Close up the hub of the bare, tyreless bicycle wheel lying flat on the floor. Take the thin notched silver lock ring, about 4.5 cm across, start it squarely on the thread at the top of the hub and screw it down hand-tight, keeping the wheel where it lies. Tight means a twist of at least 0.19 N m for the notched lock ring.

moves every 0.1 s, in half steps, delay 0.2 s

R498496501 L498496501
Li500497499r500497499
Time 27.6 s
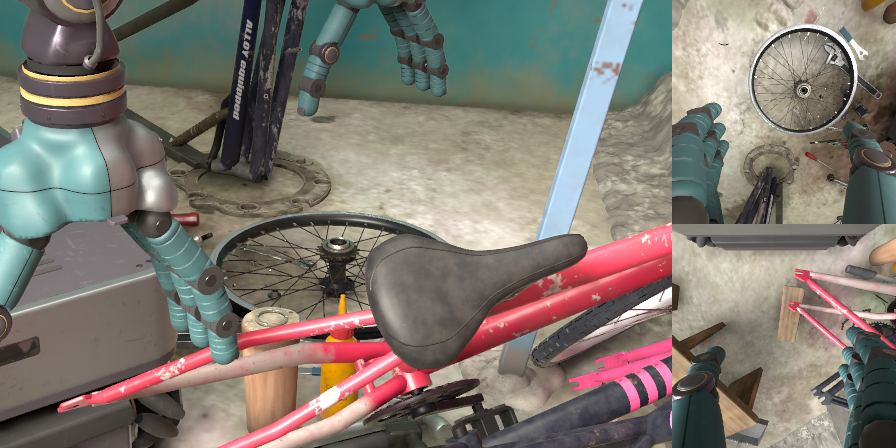C525 R451635465500600500580500560202t500381732i537616735m500616735r463616735e415443455 L520637678500600500420500440202t500620732i537383734m500383734r463383734e511442653

Li500483493r500483493
Li500472487r500472487
Li500463478r500463478
hold
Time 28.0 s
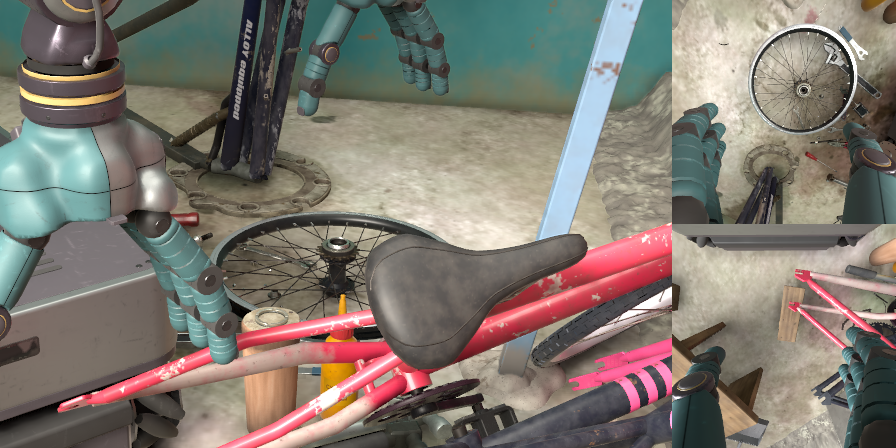C525 R451635465500600500580500560202t500381732i537616735m500616735r463616735e415443454 L520637678500600500420500440202t500620732i537367728m500383734r463367728e511442653

Li500480485r500480485
hold
hold
L499496498t500499500m500501500
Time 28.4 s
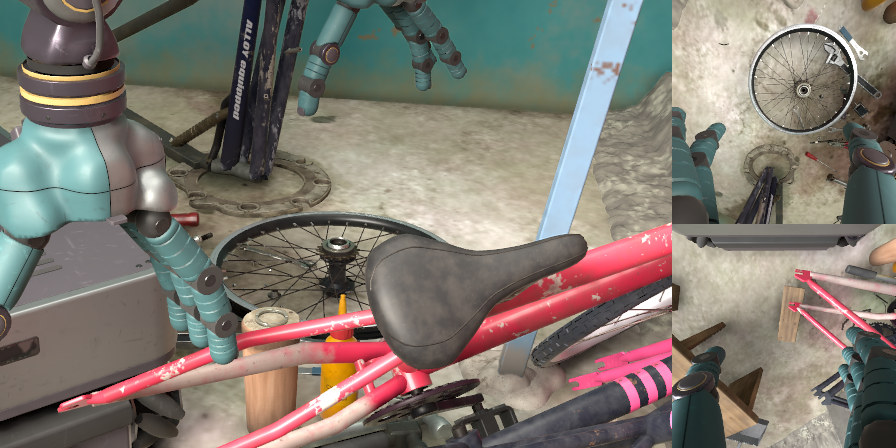C525 R451635465500600500580500560202t500381732i537616735m500616735r463616735e415443454 L520637678500600500420500440202t500620732i537336707m500383734r463336707e511442653

L497496490500498500500t500494500m500506500
L494496479502494499500t500488500m500512500
L490498461501488498500t500489500m500512500
L485498444499484498500t500491500m500511500
L477500423500478500500t500493500m500511500
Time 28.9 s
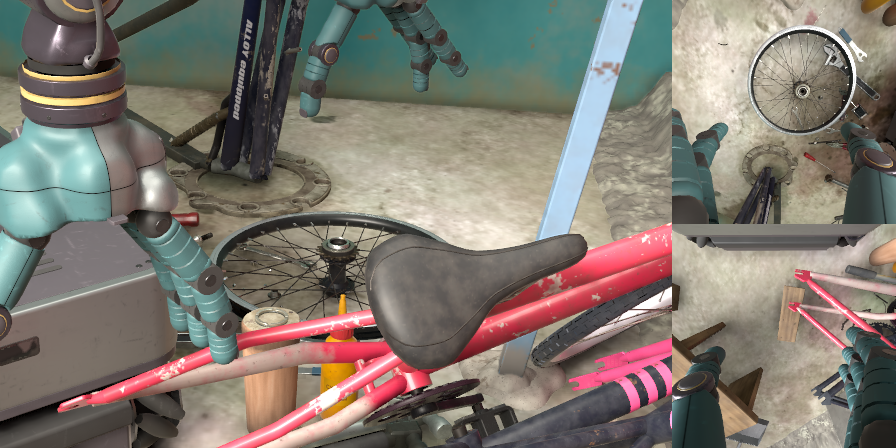C525 R451635465500600500580500561202t500381732i537616735m500616735r463616735e415443454 L520637675500600501422500437190t500611732i537337707m500393735r463336707e510441655

L473502404500472500500t500494500m500511500e460506560
L470506394498470499500t500494499m500511499e454522562
L471506396498472499500t500493499m500511500e457534551
L471508396498472499500t500492499m500512500e463544536
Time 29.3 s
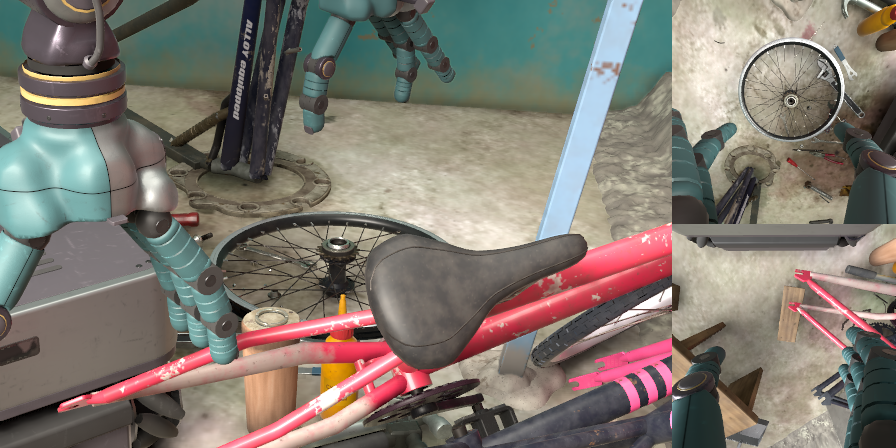C525 R451635465500600500580500561202t500381732i537616735m500616735r463616735e415444454 L516638658500600502435502424167t500602733i537337707m500407735r463337707e502441668

L471510396496472499500t500492500m500513500e466550527
L471512398496470499500t500491500m500512500
R498498501 L469514399498470499500t500491500m500512500
L469516397498472499500t500491500m500512500
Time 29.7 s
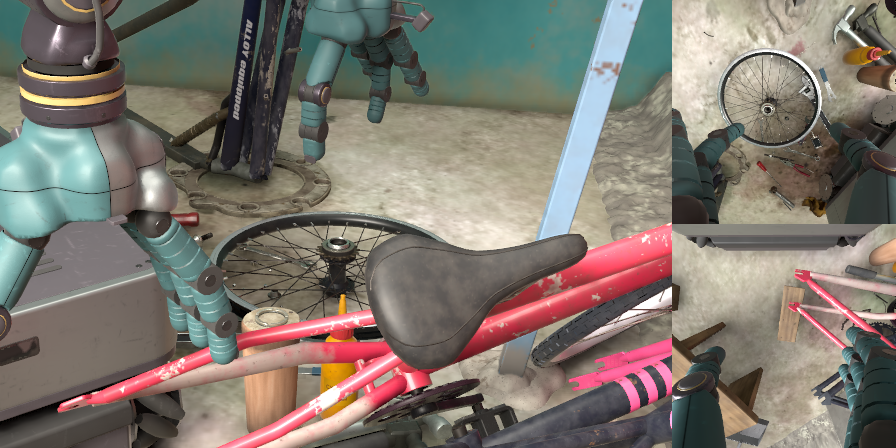C525 R451635465500600500580500561202t500381732i537616735m500616735r463616735e415444454 L510640636500600502453502412143t500593732i537337707m500422734r463337707e495451673

L469518399498472499500t500490500m500512500e477572494
L469520399498472499500t500490500m500512500
L469522399497472497500t500489500m500512500
L470524400499472496500t500489500m500512500e479580473
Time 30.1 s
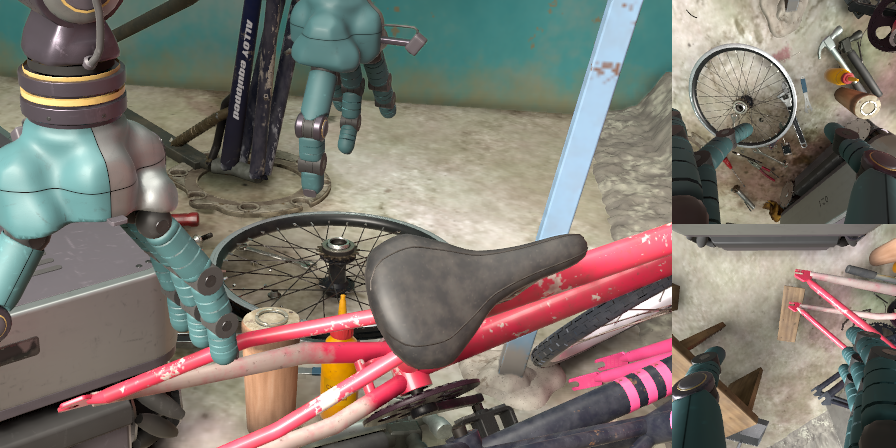C525 R451635465500600500580500561202t500381732i537616735m500616735r463616735e415444455 L504644614499600503475502403119t500583732i537337707m500436734r463337707e491466671

L469526403499472498500t500490500m500512496e476584470
L469530403499472498500t500490500m500512489e476586461
L467536405498472499500t500488500m500511483e476586455
L468540407497472497500t500488500m500511481e472586450
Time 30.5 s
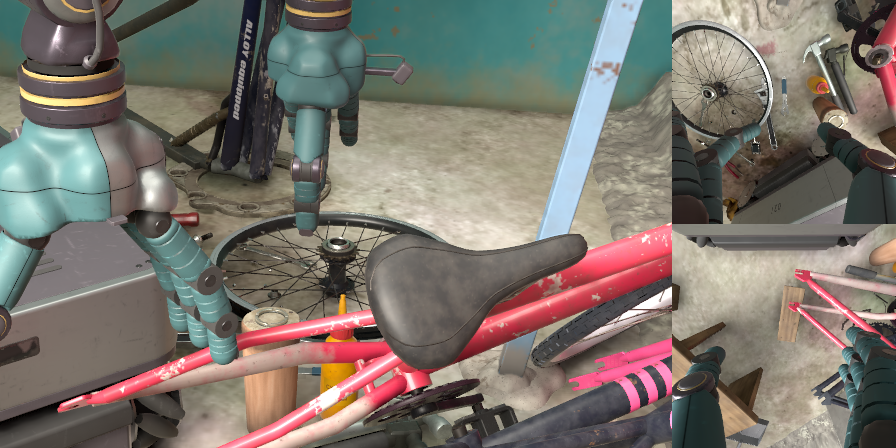C525 R451635465500600500580500561202t500381732i537616735m500616735r463616735e415444455 L498650593499600503497503400092t500571732i537337707m500451732r463337707e487483663

L470546413499472496500t500488500m500504490e469586447
L472550421499474498500t500488498m500503493e472578442
L476552434499476498500t500488491e498552432
L484550455499480496500t500488486m500501498e516526435
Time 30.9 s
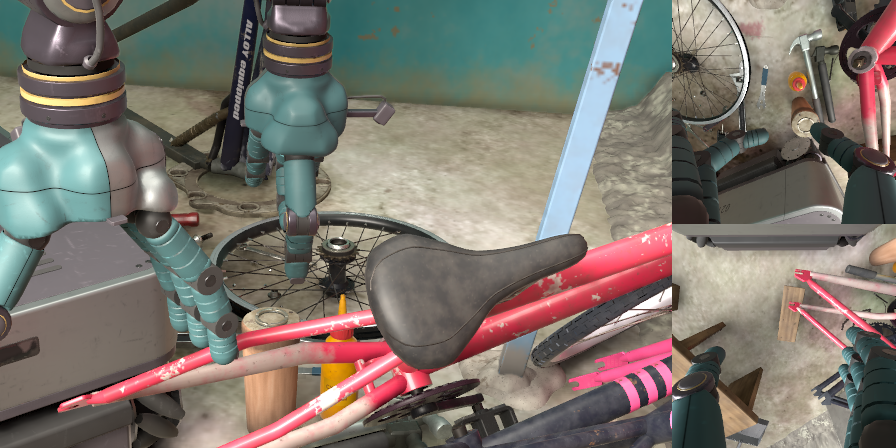C525 R451635465500600500580500561202t500381732i537616735m500616735r463616735e415443455 L491662572498600503521504402064t500556732i537337708m500463713r463337707e482500651

L489544472497486497500t500489482e517516447
L497530489498490499500t500489487m500502499e506512471
L499516498t500492500i500503502m500509497r500503502
L498504501t500502500i500499499m500499500r500499499
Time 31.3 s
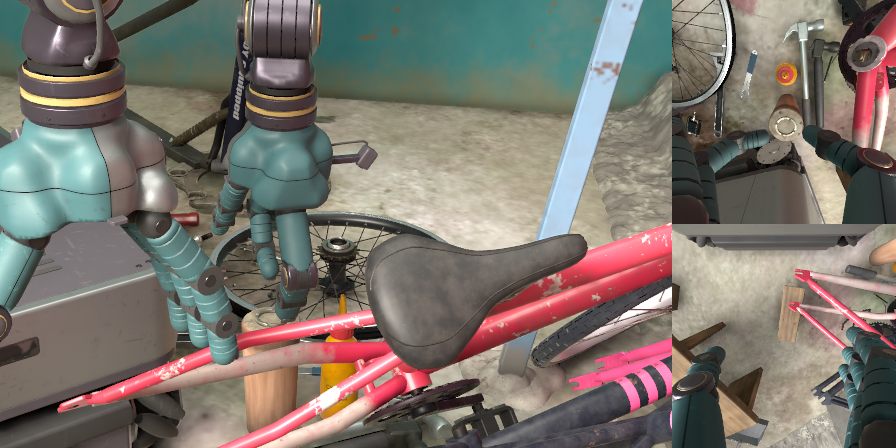C525 R451635465500600500580500561202t500381732i537616735m500616735r463616735e415443455 L489672565499600503533503406047t500540714i537337708m500465710r463337707e485505640

L498498501499500498500t500501495m500497501
Li500494494r500494494
hold
Li500496496r500496496
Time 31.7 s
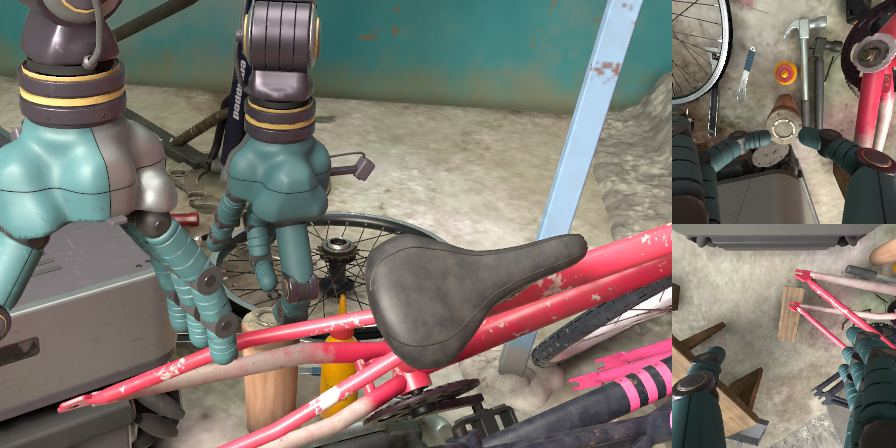C525 R451635465500600500580500560202t500381732i537616735m500616735r463616735e415443455 L489673564499600503534503406045t500538709i537339709m500465710r463339709e484506640

Li500496496r500496496
L501496502i500496496r500496496
L501494502i500496496r500496496
Li500496496r500496496
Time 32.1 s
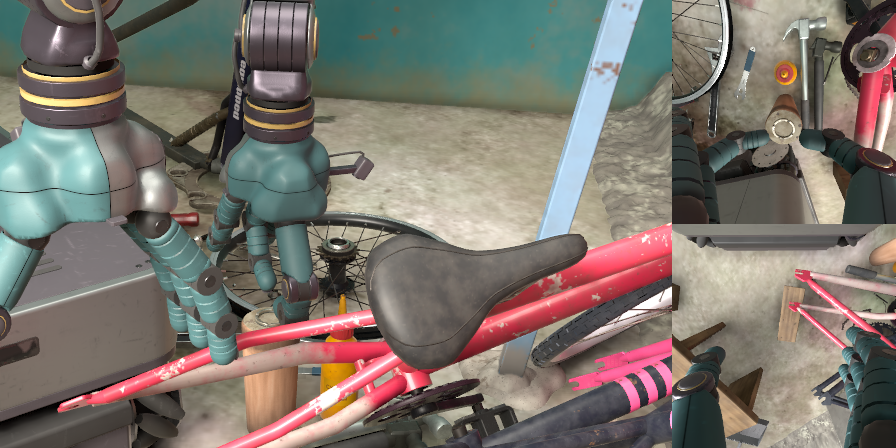C525 R451635465500600500580500561202t500381732i537616735m500616735r463616735e415443455 L489673564499600503534503406046t500538708i537342712m500465710r463342712e484506640

Li500496496r500496496
Li500496496r500496496
Li500496496r500496496
L498498501i500492493r500492493
L496502501i500491492r500491492
L496506501
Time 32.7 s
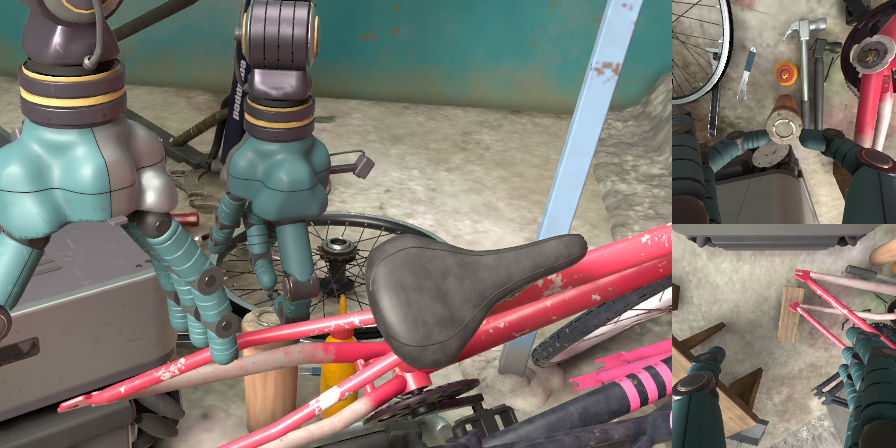C525 R451635465500600500580500561202t500381732i537616735m500616735r463616735e415443455 L489673565499600503534503406046t500538708i537345715m500465710r463345715e485506640

L496508501i500494494r500494494e506500486
L497506503i500494494r500494494e515494481
L497506503i500494494r500494494e516492483
L497506503i500494494r500494494e512498484
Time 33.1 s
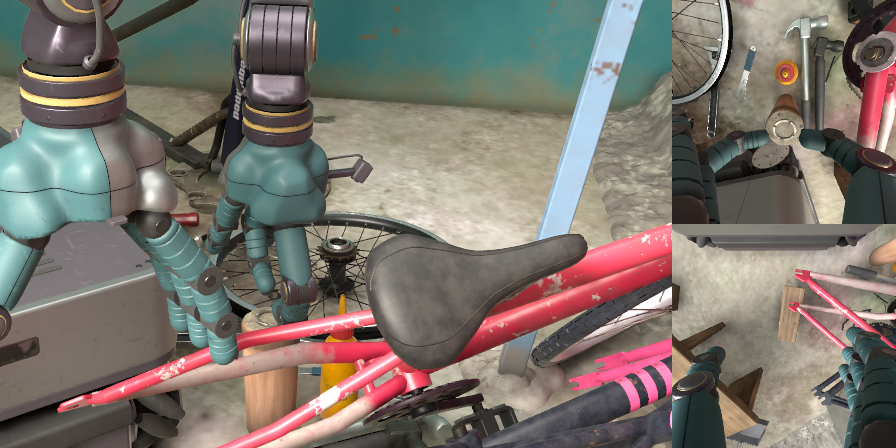C525 R451635465500600500580500561202t500381732i537616735m500616735r463616735e415443455 L488675565499600503534503406046t500538708i537341711m500464710r463341711e486506638

L496506501
L498506499
L498506501
L500504500
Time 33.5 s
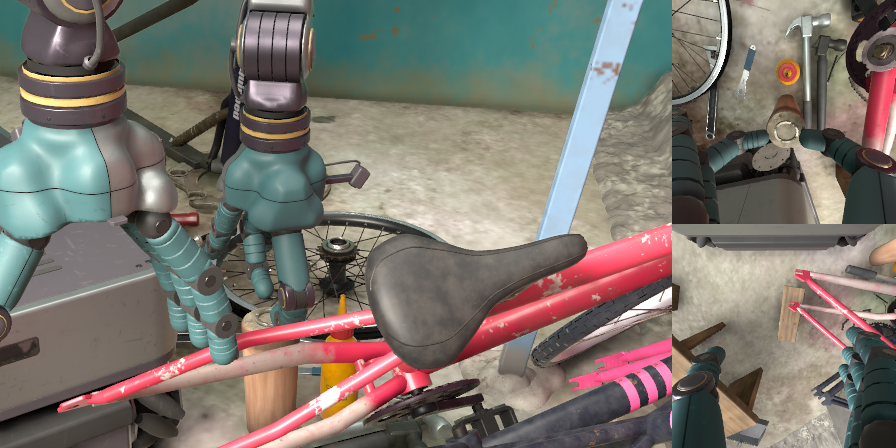C525 R451635465500600500580500561202t500381732i537616735m500616735r463616735e415443455 L488677565499600503534503406046t500538708i537341711m500464710r463341711e487506636

L500502500
L500502500
L498502501
L500500500
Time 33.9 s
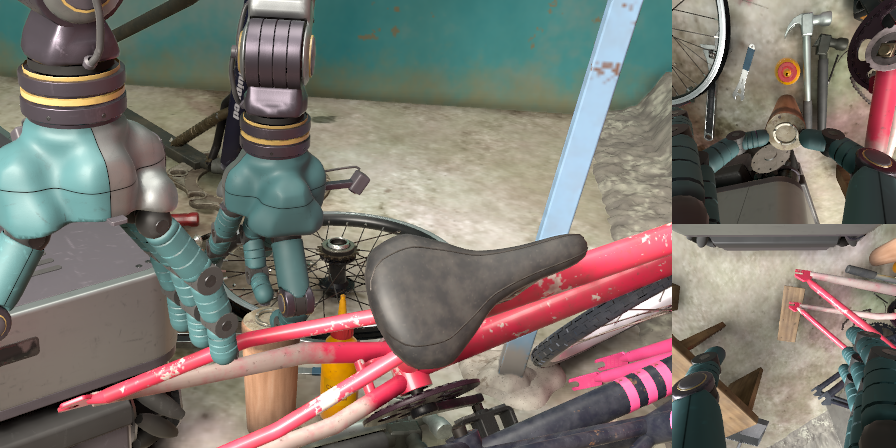C525 R451635465500600500580500561202t500381732i537616735m500616735r463616735e415443455 L488678565499600503534503406046t500538708i537341711m500464710r463341711e487506635

L500496500
hold
hold
hold
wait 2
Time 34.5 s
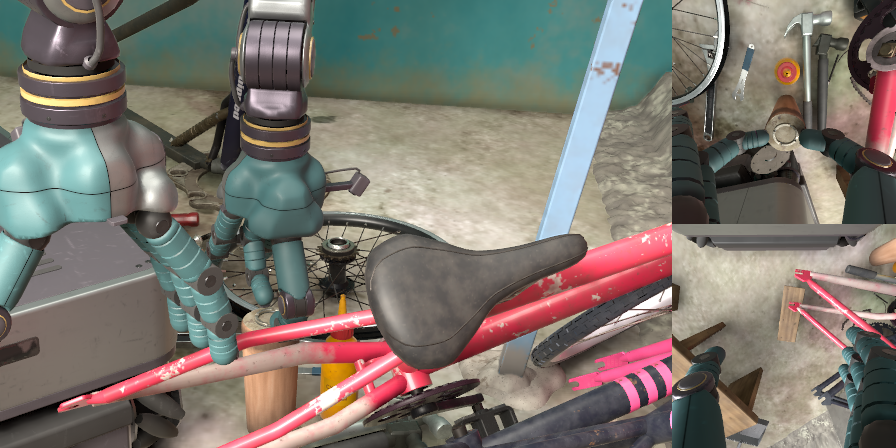C525 R451635465500600500580500561202t500381732i537616735m500616735r463616735e415443455 L488679565499600503534503406046t500538708i537341711m500465710r463341711e487506635

Lt500496500i500495495m500503500r500495495
Lt500495500m500505500
L499496502t500495500
Lt500496500m500505500
Lm500504500
Lt500497500m500504500
Lt500501500m500501500
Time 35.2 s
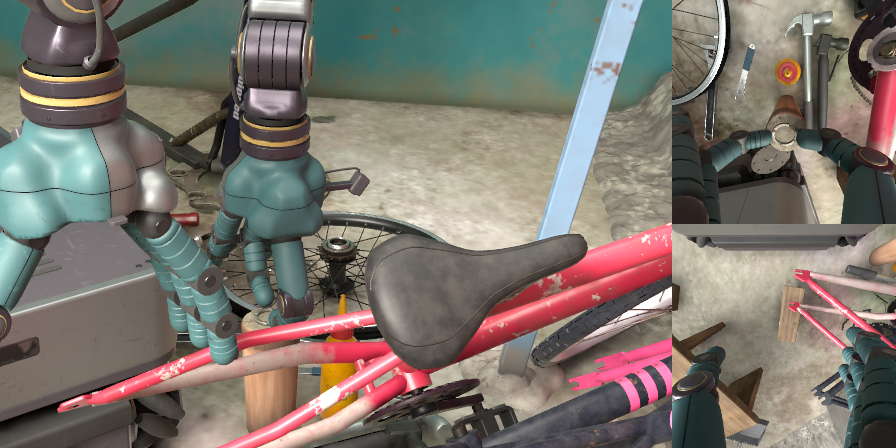C525 R451635465500600500580500561202t500381732i537616735m500616735r463616735e415443455 L488679565499600503534503406035t500533708i537342712m500470710r463342712e486506635

Lt500499498i500496496m500504498r500496496
Lt500497498i500501501m500507497r500501501
Li500506505m500508496r500506505
Lt500496498i500508506r500509506
Lt500494498i500509507m500509497r500509507
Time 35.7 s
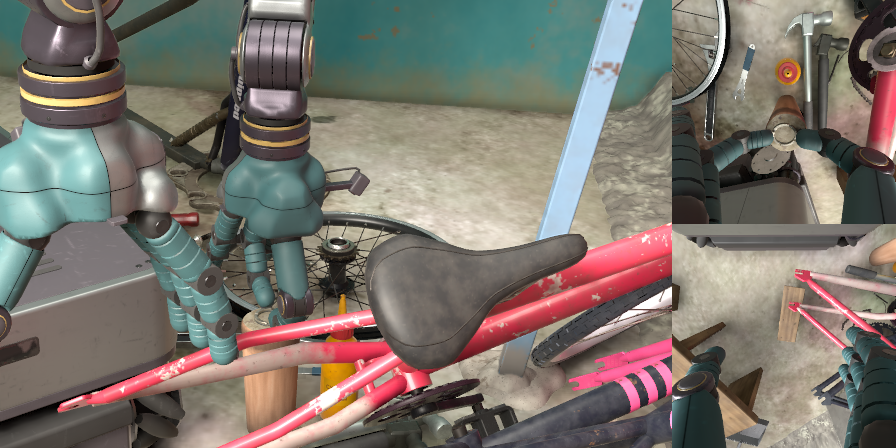C525 R451635465500600500580500561202t500381732i537616735m500616735r463616735e415443455 L488679565499600503534503406034t500533708i537346715m500471710r463346715e487506635

Li500507505r500507505
Li500504502r500501501
hold
L500494500i500504502m500509496r500500499
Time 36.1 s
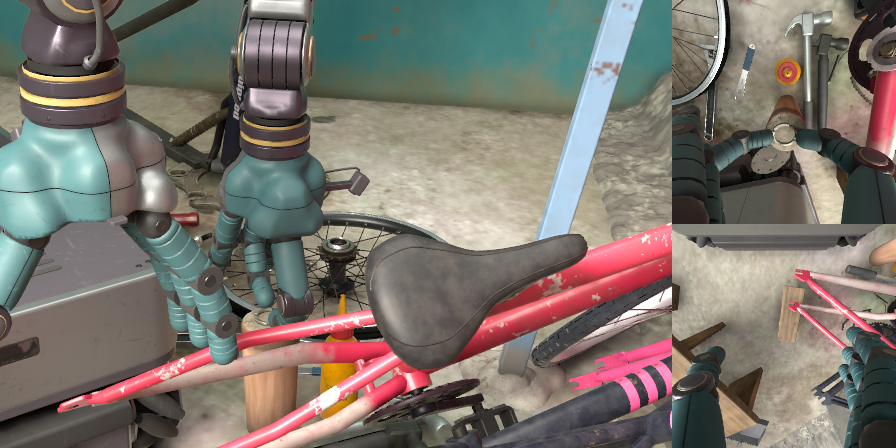C525 R451635465500600500580500561202t500381732i537616735m500616735r463616735e415443455 L488679565499600503534503406033t500533708i537357723m500471711r463358724e487506635

L500486500i500508505r500501500
L501474502i500509505r500502501
L502458506r500508504
L504448522
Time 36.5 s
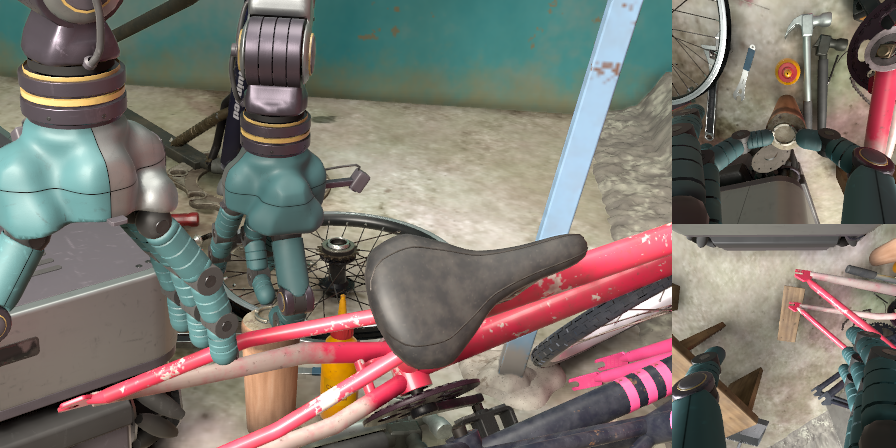C525 R451635465500600500580500561202t500381732i537616735m500616735r463616735e415443455 L488676565499600503534503406033t500533708i537364727m500471711r463359724e487505636

L514448552i500504502r500507504e511456551
L522460581i500504502r500507503e506452563
L527478596e501454560
L526492601499496502500i500503501e496462556
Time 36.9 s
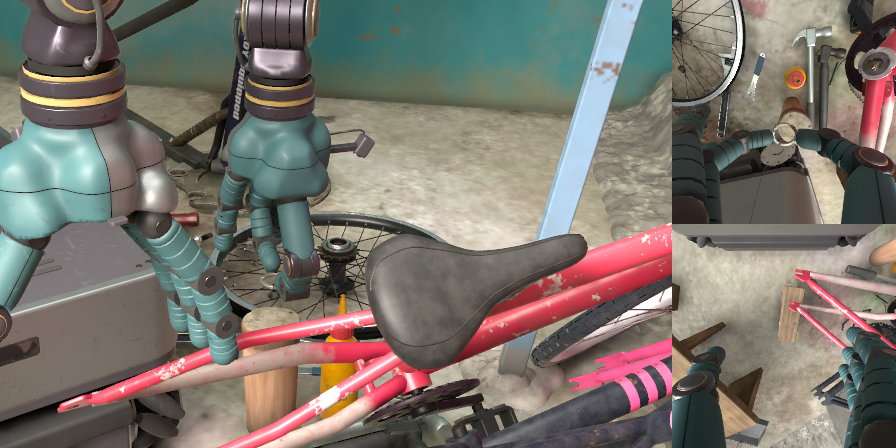C525 R451635465500600500580500561202t500381732i537616735m500616735r463616735e415444455 L491666575500600503534503406033t500533708i537370730m500471711r463368729e490496647

L527498603501486502500i500503501r500505502e485472555
L527502603501476502500e476480553
L526506601500470500500i500503501
L526508601502466499500
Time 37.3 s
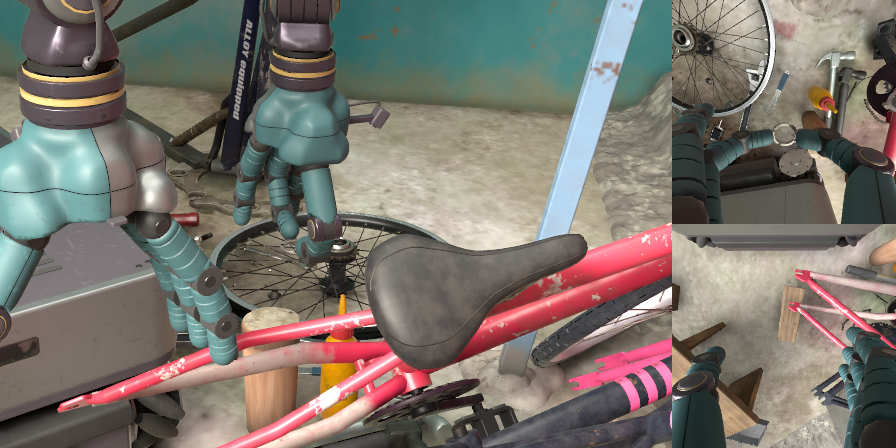C525 R451635465500600500580500560202t500381732i537616735m500616735r463616735e415444455 L496666597498600502543503410033t500533708i537373732m500471711r463375732e486489660

L524512601502464499500
L524514599501462498500e462502541
L522516600499462498500e459506537
L519520599499464498500e463508528
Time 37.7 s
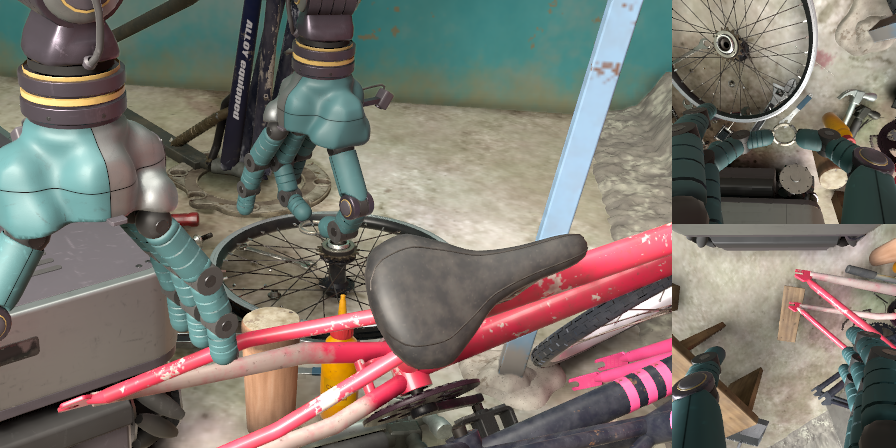C525 R451635465500600500580500561202t500381732i537616735m500616735r463616735e415444455 L502670618498600502565503424033t500533708i537376732m500471711r463376732e479487669

L521522598501464498500e468512518
L519526597502464499500e468518512
L519530597502464499500e469526507
L518534593501466498500e470532499
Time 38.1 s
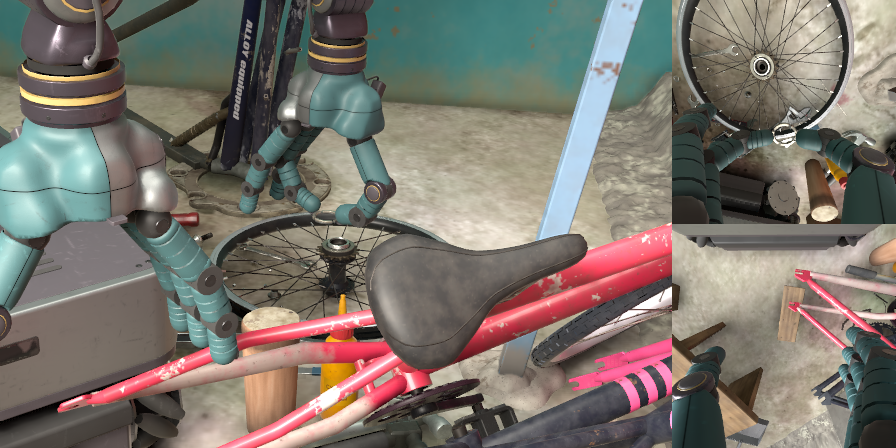C525 R451635465500600500580500560202t500381732i537616735m500616735r463616735e415444455 L506675639497600501584503446033t500533708i537376732m500471711r463376732e472489674

L515538583503468497500e470540490
L515538571503472497500
L507540552503476497500
L505534536503482497500
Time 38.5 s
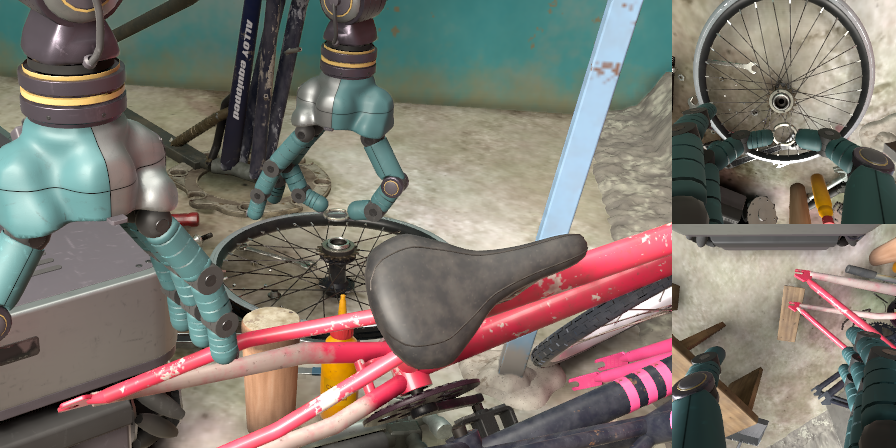C525 R451635465500600500580500561202t500381732i537616735m500616735r463616735e415444455 L510685658496600499595504470033t500533708i537376732m500471711r463376732e466497672

L501526518503488497500
L500516506503490497500
L502506499503480497500
L501500498504462499500
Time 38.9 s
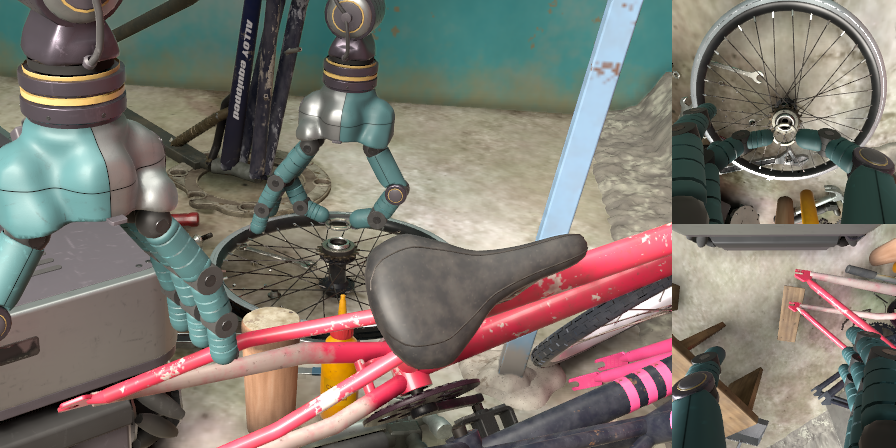C525 R451635465500600500580500561202t500381732i537616735m500616735r463616735e415444455 L510690662496600499598503479033t500533708i537376732m500471711r463376732e462504668

L499496498504438499500
L499496498502420499500
L500496500501414498500
L498496499499412498500
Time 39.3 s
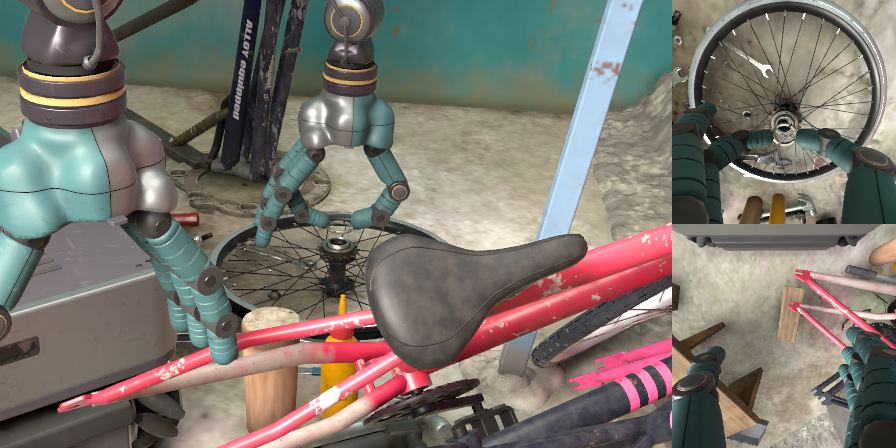C525 R451635465500600500580500561202t500381732i537616735m500616735r463616735e415444454 L511691662497600499597503522033t500533708i537376732m500471711r463376732e462504668

L498496501500414500500e485510500
L500496500500414500500
L501496498500414500500
L499496498502420499500
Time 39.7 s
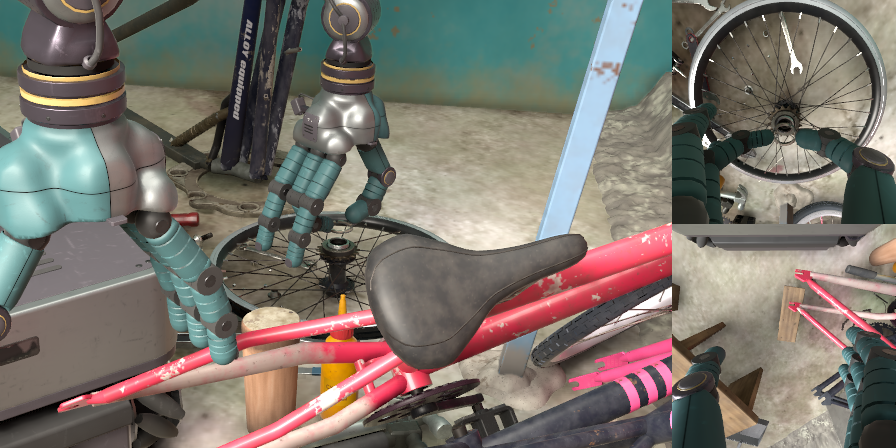C525 R451635465500600500580500560202t500381732i537616735m500616735r463616735e415444454 L511691662498600498563503578033t500533708i537376732m500471711r463376732e459506669

L500496500500438500500e507498496
L500496500500460500500
L501494502500476500500
L499494498500486500500
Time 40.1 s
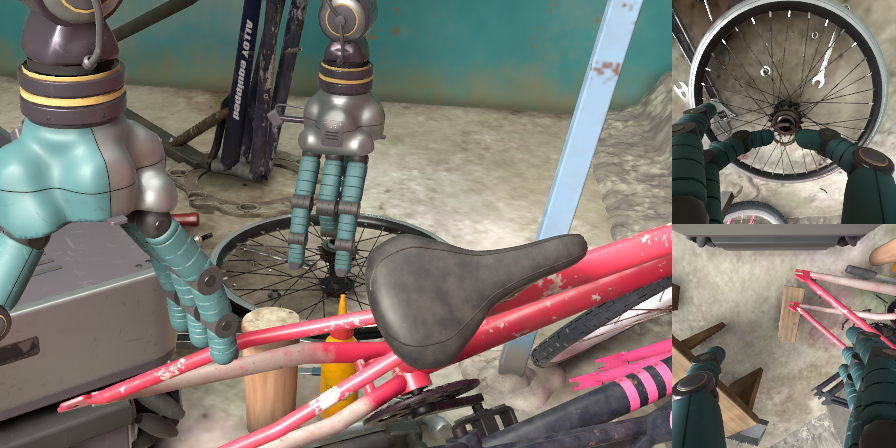C525 R451635465500600500580500561202t500381732i537616735m500616735r463616735e415444454 L511691662500600497519503598033t500533708i537376732m500471711r463376732e460505669

hold
hold
hold
hold
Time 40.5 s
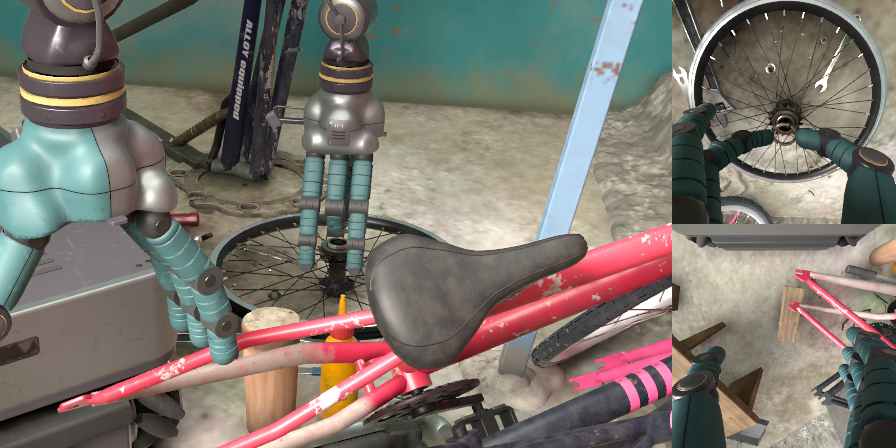C525 R451635465500600500580500561202t500381732i537616735m500616735r463616735e415444454 L511691662500600497513503599033t500533708i537376732m500471711r463376732e460505669

L498496499
hold
hold
hold
L498498501
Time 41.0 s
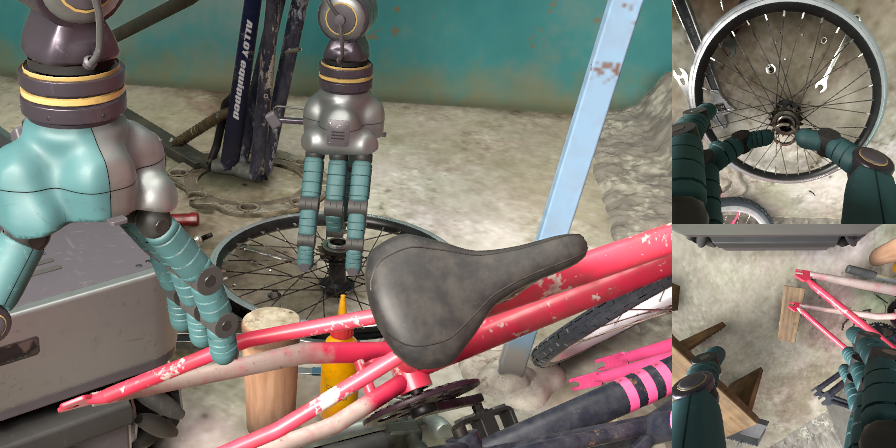C525 R451635465500600500580500561202t500381732i537616735m500616735r463616735e415444454 L511691661500600497513503599033t500533708i537376732m500471711r463376732e460505669

L498502501
L498504499
L496504501
L496504501
L496504501
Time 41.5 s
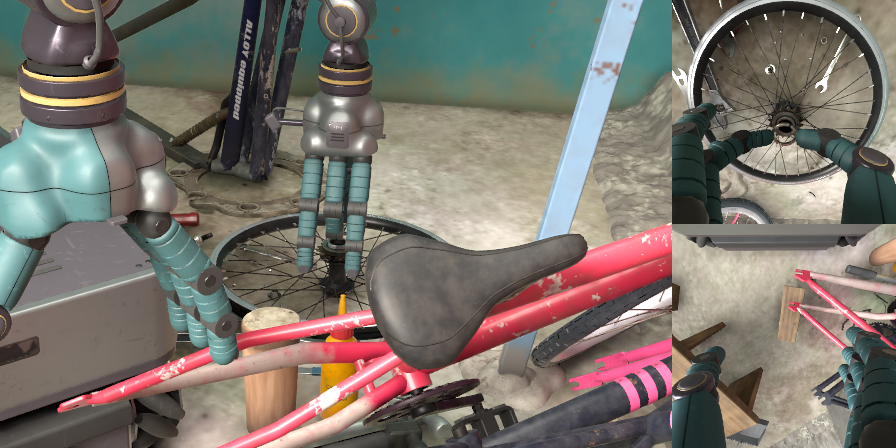C525 R451635465500600500580500560202t500381732i537616735m500616735r463616735e415444454 L510692661499600497513503599033t500533708i537376732m500471711r463376732e459506668

L498506499
L498506501
L500504500
L500504500
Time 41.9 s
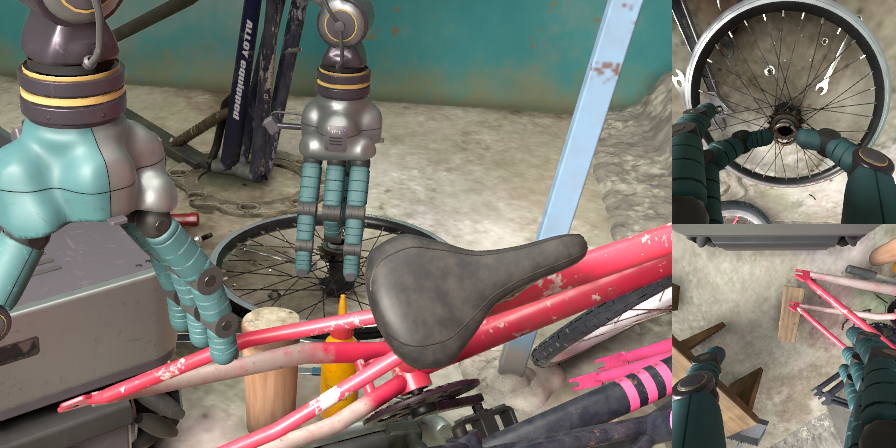C525 R451635465500600500580500560202t500381732i537616735m500616735r463616735e415444454 L510694662499600497513503599033t500533708i537376732m500471711r463376732e458508666

L499504498
L500506500
L500504500
L498502501
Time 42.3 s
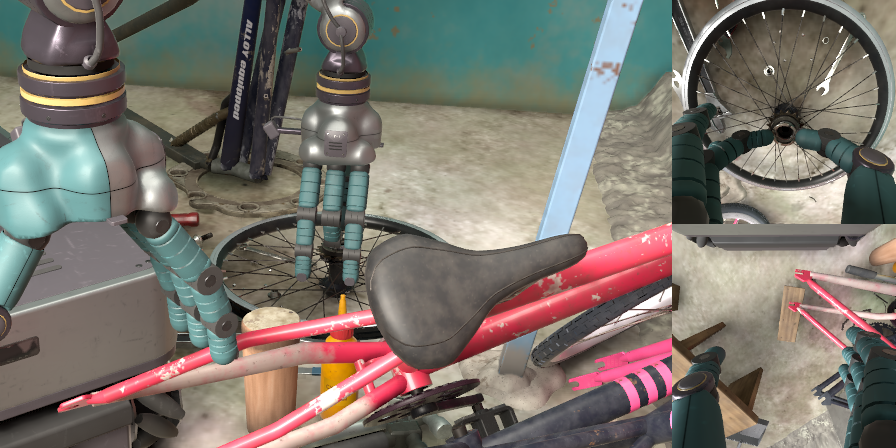C525 R451635465500600500580500561202t500381732i537616735m500616735r463616735e415444454 L510696662499600497513503599033t500533708i537376732m500471711r463376732e458510664

L499500502
L500500500502500499500m500510495
L498496501
hold
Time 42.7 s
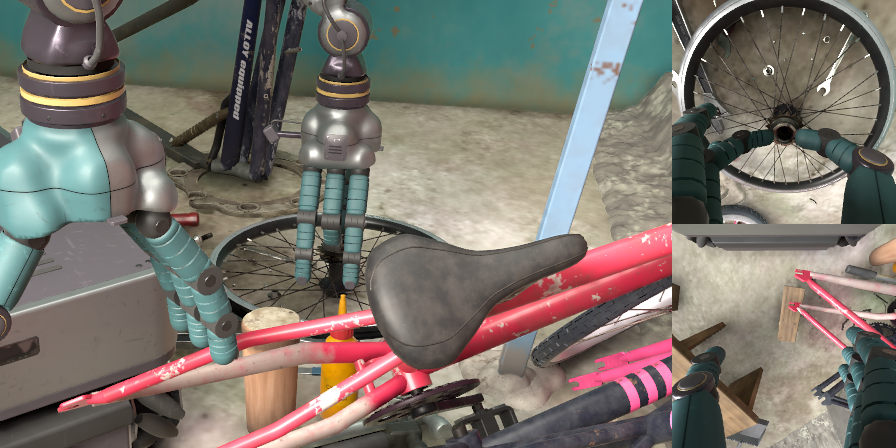C525 R451635465500600500580500561202t500381732i537616735m500616735r463616735e415444454 L510697662500600497513503599033t500532708i537376732m500472711r463376732e458511663

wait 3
L500496500
Lt500493497i500498499m500512494r500498499
L498498501500504500500t500488494i500494497m500520490r500494497
L498502501500510500500t500484492i500496498m500526486r500496498
L498506499500520500500i500499500m500527485r500499500
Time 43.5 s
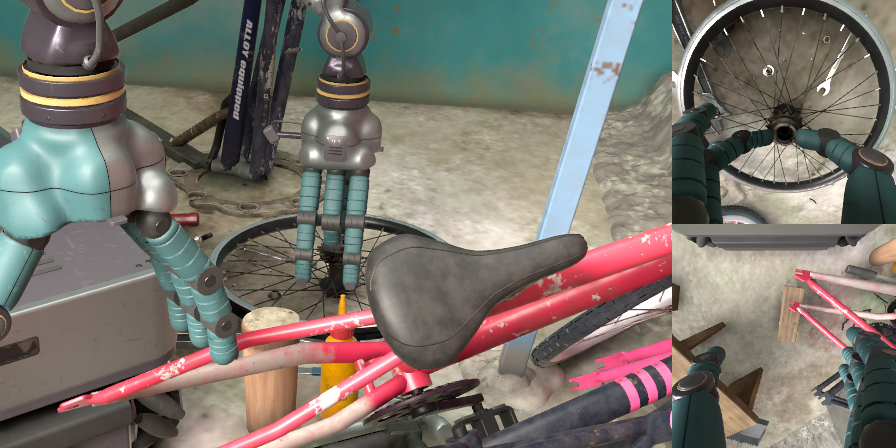C525 R451635465500600500580500561202t500381732i537616735m500616735r463616735e415444454 L510697662499600498514502599033t500532708i537375732m500472710r463375732e458511663

L498508499500532500500i500503501r500502501
L498508499500552500500r500503501
L498508501500570500500t500484492i500503501m500527487r500503501
L498508501500584500500
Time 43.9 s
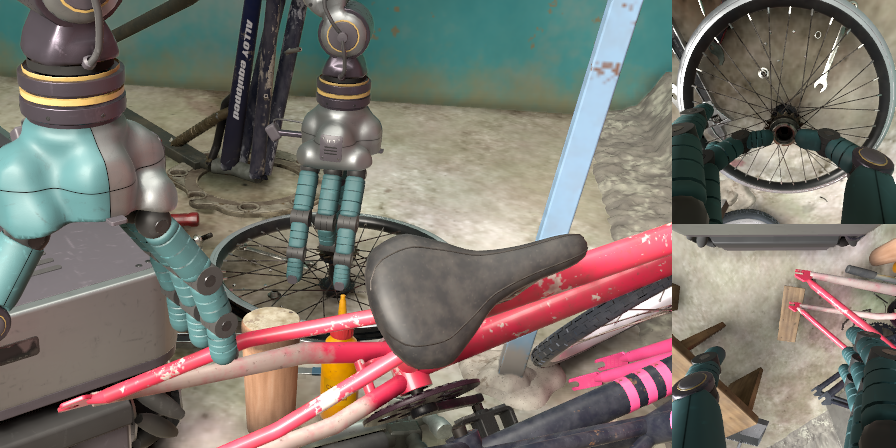C525 R451635465500600500580500561202t500381732i537616735m500616735r463616735e415444455 L510697662499600498532502595033t500532708i537374731m500471710r463373731e459512662

L498508501500592500500
L498508499500596500500
L499508498501600502500
L499508498501600502500
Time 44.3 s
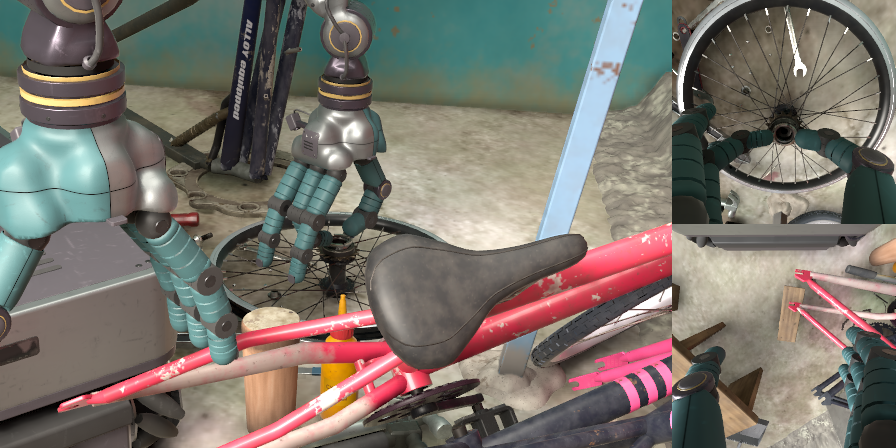C525 R451635465500600500580500560202t500381732i537616735m500616735r463616735e415444455 L510697662498600498582502557033t500532708i537375732m500471710r463375732e459512661

L499508498500600500500
L499508498500602500500
L499508496502604499500
L499506496502604499500
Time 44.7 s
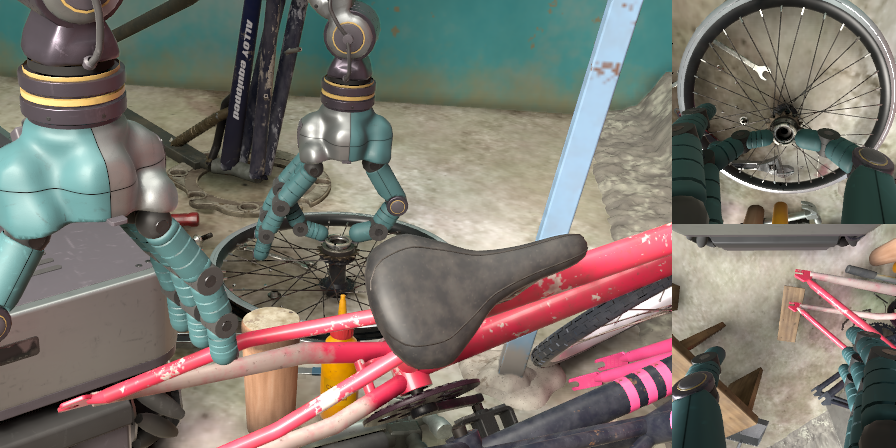C525 R451635465500600500580500561202t500381732i537616735m500616735r463616735e415444455 L510697662497600500599503484033t500532708i537375732m500471710r463375732e461512660

L499506496501604502500
L499506496501606502500
L498506494500606500500
L496506495500604500500
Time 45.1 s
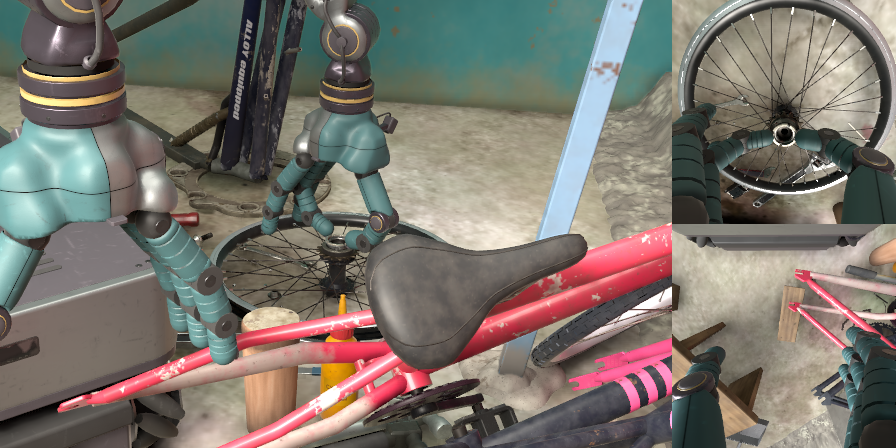C525 R451635465500600500580500560202t500381732i537616735m500616735r463616735e415444455 L511697662499600503550503413033t500532708i537375732m500471710r463375732e463510660

L496506495501602502500e506506486
L496506495501600502500
L496506495501598502500
L495506497501594502500
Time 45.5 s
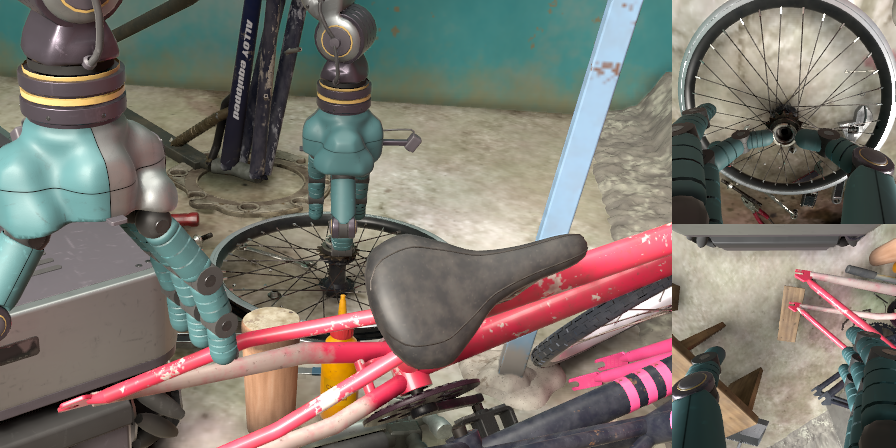C525 R451635465500600500580500560202t500381732i537616735m500616735r463616735e415444455 L511697662501600503484503401033t500532708i537375732m500471710r463375732e464509661

L495506497501592502500
L495506497500592500500
L495506497500586500500
L495506497500578500500
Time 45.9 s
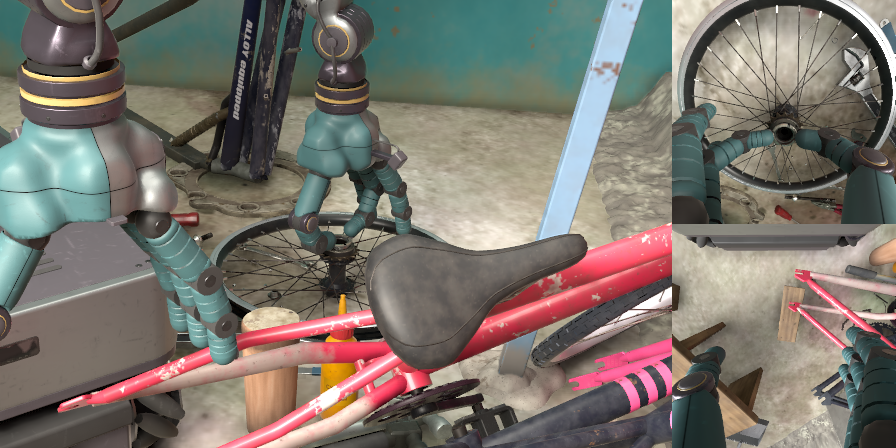C525 R451635465500600500580500560202t500381732i537616735m500616735r463616735e415444455 L511697662502600502423503436033t500532708i537375732m500471710r463375732e464508662

L495506497501562502500
L496504499501544502500
L496500499500526500500
L498498499502512499500
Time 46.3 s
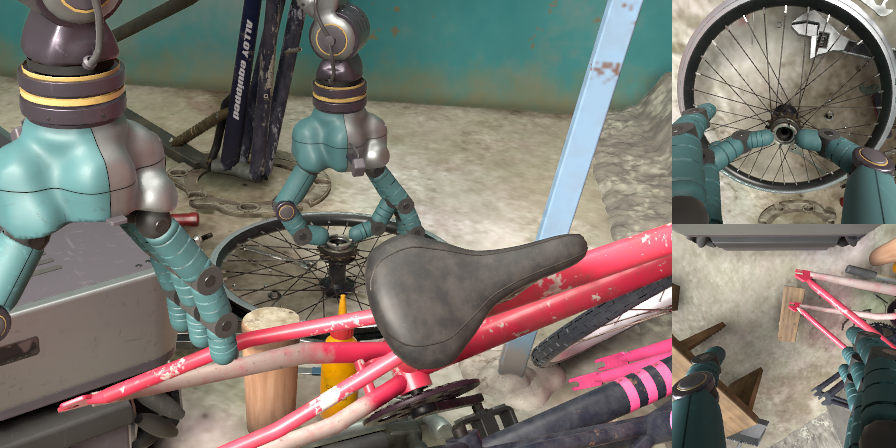C525 R451635465500600500580500560202t500381732i537616735m500616735r463616735e415444455 L511697661503600500401503484033t500532708i537375732m500471710r463375732e463509662

L498498499502504499500
hold
hold
hold
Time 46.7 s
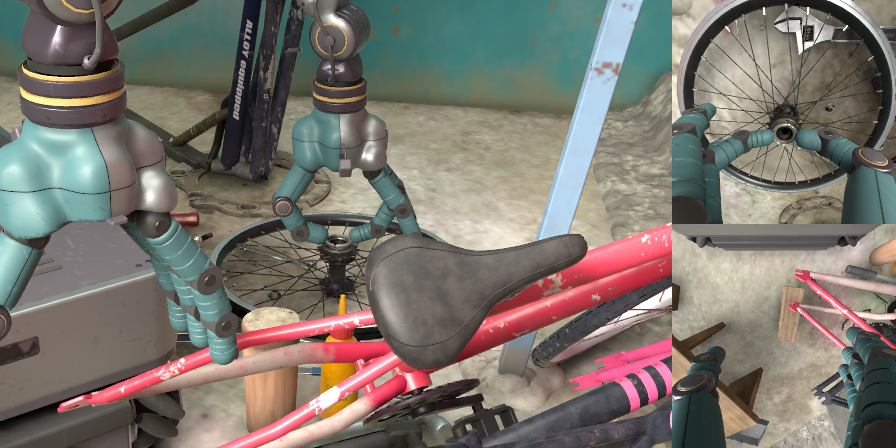C525 R451635465500600500580500561202t500381732i537616735m500616735r463616735e415444455 L511697661503600501400503494032t500532708i537375732m500472711r463375732e463508663

Le503504491
Le513500488
Lt500485493m500524488e517498487
L498496501t500493497m500512495e514498490
Lt500501500m500501500e508500493
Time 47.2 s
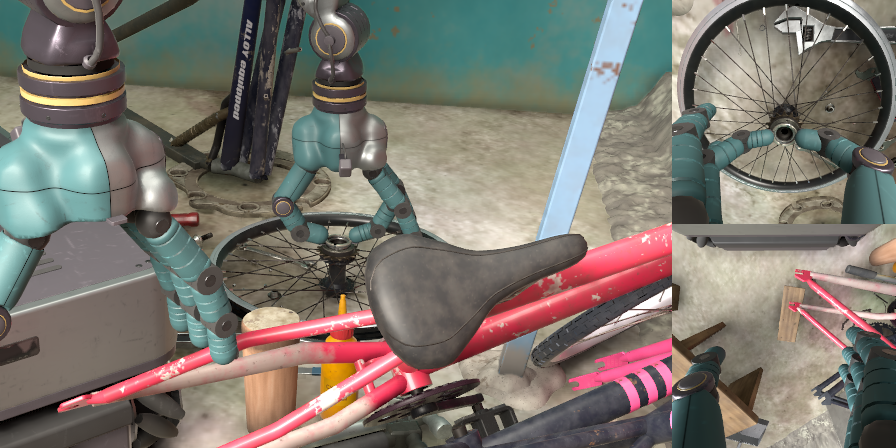C525 R451635465500600500580500561202t500381732i537616735m500616735r463616735e415444454 L511697661503600500400503493032t500532708i537375732m500472711r463375732e466507662

L498494501500498500500m500499500
L498492501500492500500t500502500m500498500
L498488499498482501500t500503500m500497500
L499488496498470501500t500505500i500495498m500495500r500495498
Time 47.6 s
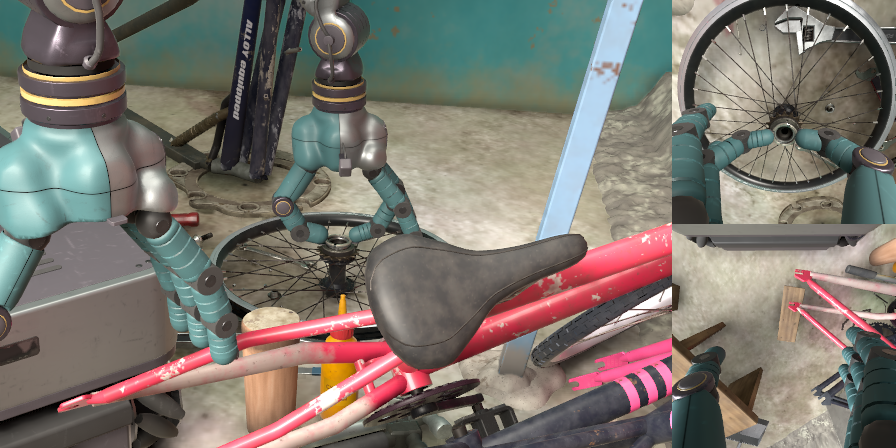C525 R451635465500600500580500560202t500381732i537616735m500616735r463616735e415444455 L510697662503600501400503492033t500533708i537375732m500471711r463375732e467506662

L499490498500452500500t500503500i500480489r500480489
L499492498500436500500i500473485r500473485e519494488
L500494500500424500500i500474484r500474484e517496487
L500494500500416500500i500480486r500482487
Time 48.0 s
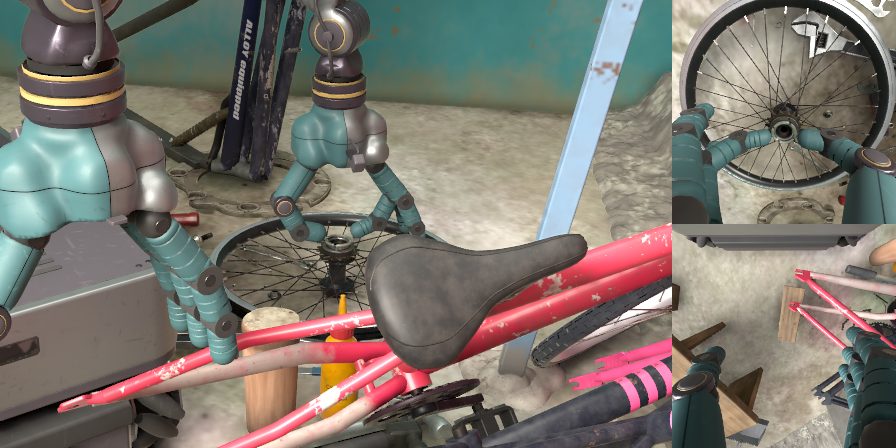C525 R451635465500600500580500560202t500381732i537616735m500616735r463616735e415444454 L510696661503600501407503464042t500536708i537364726m500466711r463364726e470504662

L498496499500410500500i500488490r500488490
L498494499500408500500i500493494r500492493
L498494499500404500500i500497497
L498496499500402500500i500495495
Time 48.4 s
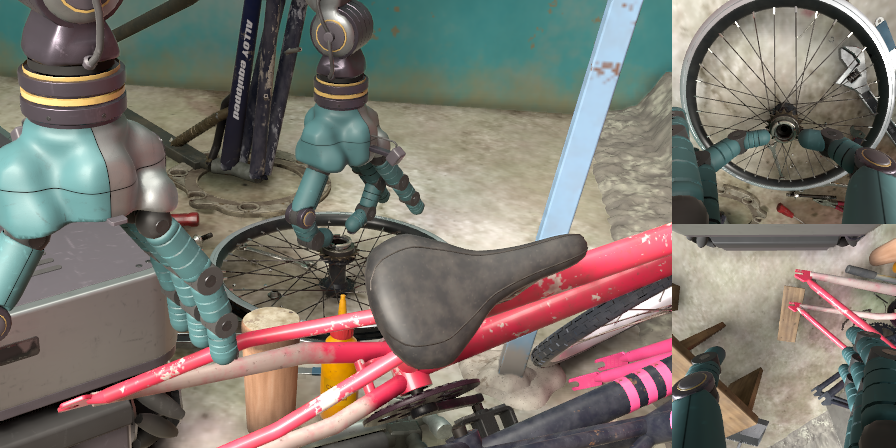C525 R451635465500600500580500561202t500381732i537616735m500616735r463616735e415444455 L510696662501600503448503415043t500537708i537340710m500466711r463340710e473503660

L498496501499402498500r500499499
L498496501499400498500i500495495e509502487
L498496501499400498500i500496496
L499496498500400500500
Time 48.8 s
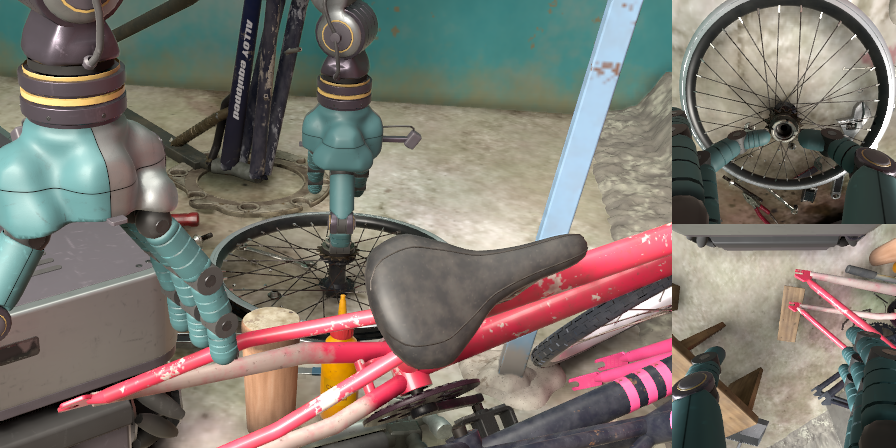C525 R451635465500600500580500561202t500381732i537616735m500616735r463616735e415444455 L510696662499600503521503402043t500537708i537340711m500466711r463336707e474503658

L499496498500402500500
L499496498502402499500i500496496
L498496501502402499500
L500496500502400499500i500496496
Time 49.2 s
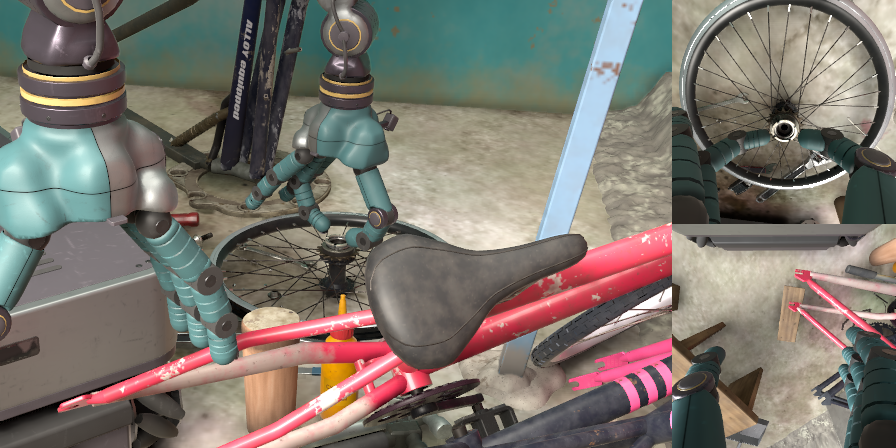C525 R451635465500600500580500560202t500381732i537616735m500616735r463616735e415444455 L510696662497600501583503445043t500537708i537341712m500466711r463336707e476503657

L500494500500400500500i500496496e511500486
L499496498500402500500i500496496
L502496499502402499500i500496496
L500496500502402499500i500496496
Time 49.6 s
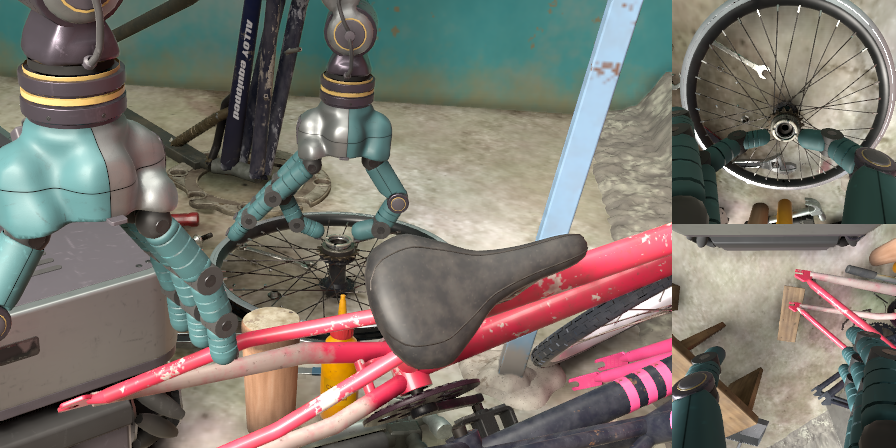C525 R451635465500600500580500561202t500381732i537616735m500616735r463616735e415444455 L510696661497600498596503528043t500537708i537344714m500466711r463336707e477503655

L500494500502402499500i500496497
L500494500500402500500
L499496498500400500500
L500496500501400502500i500494494
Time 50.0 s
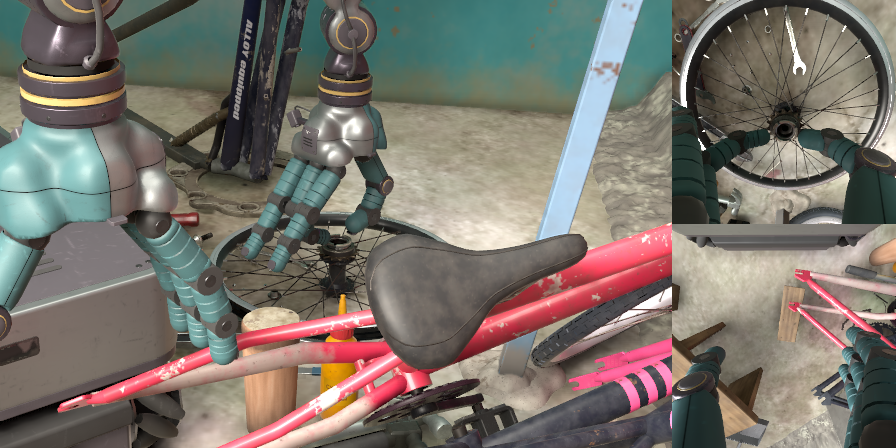C525 R451635465500600500580500561202t500381732i537616735m500616735r463616735e415444455 L510696661499600498558502582043t500537708i537345715m500466711r463336707e479502654

L500496500501402502500i500494494
L502496501500408500500i500494494
L499496498500410500500i500493494
L499496498500410500500
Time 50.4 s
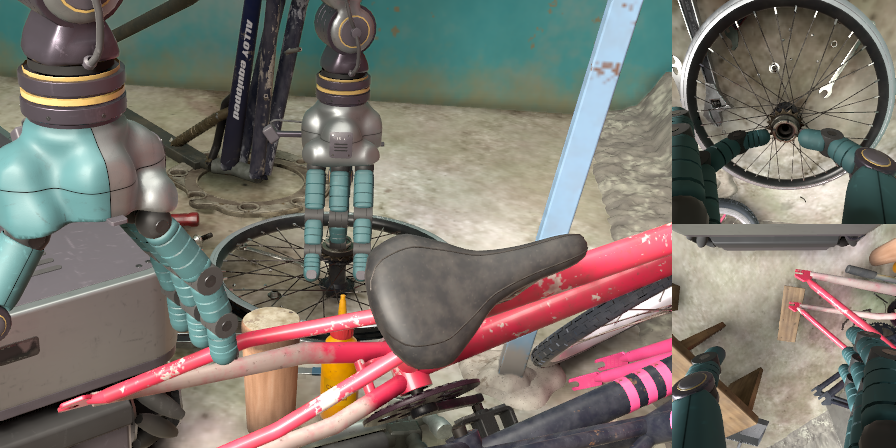C525 R451635465500600500580500561202t500381732i537616735m500616735r463616735e415444455 L510696662501600497485503599043t500537708i537343713m500466711r463336707e481501652

L500496500501412502500
L500498500498416501500i500497497
L500498500500424500500
L496500501500440500500
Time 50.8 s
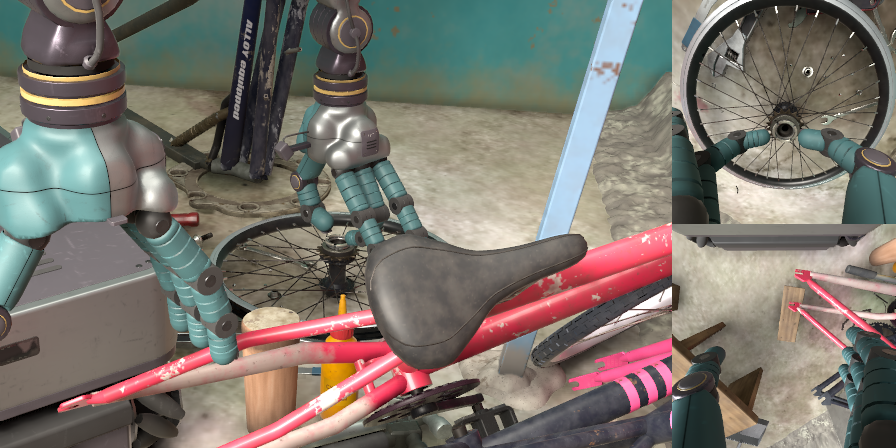C525 R451635465500600500580500561202t500381732i537616735m500616735r463616735e415444455 L511696661502600498425503567043t500537708i537337708m500466711r463336707e482501651

L499500498500458500500i500496496
L500500500500474500500
L500500500500484500500
hold
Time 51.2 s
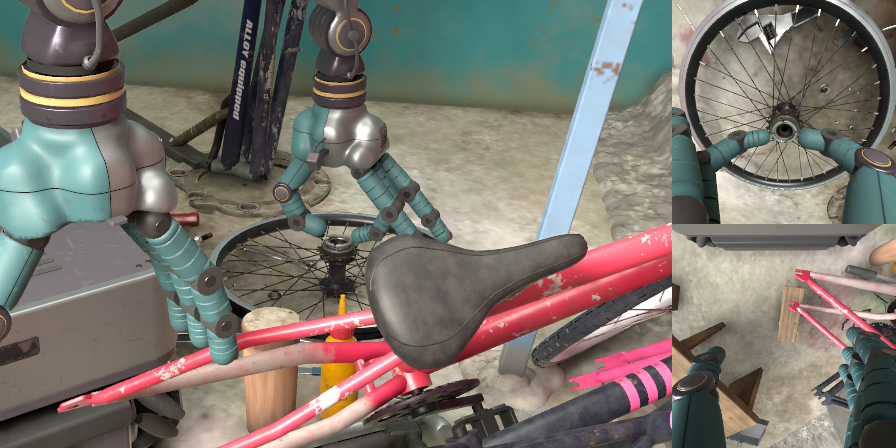C525 R451635465500600500580500561202t500381732i537616735m500616735r463616735e415444455 L510696662503600499405503530043t500537708i537340710m500466711r463336707e482501650

hold
hold
hold
L498496501500500500500t500497500i500496496m500503499
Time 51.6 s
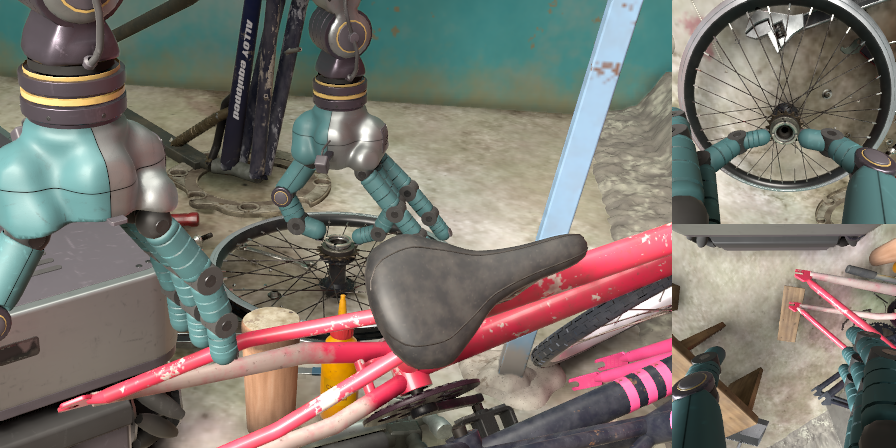C525 R451635465500600500580500561202t500381732i537616735m500616735r463616735e415444455 L510697662503600499403503525043t500537708i537340710m500466711r463336707e482502650

Lt500495500m500506500
Lt500495500
Lt500496500m500505500
Lt500502500m500505500
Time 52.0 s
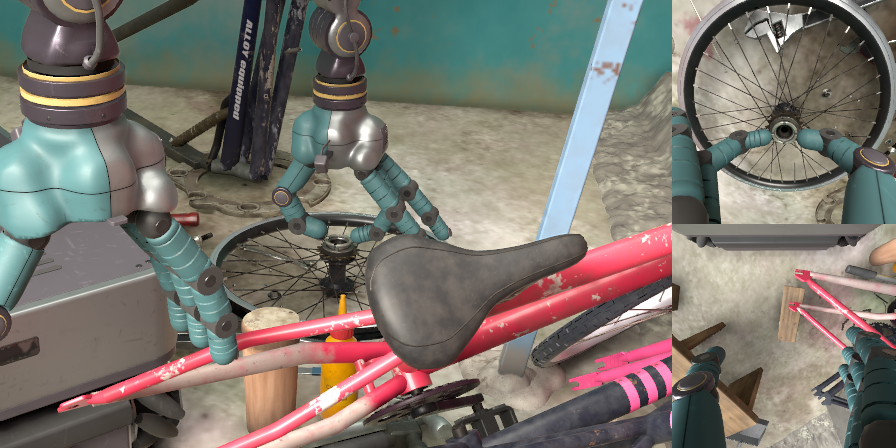C525 R451635465500600500580500560202t500381732i537616735m500616735r463616735e415444455 L510697662503600499403503525034t500533708i537340711m500471711r463336707e482502650

Lt500499498i500496496m500505497r500501501
Lt500493496i500501500m500515493r500508507
Lt500486493i500505504m500522487r500510508
Lt500485493i500508506m500525486r500510508
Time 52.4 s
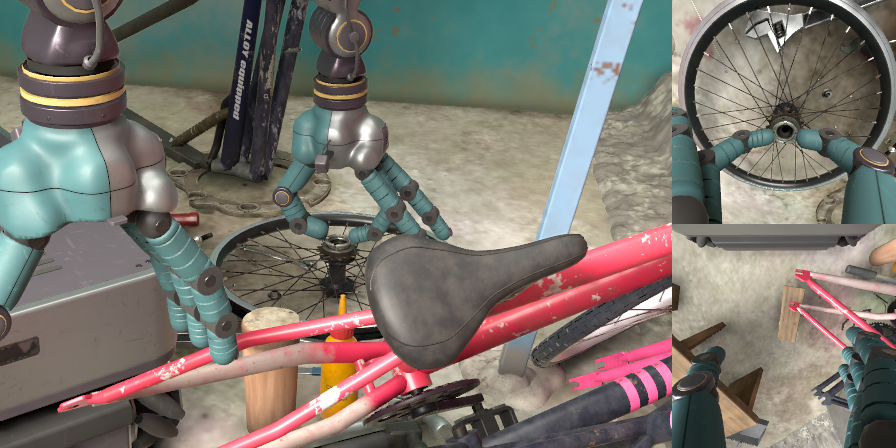C525 R451635465500600500580500560202t500381732i537616735m500616735r463616735e415444455 L510697662503600500403503525033t500534708i537343713m500472711r463338708e482502650

Lt500483492i500507505m500527485r500510508
Li500505504r500510507
L498500501500504500500i500501501r500511507
L498504499500510500500i500500499r500511507e481516506
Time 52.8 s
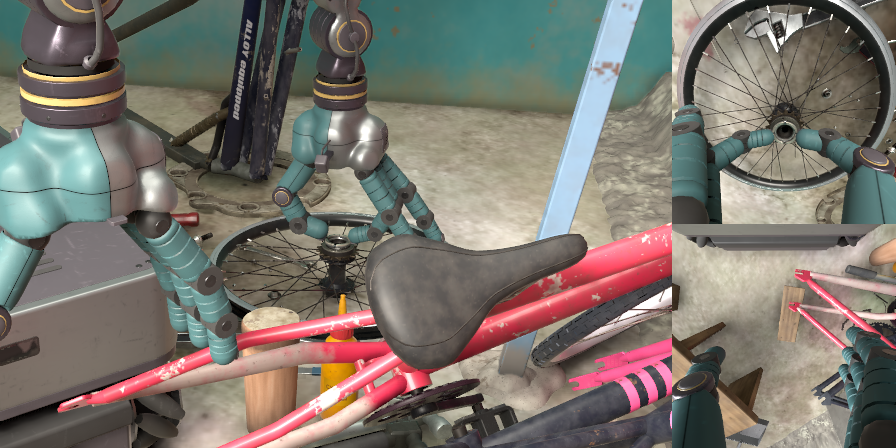C525 R451635465500600500580500561202t500381732i537616735m500616735r463616735e415444455 L510697662502600500403502525033t500533708i537358724m500472711r463351719e482502650

L498506499499522498500r500511506e474520510
L496510499499534498500r500511506
L496510499499552498500i500496497r500511506
L495510497500568500500r500511505e465524515
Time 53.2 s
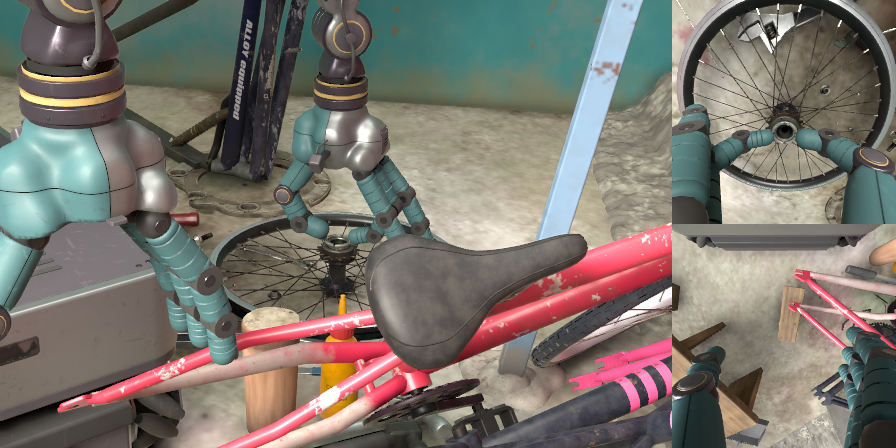C525 R451635465500600500580500560202t500381732i537616735m500616735r463616735e415444455 L510697662502600499410502544033t500533708i537365729m500471711r463367728e480503651

L495510497498584501500e461526516
L495510497498594501500e459526510
L493510498498594499500e462526507
L493508498499586498500e468524504
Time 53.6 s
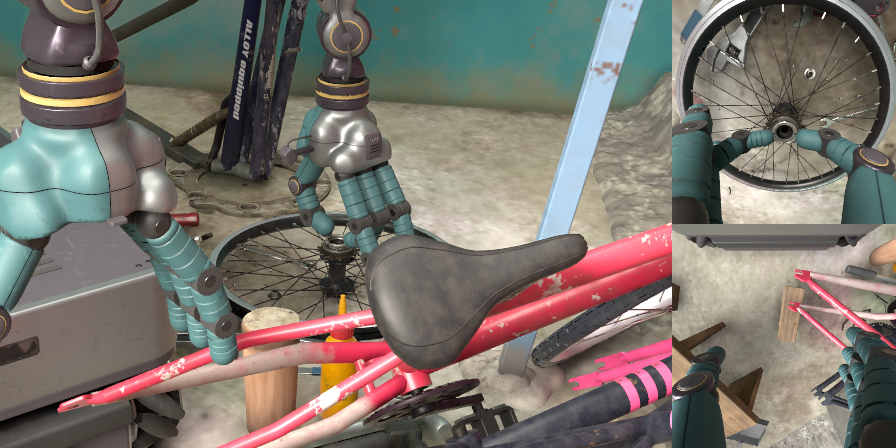C525 R451635465500600500580500561202t500381732i537616735m500616735r463616735e415444455 L510697662500600498447502585033t500533708i537365729m500471710r463376732e476504655

L494506500499586498500e475520499
L496506499499594498500
L496506499500600500500
L496506499500602500500
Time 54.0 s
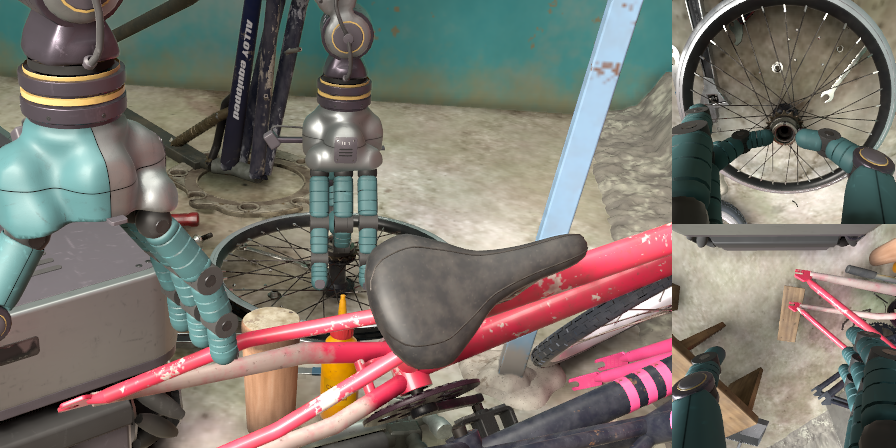C525 R451635465500600500580500561202t500381732i537616735m500616735r463616735e415444455 L510697662499600497513503599033t500533708i537365729m500471710r463376732e472506657

L494506500499602498500
L494506500498602499500
L496506499498602501500
L496506499500600500500
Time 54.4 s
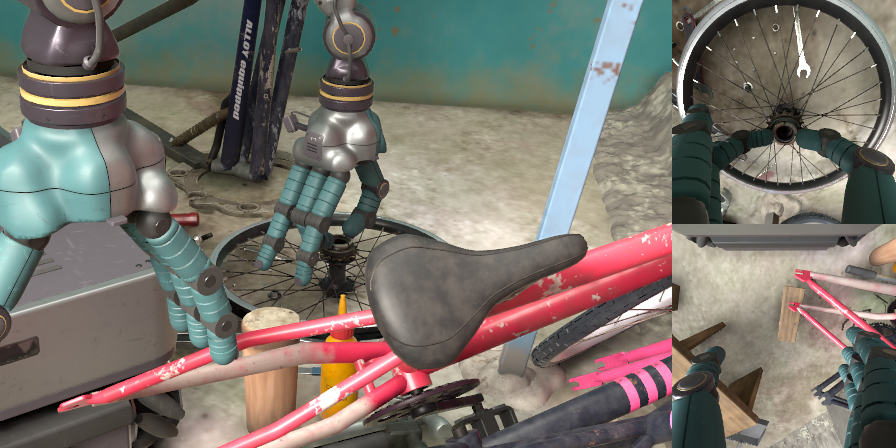C525 R451635465500600500580500561202t500381732i537616735m500616735r463616735e415444455 L510698662498600498579503561033t500533708i537365729m500471710r463376732e469508657

L496506499500600500500
L496506499500602500500
L496506499500602500500
L496506499498602501500
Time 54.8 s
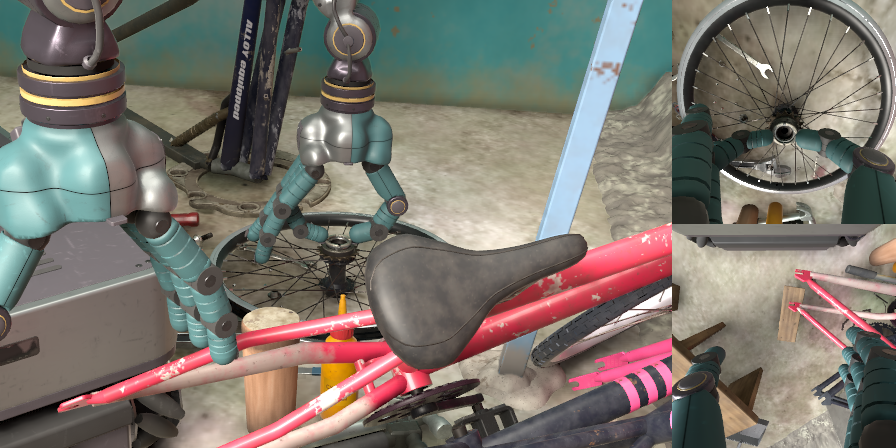C525 R451635465500600500580500561202t500381732i537616735m500616735r463616735e415444455 L510698662497600501598503480033t500533708i537365729m500471711r463376732e468508658

L496506499498602501500
L496506499500602500500
L496506499500602500500
L496506499500602500500
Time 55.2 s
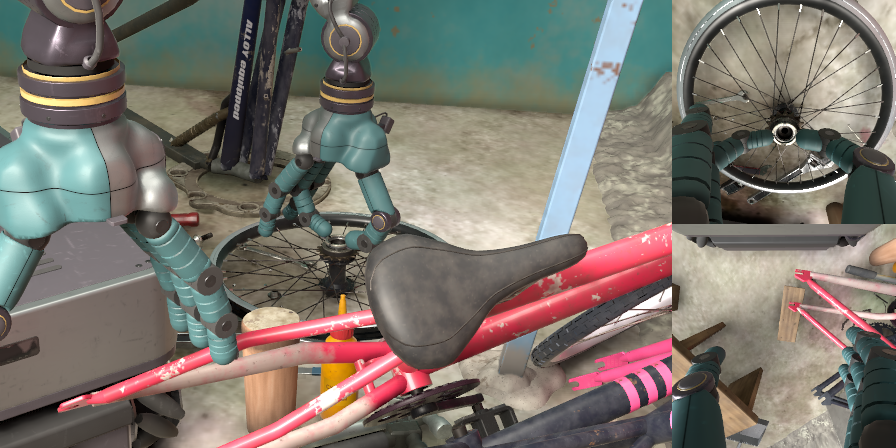C525 R451635465500600500580500560202t500381732i537616735m500616735r463616735e415444455 L510698662499600502564502423033t500533708i537365729m500472710r463376732e467508659

L496506499500602500500
L495506497500600500500
L495506497501596502500
L495506497501594502500
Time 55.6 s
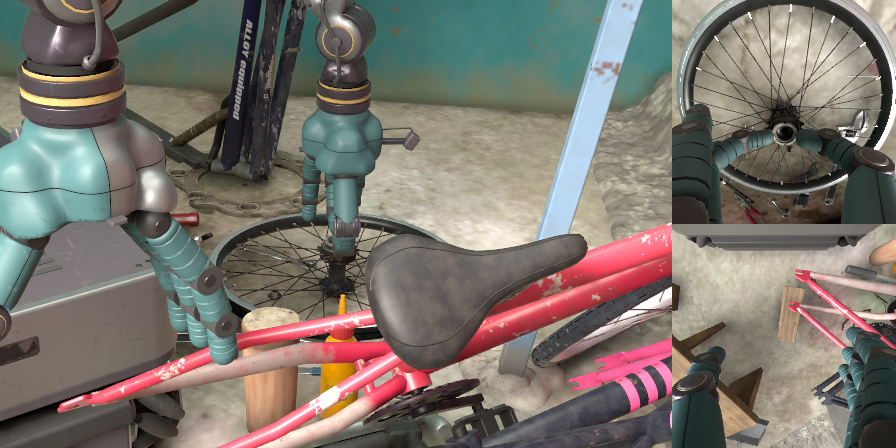C525 R451635465500600500580500560202t500381732i537616735m500616735r463616735e415444455 L510698662501600502492502400033t500533708i537365729m500471711r463376732e466508660

L495506497500592500500
L495506497500590500500
L495506497500588500500
L495506497500584500500
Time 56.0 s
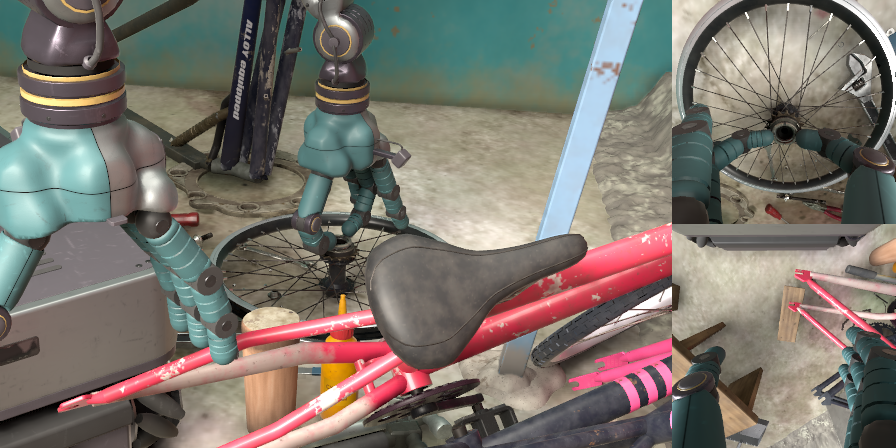C525 R451635465500600500580500561202t500381732i537616735m500616735r463616735e415444455 L511698662502600502430502429033t500533708i537365729m500471710r463376732e465508661

L495506497500578500500
L495504497500564500500
L496504499500546500500
L496502499500528500500
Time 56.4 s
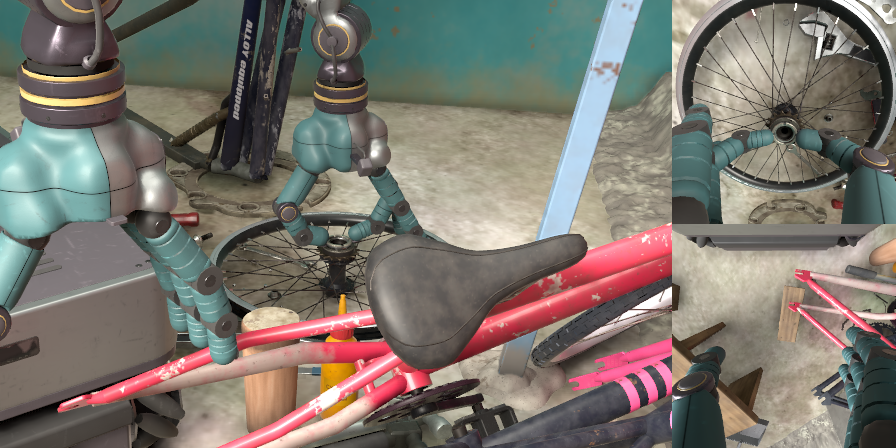C525 R451635465500600500580500561202t500381732i537616735m500616735r463616735e415444455 L511698662502600501402502479033t500533708i537365729m500471711r463376732e464508661

L498498499500514500500
L498498499500506500500
hold
hold
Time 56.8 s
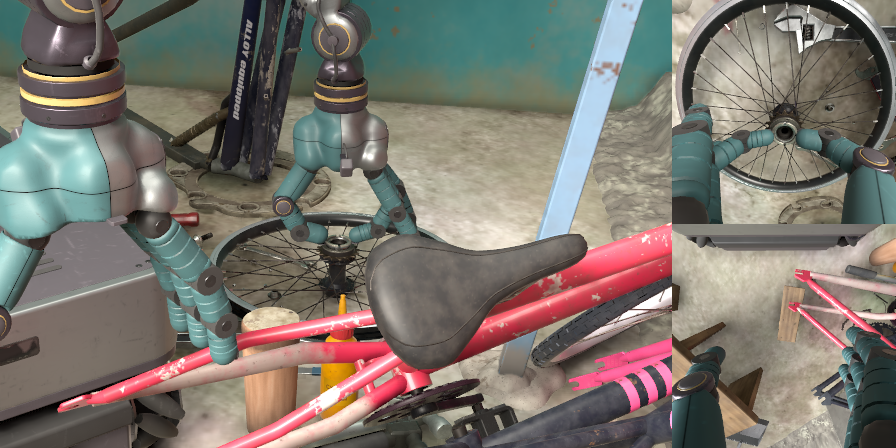C525 R451635465500600500580500560202t500381732i537616735m500616735r463616735e415444455 L511698662502600500400502494033t500533708i537365729m500472711r463376732e464508662

L498496499t500490495i500496497m500517492
L496494499499498498500t500498499i500499499m500503499
L498492499499494498500t500501500i500499499m500499500
L498490501500490500500t500502500m500498500
L500488500500478500500t500503500i500494497m500497500
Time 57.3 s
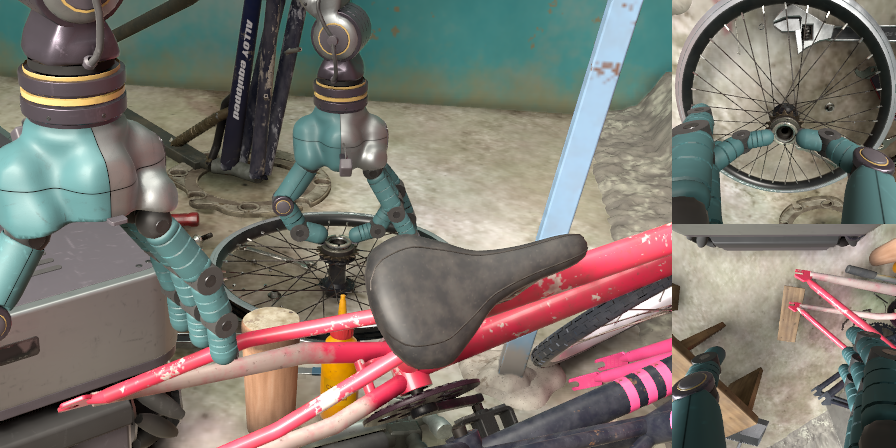C525 R451635465500600500580500561202t500381732i537616735m500616735r463616735e415444455 L510697662503600500400503493033t500533708i537370731m500472711r463376732e464508663

L498488499500466500500t500504500i500488493m500496500r500493497
L499490498500448500500i500479487m500496500r500477488
L500494500500430500500i500474482r500473485
L498496501500418500500i500481486r500475484
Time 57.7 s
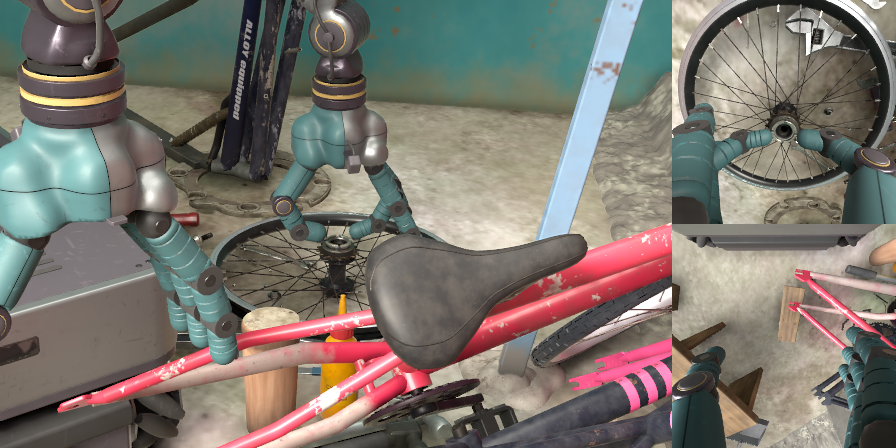C525 R451635465500600500580500561202t500381732i537616735m500616735r463616735e415444454 L510696662503600501404503473040t500536708i537366729m500468711r463372730e465506663

L498496501500414500500i500491493r500482487
L498494501499410498500t500499500i500491493r500488490
L498494499499408498500t500499500i500491492r500493494
L498496499499406498500i500492493
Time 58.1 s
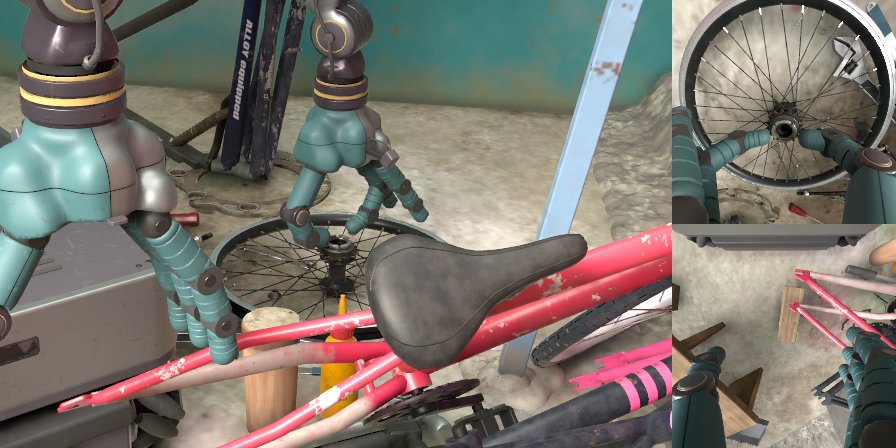C525 R451635465500600500580500560202t500381732i537616735m500616735r463616735e415444455 L510696662501600503438503422043t500537708i537345715m500466711r463341711e466506663

L499496498500406500500r500494494
L499496498500404500500r500494495
L499496498499402498500e510502491
L500496500499400498500r500496496e517498488
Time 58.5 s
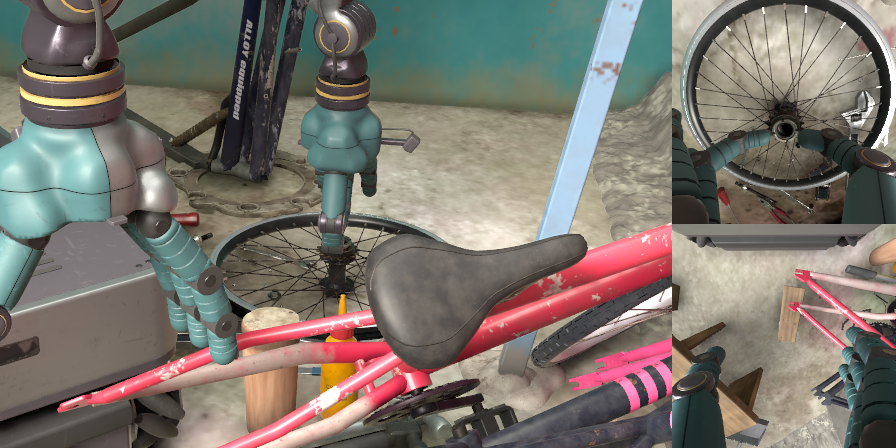C525 R451635465500600500580500560202t500381732i537616735m500616735r463616735e415444455 L510696662499600503506503400042t500536708i537336707m500466711r463340710e467506661

L501494502501398498500r500499499
L498494501502394499500
L497496497500394500500
L499496498500394500500
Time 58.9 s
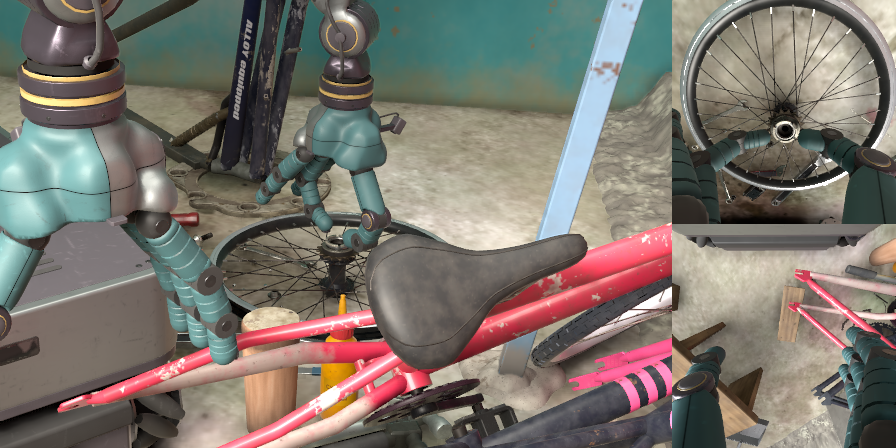C525 R451635465500600500580500561202t500381732i537616735m500616735r463616735e415444455 L510696662498600502575503434042t500536708i537336707m500466711r463335706e470505660

L499496498500394500500
L499496498502396499500
L498496499502396499500
L499496498502394499500
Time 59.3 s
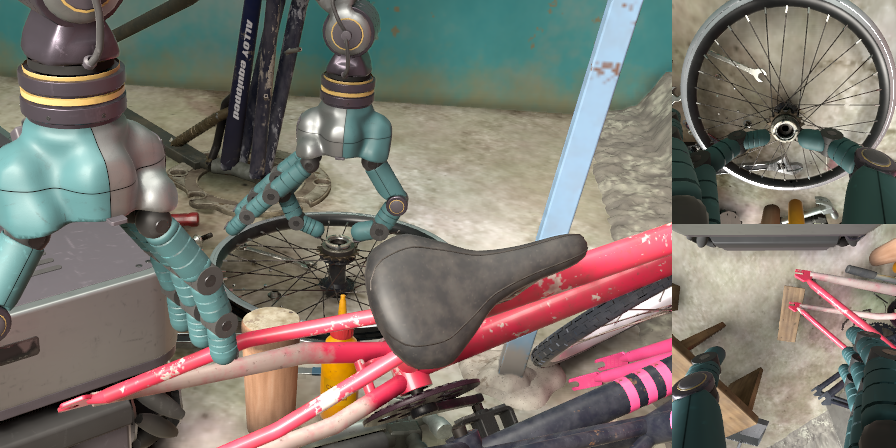C525 R451635465500600500580500560202t500381732i537616735m500616735r463616735e415444454 L510696662497600499599503510042t500537708i537336707m500466711r463335706e470506660

L500496500500396500500
L500496500500398500500
L501494502502398499500
L502494499502398499500
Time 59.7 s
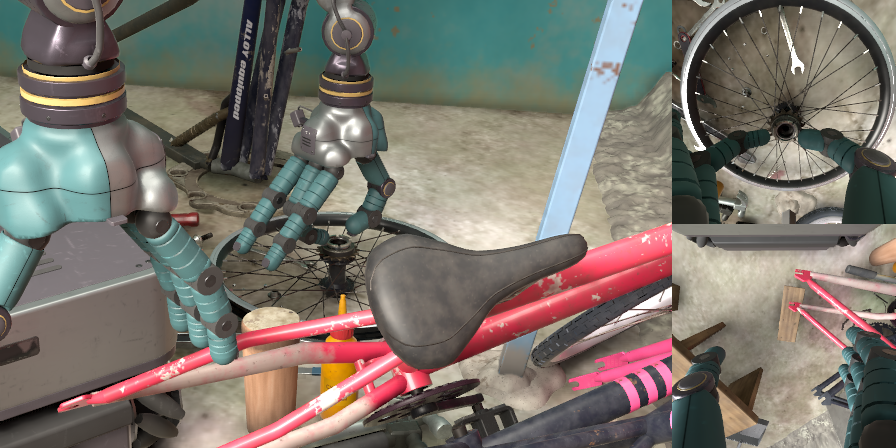C525 R451635465500600500580500561202t500381732i537616735m500616735r463616735e415444454 L510696662499600497554503584042t500537708i537336707m500466711r463335706e470505660

L500494500500406500500
L499496498498416501500
L499496498501418502500
L499496498501408502500
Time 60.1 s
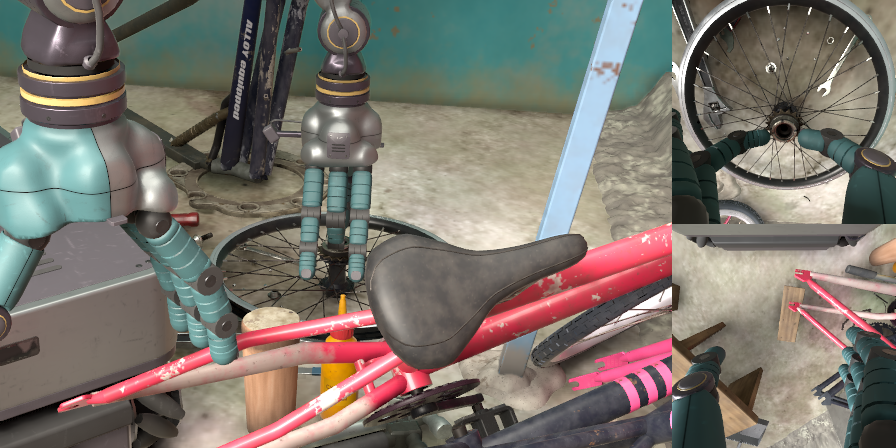C525 R451635465500600500580500561202t500381732i537616735m500616735r463616735e415444455 L510696662501600497484503599042t500536708i537336707m500466711r463335706e473503659

L499494498500398500500
L501494502500396500500
L502494499501400502500
L499496498499410502500
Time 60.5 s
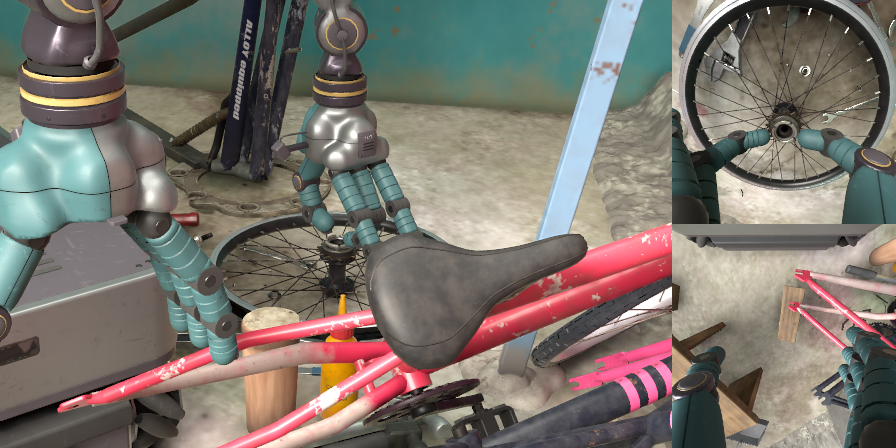C525 R451635465500600500580500561202t500381732i537616735m500616735r463616735e415444455 L510696662503600498427504568042t500536708i537336707m500466711r463335706e478501656

L499498498500426500500
L498500501500446500500
L500502500501464502500
L500500500501478502500
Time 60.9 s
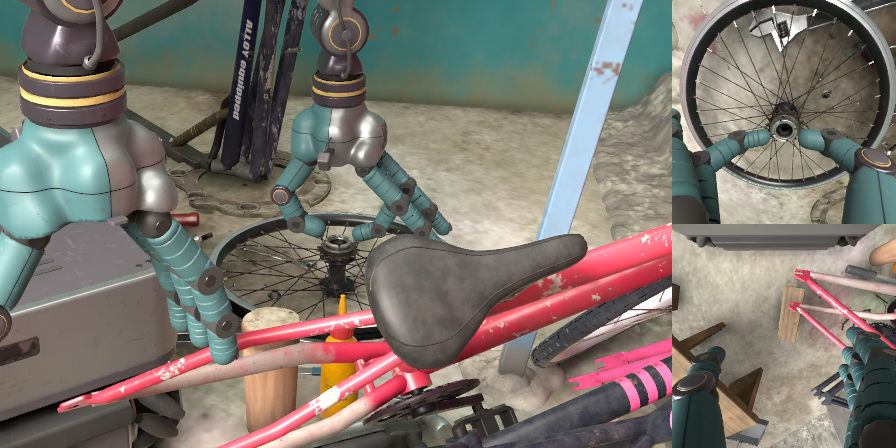C525 R451635465500600500580500560202t500381732i537616735m500616735r463616735e415444455 L510696662503600500401503510042t500536708i537336707m500466711r463335706e481501652

L499500498500488500500
hold
hold
hold
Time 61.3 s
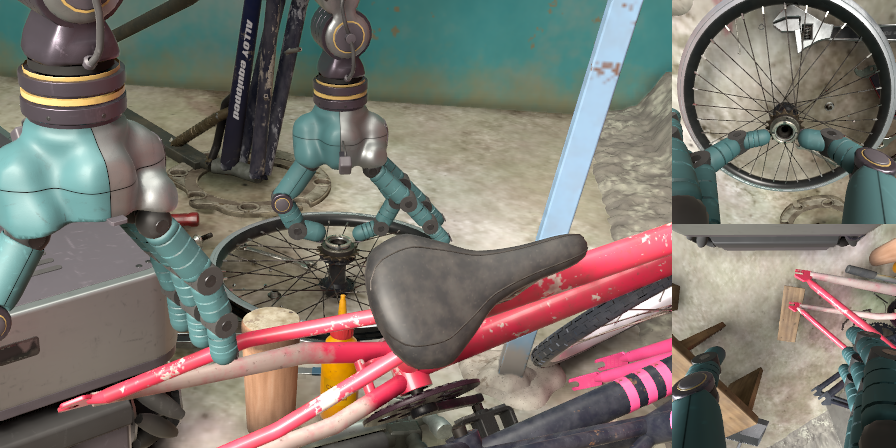C525 R451635465500600500580500561202t500381732i537616735m500616735r463616735e415444455 L510697662503600500400503493042t500536708i537336707m500466711r463335706e481502651

Lt500496500m500504499
Lt500495500m500506499
L498496499m500505500
Lt500501500m500505500
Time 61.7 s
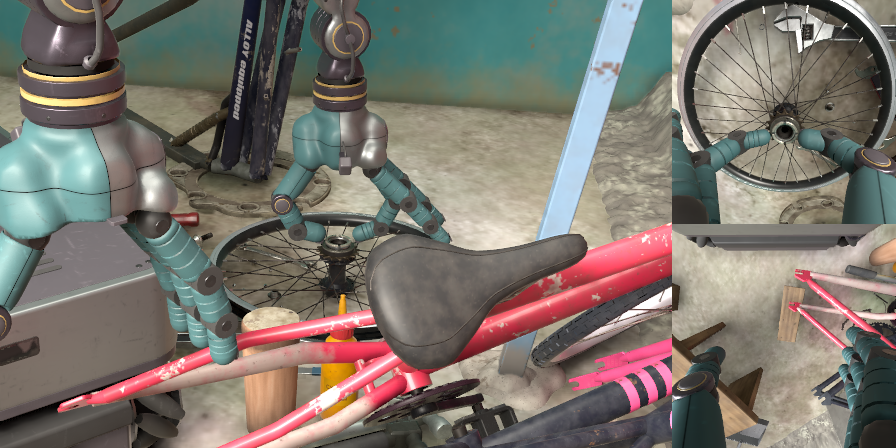C525 R451635465500600500580500560202t500381732i537616735m500616735r463616735e415444454 L510697662503600500400503494037t500534708i537336707m500469710r463335706e481502651

Lm500501500
L500496500t500495497i500505504m500510495r500504504
Lt500488495i500510508m500519490r500509508
Lt500485493i500510508m500525487r500510508
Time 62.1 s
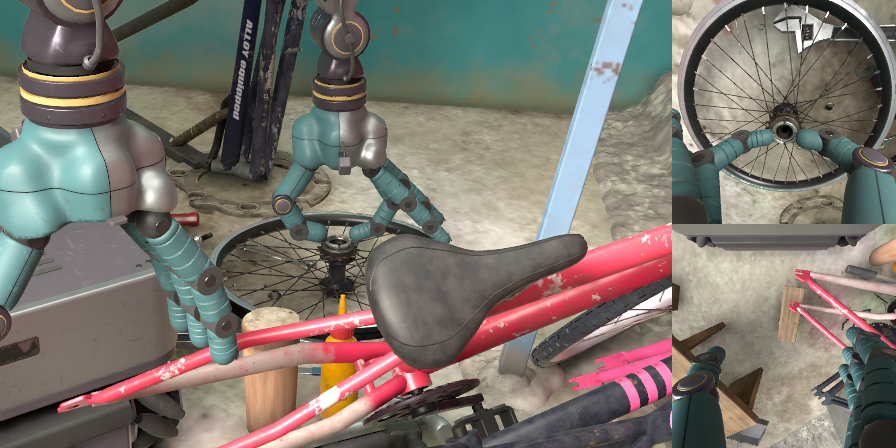C525 R451635465500600500580500561202t500381732i537616735m500616735r463616735e415444455 L510697662503600500400503494034t500534707i537337708m500472711r463336707e482502651

Li500510508r500510508
Lt500483492i500510507m500527486r500510508
Li500511507r500510507
Li500511507r500511507
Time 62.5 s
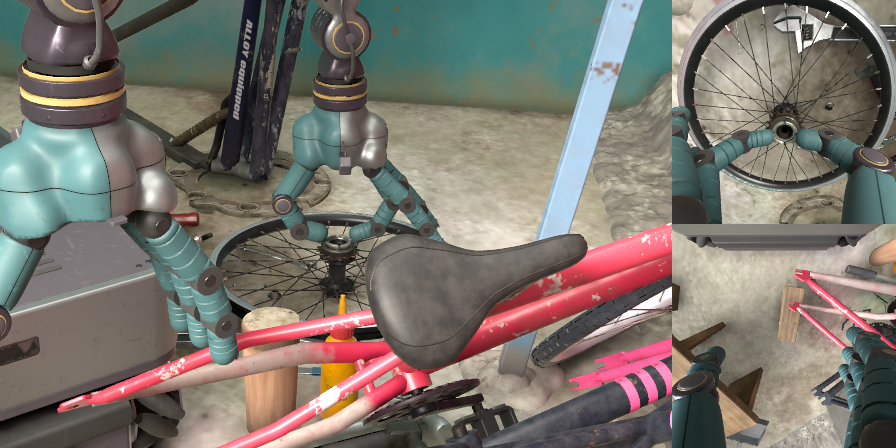C525 R451635465500600500580500561202t500381732i537616735m500616735r463616735e415444455 L510697662502600500400502494033t500533708i537348717m500472711r463347716e482502651

Li500511507r500508505
Li500511506r500510506
Li500511506r500510506
Li500510505
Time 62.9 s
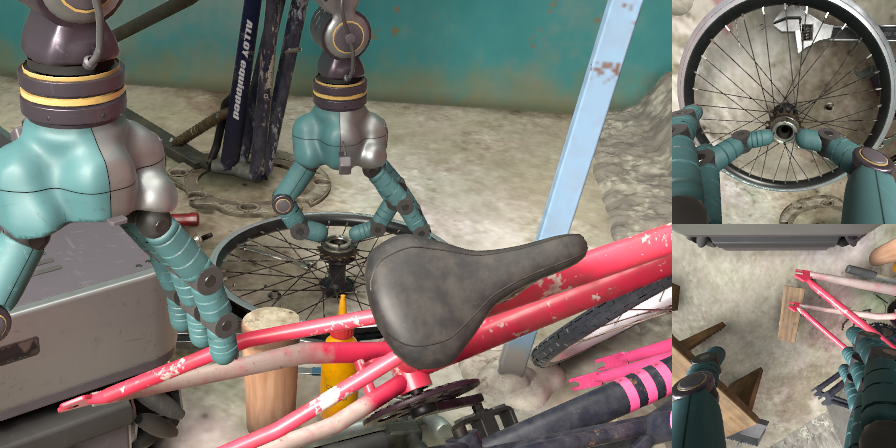C525 R451635465500600500580500561202t500381732i537616735m500616735r463616735e415444455 L510697662502600500400502494033t500533708i537362725m500471711r463359724e482502651

Li500508504r500505502
hold
L498502499500506500500i500503501r500503501
L498504499500512500500r500505502
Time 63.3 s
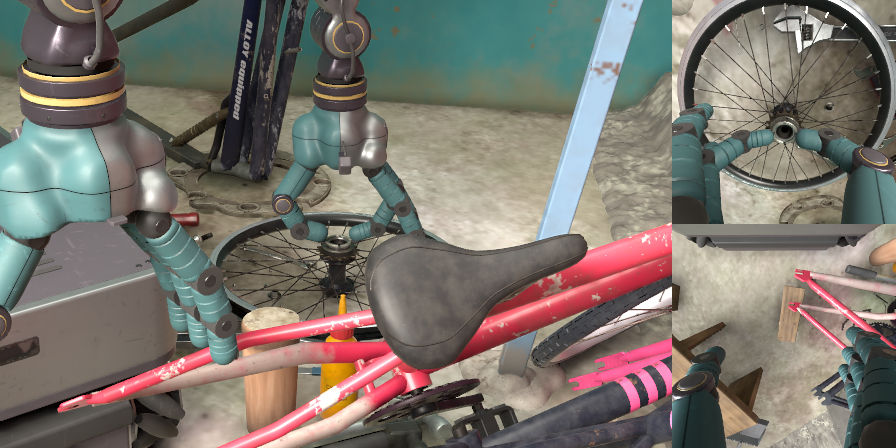C525 R451635465500600500580500561202t500381732i537616735m500616735r463616735e415444455 L510697662502600500400502494033t500533708i537374731m500471711r463369730e482502651

L498508499500524500500
L495510497500538500500r500505502
L495510497500558500500
L495510497500576500500
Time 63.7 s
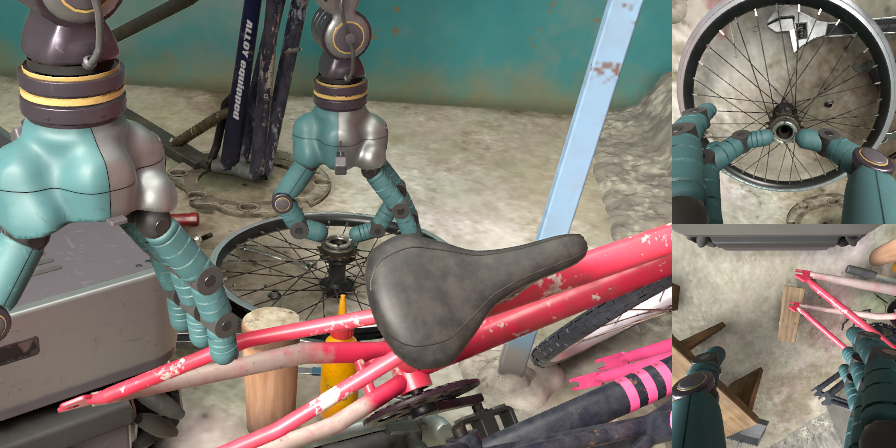C525 R451635465500600500580500561202t500381732i537616735m500616735r463616735e415444455 L510697662502600500400502507033t500533708i537376732m500471711r463374731e480503651

L495510497500594500500
L495510497499604498500
L495510497498608499500
L495510497498608501500e463528503
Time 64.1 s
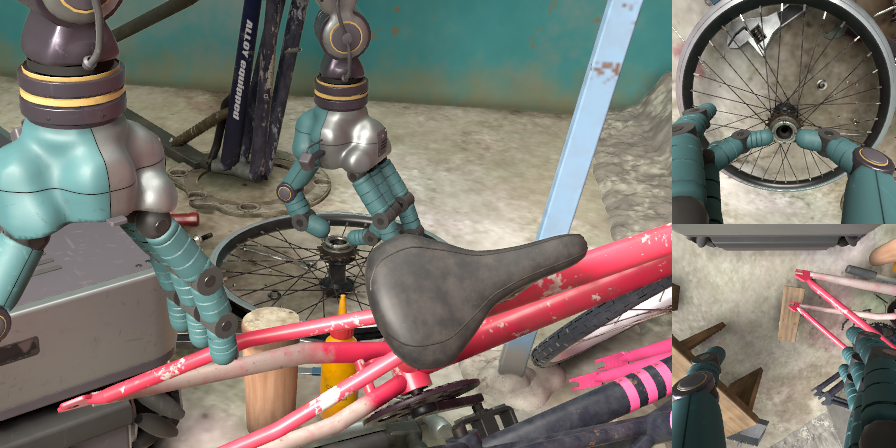C525 R451635465500600500580500561202t500381732i537616735m500616735r463616735e415444455 L510697662501600499422502563033t500533708i537376732m500471711r463376732e477504655

L495510497500606500500e470528497
L495510497499606498500e470526497
L495510497499604498500
L496508499499602498500
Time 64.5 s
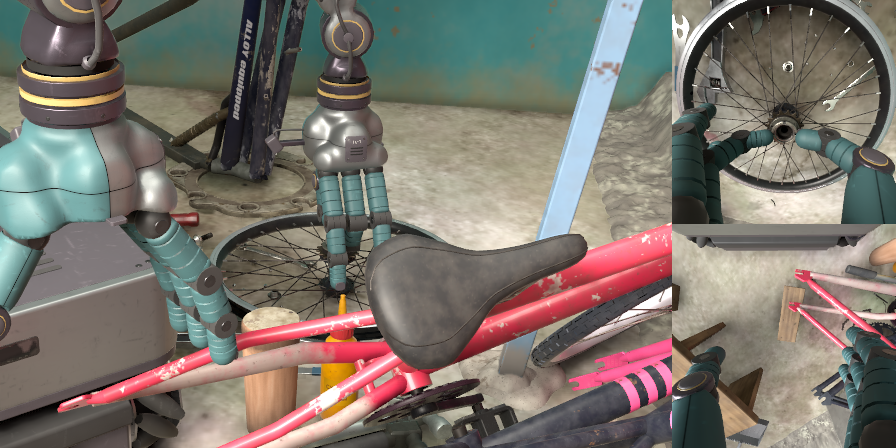C525 R451635465500600500580500561202t500381732i537616735m500616735r463616735e415444455 L510697662499600498492502600033t500533708i537376732m500471711r463376732e472506657

L496506499500602500500
L496506499500604500500
L496506499499604498500
L496506499499604498500
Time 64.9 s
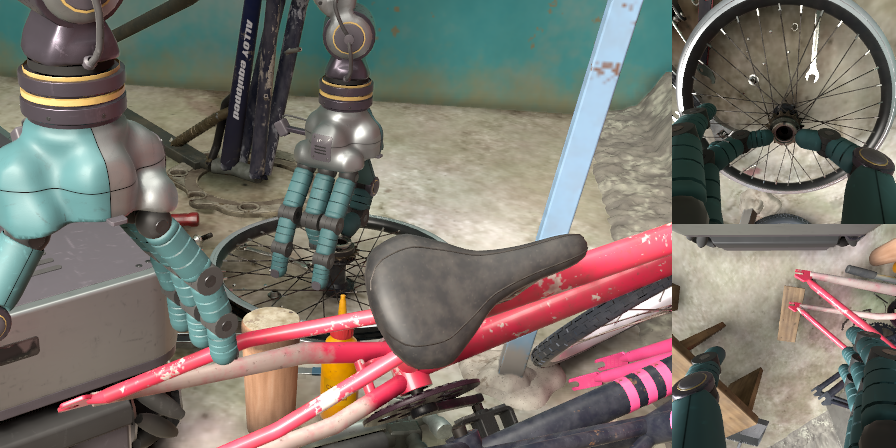C525 R451635465500600500580500560202t500381732i537616735m500616735r463616735e415444455 L510698662497600498565503576033t500533708i537376732m500471711r463376732e469508657

L496506499500604500500
L496506499500606500500
L496506499500608500500
L496506499500610500500
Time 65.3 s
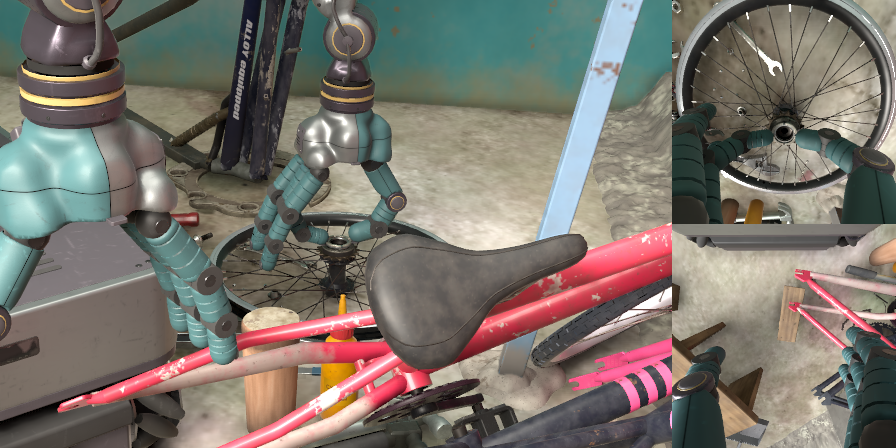C525 R451635465500600500580500560202t500381732i537616735m500616735r463616735e415444455 L510698662497600500600503507033t500533708i537376732m500471711r463376732e468509658

L496506499500610500500
L496506499501608502500
L496506499501606502500
L498506499500604500500
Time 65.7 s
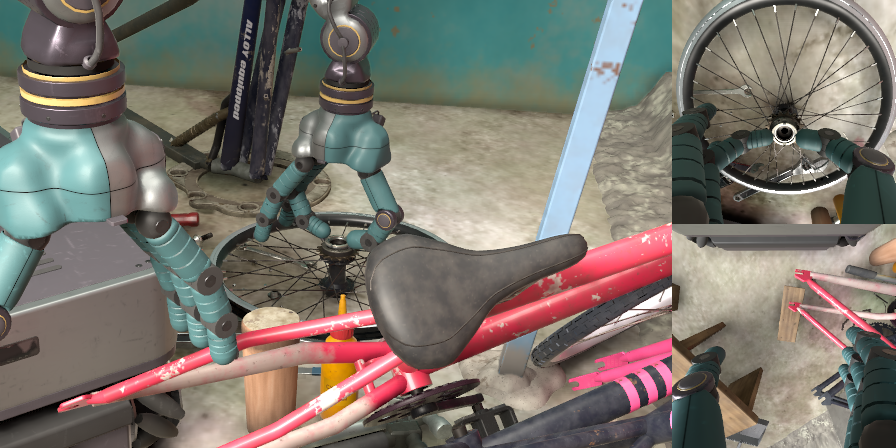C525 R451635465500600500580500561202t500381732i537616735m500616735r463616735e415444455 L510698662498600502573503432033t500533708i537376732m500471711r463376732e467508659

L496506499500602500500
L496506499500600500500
L498506499501598502500
L498506499501596502500
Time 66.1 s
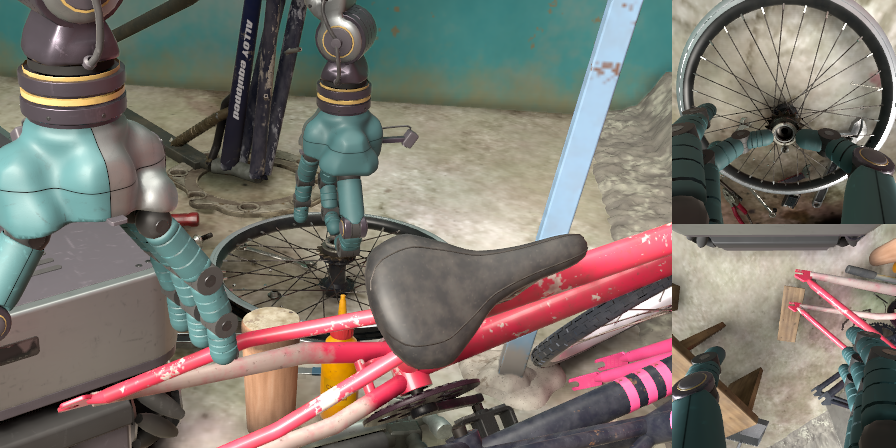C525 R451635465500600500580500560202t500381732i537616735m500616735r463616735e415444455 L510698662501600503494503400033t500533708i537376732m500471711r463376732e466508660

L498506499500594500500
L496506499500592500500
L496506499500592500500
L495506497500586500500
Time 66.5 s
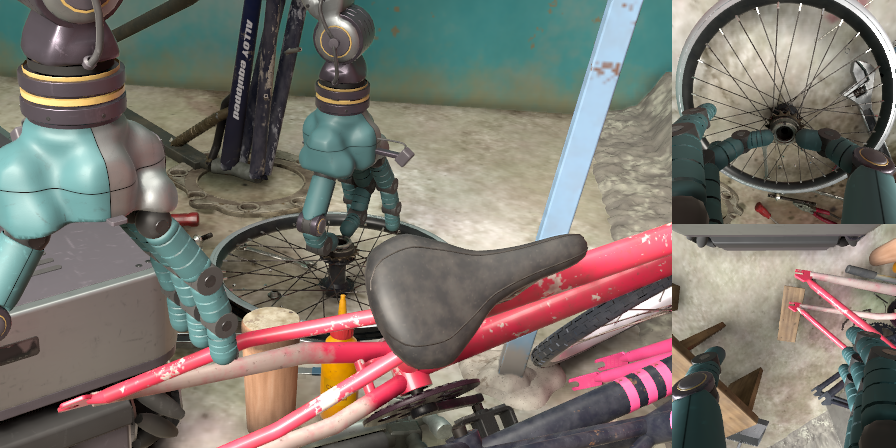C525 R451635465500600500580500561202t500381732i537616735m500616735r463616735e415444455 L510698662502600502437503423033t500533708i537376732m500471711r463376732e465508661

L496506499500578500500
L498504499500564500500
L498504499500546500500
L498502499500528500500
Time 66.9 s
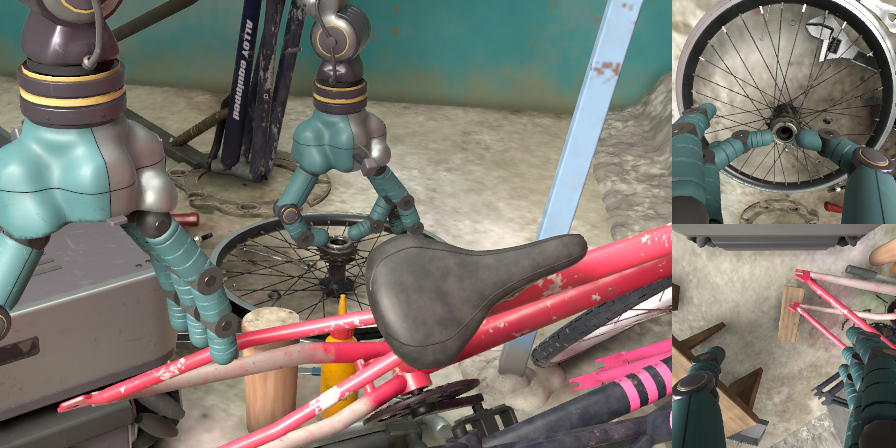C525 R451635465500600500580500561202t500381732i537616735m500616735r463616735e415444455 L511698662502600501403503475033t500533708i537376732m500471711r463376732e464509662

L498498499500514500500
L498498499500506500500
hold
hold
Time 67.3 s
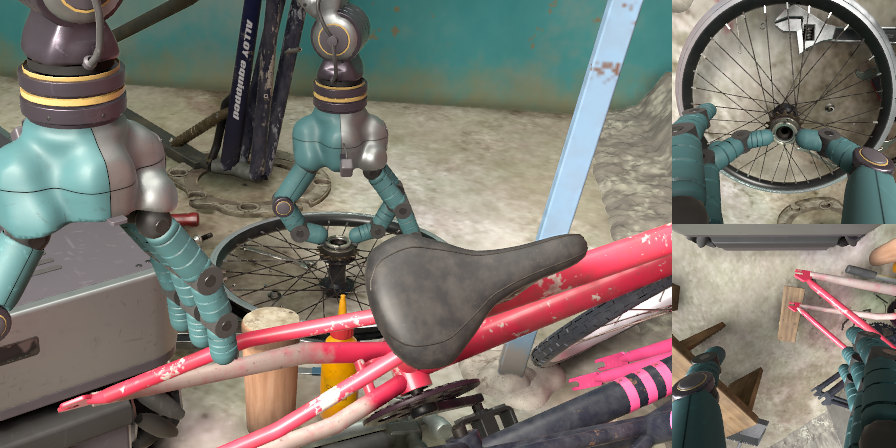C525 R451635465500600500580500561202t500381732i537616735m500616735r463616735e415444455 L511698662502600500400502493033t500533708i537376732m500471711r463376732e463509662

L498496499t500490495m500517492
L498494499t500498499m500503499
L498492501500496500500t500501500m500499500
L498490501500490500500t500502500m500498500
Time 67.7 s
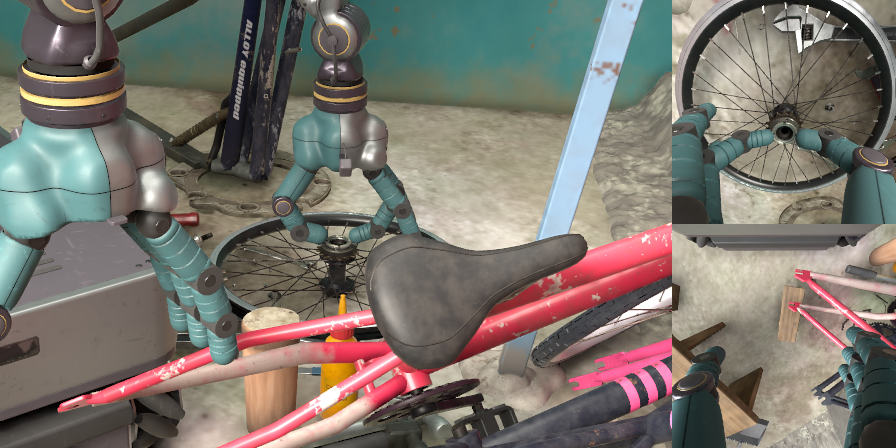C525 R451635465500600500580500561202t500381732i537616735m500616735r463616735e415444455 L510698662502600500400502494033t500533708i537376732m500471711r463376732e463508662

L498488501500478500500t500503500m500498500
L499488498500466500500t500504500m500497500
L499490498500446500500i500483492m500496500r500484492
L500494500500430500500i500473485r500478488
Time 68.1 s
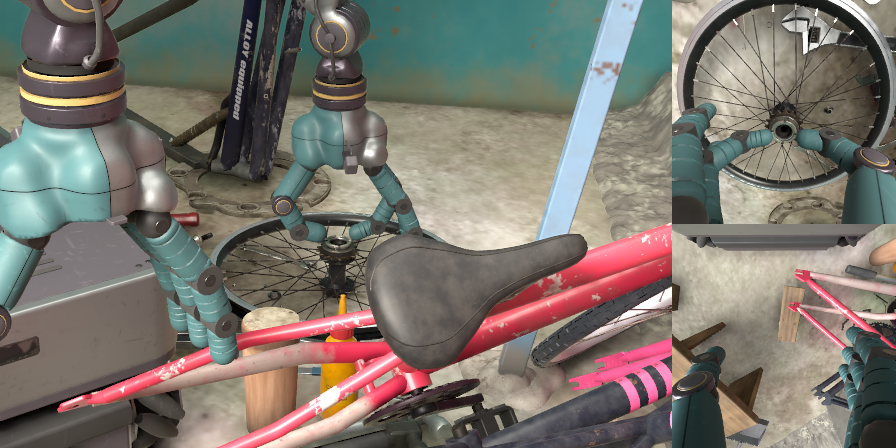C525 R451635465500600500580500561202t500381732i537616735m500616735r463616735e415444454 L510696662502600500403502478038t500535708i537376732m500469711r463376732e465506663

L501496502500420500500i500474485r500474484
L498496501500414500500i500480485m500499499r500479486
L498494499499412498500i500486489r500483487
L498494499499410498500i500490492r500489491
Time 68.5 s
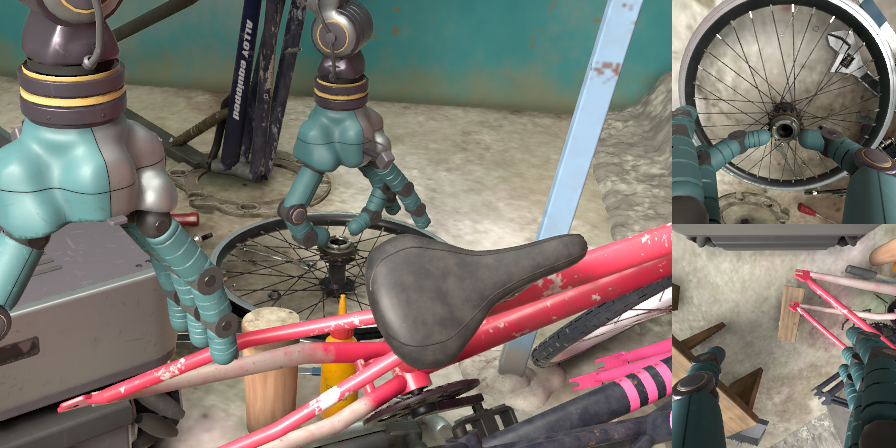C525 R451635465500600500580500560202t500381732i537616735m500616735r463616735e415444455 L510696662501600502438502422043t500537708i537345714m500466711r463345714e466506663

L498496499500408500500i500494495r500493494
L498496499500406500500i500498498
L499496498499404498500
L500496500501402498500i500495496
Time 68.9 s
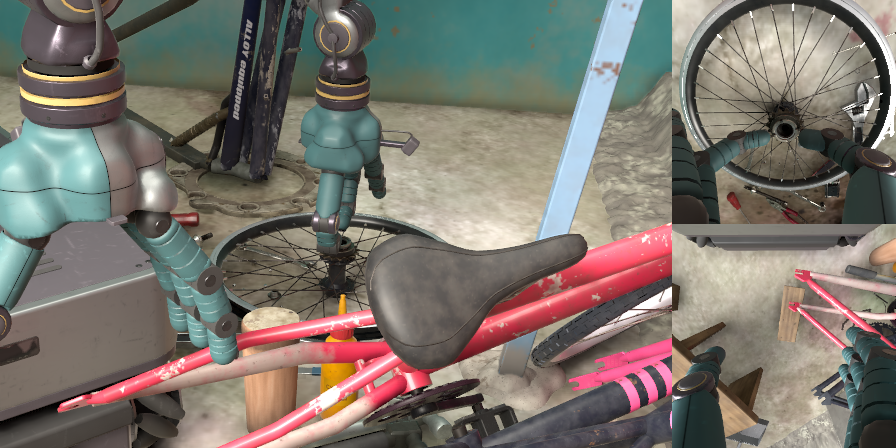C525 R451635465500600500580500561202t500381732i537616735m500616735r463616735e415444455 L510696662499600503505503400043t500537708i537340710m500466710r463336707e467506662

L498496499500402500500
L498496499500402500500i500496496
L498496501501400498500
L499496498501400498500
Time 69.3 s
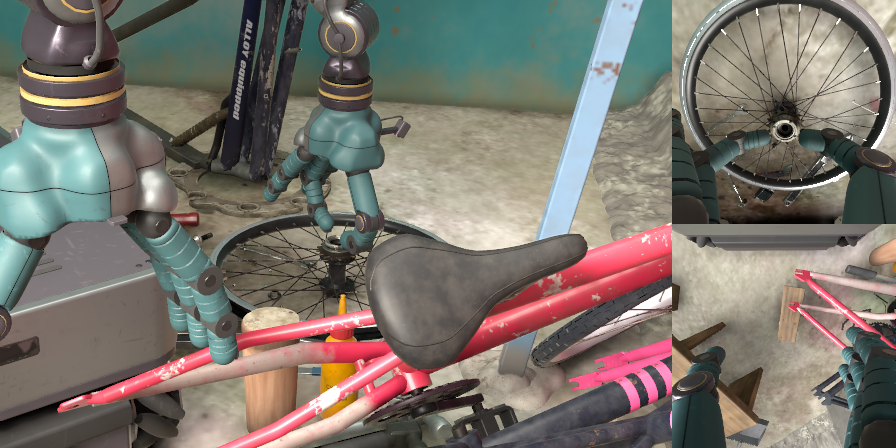C525 R451635465500600500580500561202t500381732i537616735m500616735r463616735e415444455 L510696662497600502565503424043t500537708i537336706m500466710r463336707e467507661

L499496498500400500500e493508496
L500496500500400500500
L498496501502402499500
L499496498501402498500
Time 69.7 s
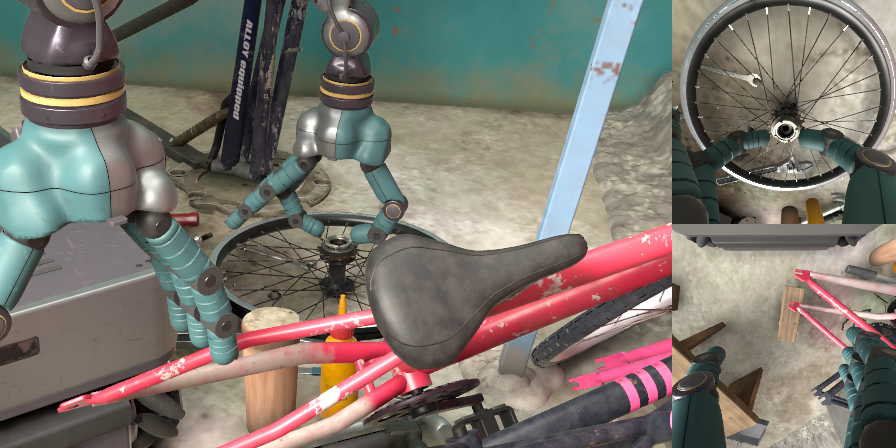C525 R451635465500600500580500560202t500381732i537616735m500616735r463616735e415444455 L510696662497600499600503502043t500537708i537336706m500466710r463336707e466508661

L499496498502400499500
L500496500500400500500
L502494499500402500500
L500494500500404500500
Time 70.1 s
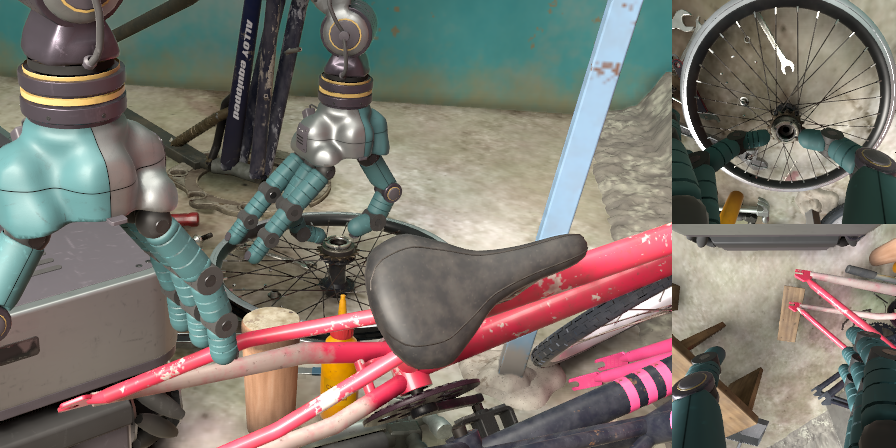C525 R451635465500600500580500561202t500381732i537616735m500616735r463616735e415444454 L510696662498600498577503564043t500537708i537336706m500466710r463336707e466507661

L499494498500404500500e519492488
L499496498500406500500
L502494499500406500500
L498496499501406502500
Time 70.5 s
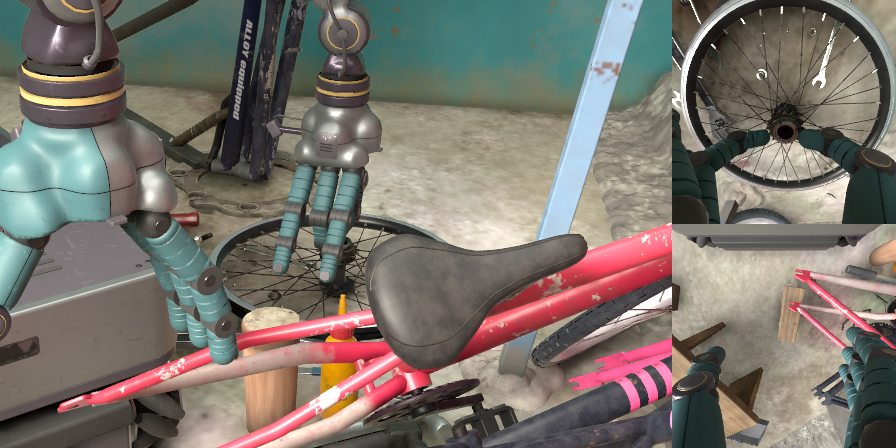C525 R451635465500600500580500560202t500381732i537616735m500616735r463616735e415444455 L510696662501600497514503599043t500537708i537336706m500466710r463336707e469505661

L500494500501406502500
L499494498501404502500
L500494500501404502500
L499496498500412500500
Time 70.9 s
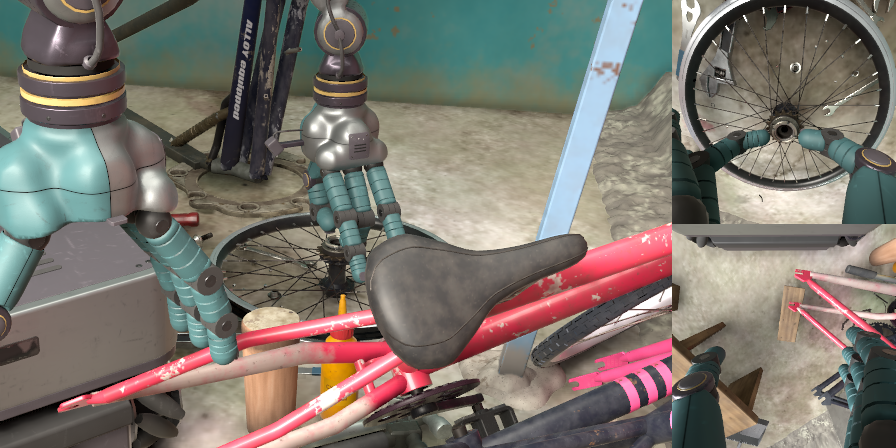C525 R451635465500600500580500561202t500381732i537616735m500616735r463616735e415444455 L510696662502600498444503582043t500537708i537336706m500466710r463336707e473503659

L500498500500426500500
L498498499501444502500
L499500498501462502500
L499500498500476500500
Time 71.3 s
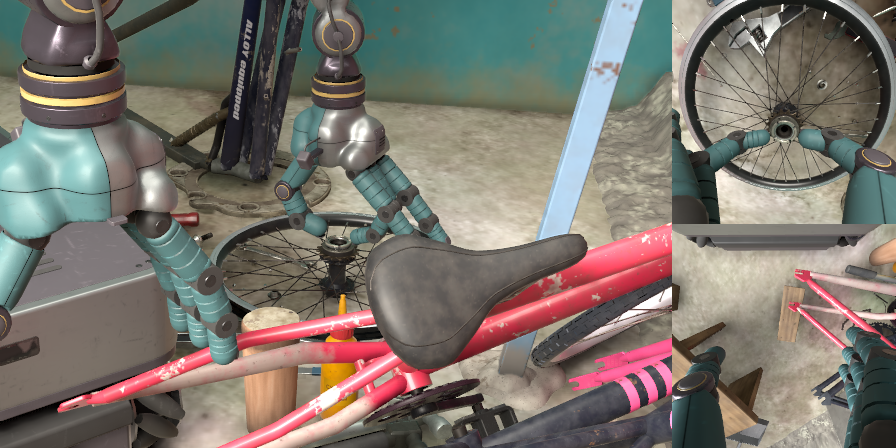C525 R451635465500600500580500561202t500381732i537616735m500616735r463616735e415444455 L510697662503600499407503537043t500537708i537336706m500466710r463336707e477502656

L498500501500486500500
hold
hold
Lt500499500
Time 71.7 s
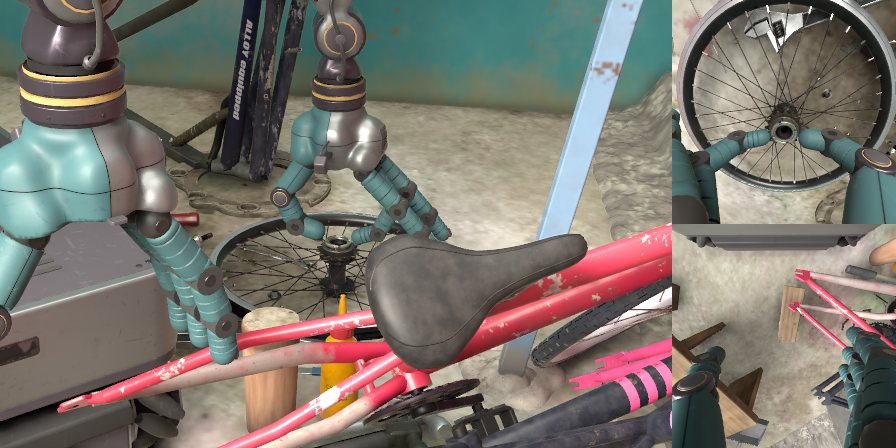C525 R451635465500600500580500561202t500381732i537616735m500616735r463616735e415444455 L510697662503600499403503524043t500537708i537336706m500466710r463336707e477503654

L500496500t500495500m500505500
hold
Lt500495500
Lm500505500
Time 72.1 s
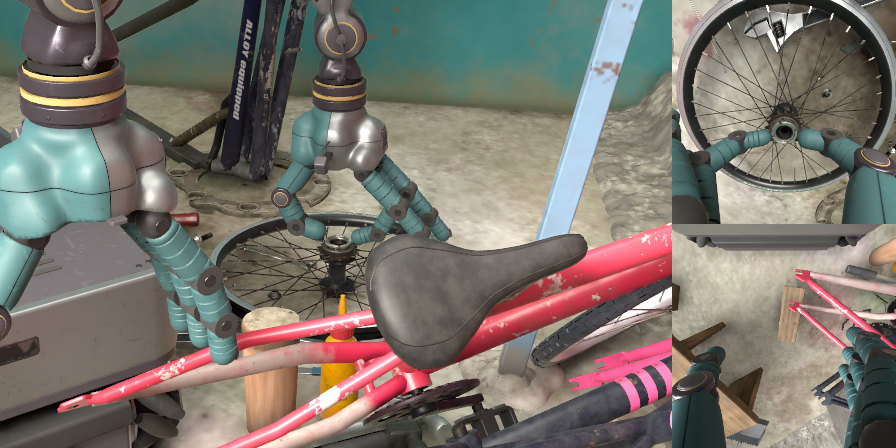C525 R451635465500600500580500560202t500381732i537616735m500616735r463616735e415444455 L510697662503600499403503525037t500534708i537336706m500469710r463336707e477503654

Lt500502500m500505500
Lm500500501
Lt500495497i500505504m500509495r500505504
Lt500488494i500510508m500518490r500510508
Lt500484493i500510508m500525486r500510508
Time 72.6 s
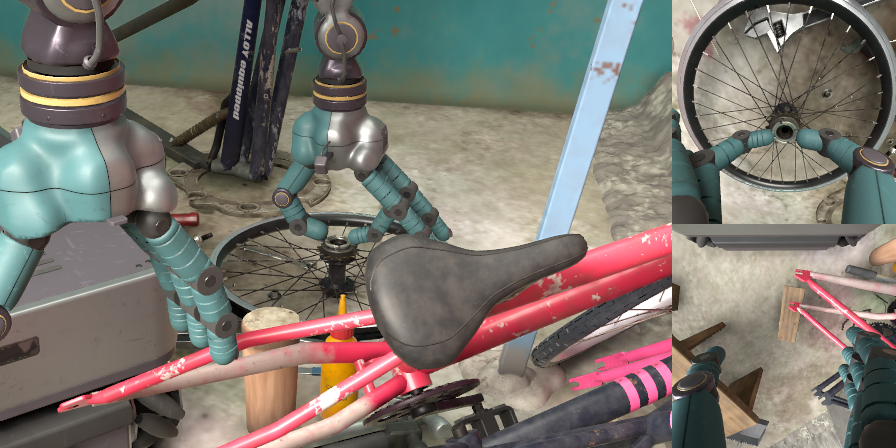C525 R451635465500600500580500560202t500381732i537616735m500616735r463616735e415444455 L510697662503600499403503525033t500533707i537338708m500472711r463339709e477503654

Li500510508r500510508
Lt500483492i500510507m500526486r500510507
Li500511507m500527486r500511507
Li500511507r500511507
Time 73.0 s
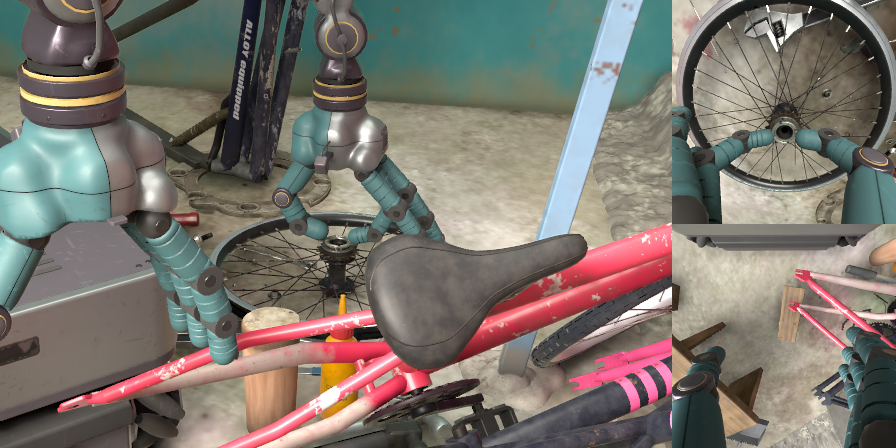C525 R451635465500600500580500561202t500381732i537616735m500616735r463616735e415444455 L510697662502600499403502525032t500532708i537350717m500472711r463350718e477503654

Li500511507r500511507
Li500511506m500527485r500511506
Li500511506r500511506
Li500511506r500511506
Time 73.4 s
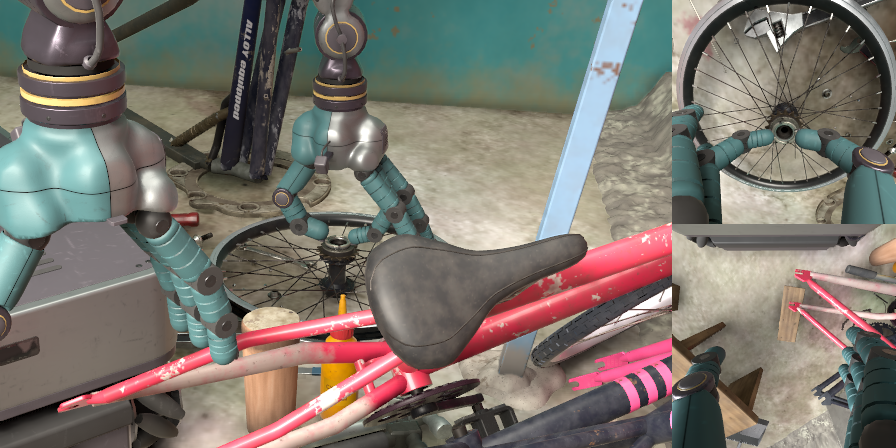C525 R451635465500600500580500561202t500381732i537616735m500616735r463616735e415444455 L510697662503600499403503525032t500532708i537363726m500472711r463363726e477503654

hold
Li500506503r500506503
L500500500500502500500
L498502499500506500500
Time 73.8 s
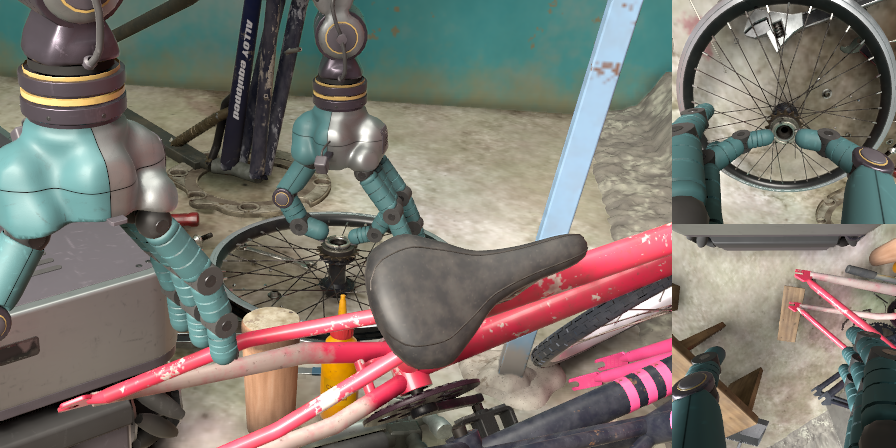C525 R451635465500600500580500561202t500381732i537616735m500616735r463616735e415444455 L510697662502600499403502525032t500532708i537375732m500472711r463375732e477503654

L498506499500518500500
L498508499500530500500
L495510497499546498500
L495510497499564498500
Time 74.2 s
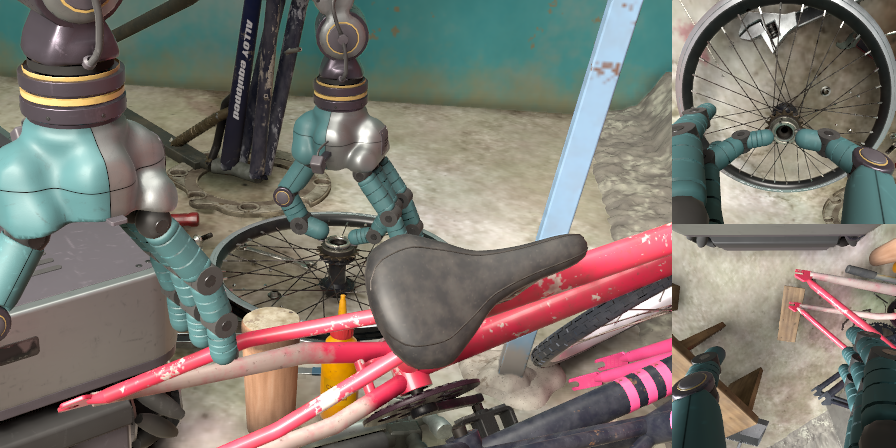C525 R451635465500600500580500561202t500381732i537616735m500616735r463616735e415444455 L510697662502600499409502541033t500532708i537375732m500471711r463376732e476504655

L495510497500580500500
L495508497500590500500
L495506497500596500500
L495506497499598498500
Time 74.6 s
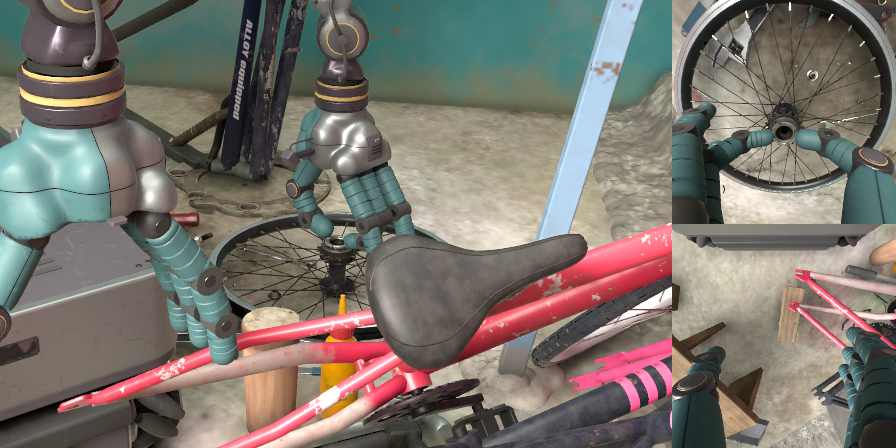C525 R451635465500600500580500560202t500381732i537616735m500616735r463616735e415444455 L510698662501600498442502581033t500532708i537375732m500471710r463376732e472506657

L495506497498598499500
L495506497498598501500
L495506497500596500500
L495506497499596498500
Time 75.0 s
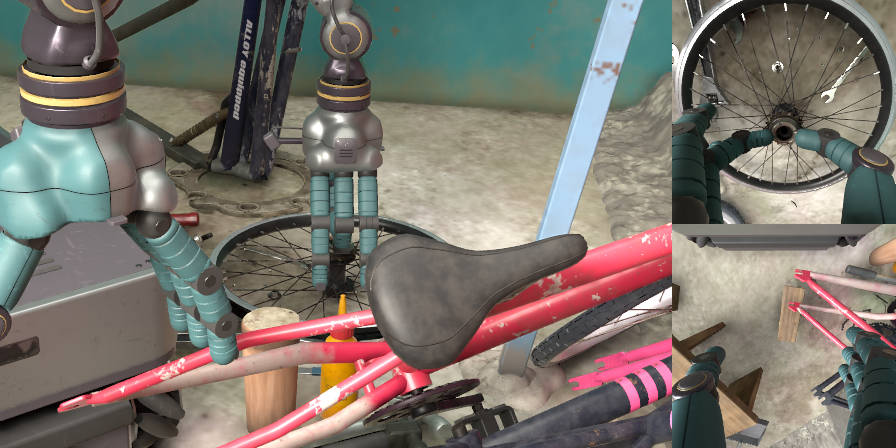C525 R451635465500600500580500560202t500381732i537616735m500616735r463616735e415444455 L510698662499600497512503599033t500532708i537375732m500471711r463376732e467509658

L495506497499598498500
L495506497500600500500
L495506497500602500500
L495506497500602500500
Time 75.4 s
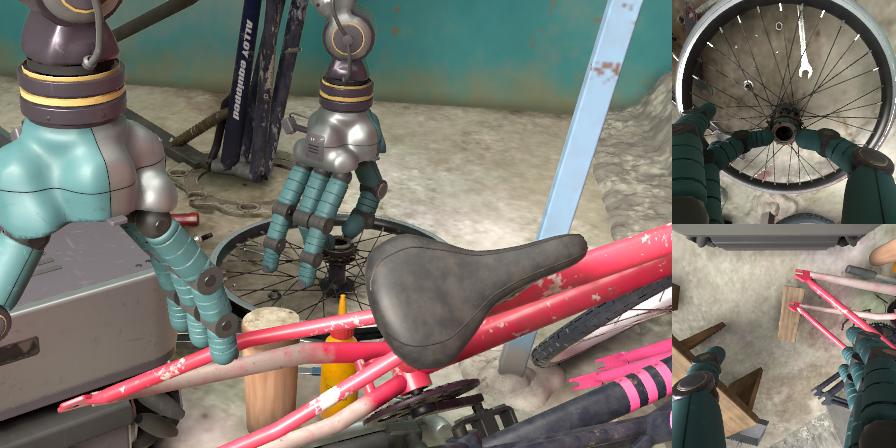C525 R451635465500600500580500560202t500381732i537616735m500616735r463616735e415444455 L510698662498600499582503557033t500532708i537375732m500471710r463376732e466510658

L495506497500602500500
L496506499500602500500
L496506499500602500500
L496506499501602502500
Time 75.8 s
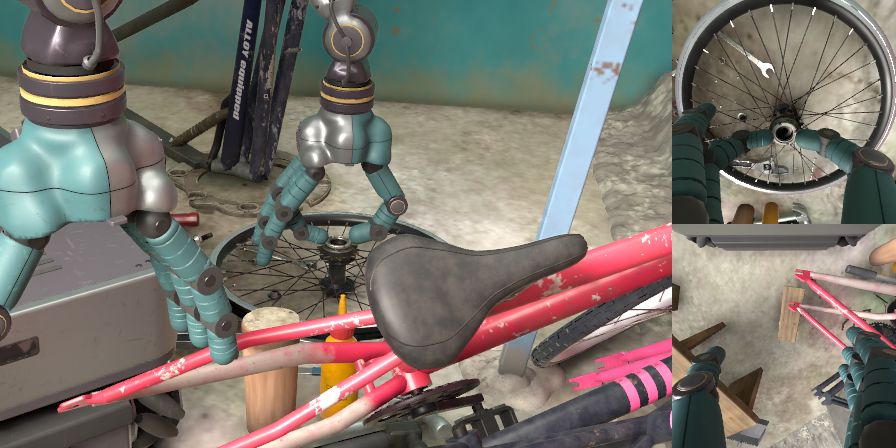C525 R451635465500600500580500561202t500381732i537616735m500616735r463616735e415444455 L510698662498600500600502493033t500532708i537375732m500471710r463376732e465510658

L496506499501602502500
L496506499501602502500
L496506499500602500500
L496506499500602500500
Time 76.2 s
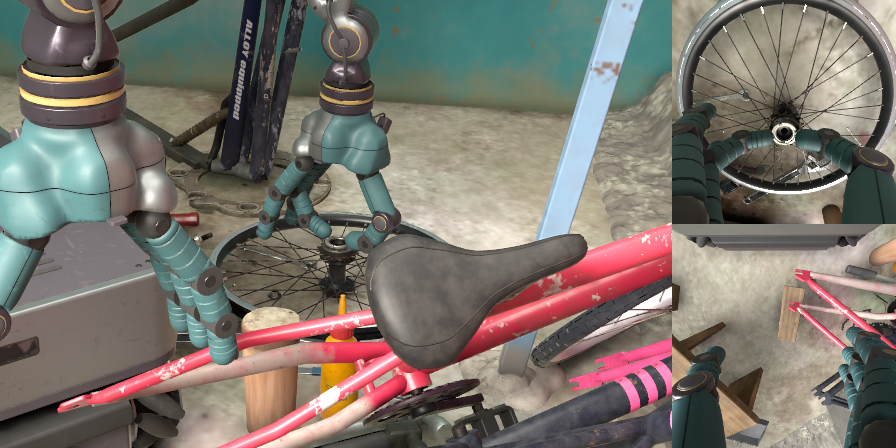C525 R451635465500600500580500561202t500381732i537616735m500616735r463616735e415444455 L510698662498600502559503419033t500532707i537375732m500471711r463376732e465510659

L496506499500602500500
L496506499501600502500
L497506497501598502500
L497506497500596500500
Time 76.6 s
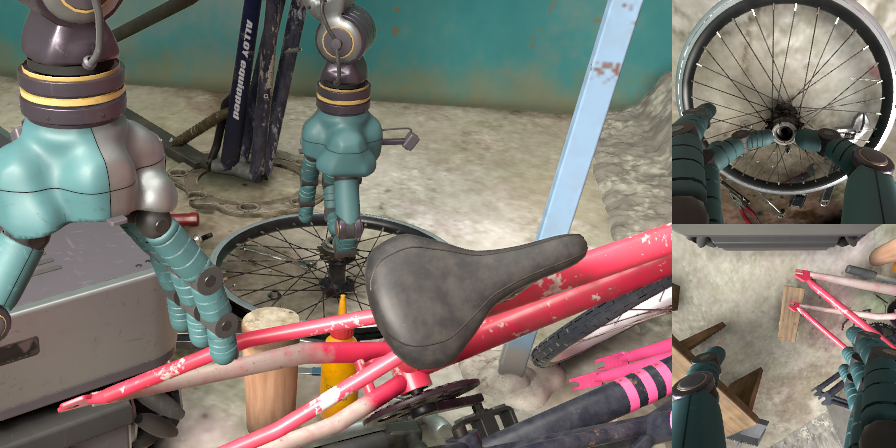C525 R451635465500600500580500560202t500381732i537616735m500616735r463616735e415444455 L510698662500600502496502400033t500532707i537375732m500471710r463376732e465509660

L498506499500594500500
L496506499500590500500
L497506497500588500500
L497506497500586500500
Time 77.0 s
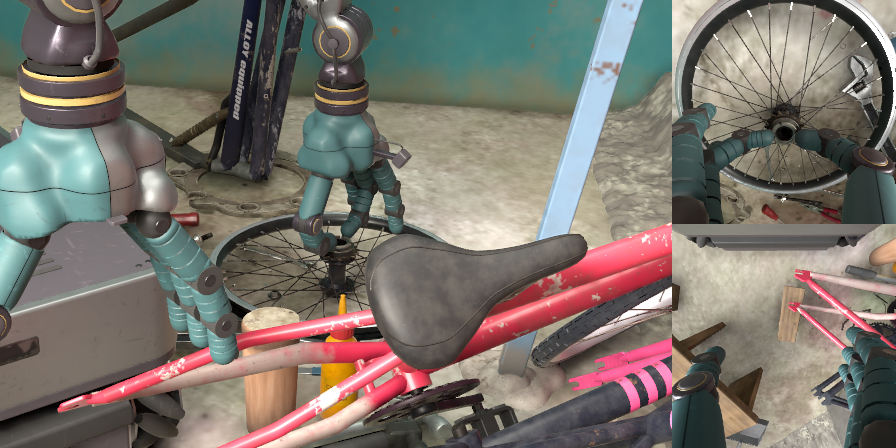C525 R451635465500600500580500561202t500381732i537616735m500616735r463616735e415444455 L510698662502600502426502433033t500532707i537375732m500471710r463376732e464509661

L497506497500580500500
L497506497500566500500
L497504497500550500500
L498502499500532500500
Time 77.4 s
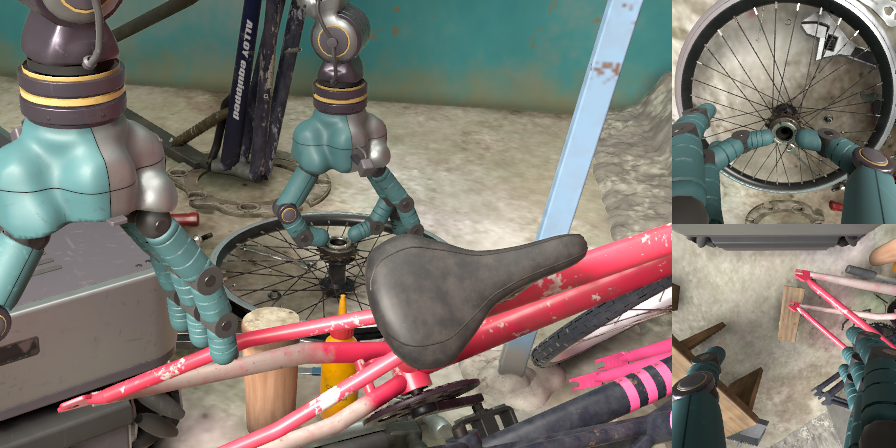C525 R451635465500600500580500560202t500381732i537616735m500616735r463616735e415444455 L510698662502600500402502482033t500532708i537375732m500471710r463376732e462509661

L498498499500516500500
L498498499502506499500
hold
hold
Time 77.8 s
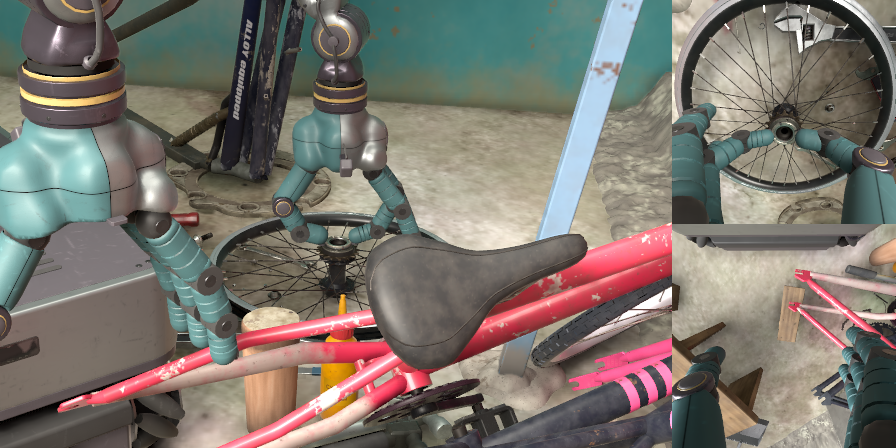C525 R451635465500600500580500560202t500381732i537616735m500616735r463616735e415444455 L510698662502600500400502493032t500532708i537375732m500472711r463376732e463509662

Lt500484492m500525487
L498496499t500492497m500513495
L498494499t500501500m500501500
L498492499500496500500m500499500
L498492499500490500500t500502500m500498500
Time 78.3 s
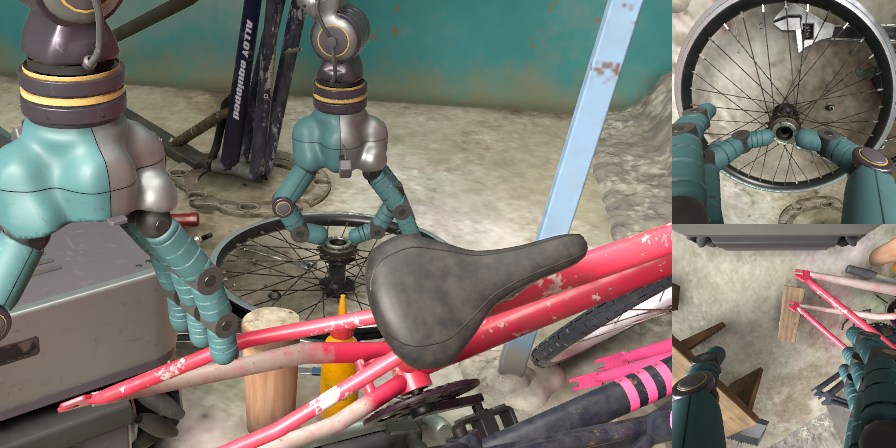C525 R451635465500600500580500561202t500381732i537616735m500616735r463616735e415444455 L510698662502600501400502493032t500532708i537375732m500472711r463376732e463509662

L500490500499478498500t500503500m500497500
L500488500499466498500t500504500m500497500
L501490502500448500500t500504500i500491496m500496500r500491495
L499494498498430501500i500478488m500497499r500478488
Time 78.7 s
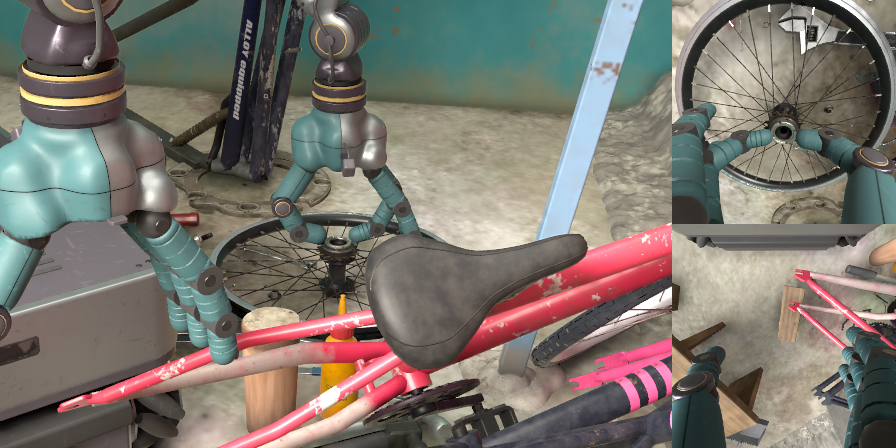C525 R451635465500600500580500561202t500381732i537616735m500616735r463616735e415444455 L510697662503600501402503481037t500534708i537375732m500469711r463376732e464507663

L500494500498418501500t500501500i500478487r500473485
L498494501500414500500i500479486r500475483
L498496499500410500500i500482487r500483487
L498496499499408498500i500486490r500493494
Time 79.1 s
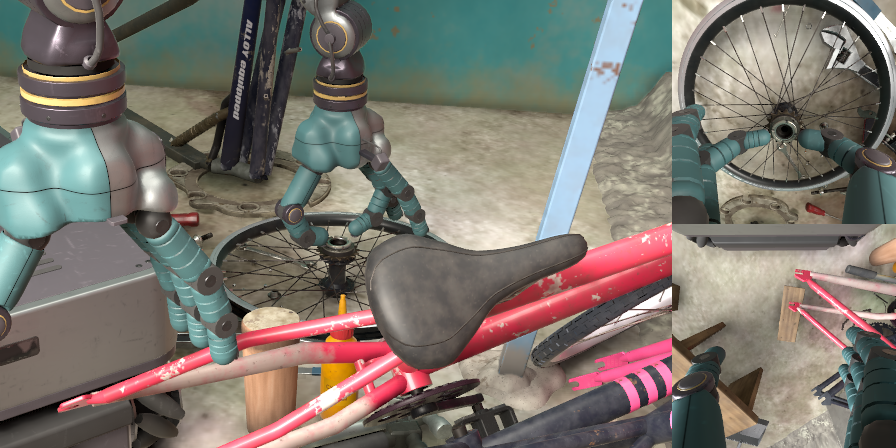C525 R451635465500600500580500561202t500381732i537616735m500616735r463616735e415444455 L510696662502600502426502433043t500537708i537355721m500466710r463351719e465507663

L498496501499406498500i500490492
L498494501499406498500r500494494
L498496499500404500500r500494494
L499496498500402500500r500494494
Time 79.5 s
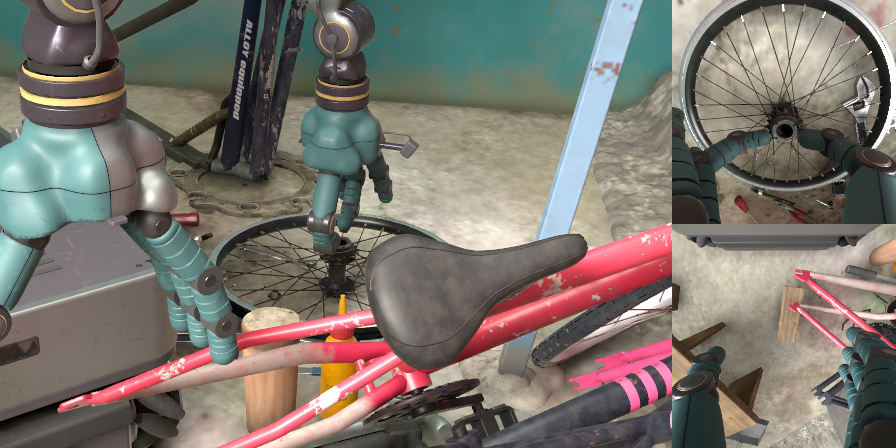C525 R451635465500600500580500561202t500381732i537616735m500616735r463616735e415444455 L510696662500600502497502400043t500537708i537337708m500466710r463343713e465507662

L499496498502400499500i500499499r500493494e493510496
L498496499501400498500r500493494
L498496499501398498500
L498496501499396498500r500494494e505502490
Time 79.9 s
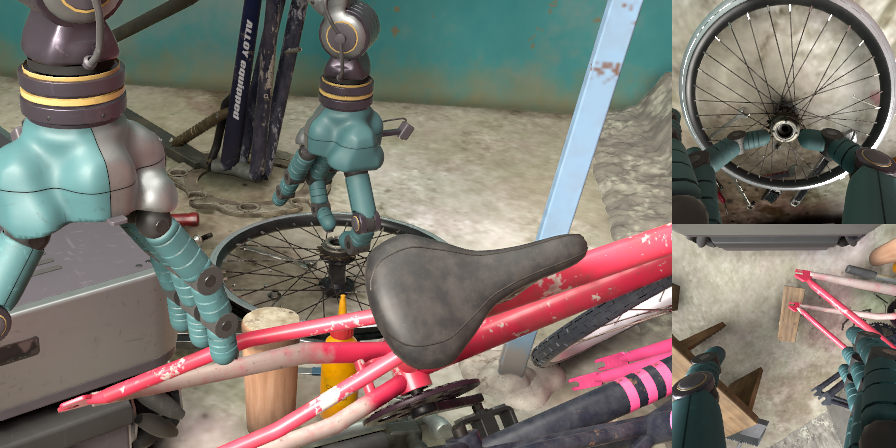C525 R451635465500600500580500561202t500381732i537616735m500616735r463616735e415444455 L510696662498600502559503420043t500537708i537336707m500466710r463343713e464508662

L500496500499396498500r500494494
L500496500502398499500e517496488
L500496500502398499500e523494487
L502496499500400500500
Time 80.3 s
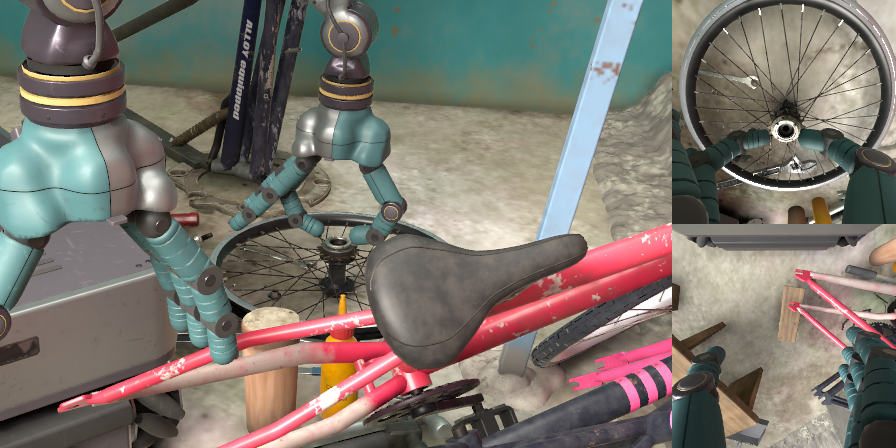C525 R451635465500600500580500561202t500381732i537616735m500616735r463616735e415444454 L510696662497600500599503487043t500537708i537336706m500466710r463341711e465508661

L501494498500400500500e517496488
L498494499501400502500
L499494498502400499500e522494489
L500494500500400500500
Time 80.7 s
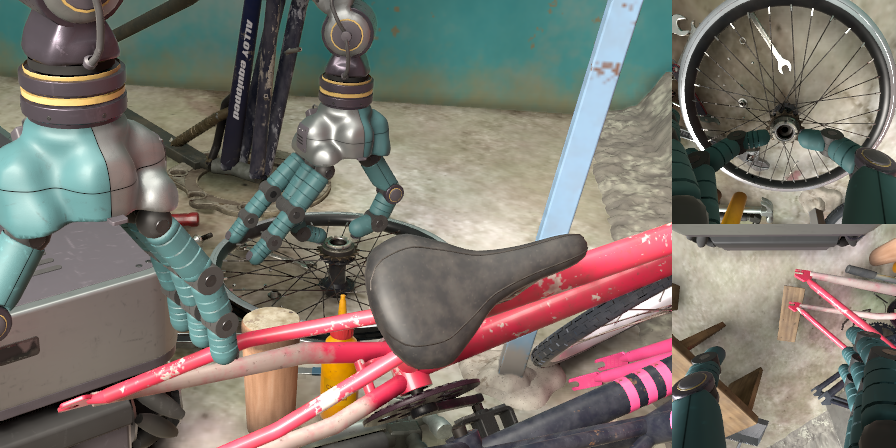C525 R451635465500600500580500560202t500381732i537616735m500616735r463616735e415444455 L510696661498600498580503560043t500537708i537336706m500466710r463341711e469506660

L501496498500400500500
L501496502501404502500
L499494498501414502500
L500494500501420502500
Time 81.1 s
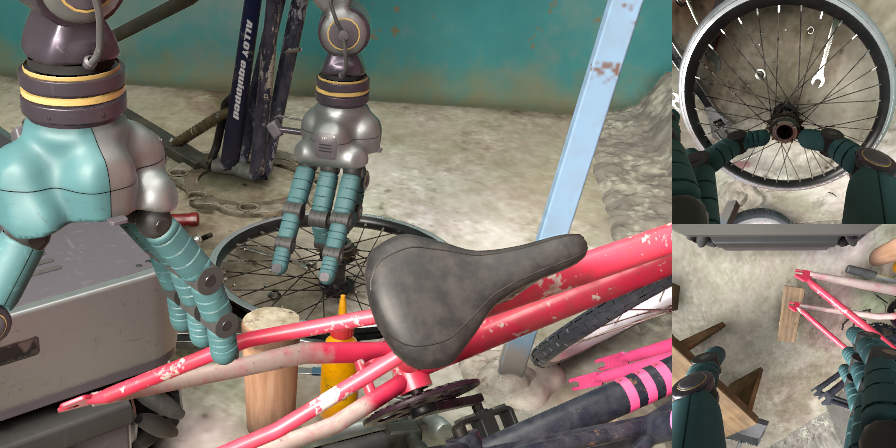C525 R451635465500600500580500560202t500381732i537616735m500616735r463616735e415444455 L510697661501600497514503599043t500537708i537336706m500466710r463341711e472505659

L500494500501412502500
L499496498500402500500
L499496498500396500500
L498496501500396500500
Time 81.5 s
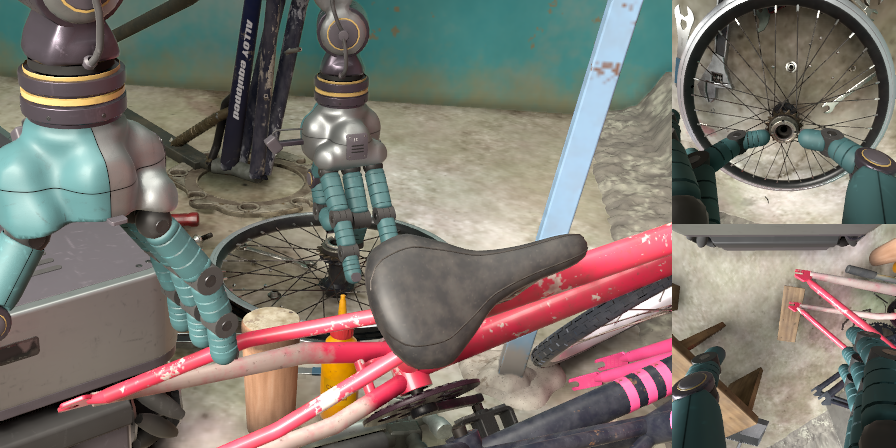C525 R451635465500600500580500561202t500381732i537616735m500616735r463616735e415444455 L510696662502600498449503586043t500537708i537336706m500466710r463341711e476503657

L502494499500406500500
L500496500499420502500
L499498498499438502500
L499500498501456502500
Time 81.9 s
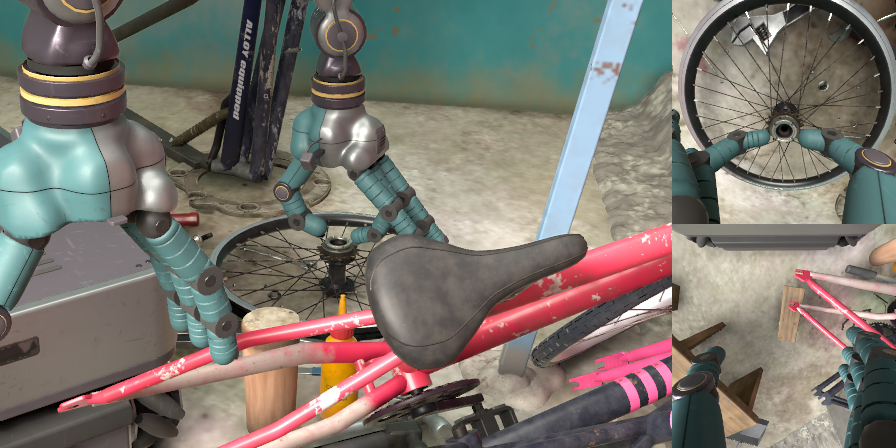C525 R451635465500600500580500561202t500381732i537616735m500616735r463616735e415444455 L510696662504600499404504527043t500537708i537336706m500466710r463341711e480502653

L500500500500474500500
L500500500500486500500
L498498501500494500500
hold
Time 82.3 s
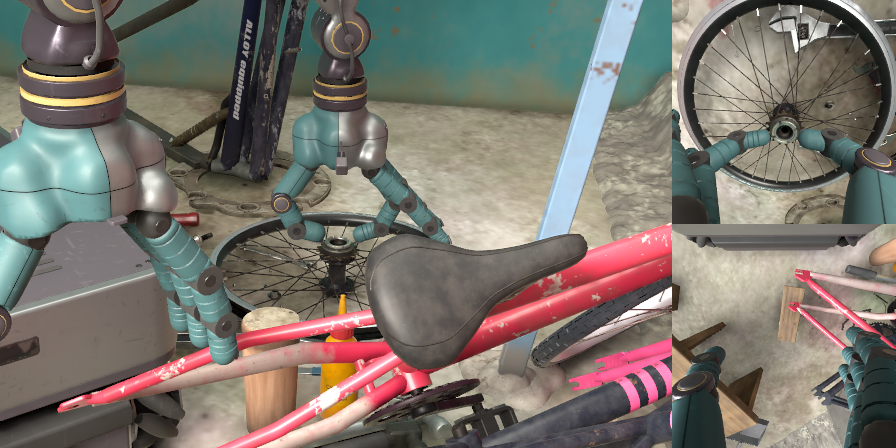C525 R451635465500600500580500561202t500381732i537616735m500616735r463616735e415444455 L510697662502600500400502495043t500537708i537336706m500466710r463341711e480503651

L500496500
hold
Lt500498500m500501500r500495495
Lt500495500m500505500
hold
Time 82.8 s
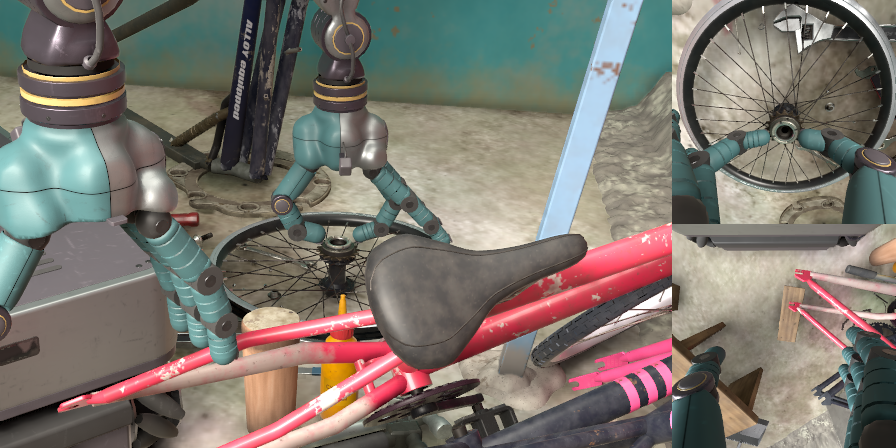C525 R451635465500600500580500561202t500381732i537616735m500616735r463616735e415444455 L510697662502600500400502494042t500536708i537336706m500466710r463341711e480503651

Lt500496500m500505500
Lt500497500m500505500
Lt500502500m500505500
Lt500500499m500502499
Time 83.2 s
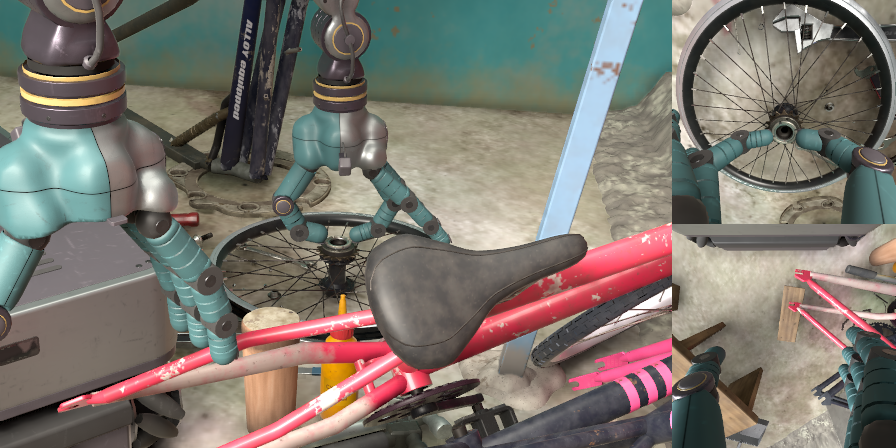C525 R451635465500600500580500561202t500381732i537616735m500616735r463616735e415444455 L510697662502600500400502494033t500533708i537336706m500471711r463342712e480503651

L500498500t500494496i500506506m500511494r500497498
L498498501t500487494i500510508m500519490r500502502
Lt500484493i500510508m500524487r500508506
Li500513510r500512509
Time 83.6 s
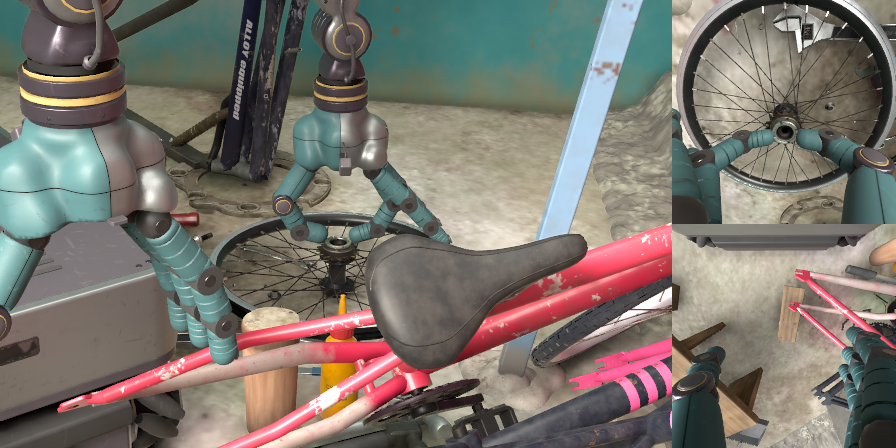C525 R451635465500600500580500561202t500381732i537616735m500616735r463616735e415444455 L510698662502600500400502494033t500533708i537339710m500472710r463341712e480503651

Lt500483492i500507505m500526486r500510508
Li500503502r500511507
Li500501500r500510507
hold
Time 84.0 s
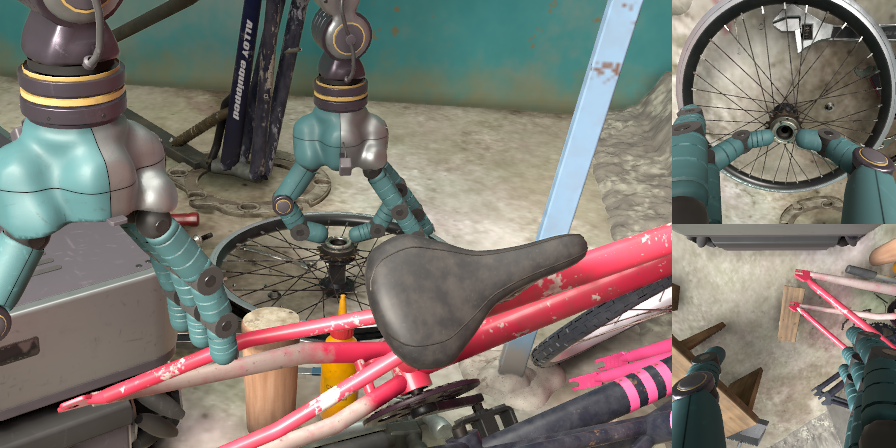C525 R451635465500600500580500561202t500381732i537616735m500616735r463616735e415444455 L510697662502600500400502494032t500533708i537359725m500472711r463354722e480503651

Lm500527486r500507504
Li500494496r500502501
hold
Lr500502501
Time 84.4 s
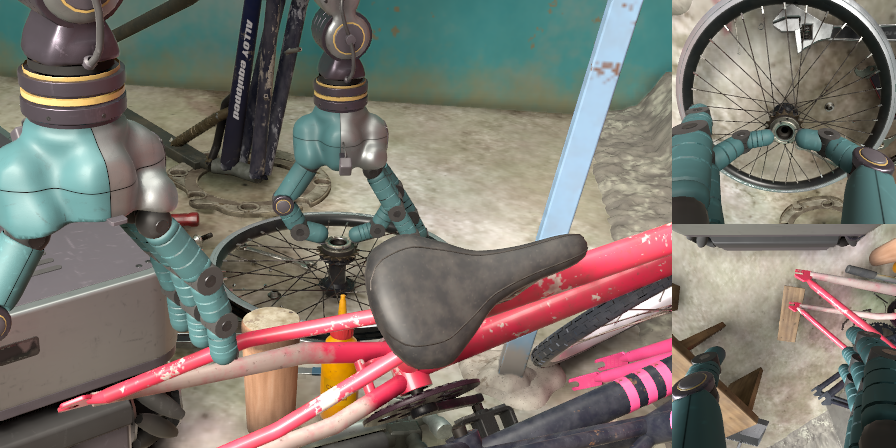C525 R451635465500600500580500561202t500381732i537616735m500616735r463616735e415444455 L510697662502600500400502494032t500533708i537365729m500472711r463363727e480503651

hold
L498500501501502498500
L498504501502508499500r500503501
L498508499500520500500
L498510499500532500500r500503501
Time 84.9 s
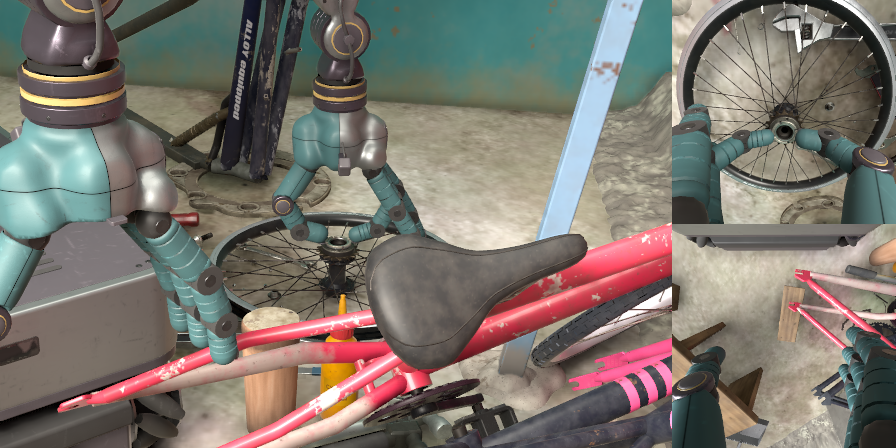C525 R451635465500600500580500560202t500381732i537616735m500616735r463616735e415444455 L510698662502600501400502499032t500533708i537364728m500472711r463367729e481503650

L496510499499550498500r500504502
L496510499500568500500r500505502
L495510497500586500500
L495510497498600501500r500504501
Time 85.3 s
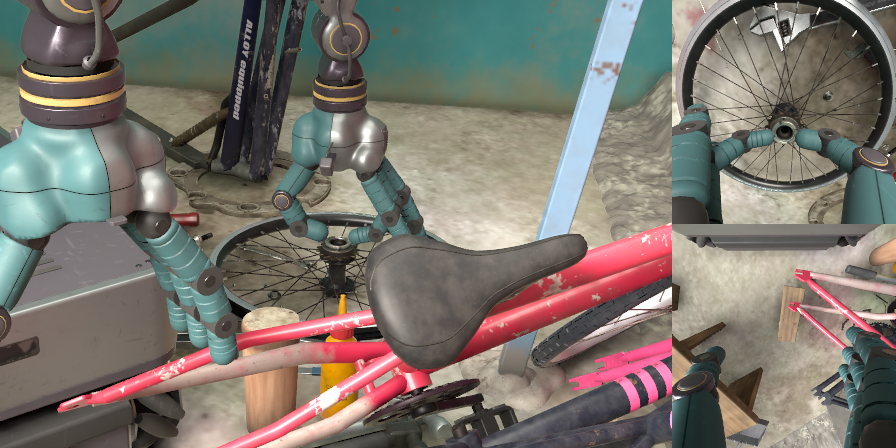C525 R451635465500600500580500560202t500381732i537616735m500616735r463616735e415444455 L510698662502600500405502532033t500533708i537364728m500472711r463371731e478504652

L495510497498606501500
L495510497499606498500e468526504
L495508497499604498500
L493506498499602498500
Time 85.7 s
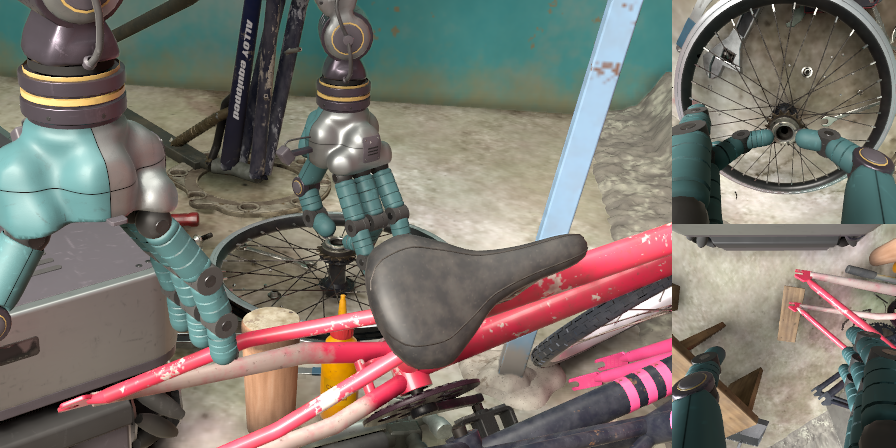C525 R451635465500600500580500560202t500381732i537616735m500616735r463616735e415444455 L510698662500600498455502589033t500532708i537364728m500472711r463375732e473506655

L494506500499602498500
L494506500500602500500
L494506500500602500500
L494506500500604500500
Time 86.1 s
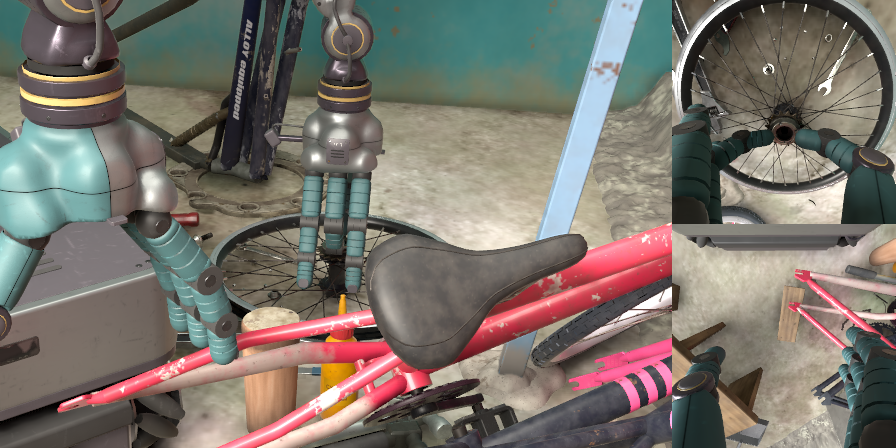C525 R451635465500600500580500560202t500381732i537616735m500616735r463616735e415444455 L510698662499600498531503595033t500532708i537364728m500472711r463375732e470508657

L494506500500604500500
L494506500500602500500
L494506500498602501500
L494506502498606501500
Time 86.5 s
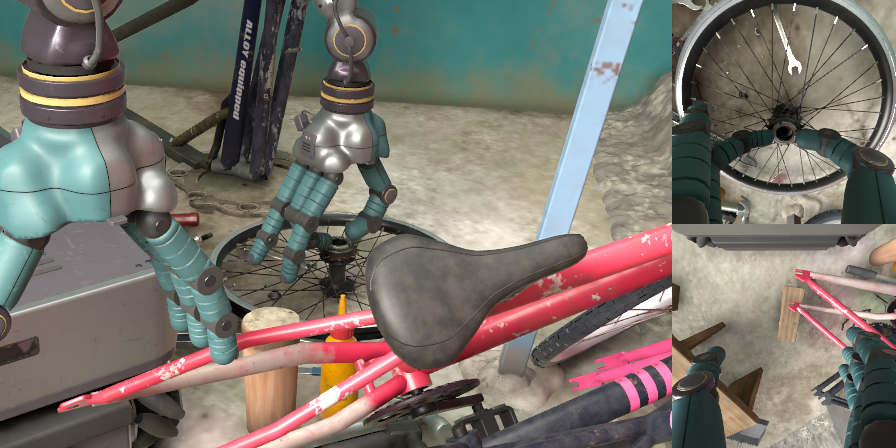C525 R451635465500600500580500561202t500381732i537616735m500616735r463616735e415444455 L510698662497600499589503545033t500533708i537364728m500472711r463375732e468509657

L496506501500608500500
L496506501500608500500
L496506501500608500500
L496506501500608500500
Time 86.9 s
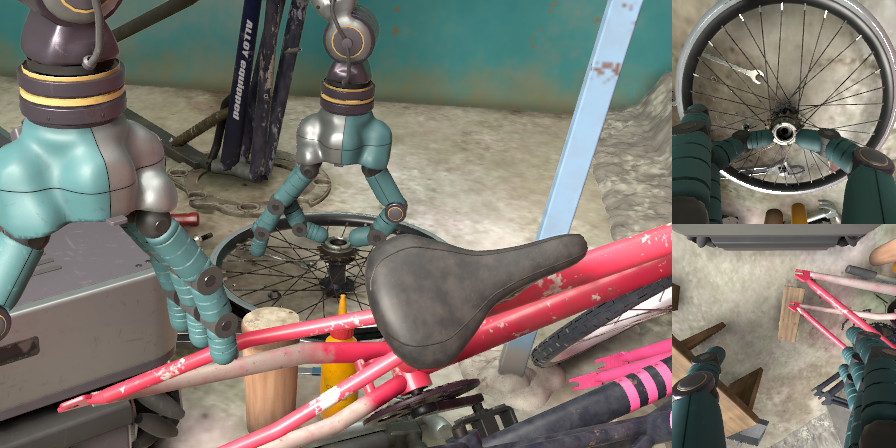C525 R451635465500600500580500561202t500381732i537616735m500616735r463616735e415444455 L510698662497600501590503457033t500533708i537364728m500472711r463375732e467510657

L496506501500608500500
L498506501501606502500
L498506501501604502500
L498506499500600500500
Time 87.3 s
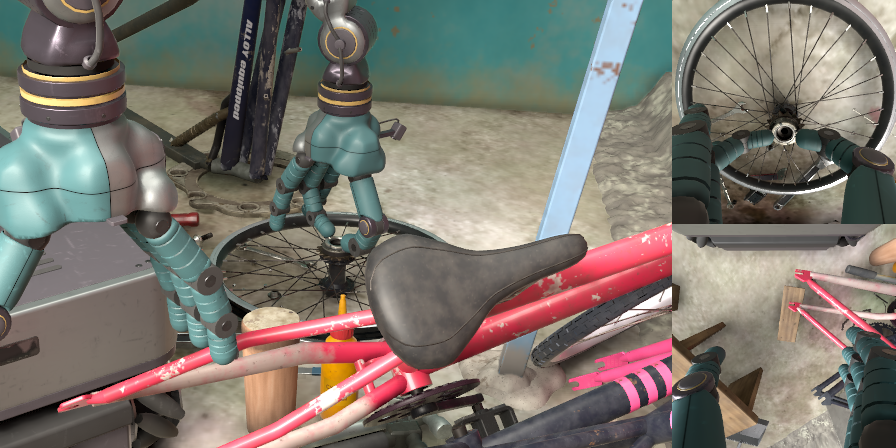C525 R451635465500600500580500560202t500381732i537616735m500616735r463616735e415444455 L510698662499600503531503405033t500532708i537364728m500472711r463375732e466509659

L498506499500598500500
L498506499500596500500
L498506499500594500500
L498506499500592500500
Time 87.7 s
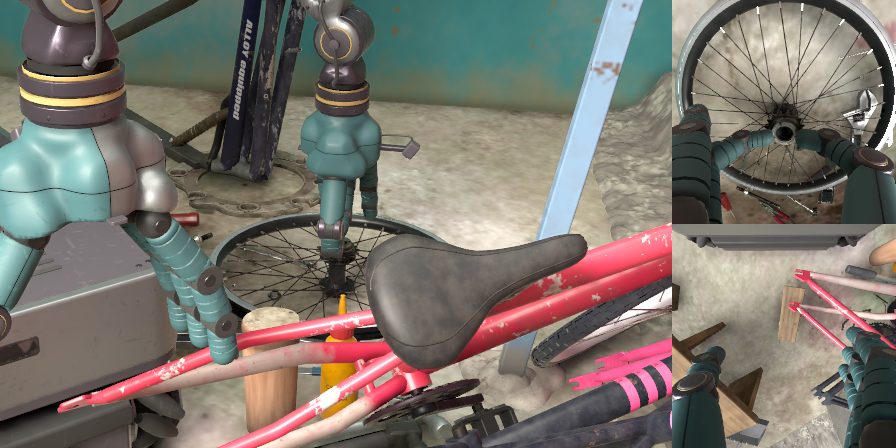C525 R451635465500600500580500560202t500381732i537616735m500616735r463616735e415444455 L510698662501600503467503406033t500533708i537364728m500472711r463375732e465509660

L498506499500590500500
L498506499500586500500
L497506497500580500500
L497506497500572500500
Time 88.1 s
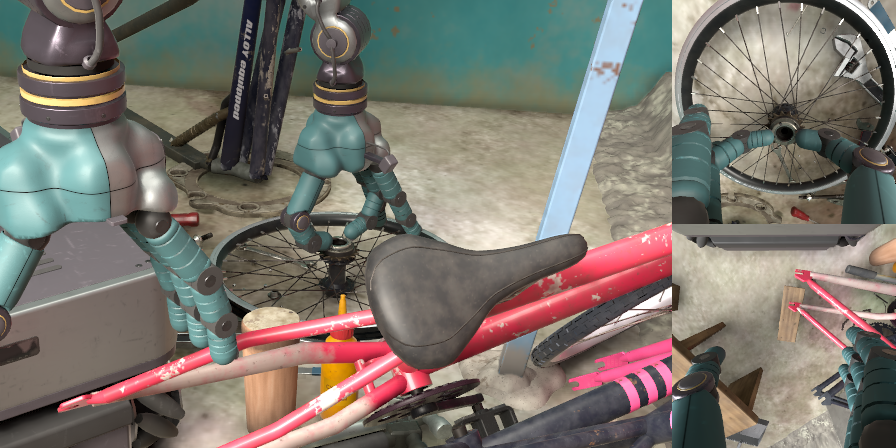C525 R451635465500600500580500560202t500381732i537616735m500616735r463616735e415444455 L510698662502600501415503448033t500533708i537364728m500472711r463375732e463509661

L497506497502556499500
L498504499502538499500
L498500499500522500500
L498498499500510500500
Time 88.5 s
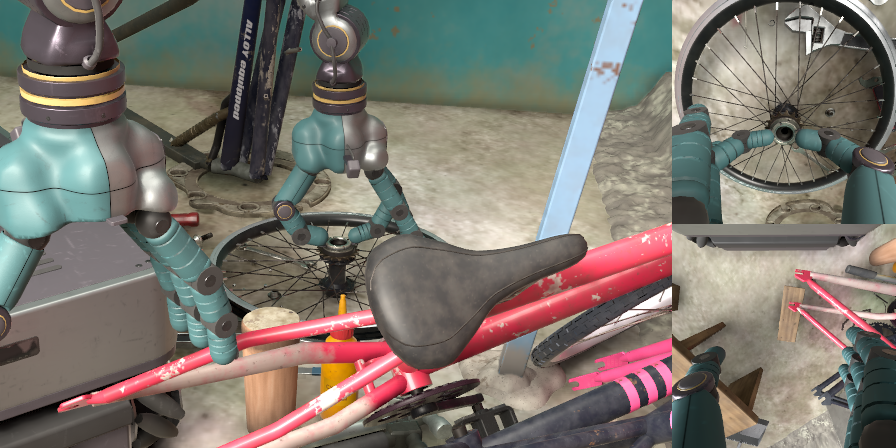C525 R451635465500600500580500561202t500381732i537616735m500616735r463616735e415444455 L511698662503600500400503491032t500533708i537364728m500472711r463375732e463509661

L498498499500504500500
hold
hold
L498496499t500485492i500493496m500524487r500501501
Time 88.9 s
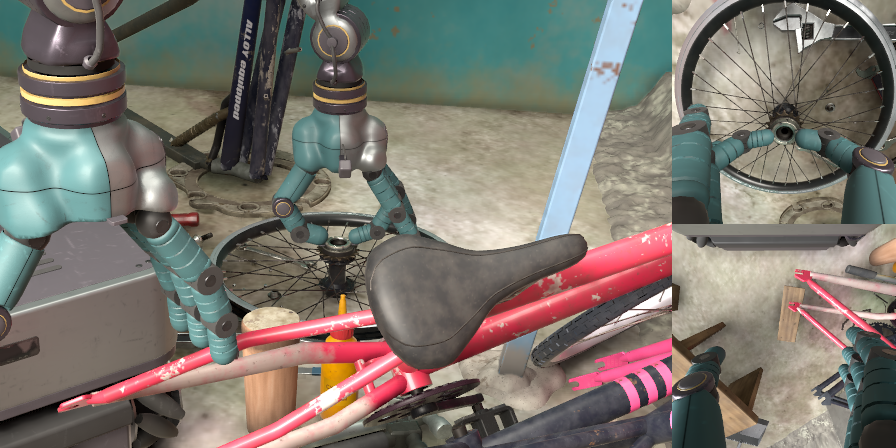C525 R451635465500600500580500561202t500381732i537616735m500616735r463616735e415444455 L511698662503600500400503494032t500532708i537364728m500472711r463375732e463509662

L498494499500498500500t500493497i500498499m500512495r500501500
L499494498500494500500t500501500i500501500m500501500r500500499
L500492500500490500500m500499500r500499500
L500488500500478500500t500502500i500502501m500498500r500499500
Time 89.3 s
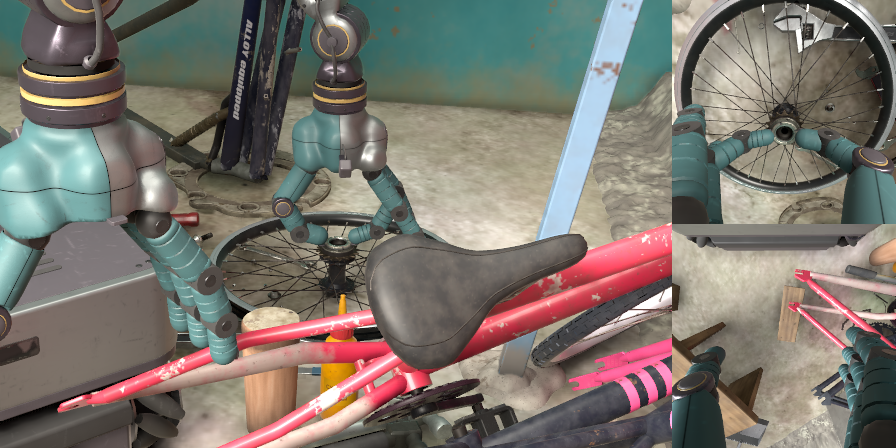C525 R451635465500600500580500561202t500381732i537616735m500616735r463616735e415444455 L510698662502600500400502492032t500533708i537362727m500472711r463376732e463509662

L498488501500466500500t500503500i500504503m500497500
L499490498500448500500t500505500i500496498m500494500r500491496
L498494499500430500500t500503500i500483488r500478488
L498494501500420500500i500486490r500474485
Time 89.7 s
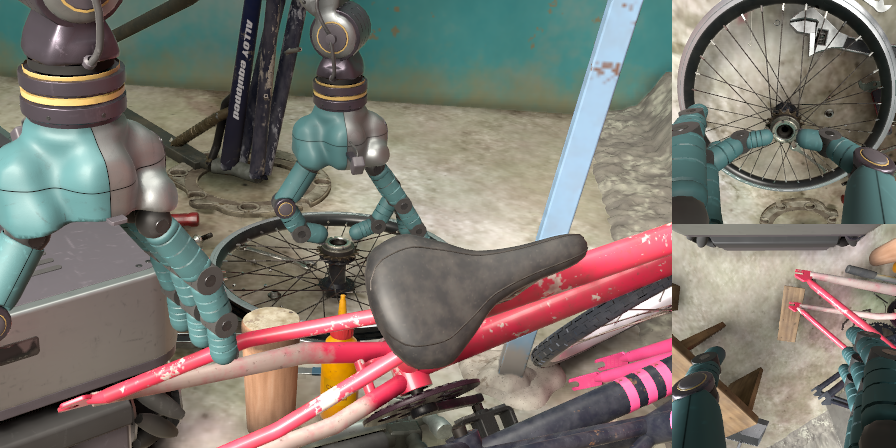C525 R451635465500600500580500561202t500381732i537616735m500616735r463616735e415444455 L510697662502600501406503467038t500535708i537364728m500469711r463373731e464507663

L498496501500414500500i500481486m500499499r500477485
L500496500499410498500i500485488r500483487
L498496499499408498500i500488490r500489491
L498494501499408498500r500493494
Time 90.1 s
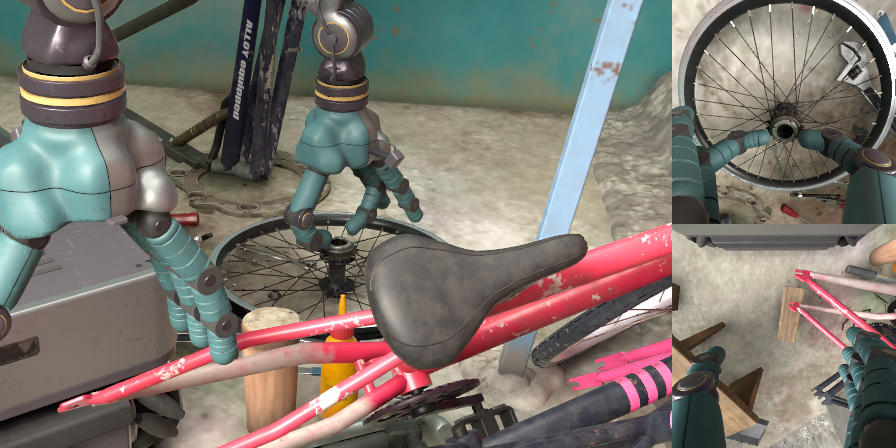C525 R451635465500600500580500561202t500381732i537616735m500616735r463616735e415444455 L510697662501600502445503416043t500537708i537342712m500466710r463344713e466507662

L499494498500406500500i500495495
L499496498500406500500i500495495r500498498
L498496499500404500500i500495495e507502489
L498496499501400498500i500494494r500499499
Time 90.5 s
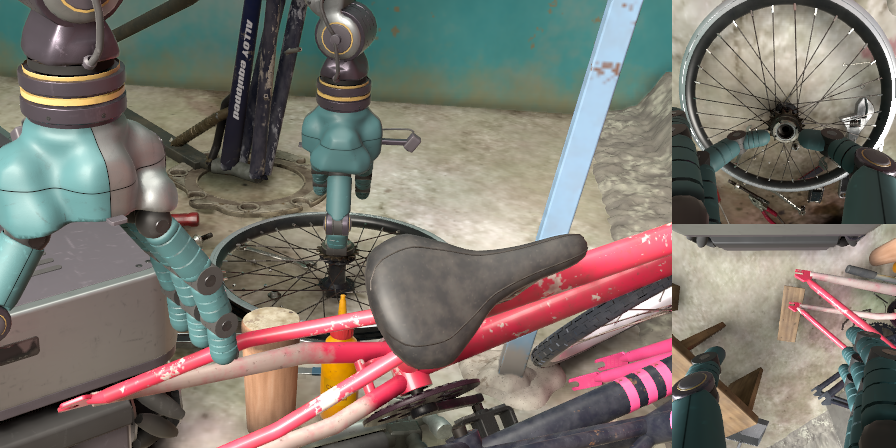C525 R451635465500600500580500561202t500381732i537616735m500616735r463616735e415444455 L510697662499600502523503403043t500537708i537340711m500466710r463337707e466507661

L499496498501398498500
L498496501500396500500i500496496e505502490
L498494501500396500500
L500494500502396499500i500496496
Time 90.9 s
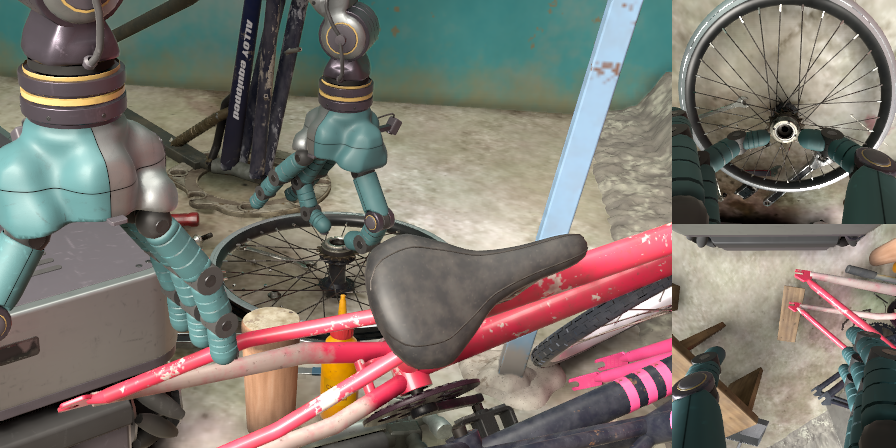C525 R451635465500600500580500561202t500381732i537616735m500616735r463616735e415444455 L510697662497600501580503440043t500537708i537341711m500466710r463336706e468507660

L499496498502396499500i500496496
L500496500502396499500i500496496
L499496498500396500500i500496496
L499496498499396498500i500496496
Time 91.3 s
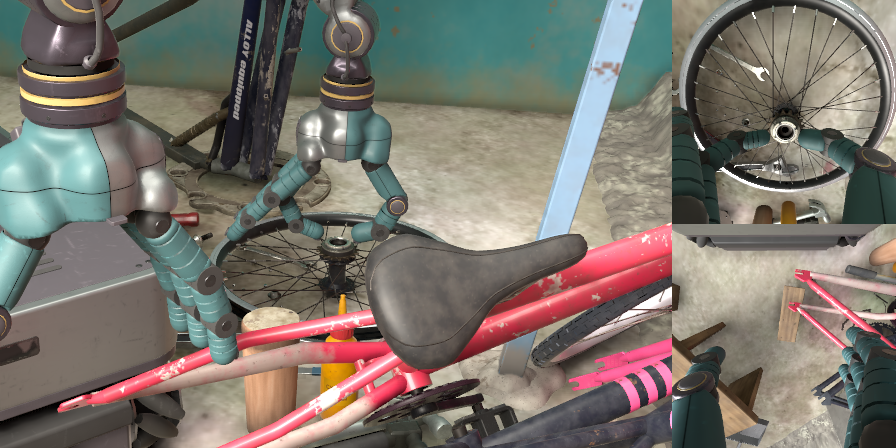C525 R451635465500600500580500561202t500381732i537616735m500616735r463616735e415444455 L510697662497600499599503517043t500537708i537343713m500466710r463336706e469507659

L499496498502396499500i500496496
L500496500502398499500i500491492
L499494498500400500500
L498496501500402500500i500491492
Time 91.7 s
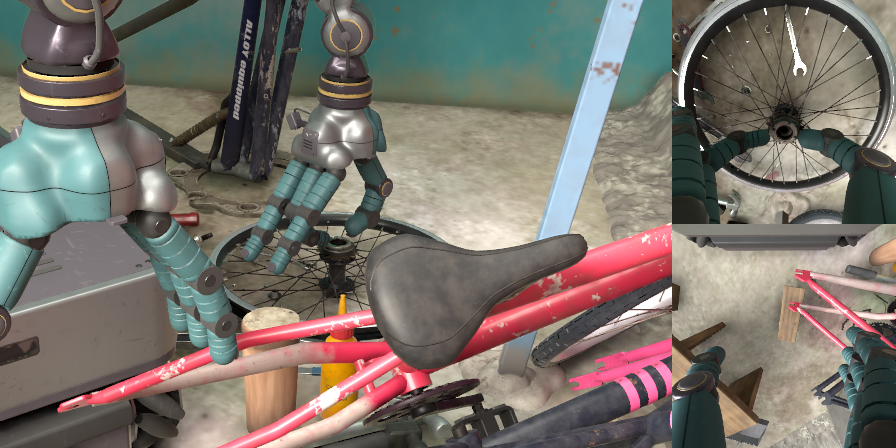C525 R451635465500600500580500561202t500381732i537616735m500616735r463616735e415444455 L510697662499600498548502587043t500537708i537343713m500466710r463336706e470506659

L500494500501402502500i500494494
L502494499501400502500i500494495
L502494499500398500500
L499496498500398500500
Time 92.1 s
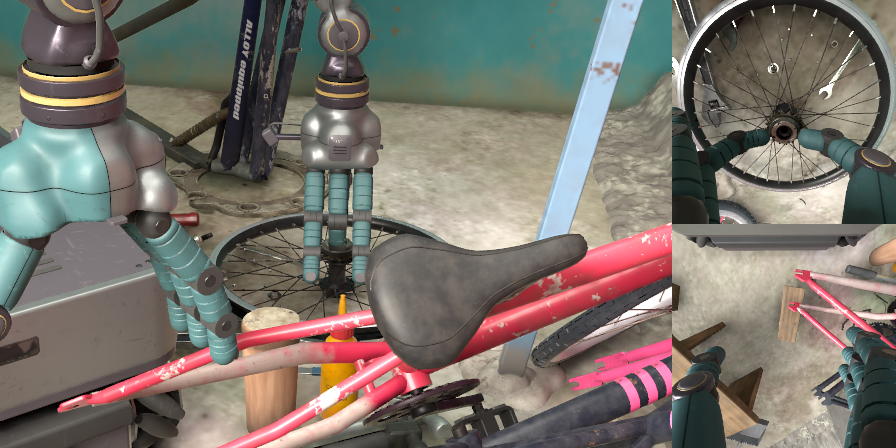C525 R451635465500600500580500560202t500381732i537616735m500616735r463616735e415444455 L510697662501600497483503599043t500537708i537340711m500466710r463336706e473504658

L498496499500406500500i500497497
L499496498501418502500
L500498500501436502500
L502500499499454502500i500496497
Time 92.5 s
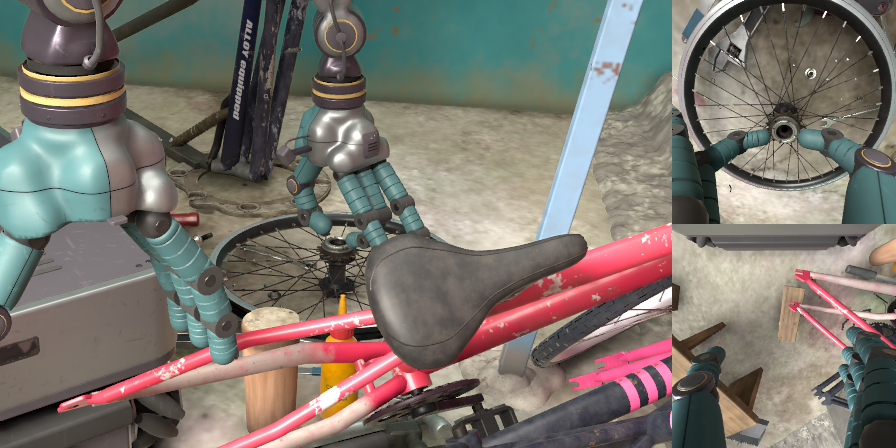C525 R451635465500600500580500561202t500381732i537616735m500616735r463616735e415444455 L510697662503600499418503557043t500537708i537339709m500466710r463336706e477503656

L500500500500472500500
L498500501500484500500
L497498497500494500500i500498498
hold
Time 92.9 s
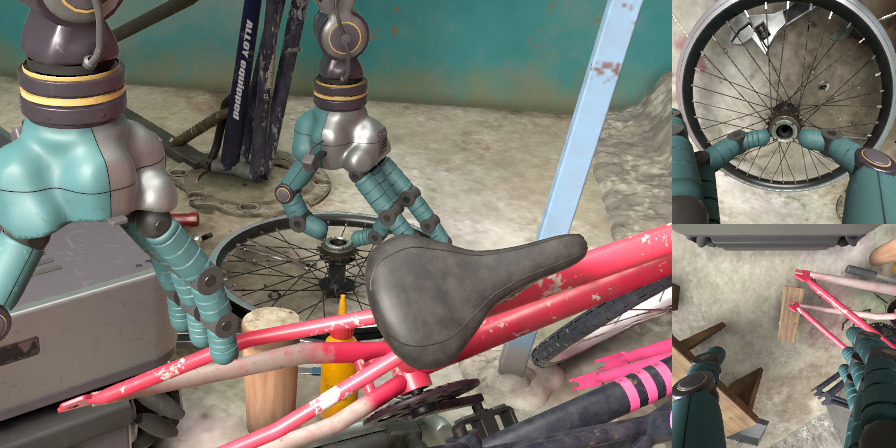C525 R451635465500600500580500561202t500381732i537616735m500616735r463616735e415443455 L510698662502600499408503539043t500537708i537336707m500466710r463336706e478504654

hold
L500496500500500500500
Lt500498500i500498498m500501500
Lt500495500m500505500
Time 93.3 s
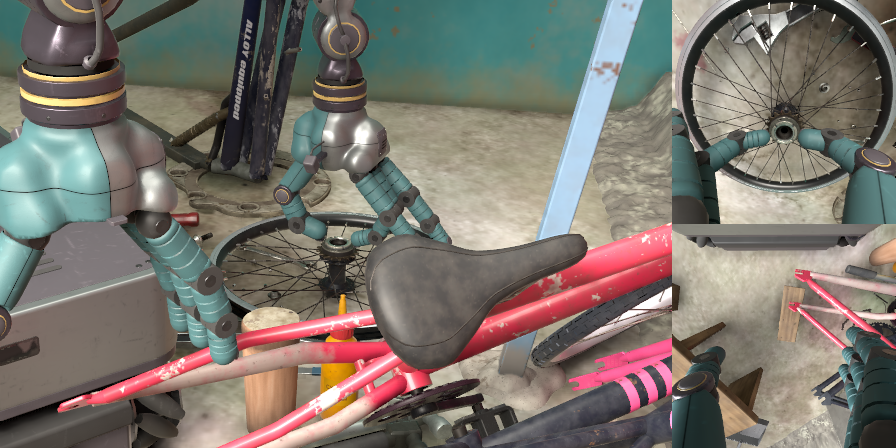C525 R451635465500600500580500561202t500381732i537616735m500616735r463616735e415444455 L510698662502600499408503539043t500537708i537338709m500466710r463336706e478504654

Lt500495500
Lt500496500m500505500
Lt500497500m500505500
L499498498t500502500m500505501
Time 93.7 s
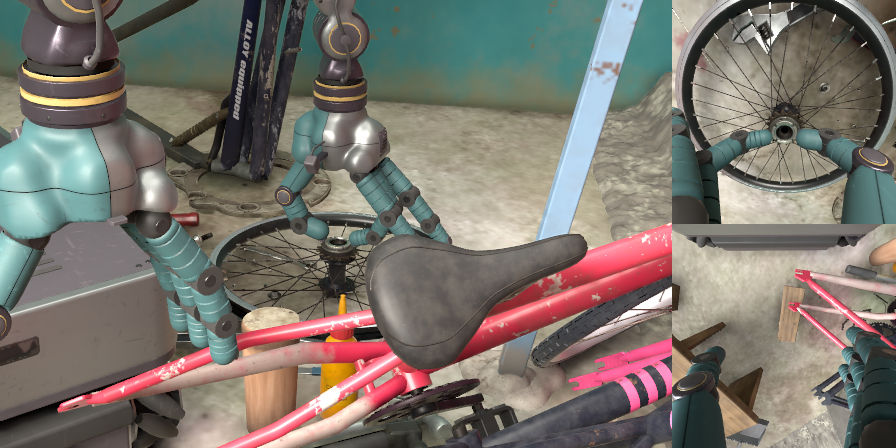C525 R451635465500600500580500561202t500381732i537616735m500616735r463616735e415444455 L510698662502600499408503539034t500533708i537339709m500470710r463336706e478504654

Lt500501499m500501499
Lt500494496i500501500m500511494r500506505
L498496501t500488494i500505504m500519489r500510508
Lt500484492i500509507m500525486r500510508
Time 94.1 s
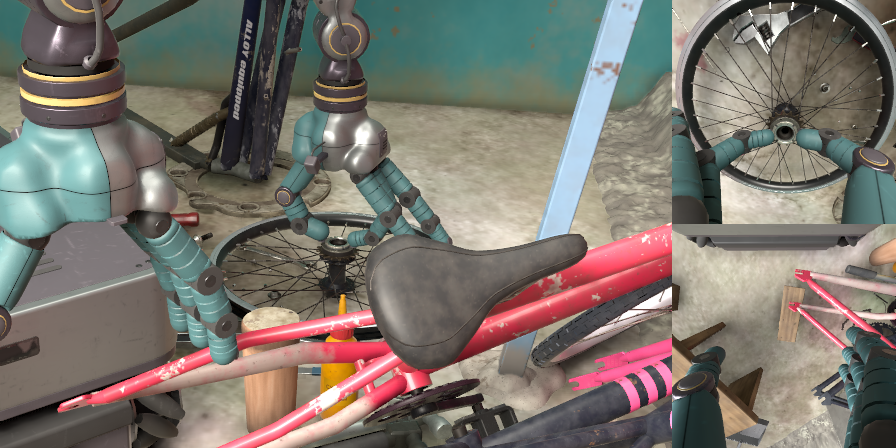C525 R451635465500600500580500560202t500381732i537616735m500616735r463616735e415444455 L510698662502600499408503539033t500533708i537340710m500472711r463337707e478504653

Li500508506r500510508
Lt500483492i500506505m500526486r500510507
Li500503502r500511507
Li500501501r500511507
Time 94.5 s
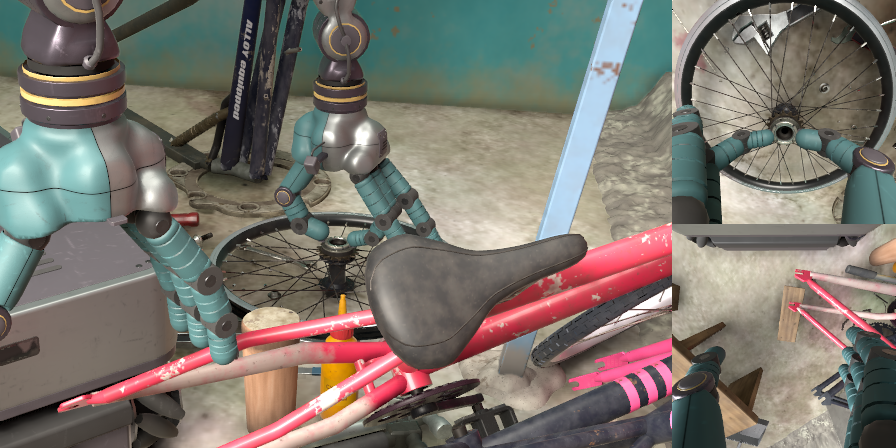C525 R451635465500600500580500561202t500381732i537616735m500616735r463616735e415444455 L510698662502600499408502539032t500533708i537356723m500472711r463350718e478504653

Lr500511507
Li500503502r500511506
Li500502501r500511506
Lr500511506
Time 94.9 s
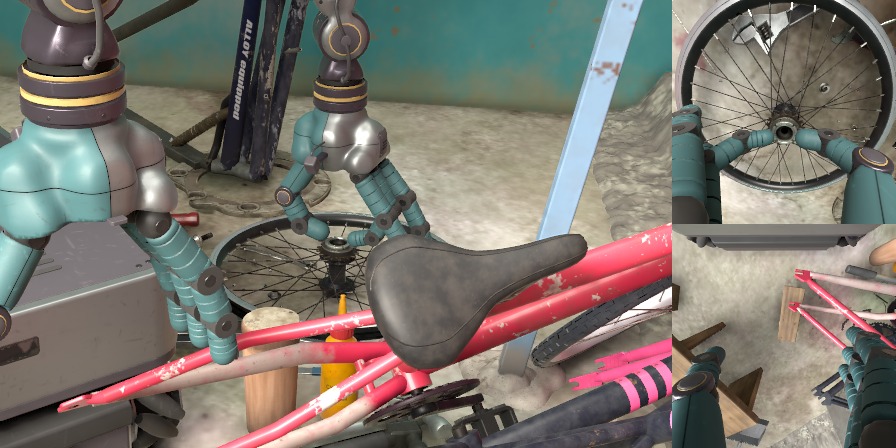C525 R451635465500600500580500561202t500381732i537616735m500616735r463616735e415444455 L510698662502600499408502539032t500532708i537357724m500472711r463364726e478504653

Li500502501r500509504
Li500504502
L500498500500504500500i500505503
L498502499500508500500i500505503
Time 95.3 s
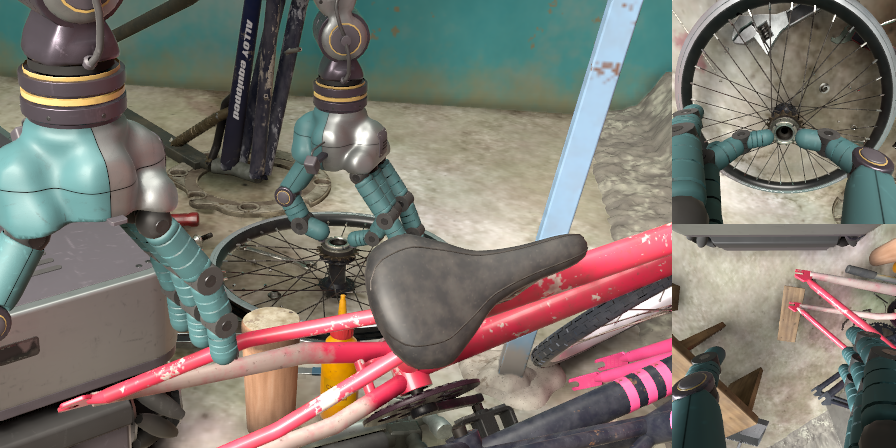C525 R451635465500600500580500561202t500381732i537616735m500616735r463616735e415444455 L510698662502600499408502539032t500532708i537361726m500472711r463376732e478504653

L498504499499518498500i500505502
L498508499499530498500
L498508499500548500500
L497508497500566500500i500505502
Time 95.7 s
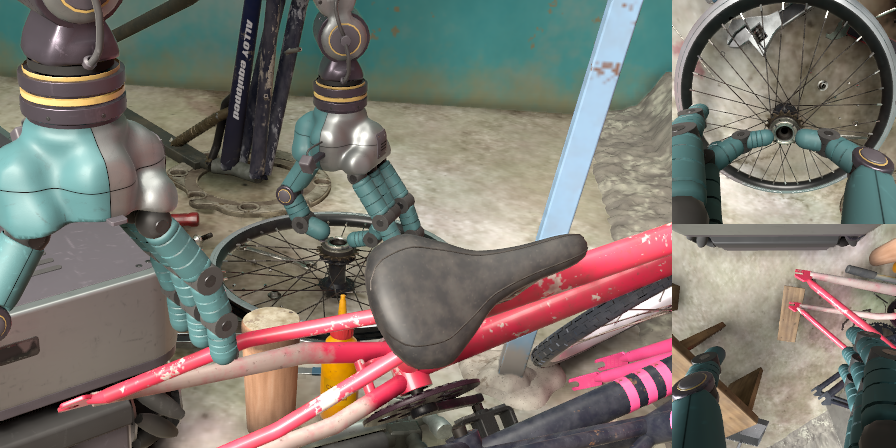C525 R451635465500600500580500561202t500381732i537616735m500616735r463616735e415444455 L510698662502600499414503551033t500532708i537368729m500471710r463376732e476505654

L495508497500582500500i500507503
L495508497498594501500
L495508497498600501500i500505502
L495508497499602498500
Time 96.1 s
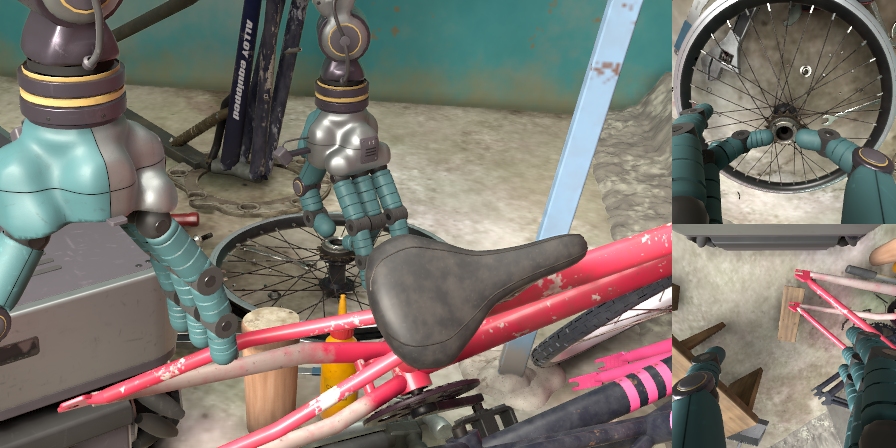C525 R451635465500600500580500561202t500381732i537616735m500616735r463616735e415444455 L510698662500600498457502590033t500532708i537373731m500472710r463376732e473506656

L495508497499602498500
L495508497499600498500
L495508497498600501500
L495508497498602501500
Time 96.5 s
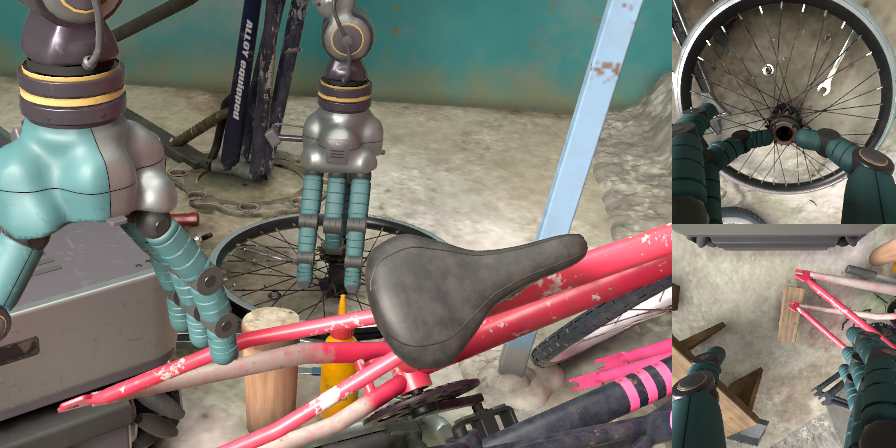C525 R451635465500600500580500561202t500381732i537616735m500616735r463616735e415444455 L510698662499600498531502595033t500532708i537376732m500471710r463376732e469508657

L496508499500602500500
L496508499499604498500
L496508499499604498500
L496508499500606500500
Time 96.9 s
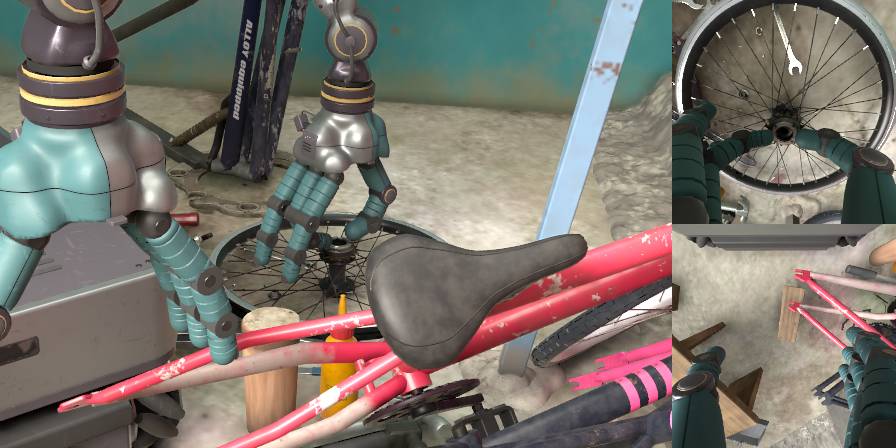C525 R451635465500600500580500561202t500381732i537616735m500616735r463616735e415444455 L510698662497600499589503546033t500532708i537376732m500471710r463376732e467510657

L496506499500606500500
L496506499500606500500
L496508499500606500500
L496508499500606500500
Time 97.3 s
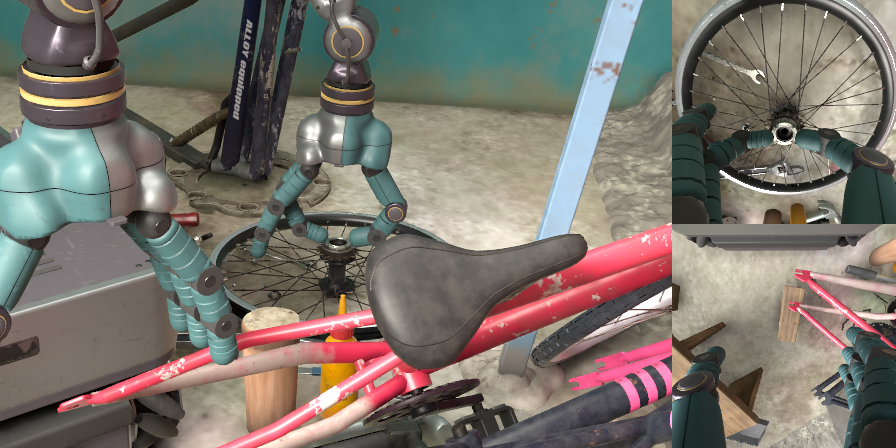C525 R451635465500600500580500561202t500381732i537616735m500616735r463616735e415444455 L510698662498600501595503468033t500532708i537376732m500472710r463376732e466510658

L496508499498604501500
L498508499501602502500
L496508499500600500500
L497508497500600500500
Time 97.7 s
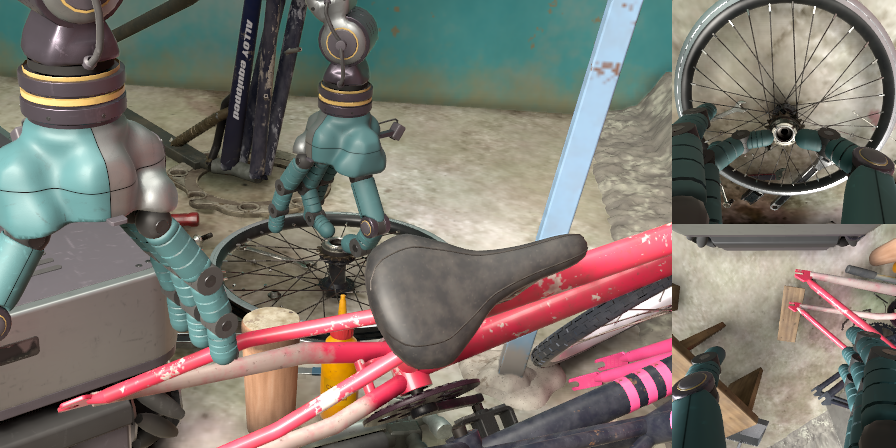C525 R451635465500600500580500560202t500381732i537616735m500616735r463616735e415444455 L510699662499600503535503406033t500532708i537376732m500471710r463376732e466510658

L495510497500598500500
L495512497501594502500
L495512497501592502500
L495514497500590500500
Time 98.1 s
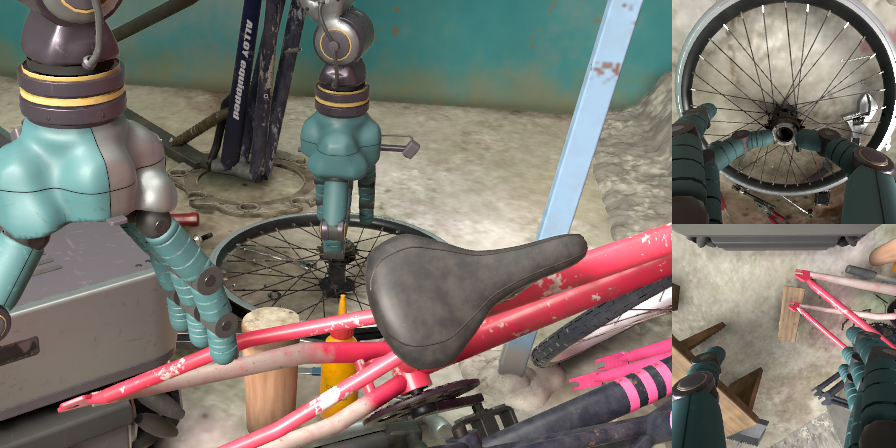C525 R451635465500600500580500560202t500381732i537616735m500616735r463616735e415444455 L510699662501600503472503404033t500533707i537376732m500472710r463376732e465510659

L495514497500588500500
L494514495500588500500
L494514495500586500500
L494514495500584500500
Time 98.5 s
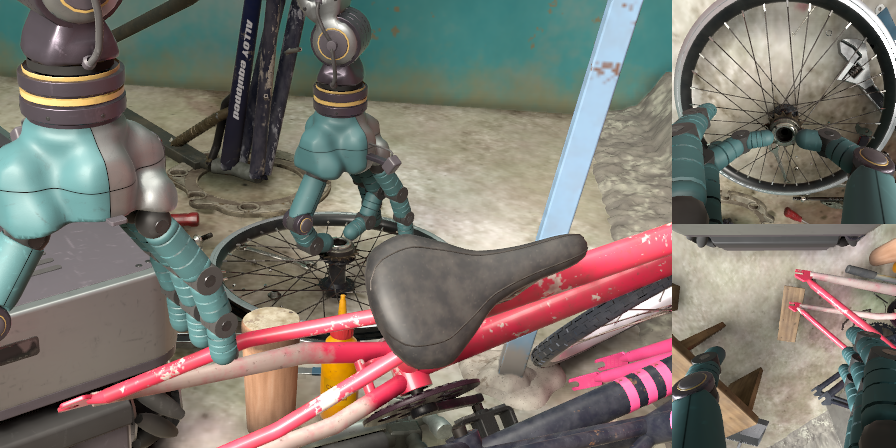C525 R451635465500600500580500560202t500381732i537616735m500616735r463616735e415444455 L510699662502600502418503443033t500533707i537376732m500471709r463376732e464510660

L494514495500568500500
L494514495500540500500
L496512495500516500500
L496508495
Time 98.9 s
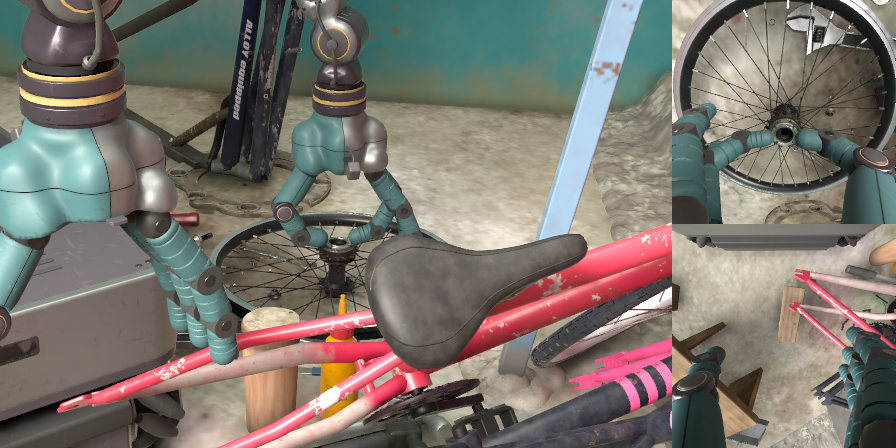C525 R451635465500600500580500560202t500381732i537616735m500616735r463616735e415444455 L510699662503600500401503488033t500533707i537376732m500471709r463376732e462511661

L496504495
L497500497t500484493m500525488
L499498496t500486494i500498499m500522490r500498499
Lt500489495i500495498m500519492r500495498
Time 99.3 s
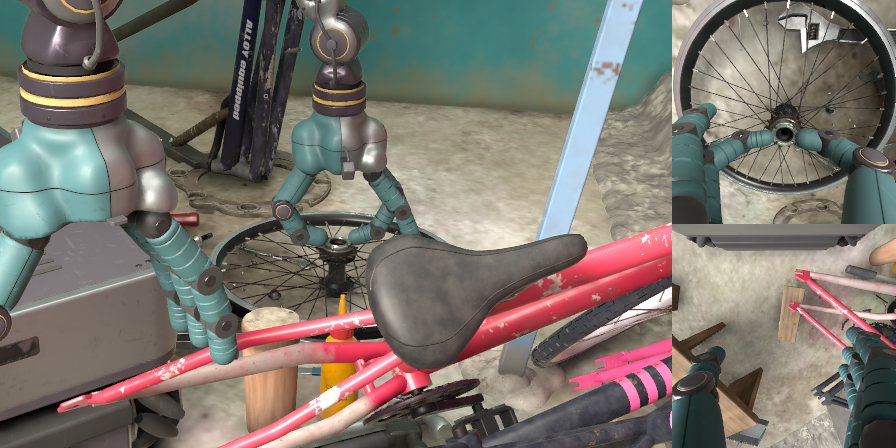C525 R451635465500600500580500560202t500381732i537616735m500616735r463616735e415444455 L510699662503600500401503489033t500533707i537376732m500472710r463376732e462510661

Lt500491496i500491496m500515494r500491496
Lt500493498i500489495m500512496r500489495
Lt500495499i500488493m500508498r500488494
L497498497t500498499i500497498m500504499r500497499
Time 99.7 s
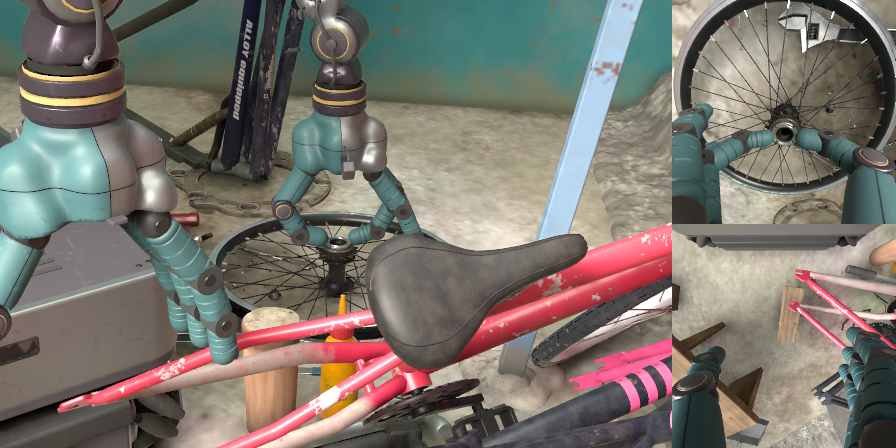C525 R451635465500600500580500561202t500381732i537616735m500616735r463616735e415444455 L510699662503600500401503489033t500533707i537368729m500472710r463368728e462510661

L499496496t500500499i500507503m500501500r500507503
L499494496t500501500i500509505m500499500
L499492496t500502500m500498500
L498486499t500503500m500497500r500502501
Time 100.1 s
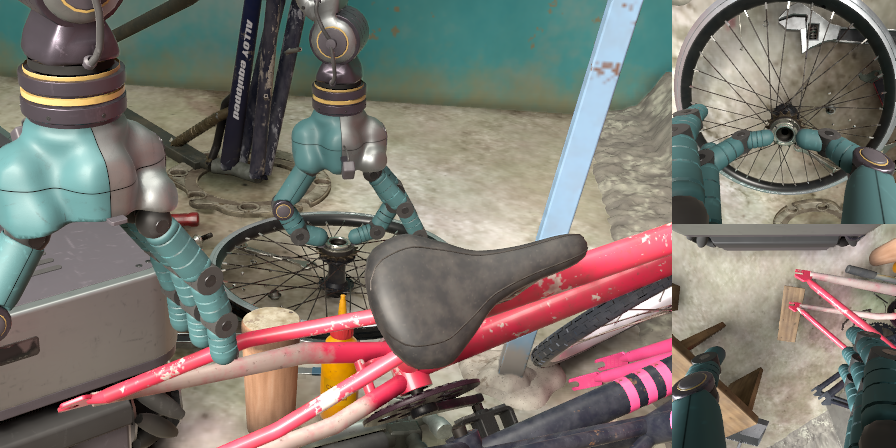C525 R451635465500600500580500560202t500381732i537616735m500616735r463616735e415444455 L510699662503600500401503489034t500533708i537370729m500472710r463370729e462510662

L499478498t500504500m500496500
L500462500t500507501i500486492m500492503r500486493
L500442500i500478487r500480488
L501426502t500504499i500478487r500478487
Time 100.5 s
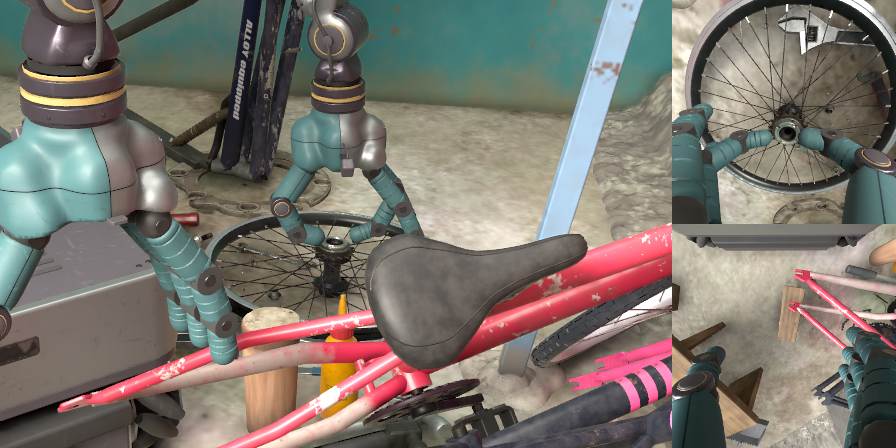C525 R451635465500600500580500561202t500381732i537616735m500616735r463616735e415444454 L510694662504600501401504489047t500540710i537364726m500465712r463364726e464506665

L498420501t500501501i500481487r500481487
L496418499t500499501i500486489r500485489
L496420499i500491492r500491492e511432543
L495432497i500495495r500495495e504446534
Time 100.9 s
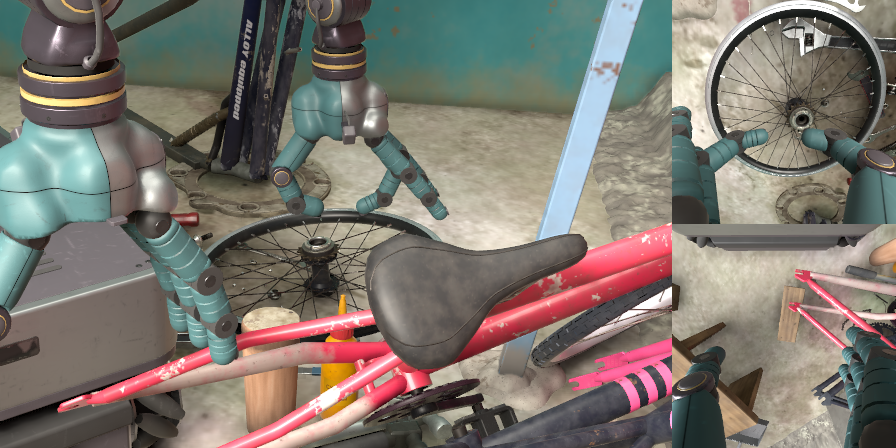C525 R451635465500600500580500560202t500381732i537616735m500616735r463616735e415444454 L511680662504600501401505489051t500542710i537342712m500463713r463342712e471489676

L495448497i500497497r500497497e505460524
L495468497e507476510
L498482499e505490503
hold
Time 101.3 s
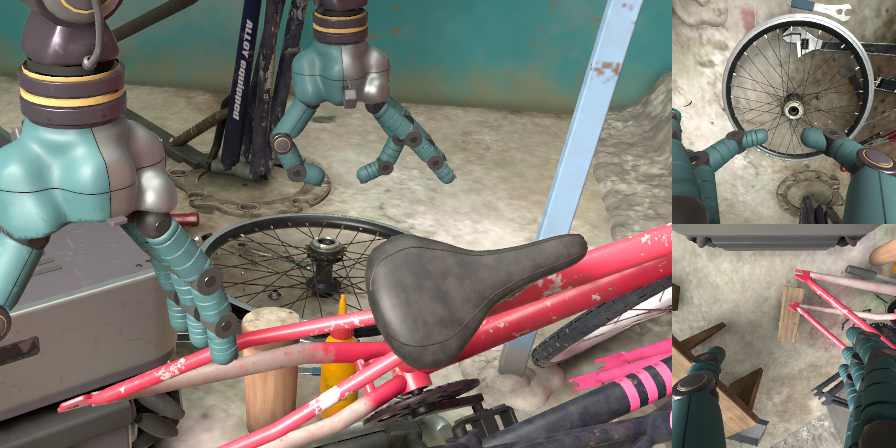C525 R451635465500600500580500560202t500381732i537616735m500616735r463616735e415444454 L511669662503600501401503489050t500541711i537336707m500463713r463336706e471479682

hold
L499496498
hold
hold
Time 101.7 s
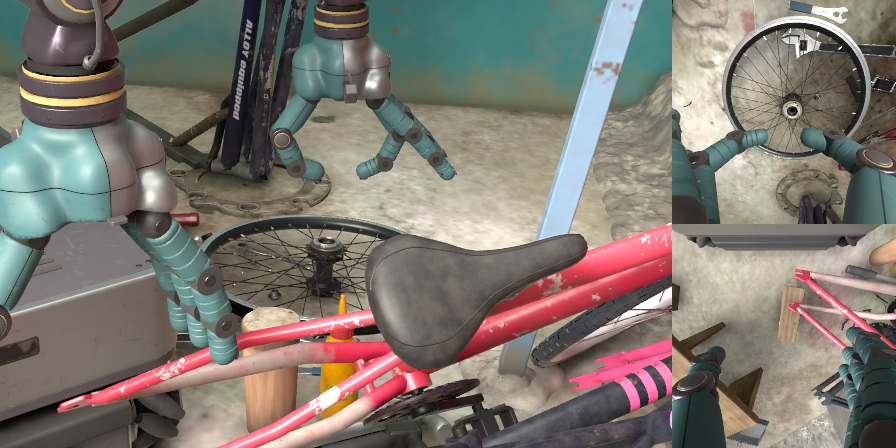C525 R451635465500600500580500560202t500381732i537616735m500616735r463616735e415444455 L510669662503600500401503489050t500541711i537336707m500463713r463336706e471478682

hold
L498502499t500499498
L493508498t500496497i500503503m500505498r500503503
L489518497500498500500t500497498i500499500m500502498r500500501
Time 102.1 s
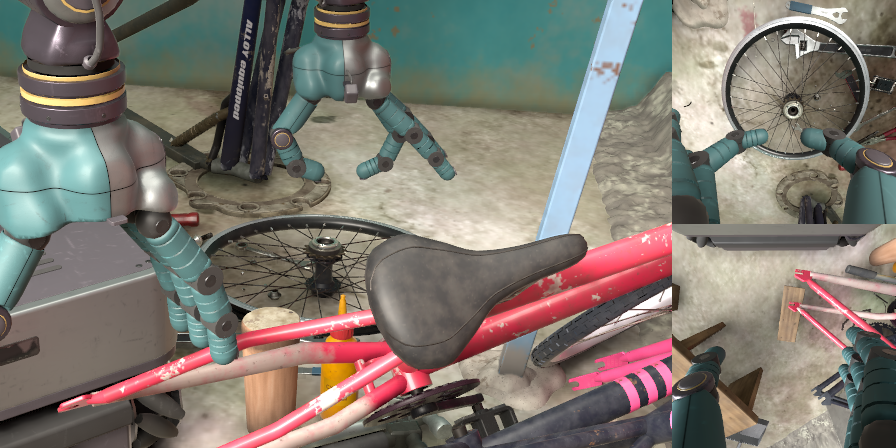C525 R451635465500600500580500561202t500381732i537616735m500616735r463616735e415444455 L510669662503600500401503489050t500541710i537336707m500463713r463336706e471479682

L485528498500496500500t500497499i500501501m500504499r500501501
L482542497500494500500t500492496i500506505m500511494r500505504e483548480
L483552499501492498500t500499500i500500499m500502499r500499499
L483556499501492498500i500494494m500498500r500494494
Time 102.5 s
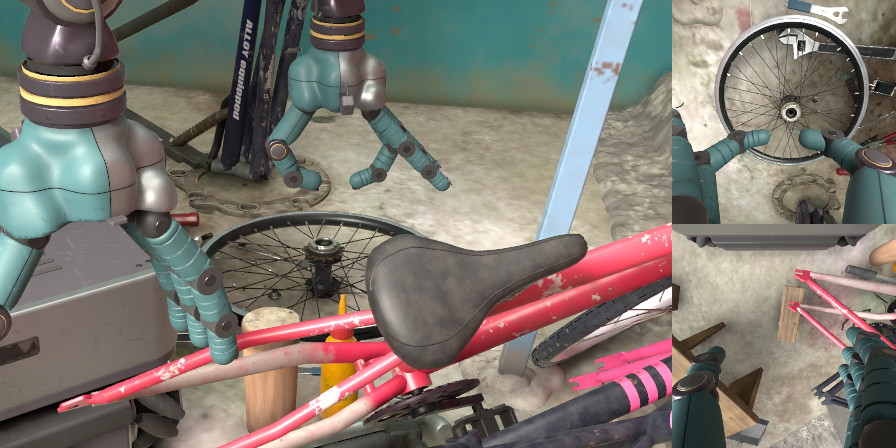C525 R451635465500600500580500560202t500381732i537616735m500616735r463616735e415444455 L508676661502600500401502486040t500536707i537340711m500468710r463340711e470485679

L487556500501492498500i500493494r500494494
L492554500501492498500r500494494e482560462
L496550499501494498500i500494494r500494494e480560460
L498540501502496499500i500495495r500494494e483550463
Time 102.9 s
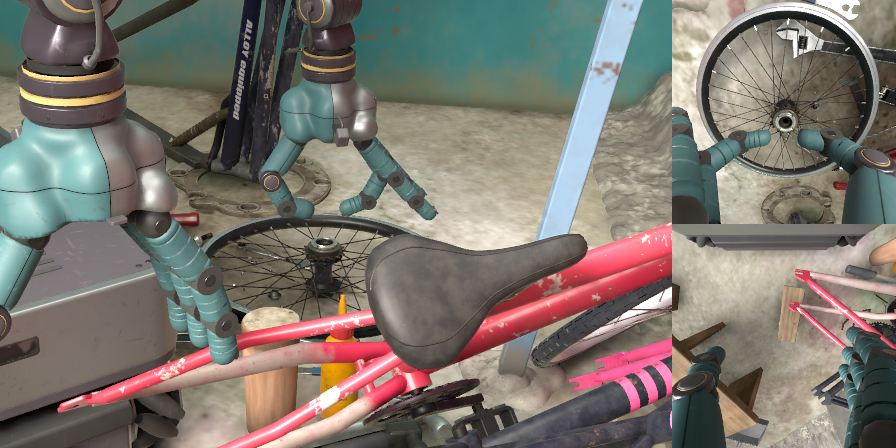C525 R451635465500600500580500561202t500381732i537616735m500616735r463616735e415443455 L505689661502600500402502480041t500536708i537340711m500467710r463342712e466497672

L501530502501496498500i500495495r500494494
L501520502i500496496
L501512502501498498500r500493494
L501506502
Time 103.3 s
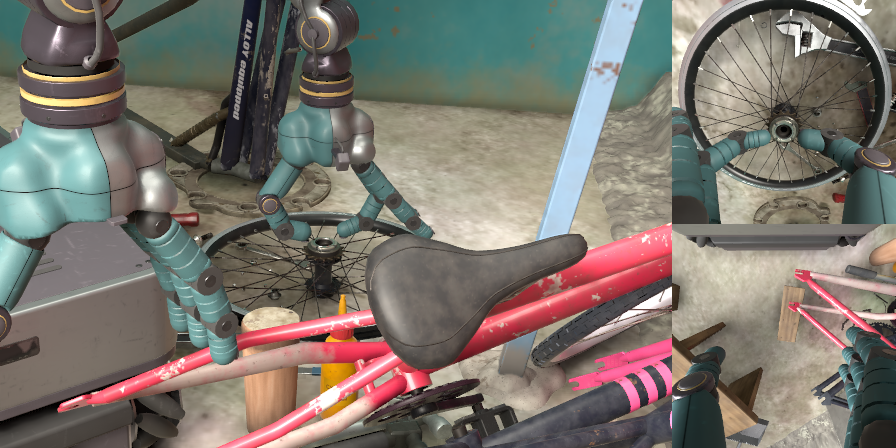C525 R451635465500600500580500561202t500381732i537616735m500616735r463616735e415444455 L505696661502600500403502477042t500537708i537341711m500467710r463342712e463505666

L500504500i500496496
Li500496496
L500498500i500496496
Li500496496
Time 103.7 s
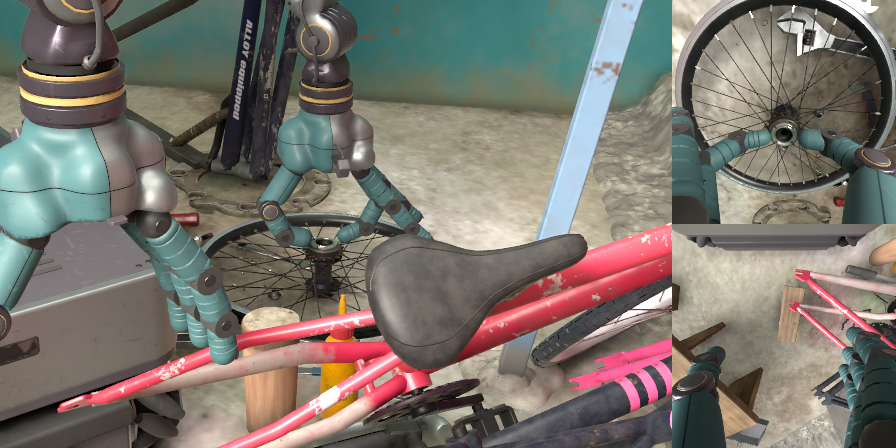C525 R451635465500600500580500561202t500381732i537616735m500616735r463616735e415444455 L505698661502600500403502477042t500537708i537343713m500467710r463336707e462507664

Li500492492
Lt500497500i500491492m500502500
L499496502t500495500m500505500
Lt500495500
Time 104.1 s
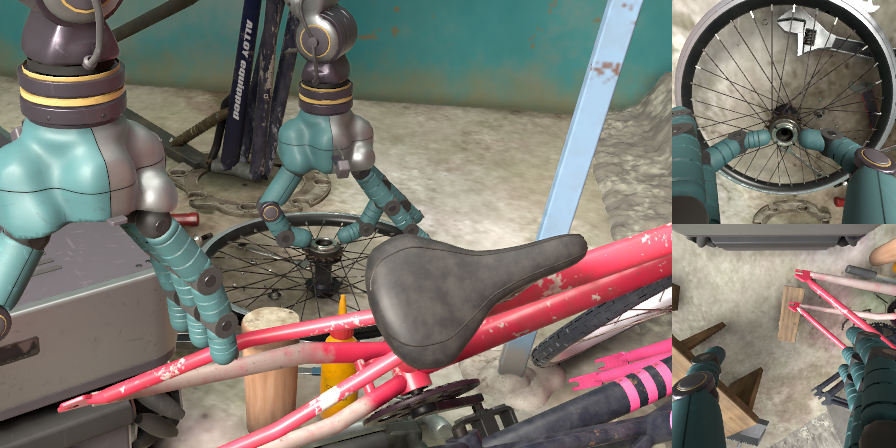C525 R451635465500600500580500560202t500381732i537616735m500616735r463616735e415444455 L505698661502600500403502477041t500536708i537344713m500467710r463336706e462507664

L499496502t500496500m500505500
Lt500502500m500505500
Lt500501499m500500501
Lt500496498i500498498m500507497r500503502
Lt500491496i500502502m500514493r500507506
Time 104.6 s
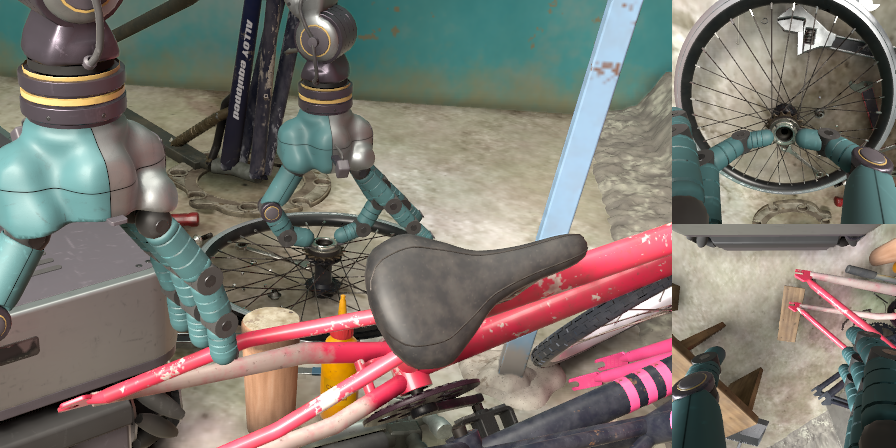C525 R451635465500600500580500560202t500381732i537616735m500616735r463616735e415444455 L505698661502600500403502477033t500533708i537341711m500472711r463337707e462507664

Lt500486494i500507506m500521489r500510509
Li500510508r500510508
Li500511508m500522489r500510508
Li500509506r500510507
L498494501i500506504r500511507
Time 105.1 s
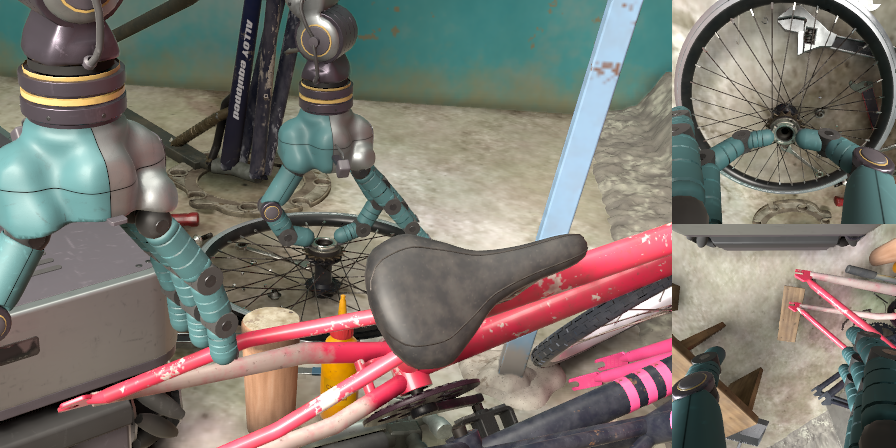C525 R451635465500600500580500561202t500381732i537616735m500616735r463616735e415444455 L505698661502600500403502477032t500533708i537349718m500472711r463347716e462507664

L500492500i500507504r500511507
Lt500486493i500508505r500511507
L502492499r500511506
L506492500i500506503r500507504
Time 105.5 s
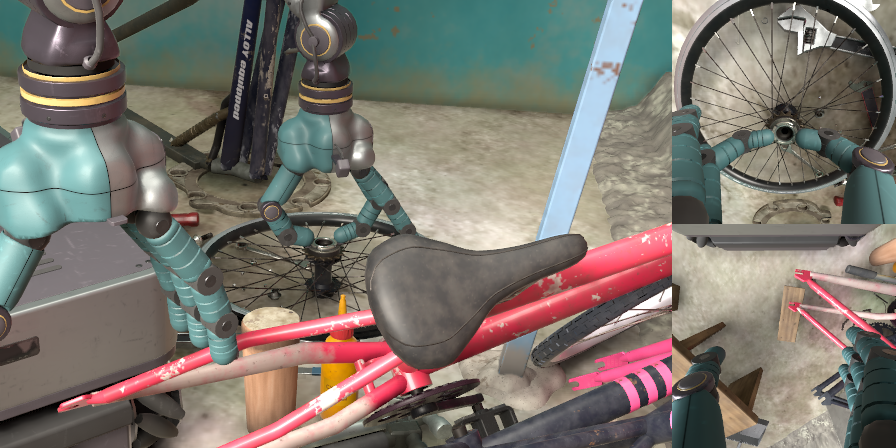C525 R451635465500600500580500560202t500381732i537616735m500616735r463616735e415444455 L505698661502600500403502477032t500533709i537359725m500472711r463360725e462507665

L511492501
L515492502i500503502r500505502
L516492504i500505502r500503501
L516492504i500504502r500503501
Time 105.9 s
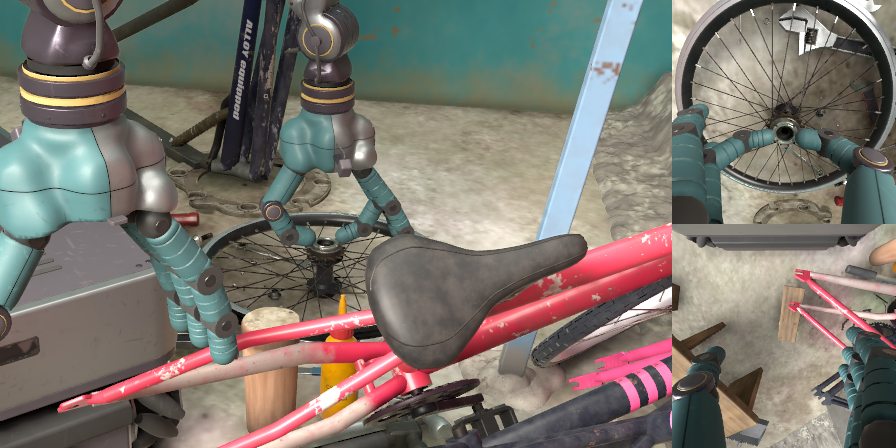C525 R451635465500600500580500561202t500381732i537616735m500616735r463616735e415444455 L506698661502600500403502477032t500533709i537367729m500472712r463368729e463507664

L514492504i500502501r500504501
L513492502i500503501
L511492503501500498500
L507494502
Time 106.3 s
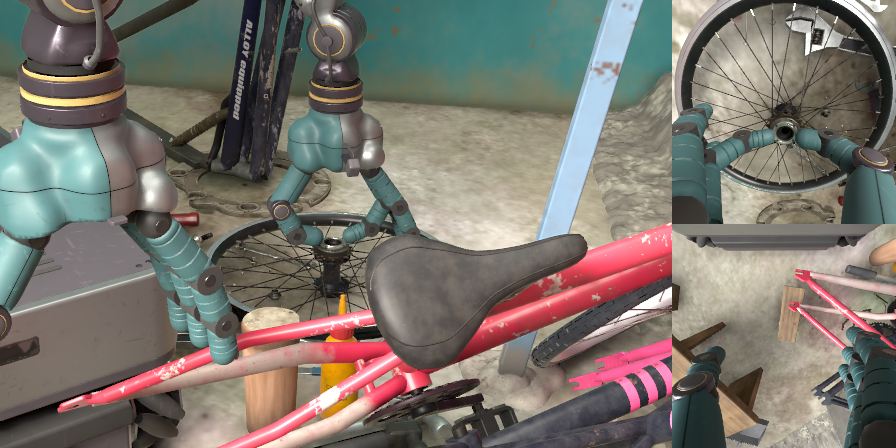C525 R451635465500600500580500561202t500381732i537616735m500616735r463616735e415444455 L509698662502600500403502477032t500533709i537370730m500473712r463374732e463509662

L504494501i500503501
hold
L502496499
hold
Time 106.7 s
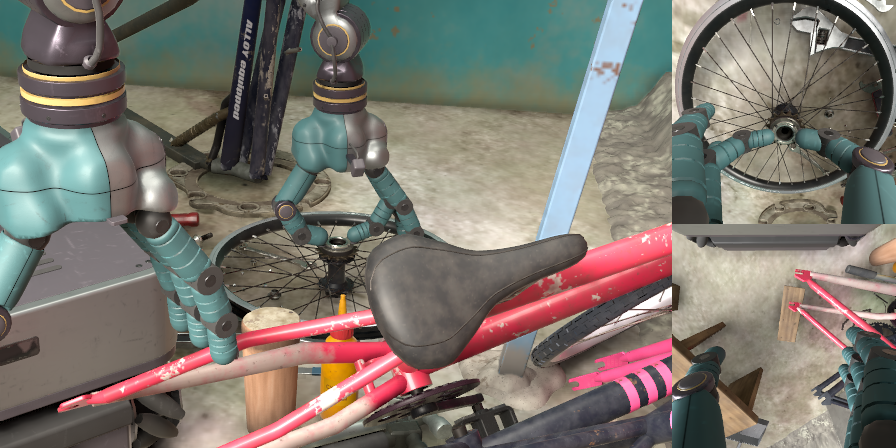C525 R451635465500600500580500561202t500381732i537616735m500616735r463616735e415444455 L511698662502600501403502477032t500533709i537375732m500472712r463376732e463509662

hold
Lt500489495m500517491
L500496500t500496498m500506497
Lt500501500m500499500
Lt500502500
Lt500502500m500497500
Lt500503500m500496500
Lt500505500i500493497m500493500r500493497
Lt500503499i500478488m500495499r500477488
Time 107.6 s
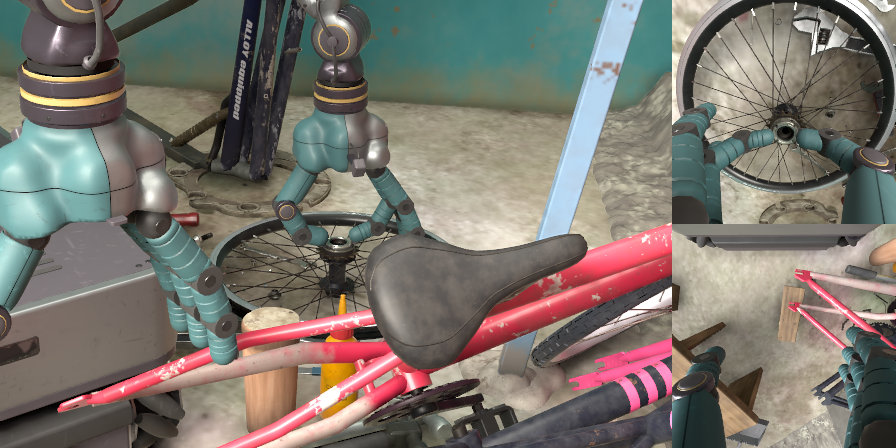C525 R451635465500600500580500560202t500381732i537616735m500616735r463616735e415444455 L511698662503600501403503477036t500535709i537375732m500470712r463376732e463509662

Li500474484m500497499r500473485
Li500475483r500475484
Lt500499500i500482487r500482487
Li500488491r500488490
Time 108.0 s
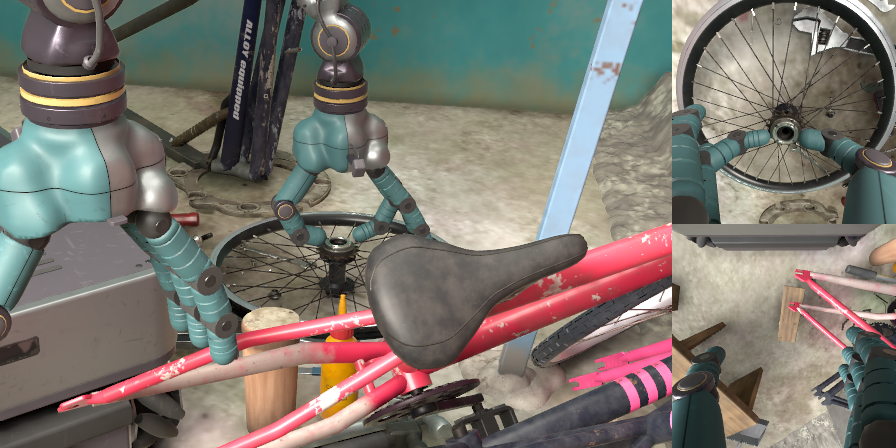C525 R451635465500600500580500560202t500381732i537616735m500616735r463616735e415444455 L511698662503600501403503477044t500537708i537354720m500466711r463352720e463509662

Li500492494
L500494500
L500492500i500498498r500498498
L498488499
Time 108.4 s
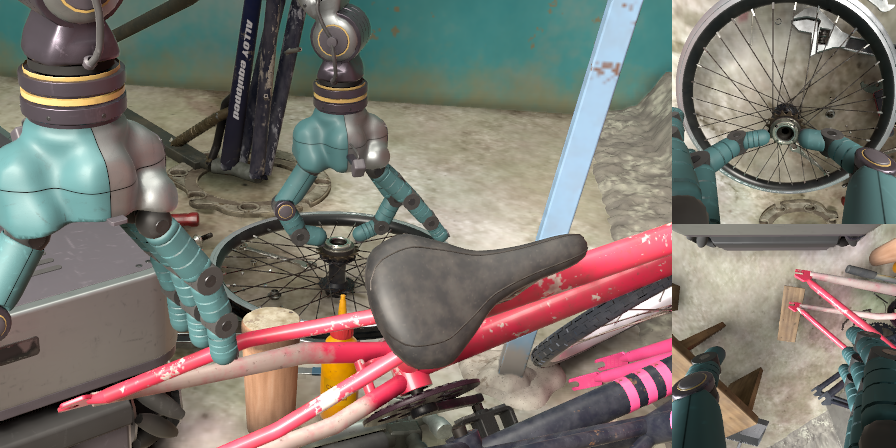C525 R451635465500600500580500560202t500381732i537616735m500616735r463616735e415444455 L511698662503600501403503477043t500537708i537337707m500465711r463338708e463509662

L498486499
L499482498i500495495m500501500
L499474498i500494494
L500456500
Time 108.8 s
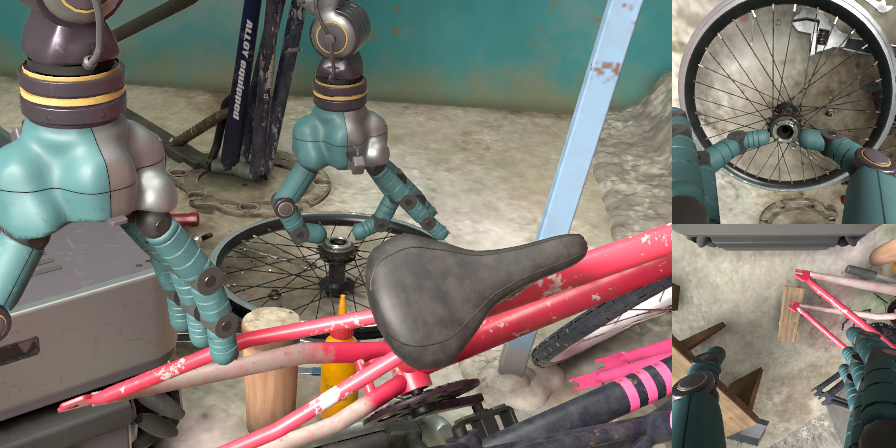C525 R451635465500600500580500561202t500381732i537616735m500616735r463616735e415444455 L511696663503600501403503477043t500537708i537341711m500465711r463336707e464506664

L500440500i500494494
L498426501
L496420499e517428549
L498420499e509432545
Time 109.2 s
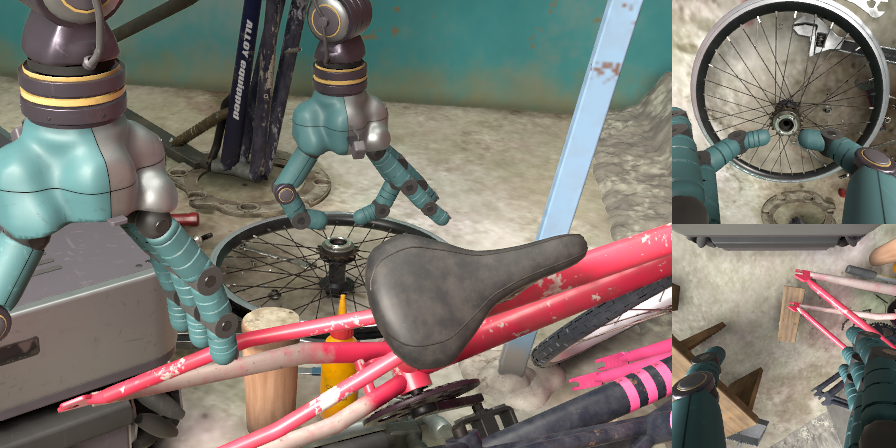C525 R451635465500600500580500561202t500381732i537616735m500616735r463616735e415444454 L511687663504600501403504477042t500537708i537340711m500466711r463336707e470493672

L497426497e505440538
L497442497e506454527
L496458499e505468517
L496476499
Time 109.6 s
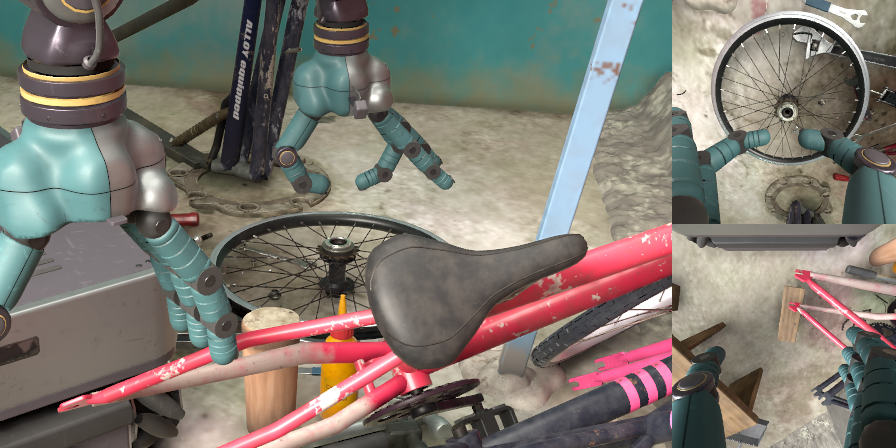C525 R451635465500600500580500560202t500381732i537616735m500616735r463616735e415444454 L511672662504600502403504477042t500537708i537340711m500466711r463336707e471480681

L498488499
hold
hold
hold
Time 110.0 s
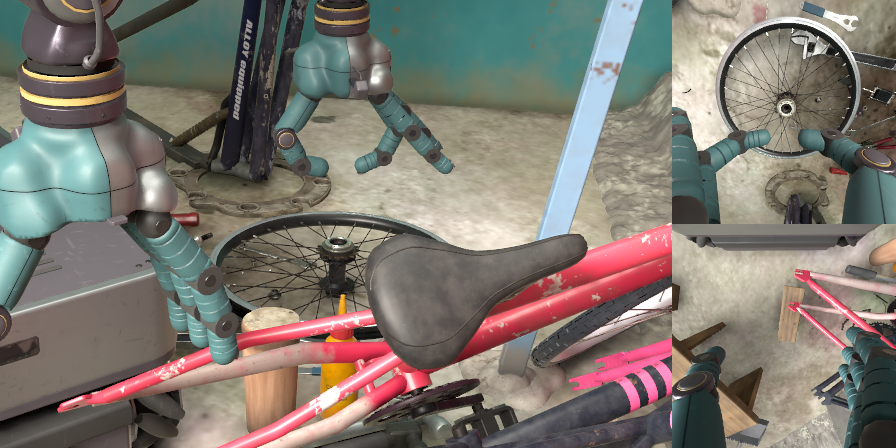C525 R451635465500600500580500560202t500381732i537616735m500616735r463616735e415444455 L511668662503600501403503477042t500537708i537340711m500466711r463336707e471478683

hold
hold
hold
hold
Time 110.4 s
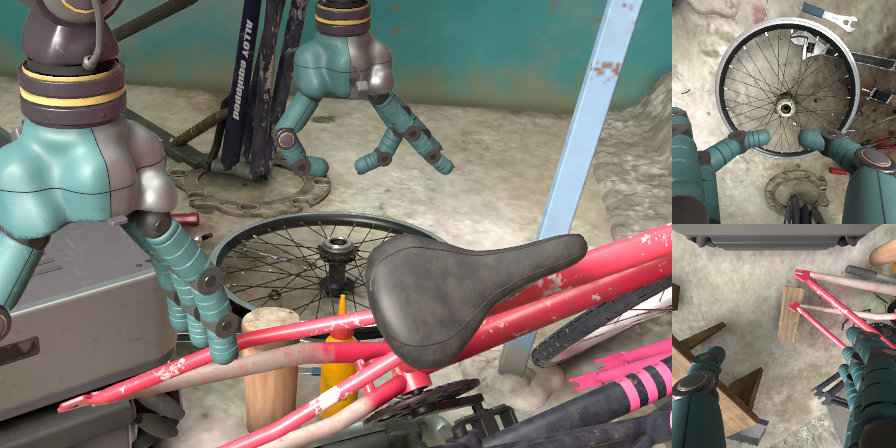C525 R451635465500600500580500561202t500381732i537616735m500616735r463616735e415444455 L511668662503600501403503477042t500537708i537340711m500466711r463336707e471478683

hold
hold
hold
hold
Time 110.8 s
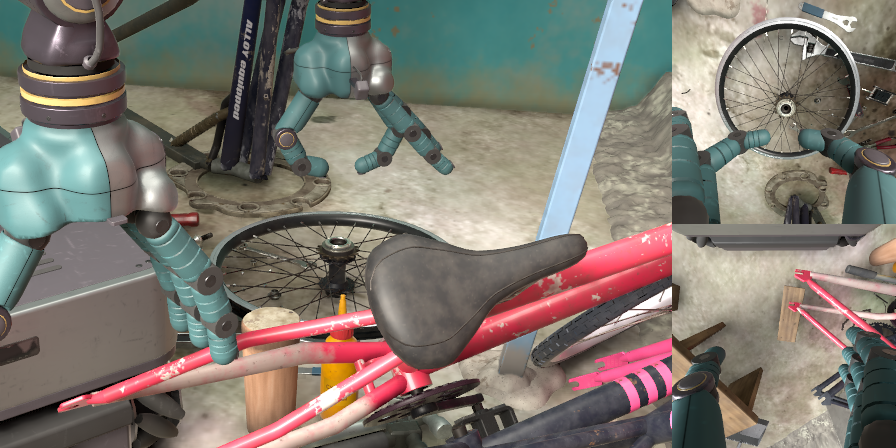C525 R451635465500600500580500561202t500381732i537616735m500616735r463616735e415444455 L511668662503600501403503477042t500537708i537340711m500466711r463336707e471478683

hold
hold
hold
hold
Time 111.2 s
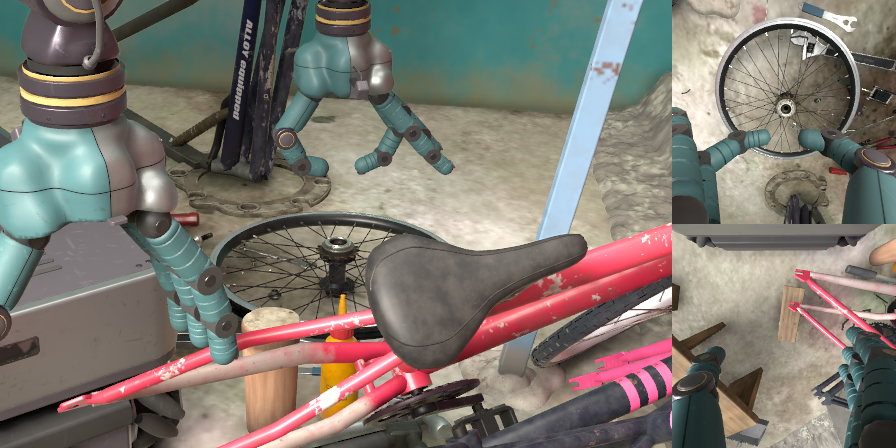C525 R451635465500600500580500561202t500381732i537616735m500616735r463616735e415444455 L511668662503600501403503477042t500537708i537340711m500466711r463336707e471478683

done
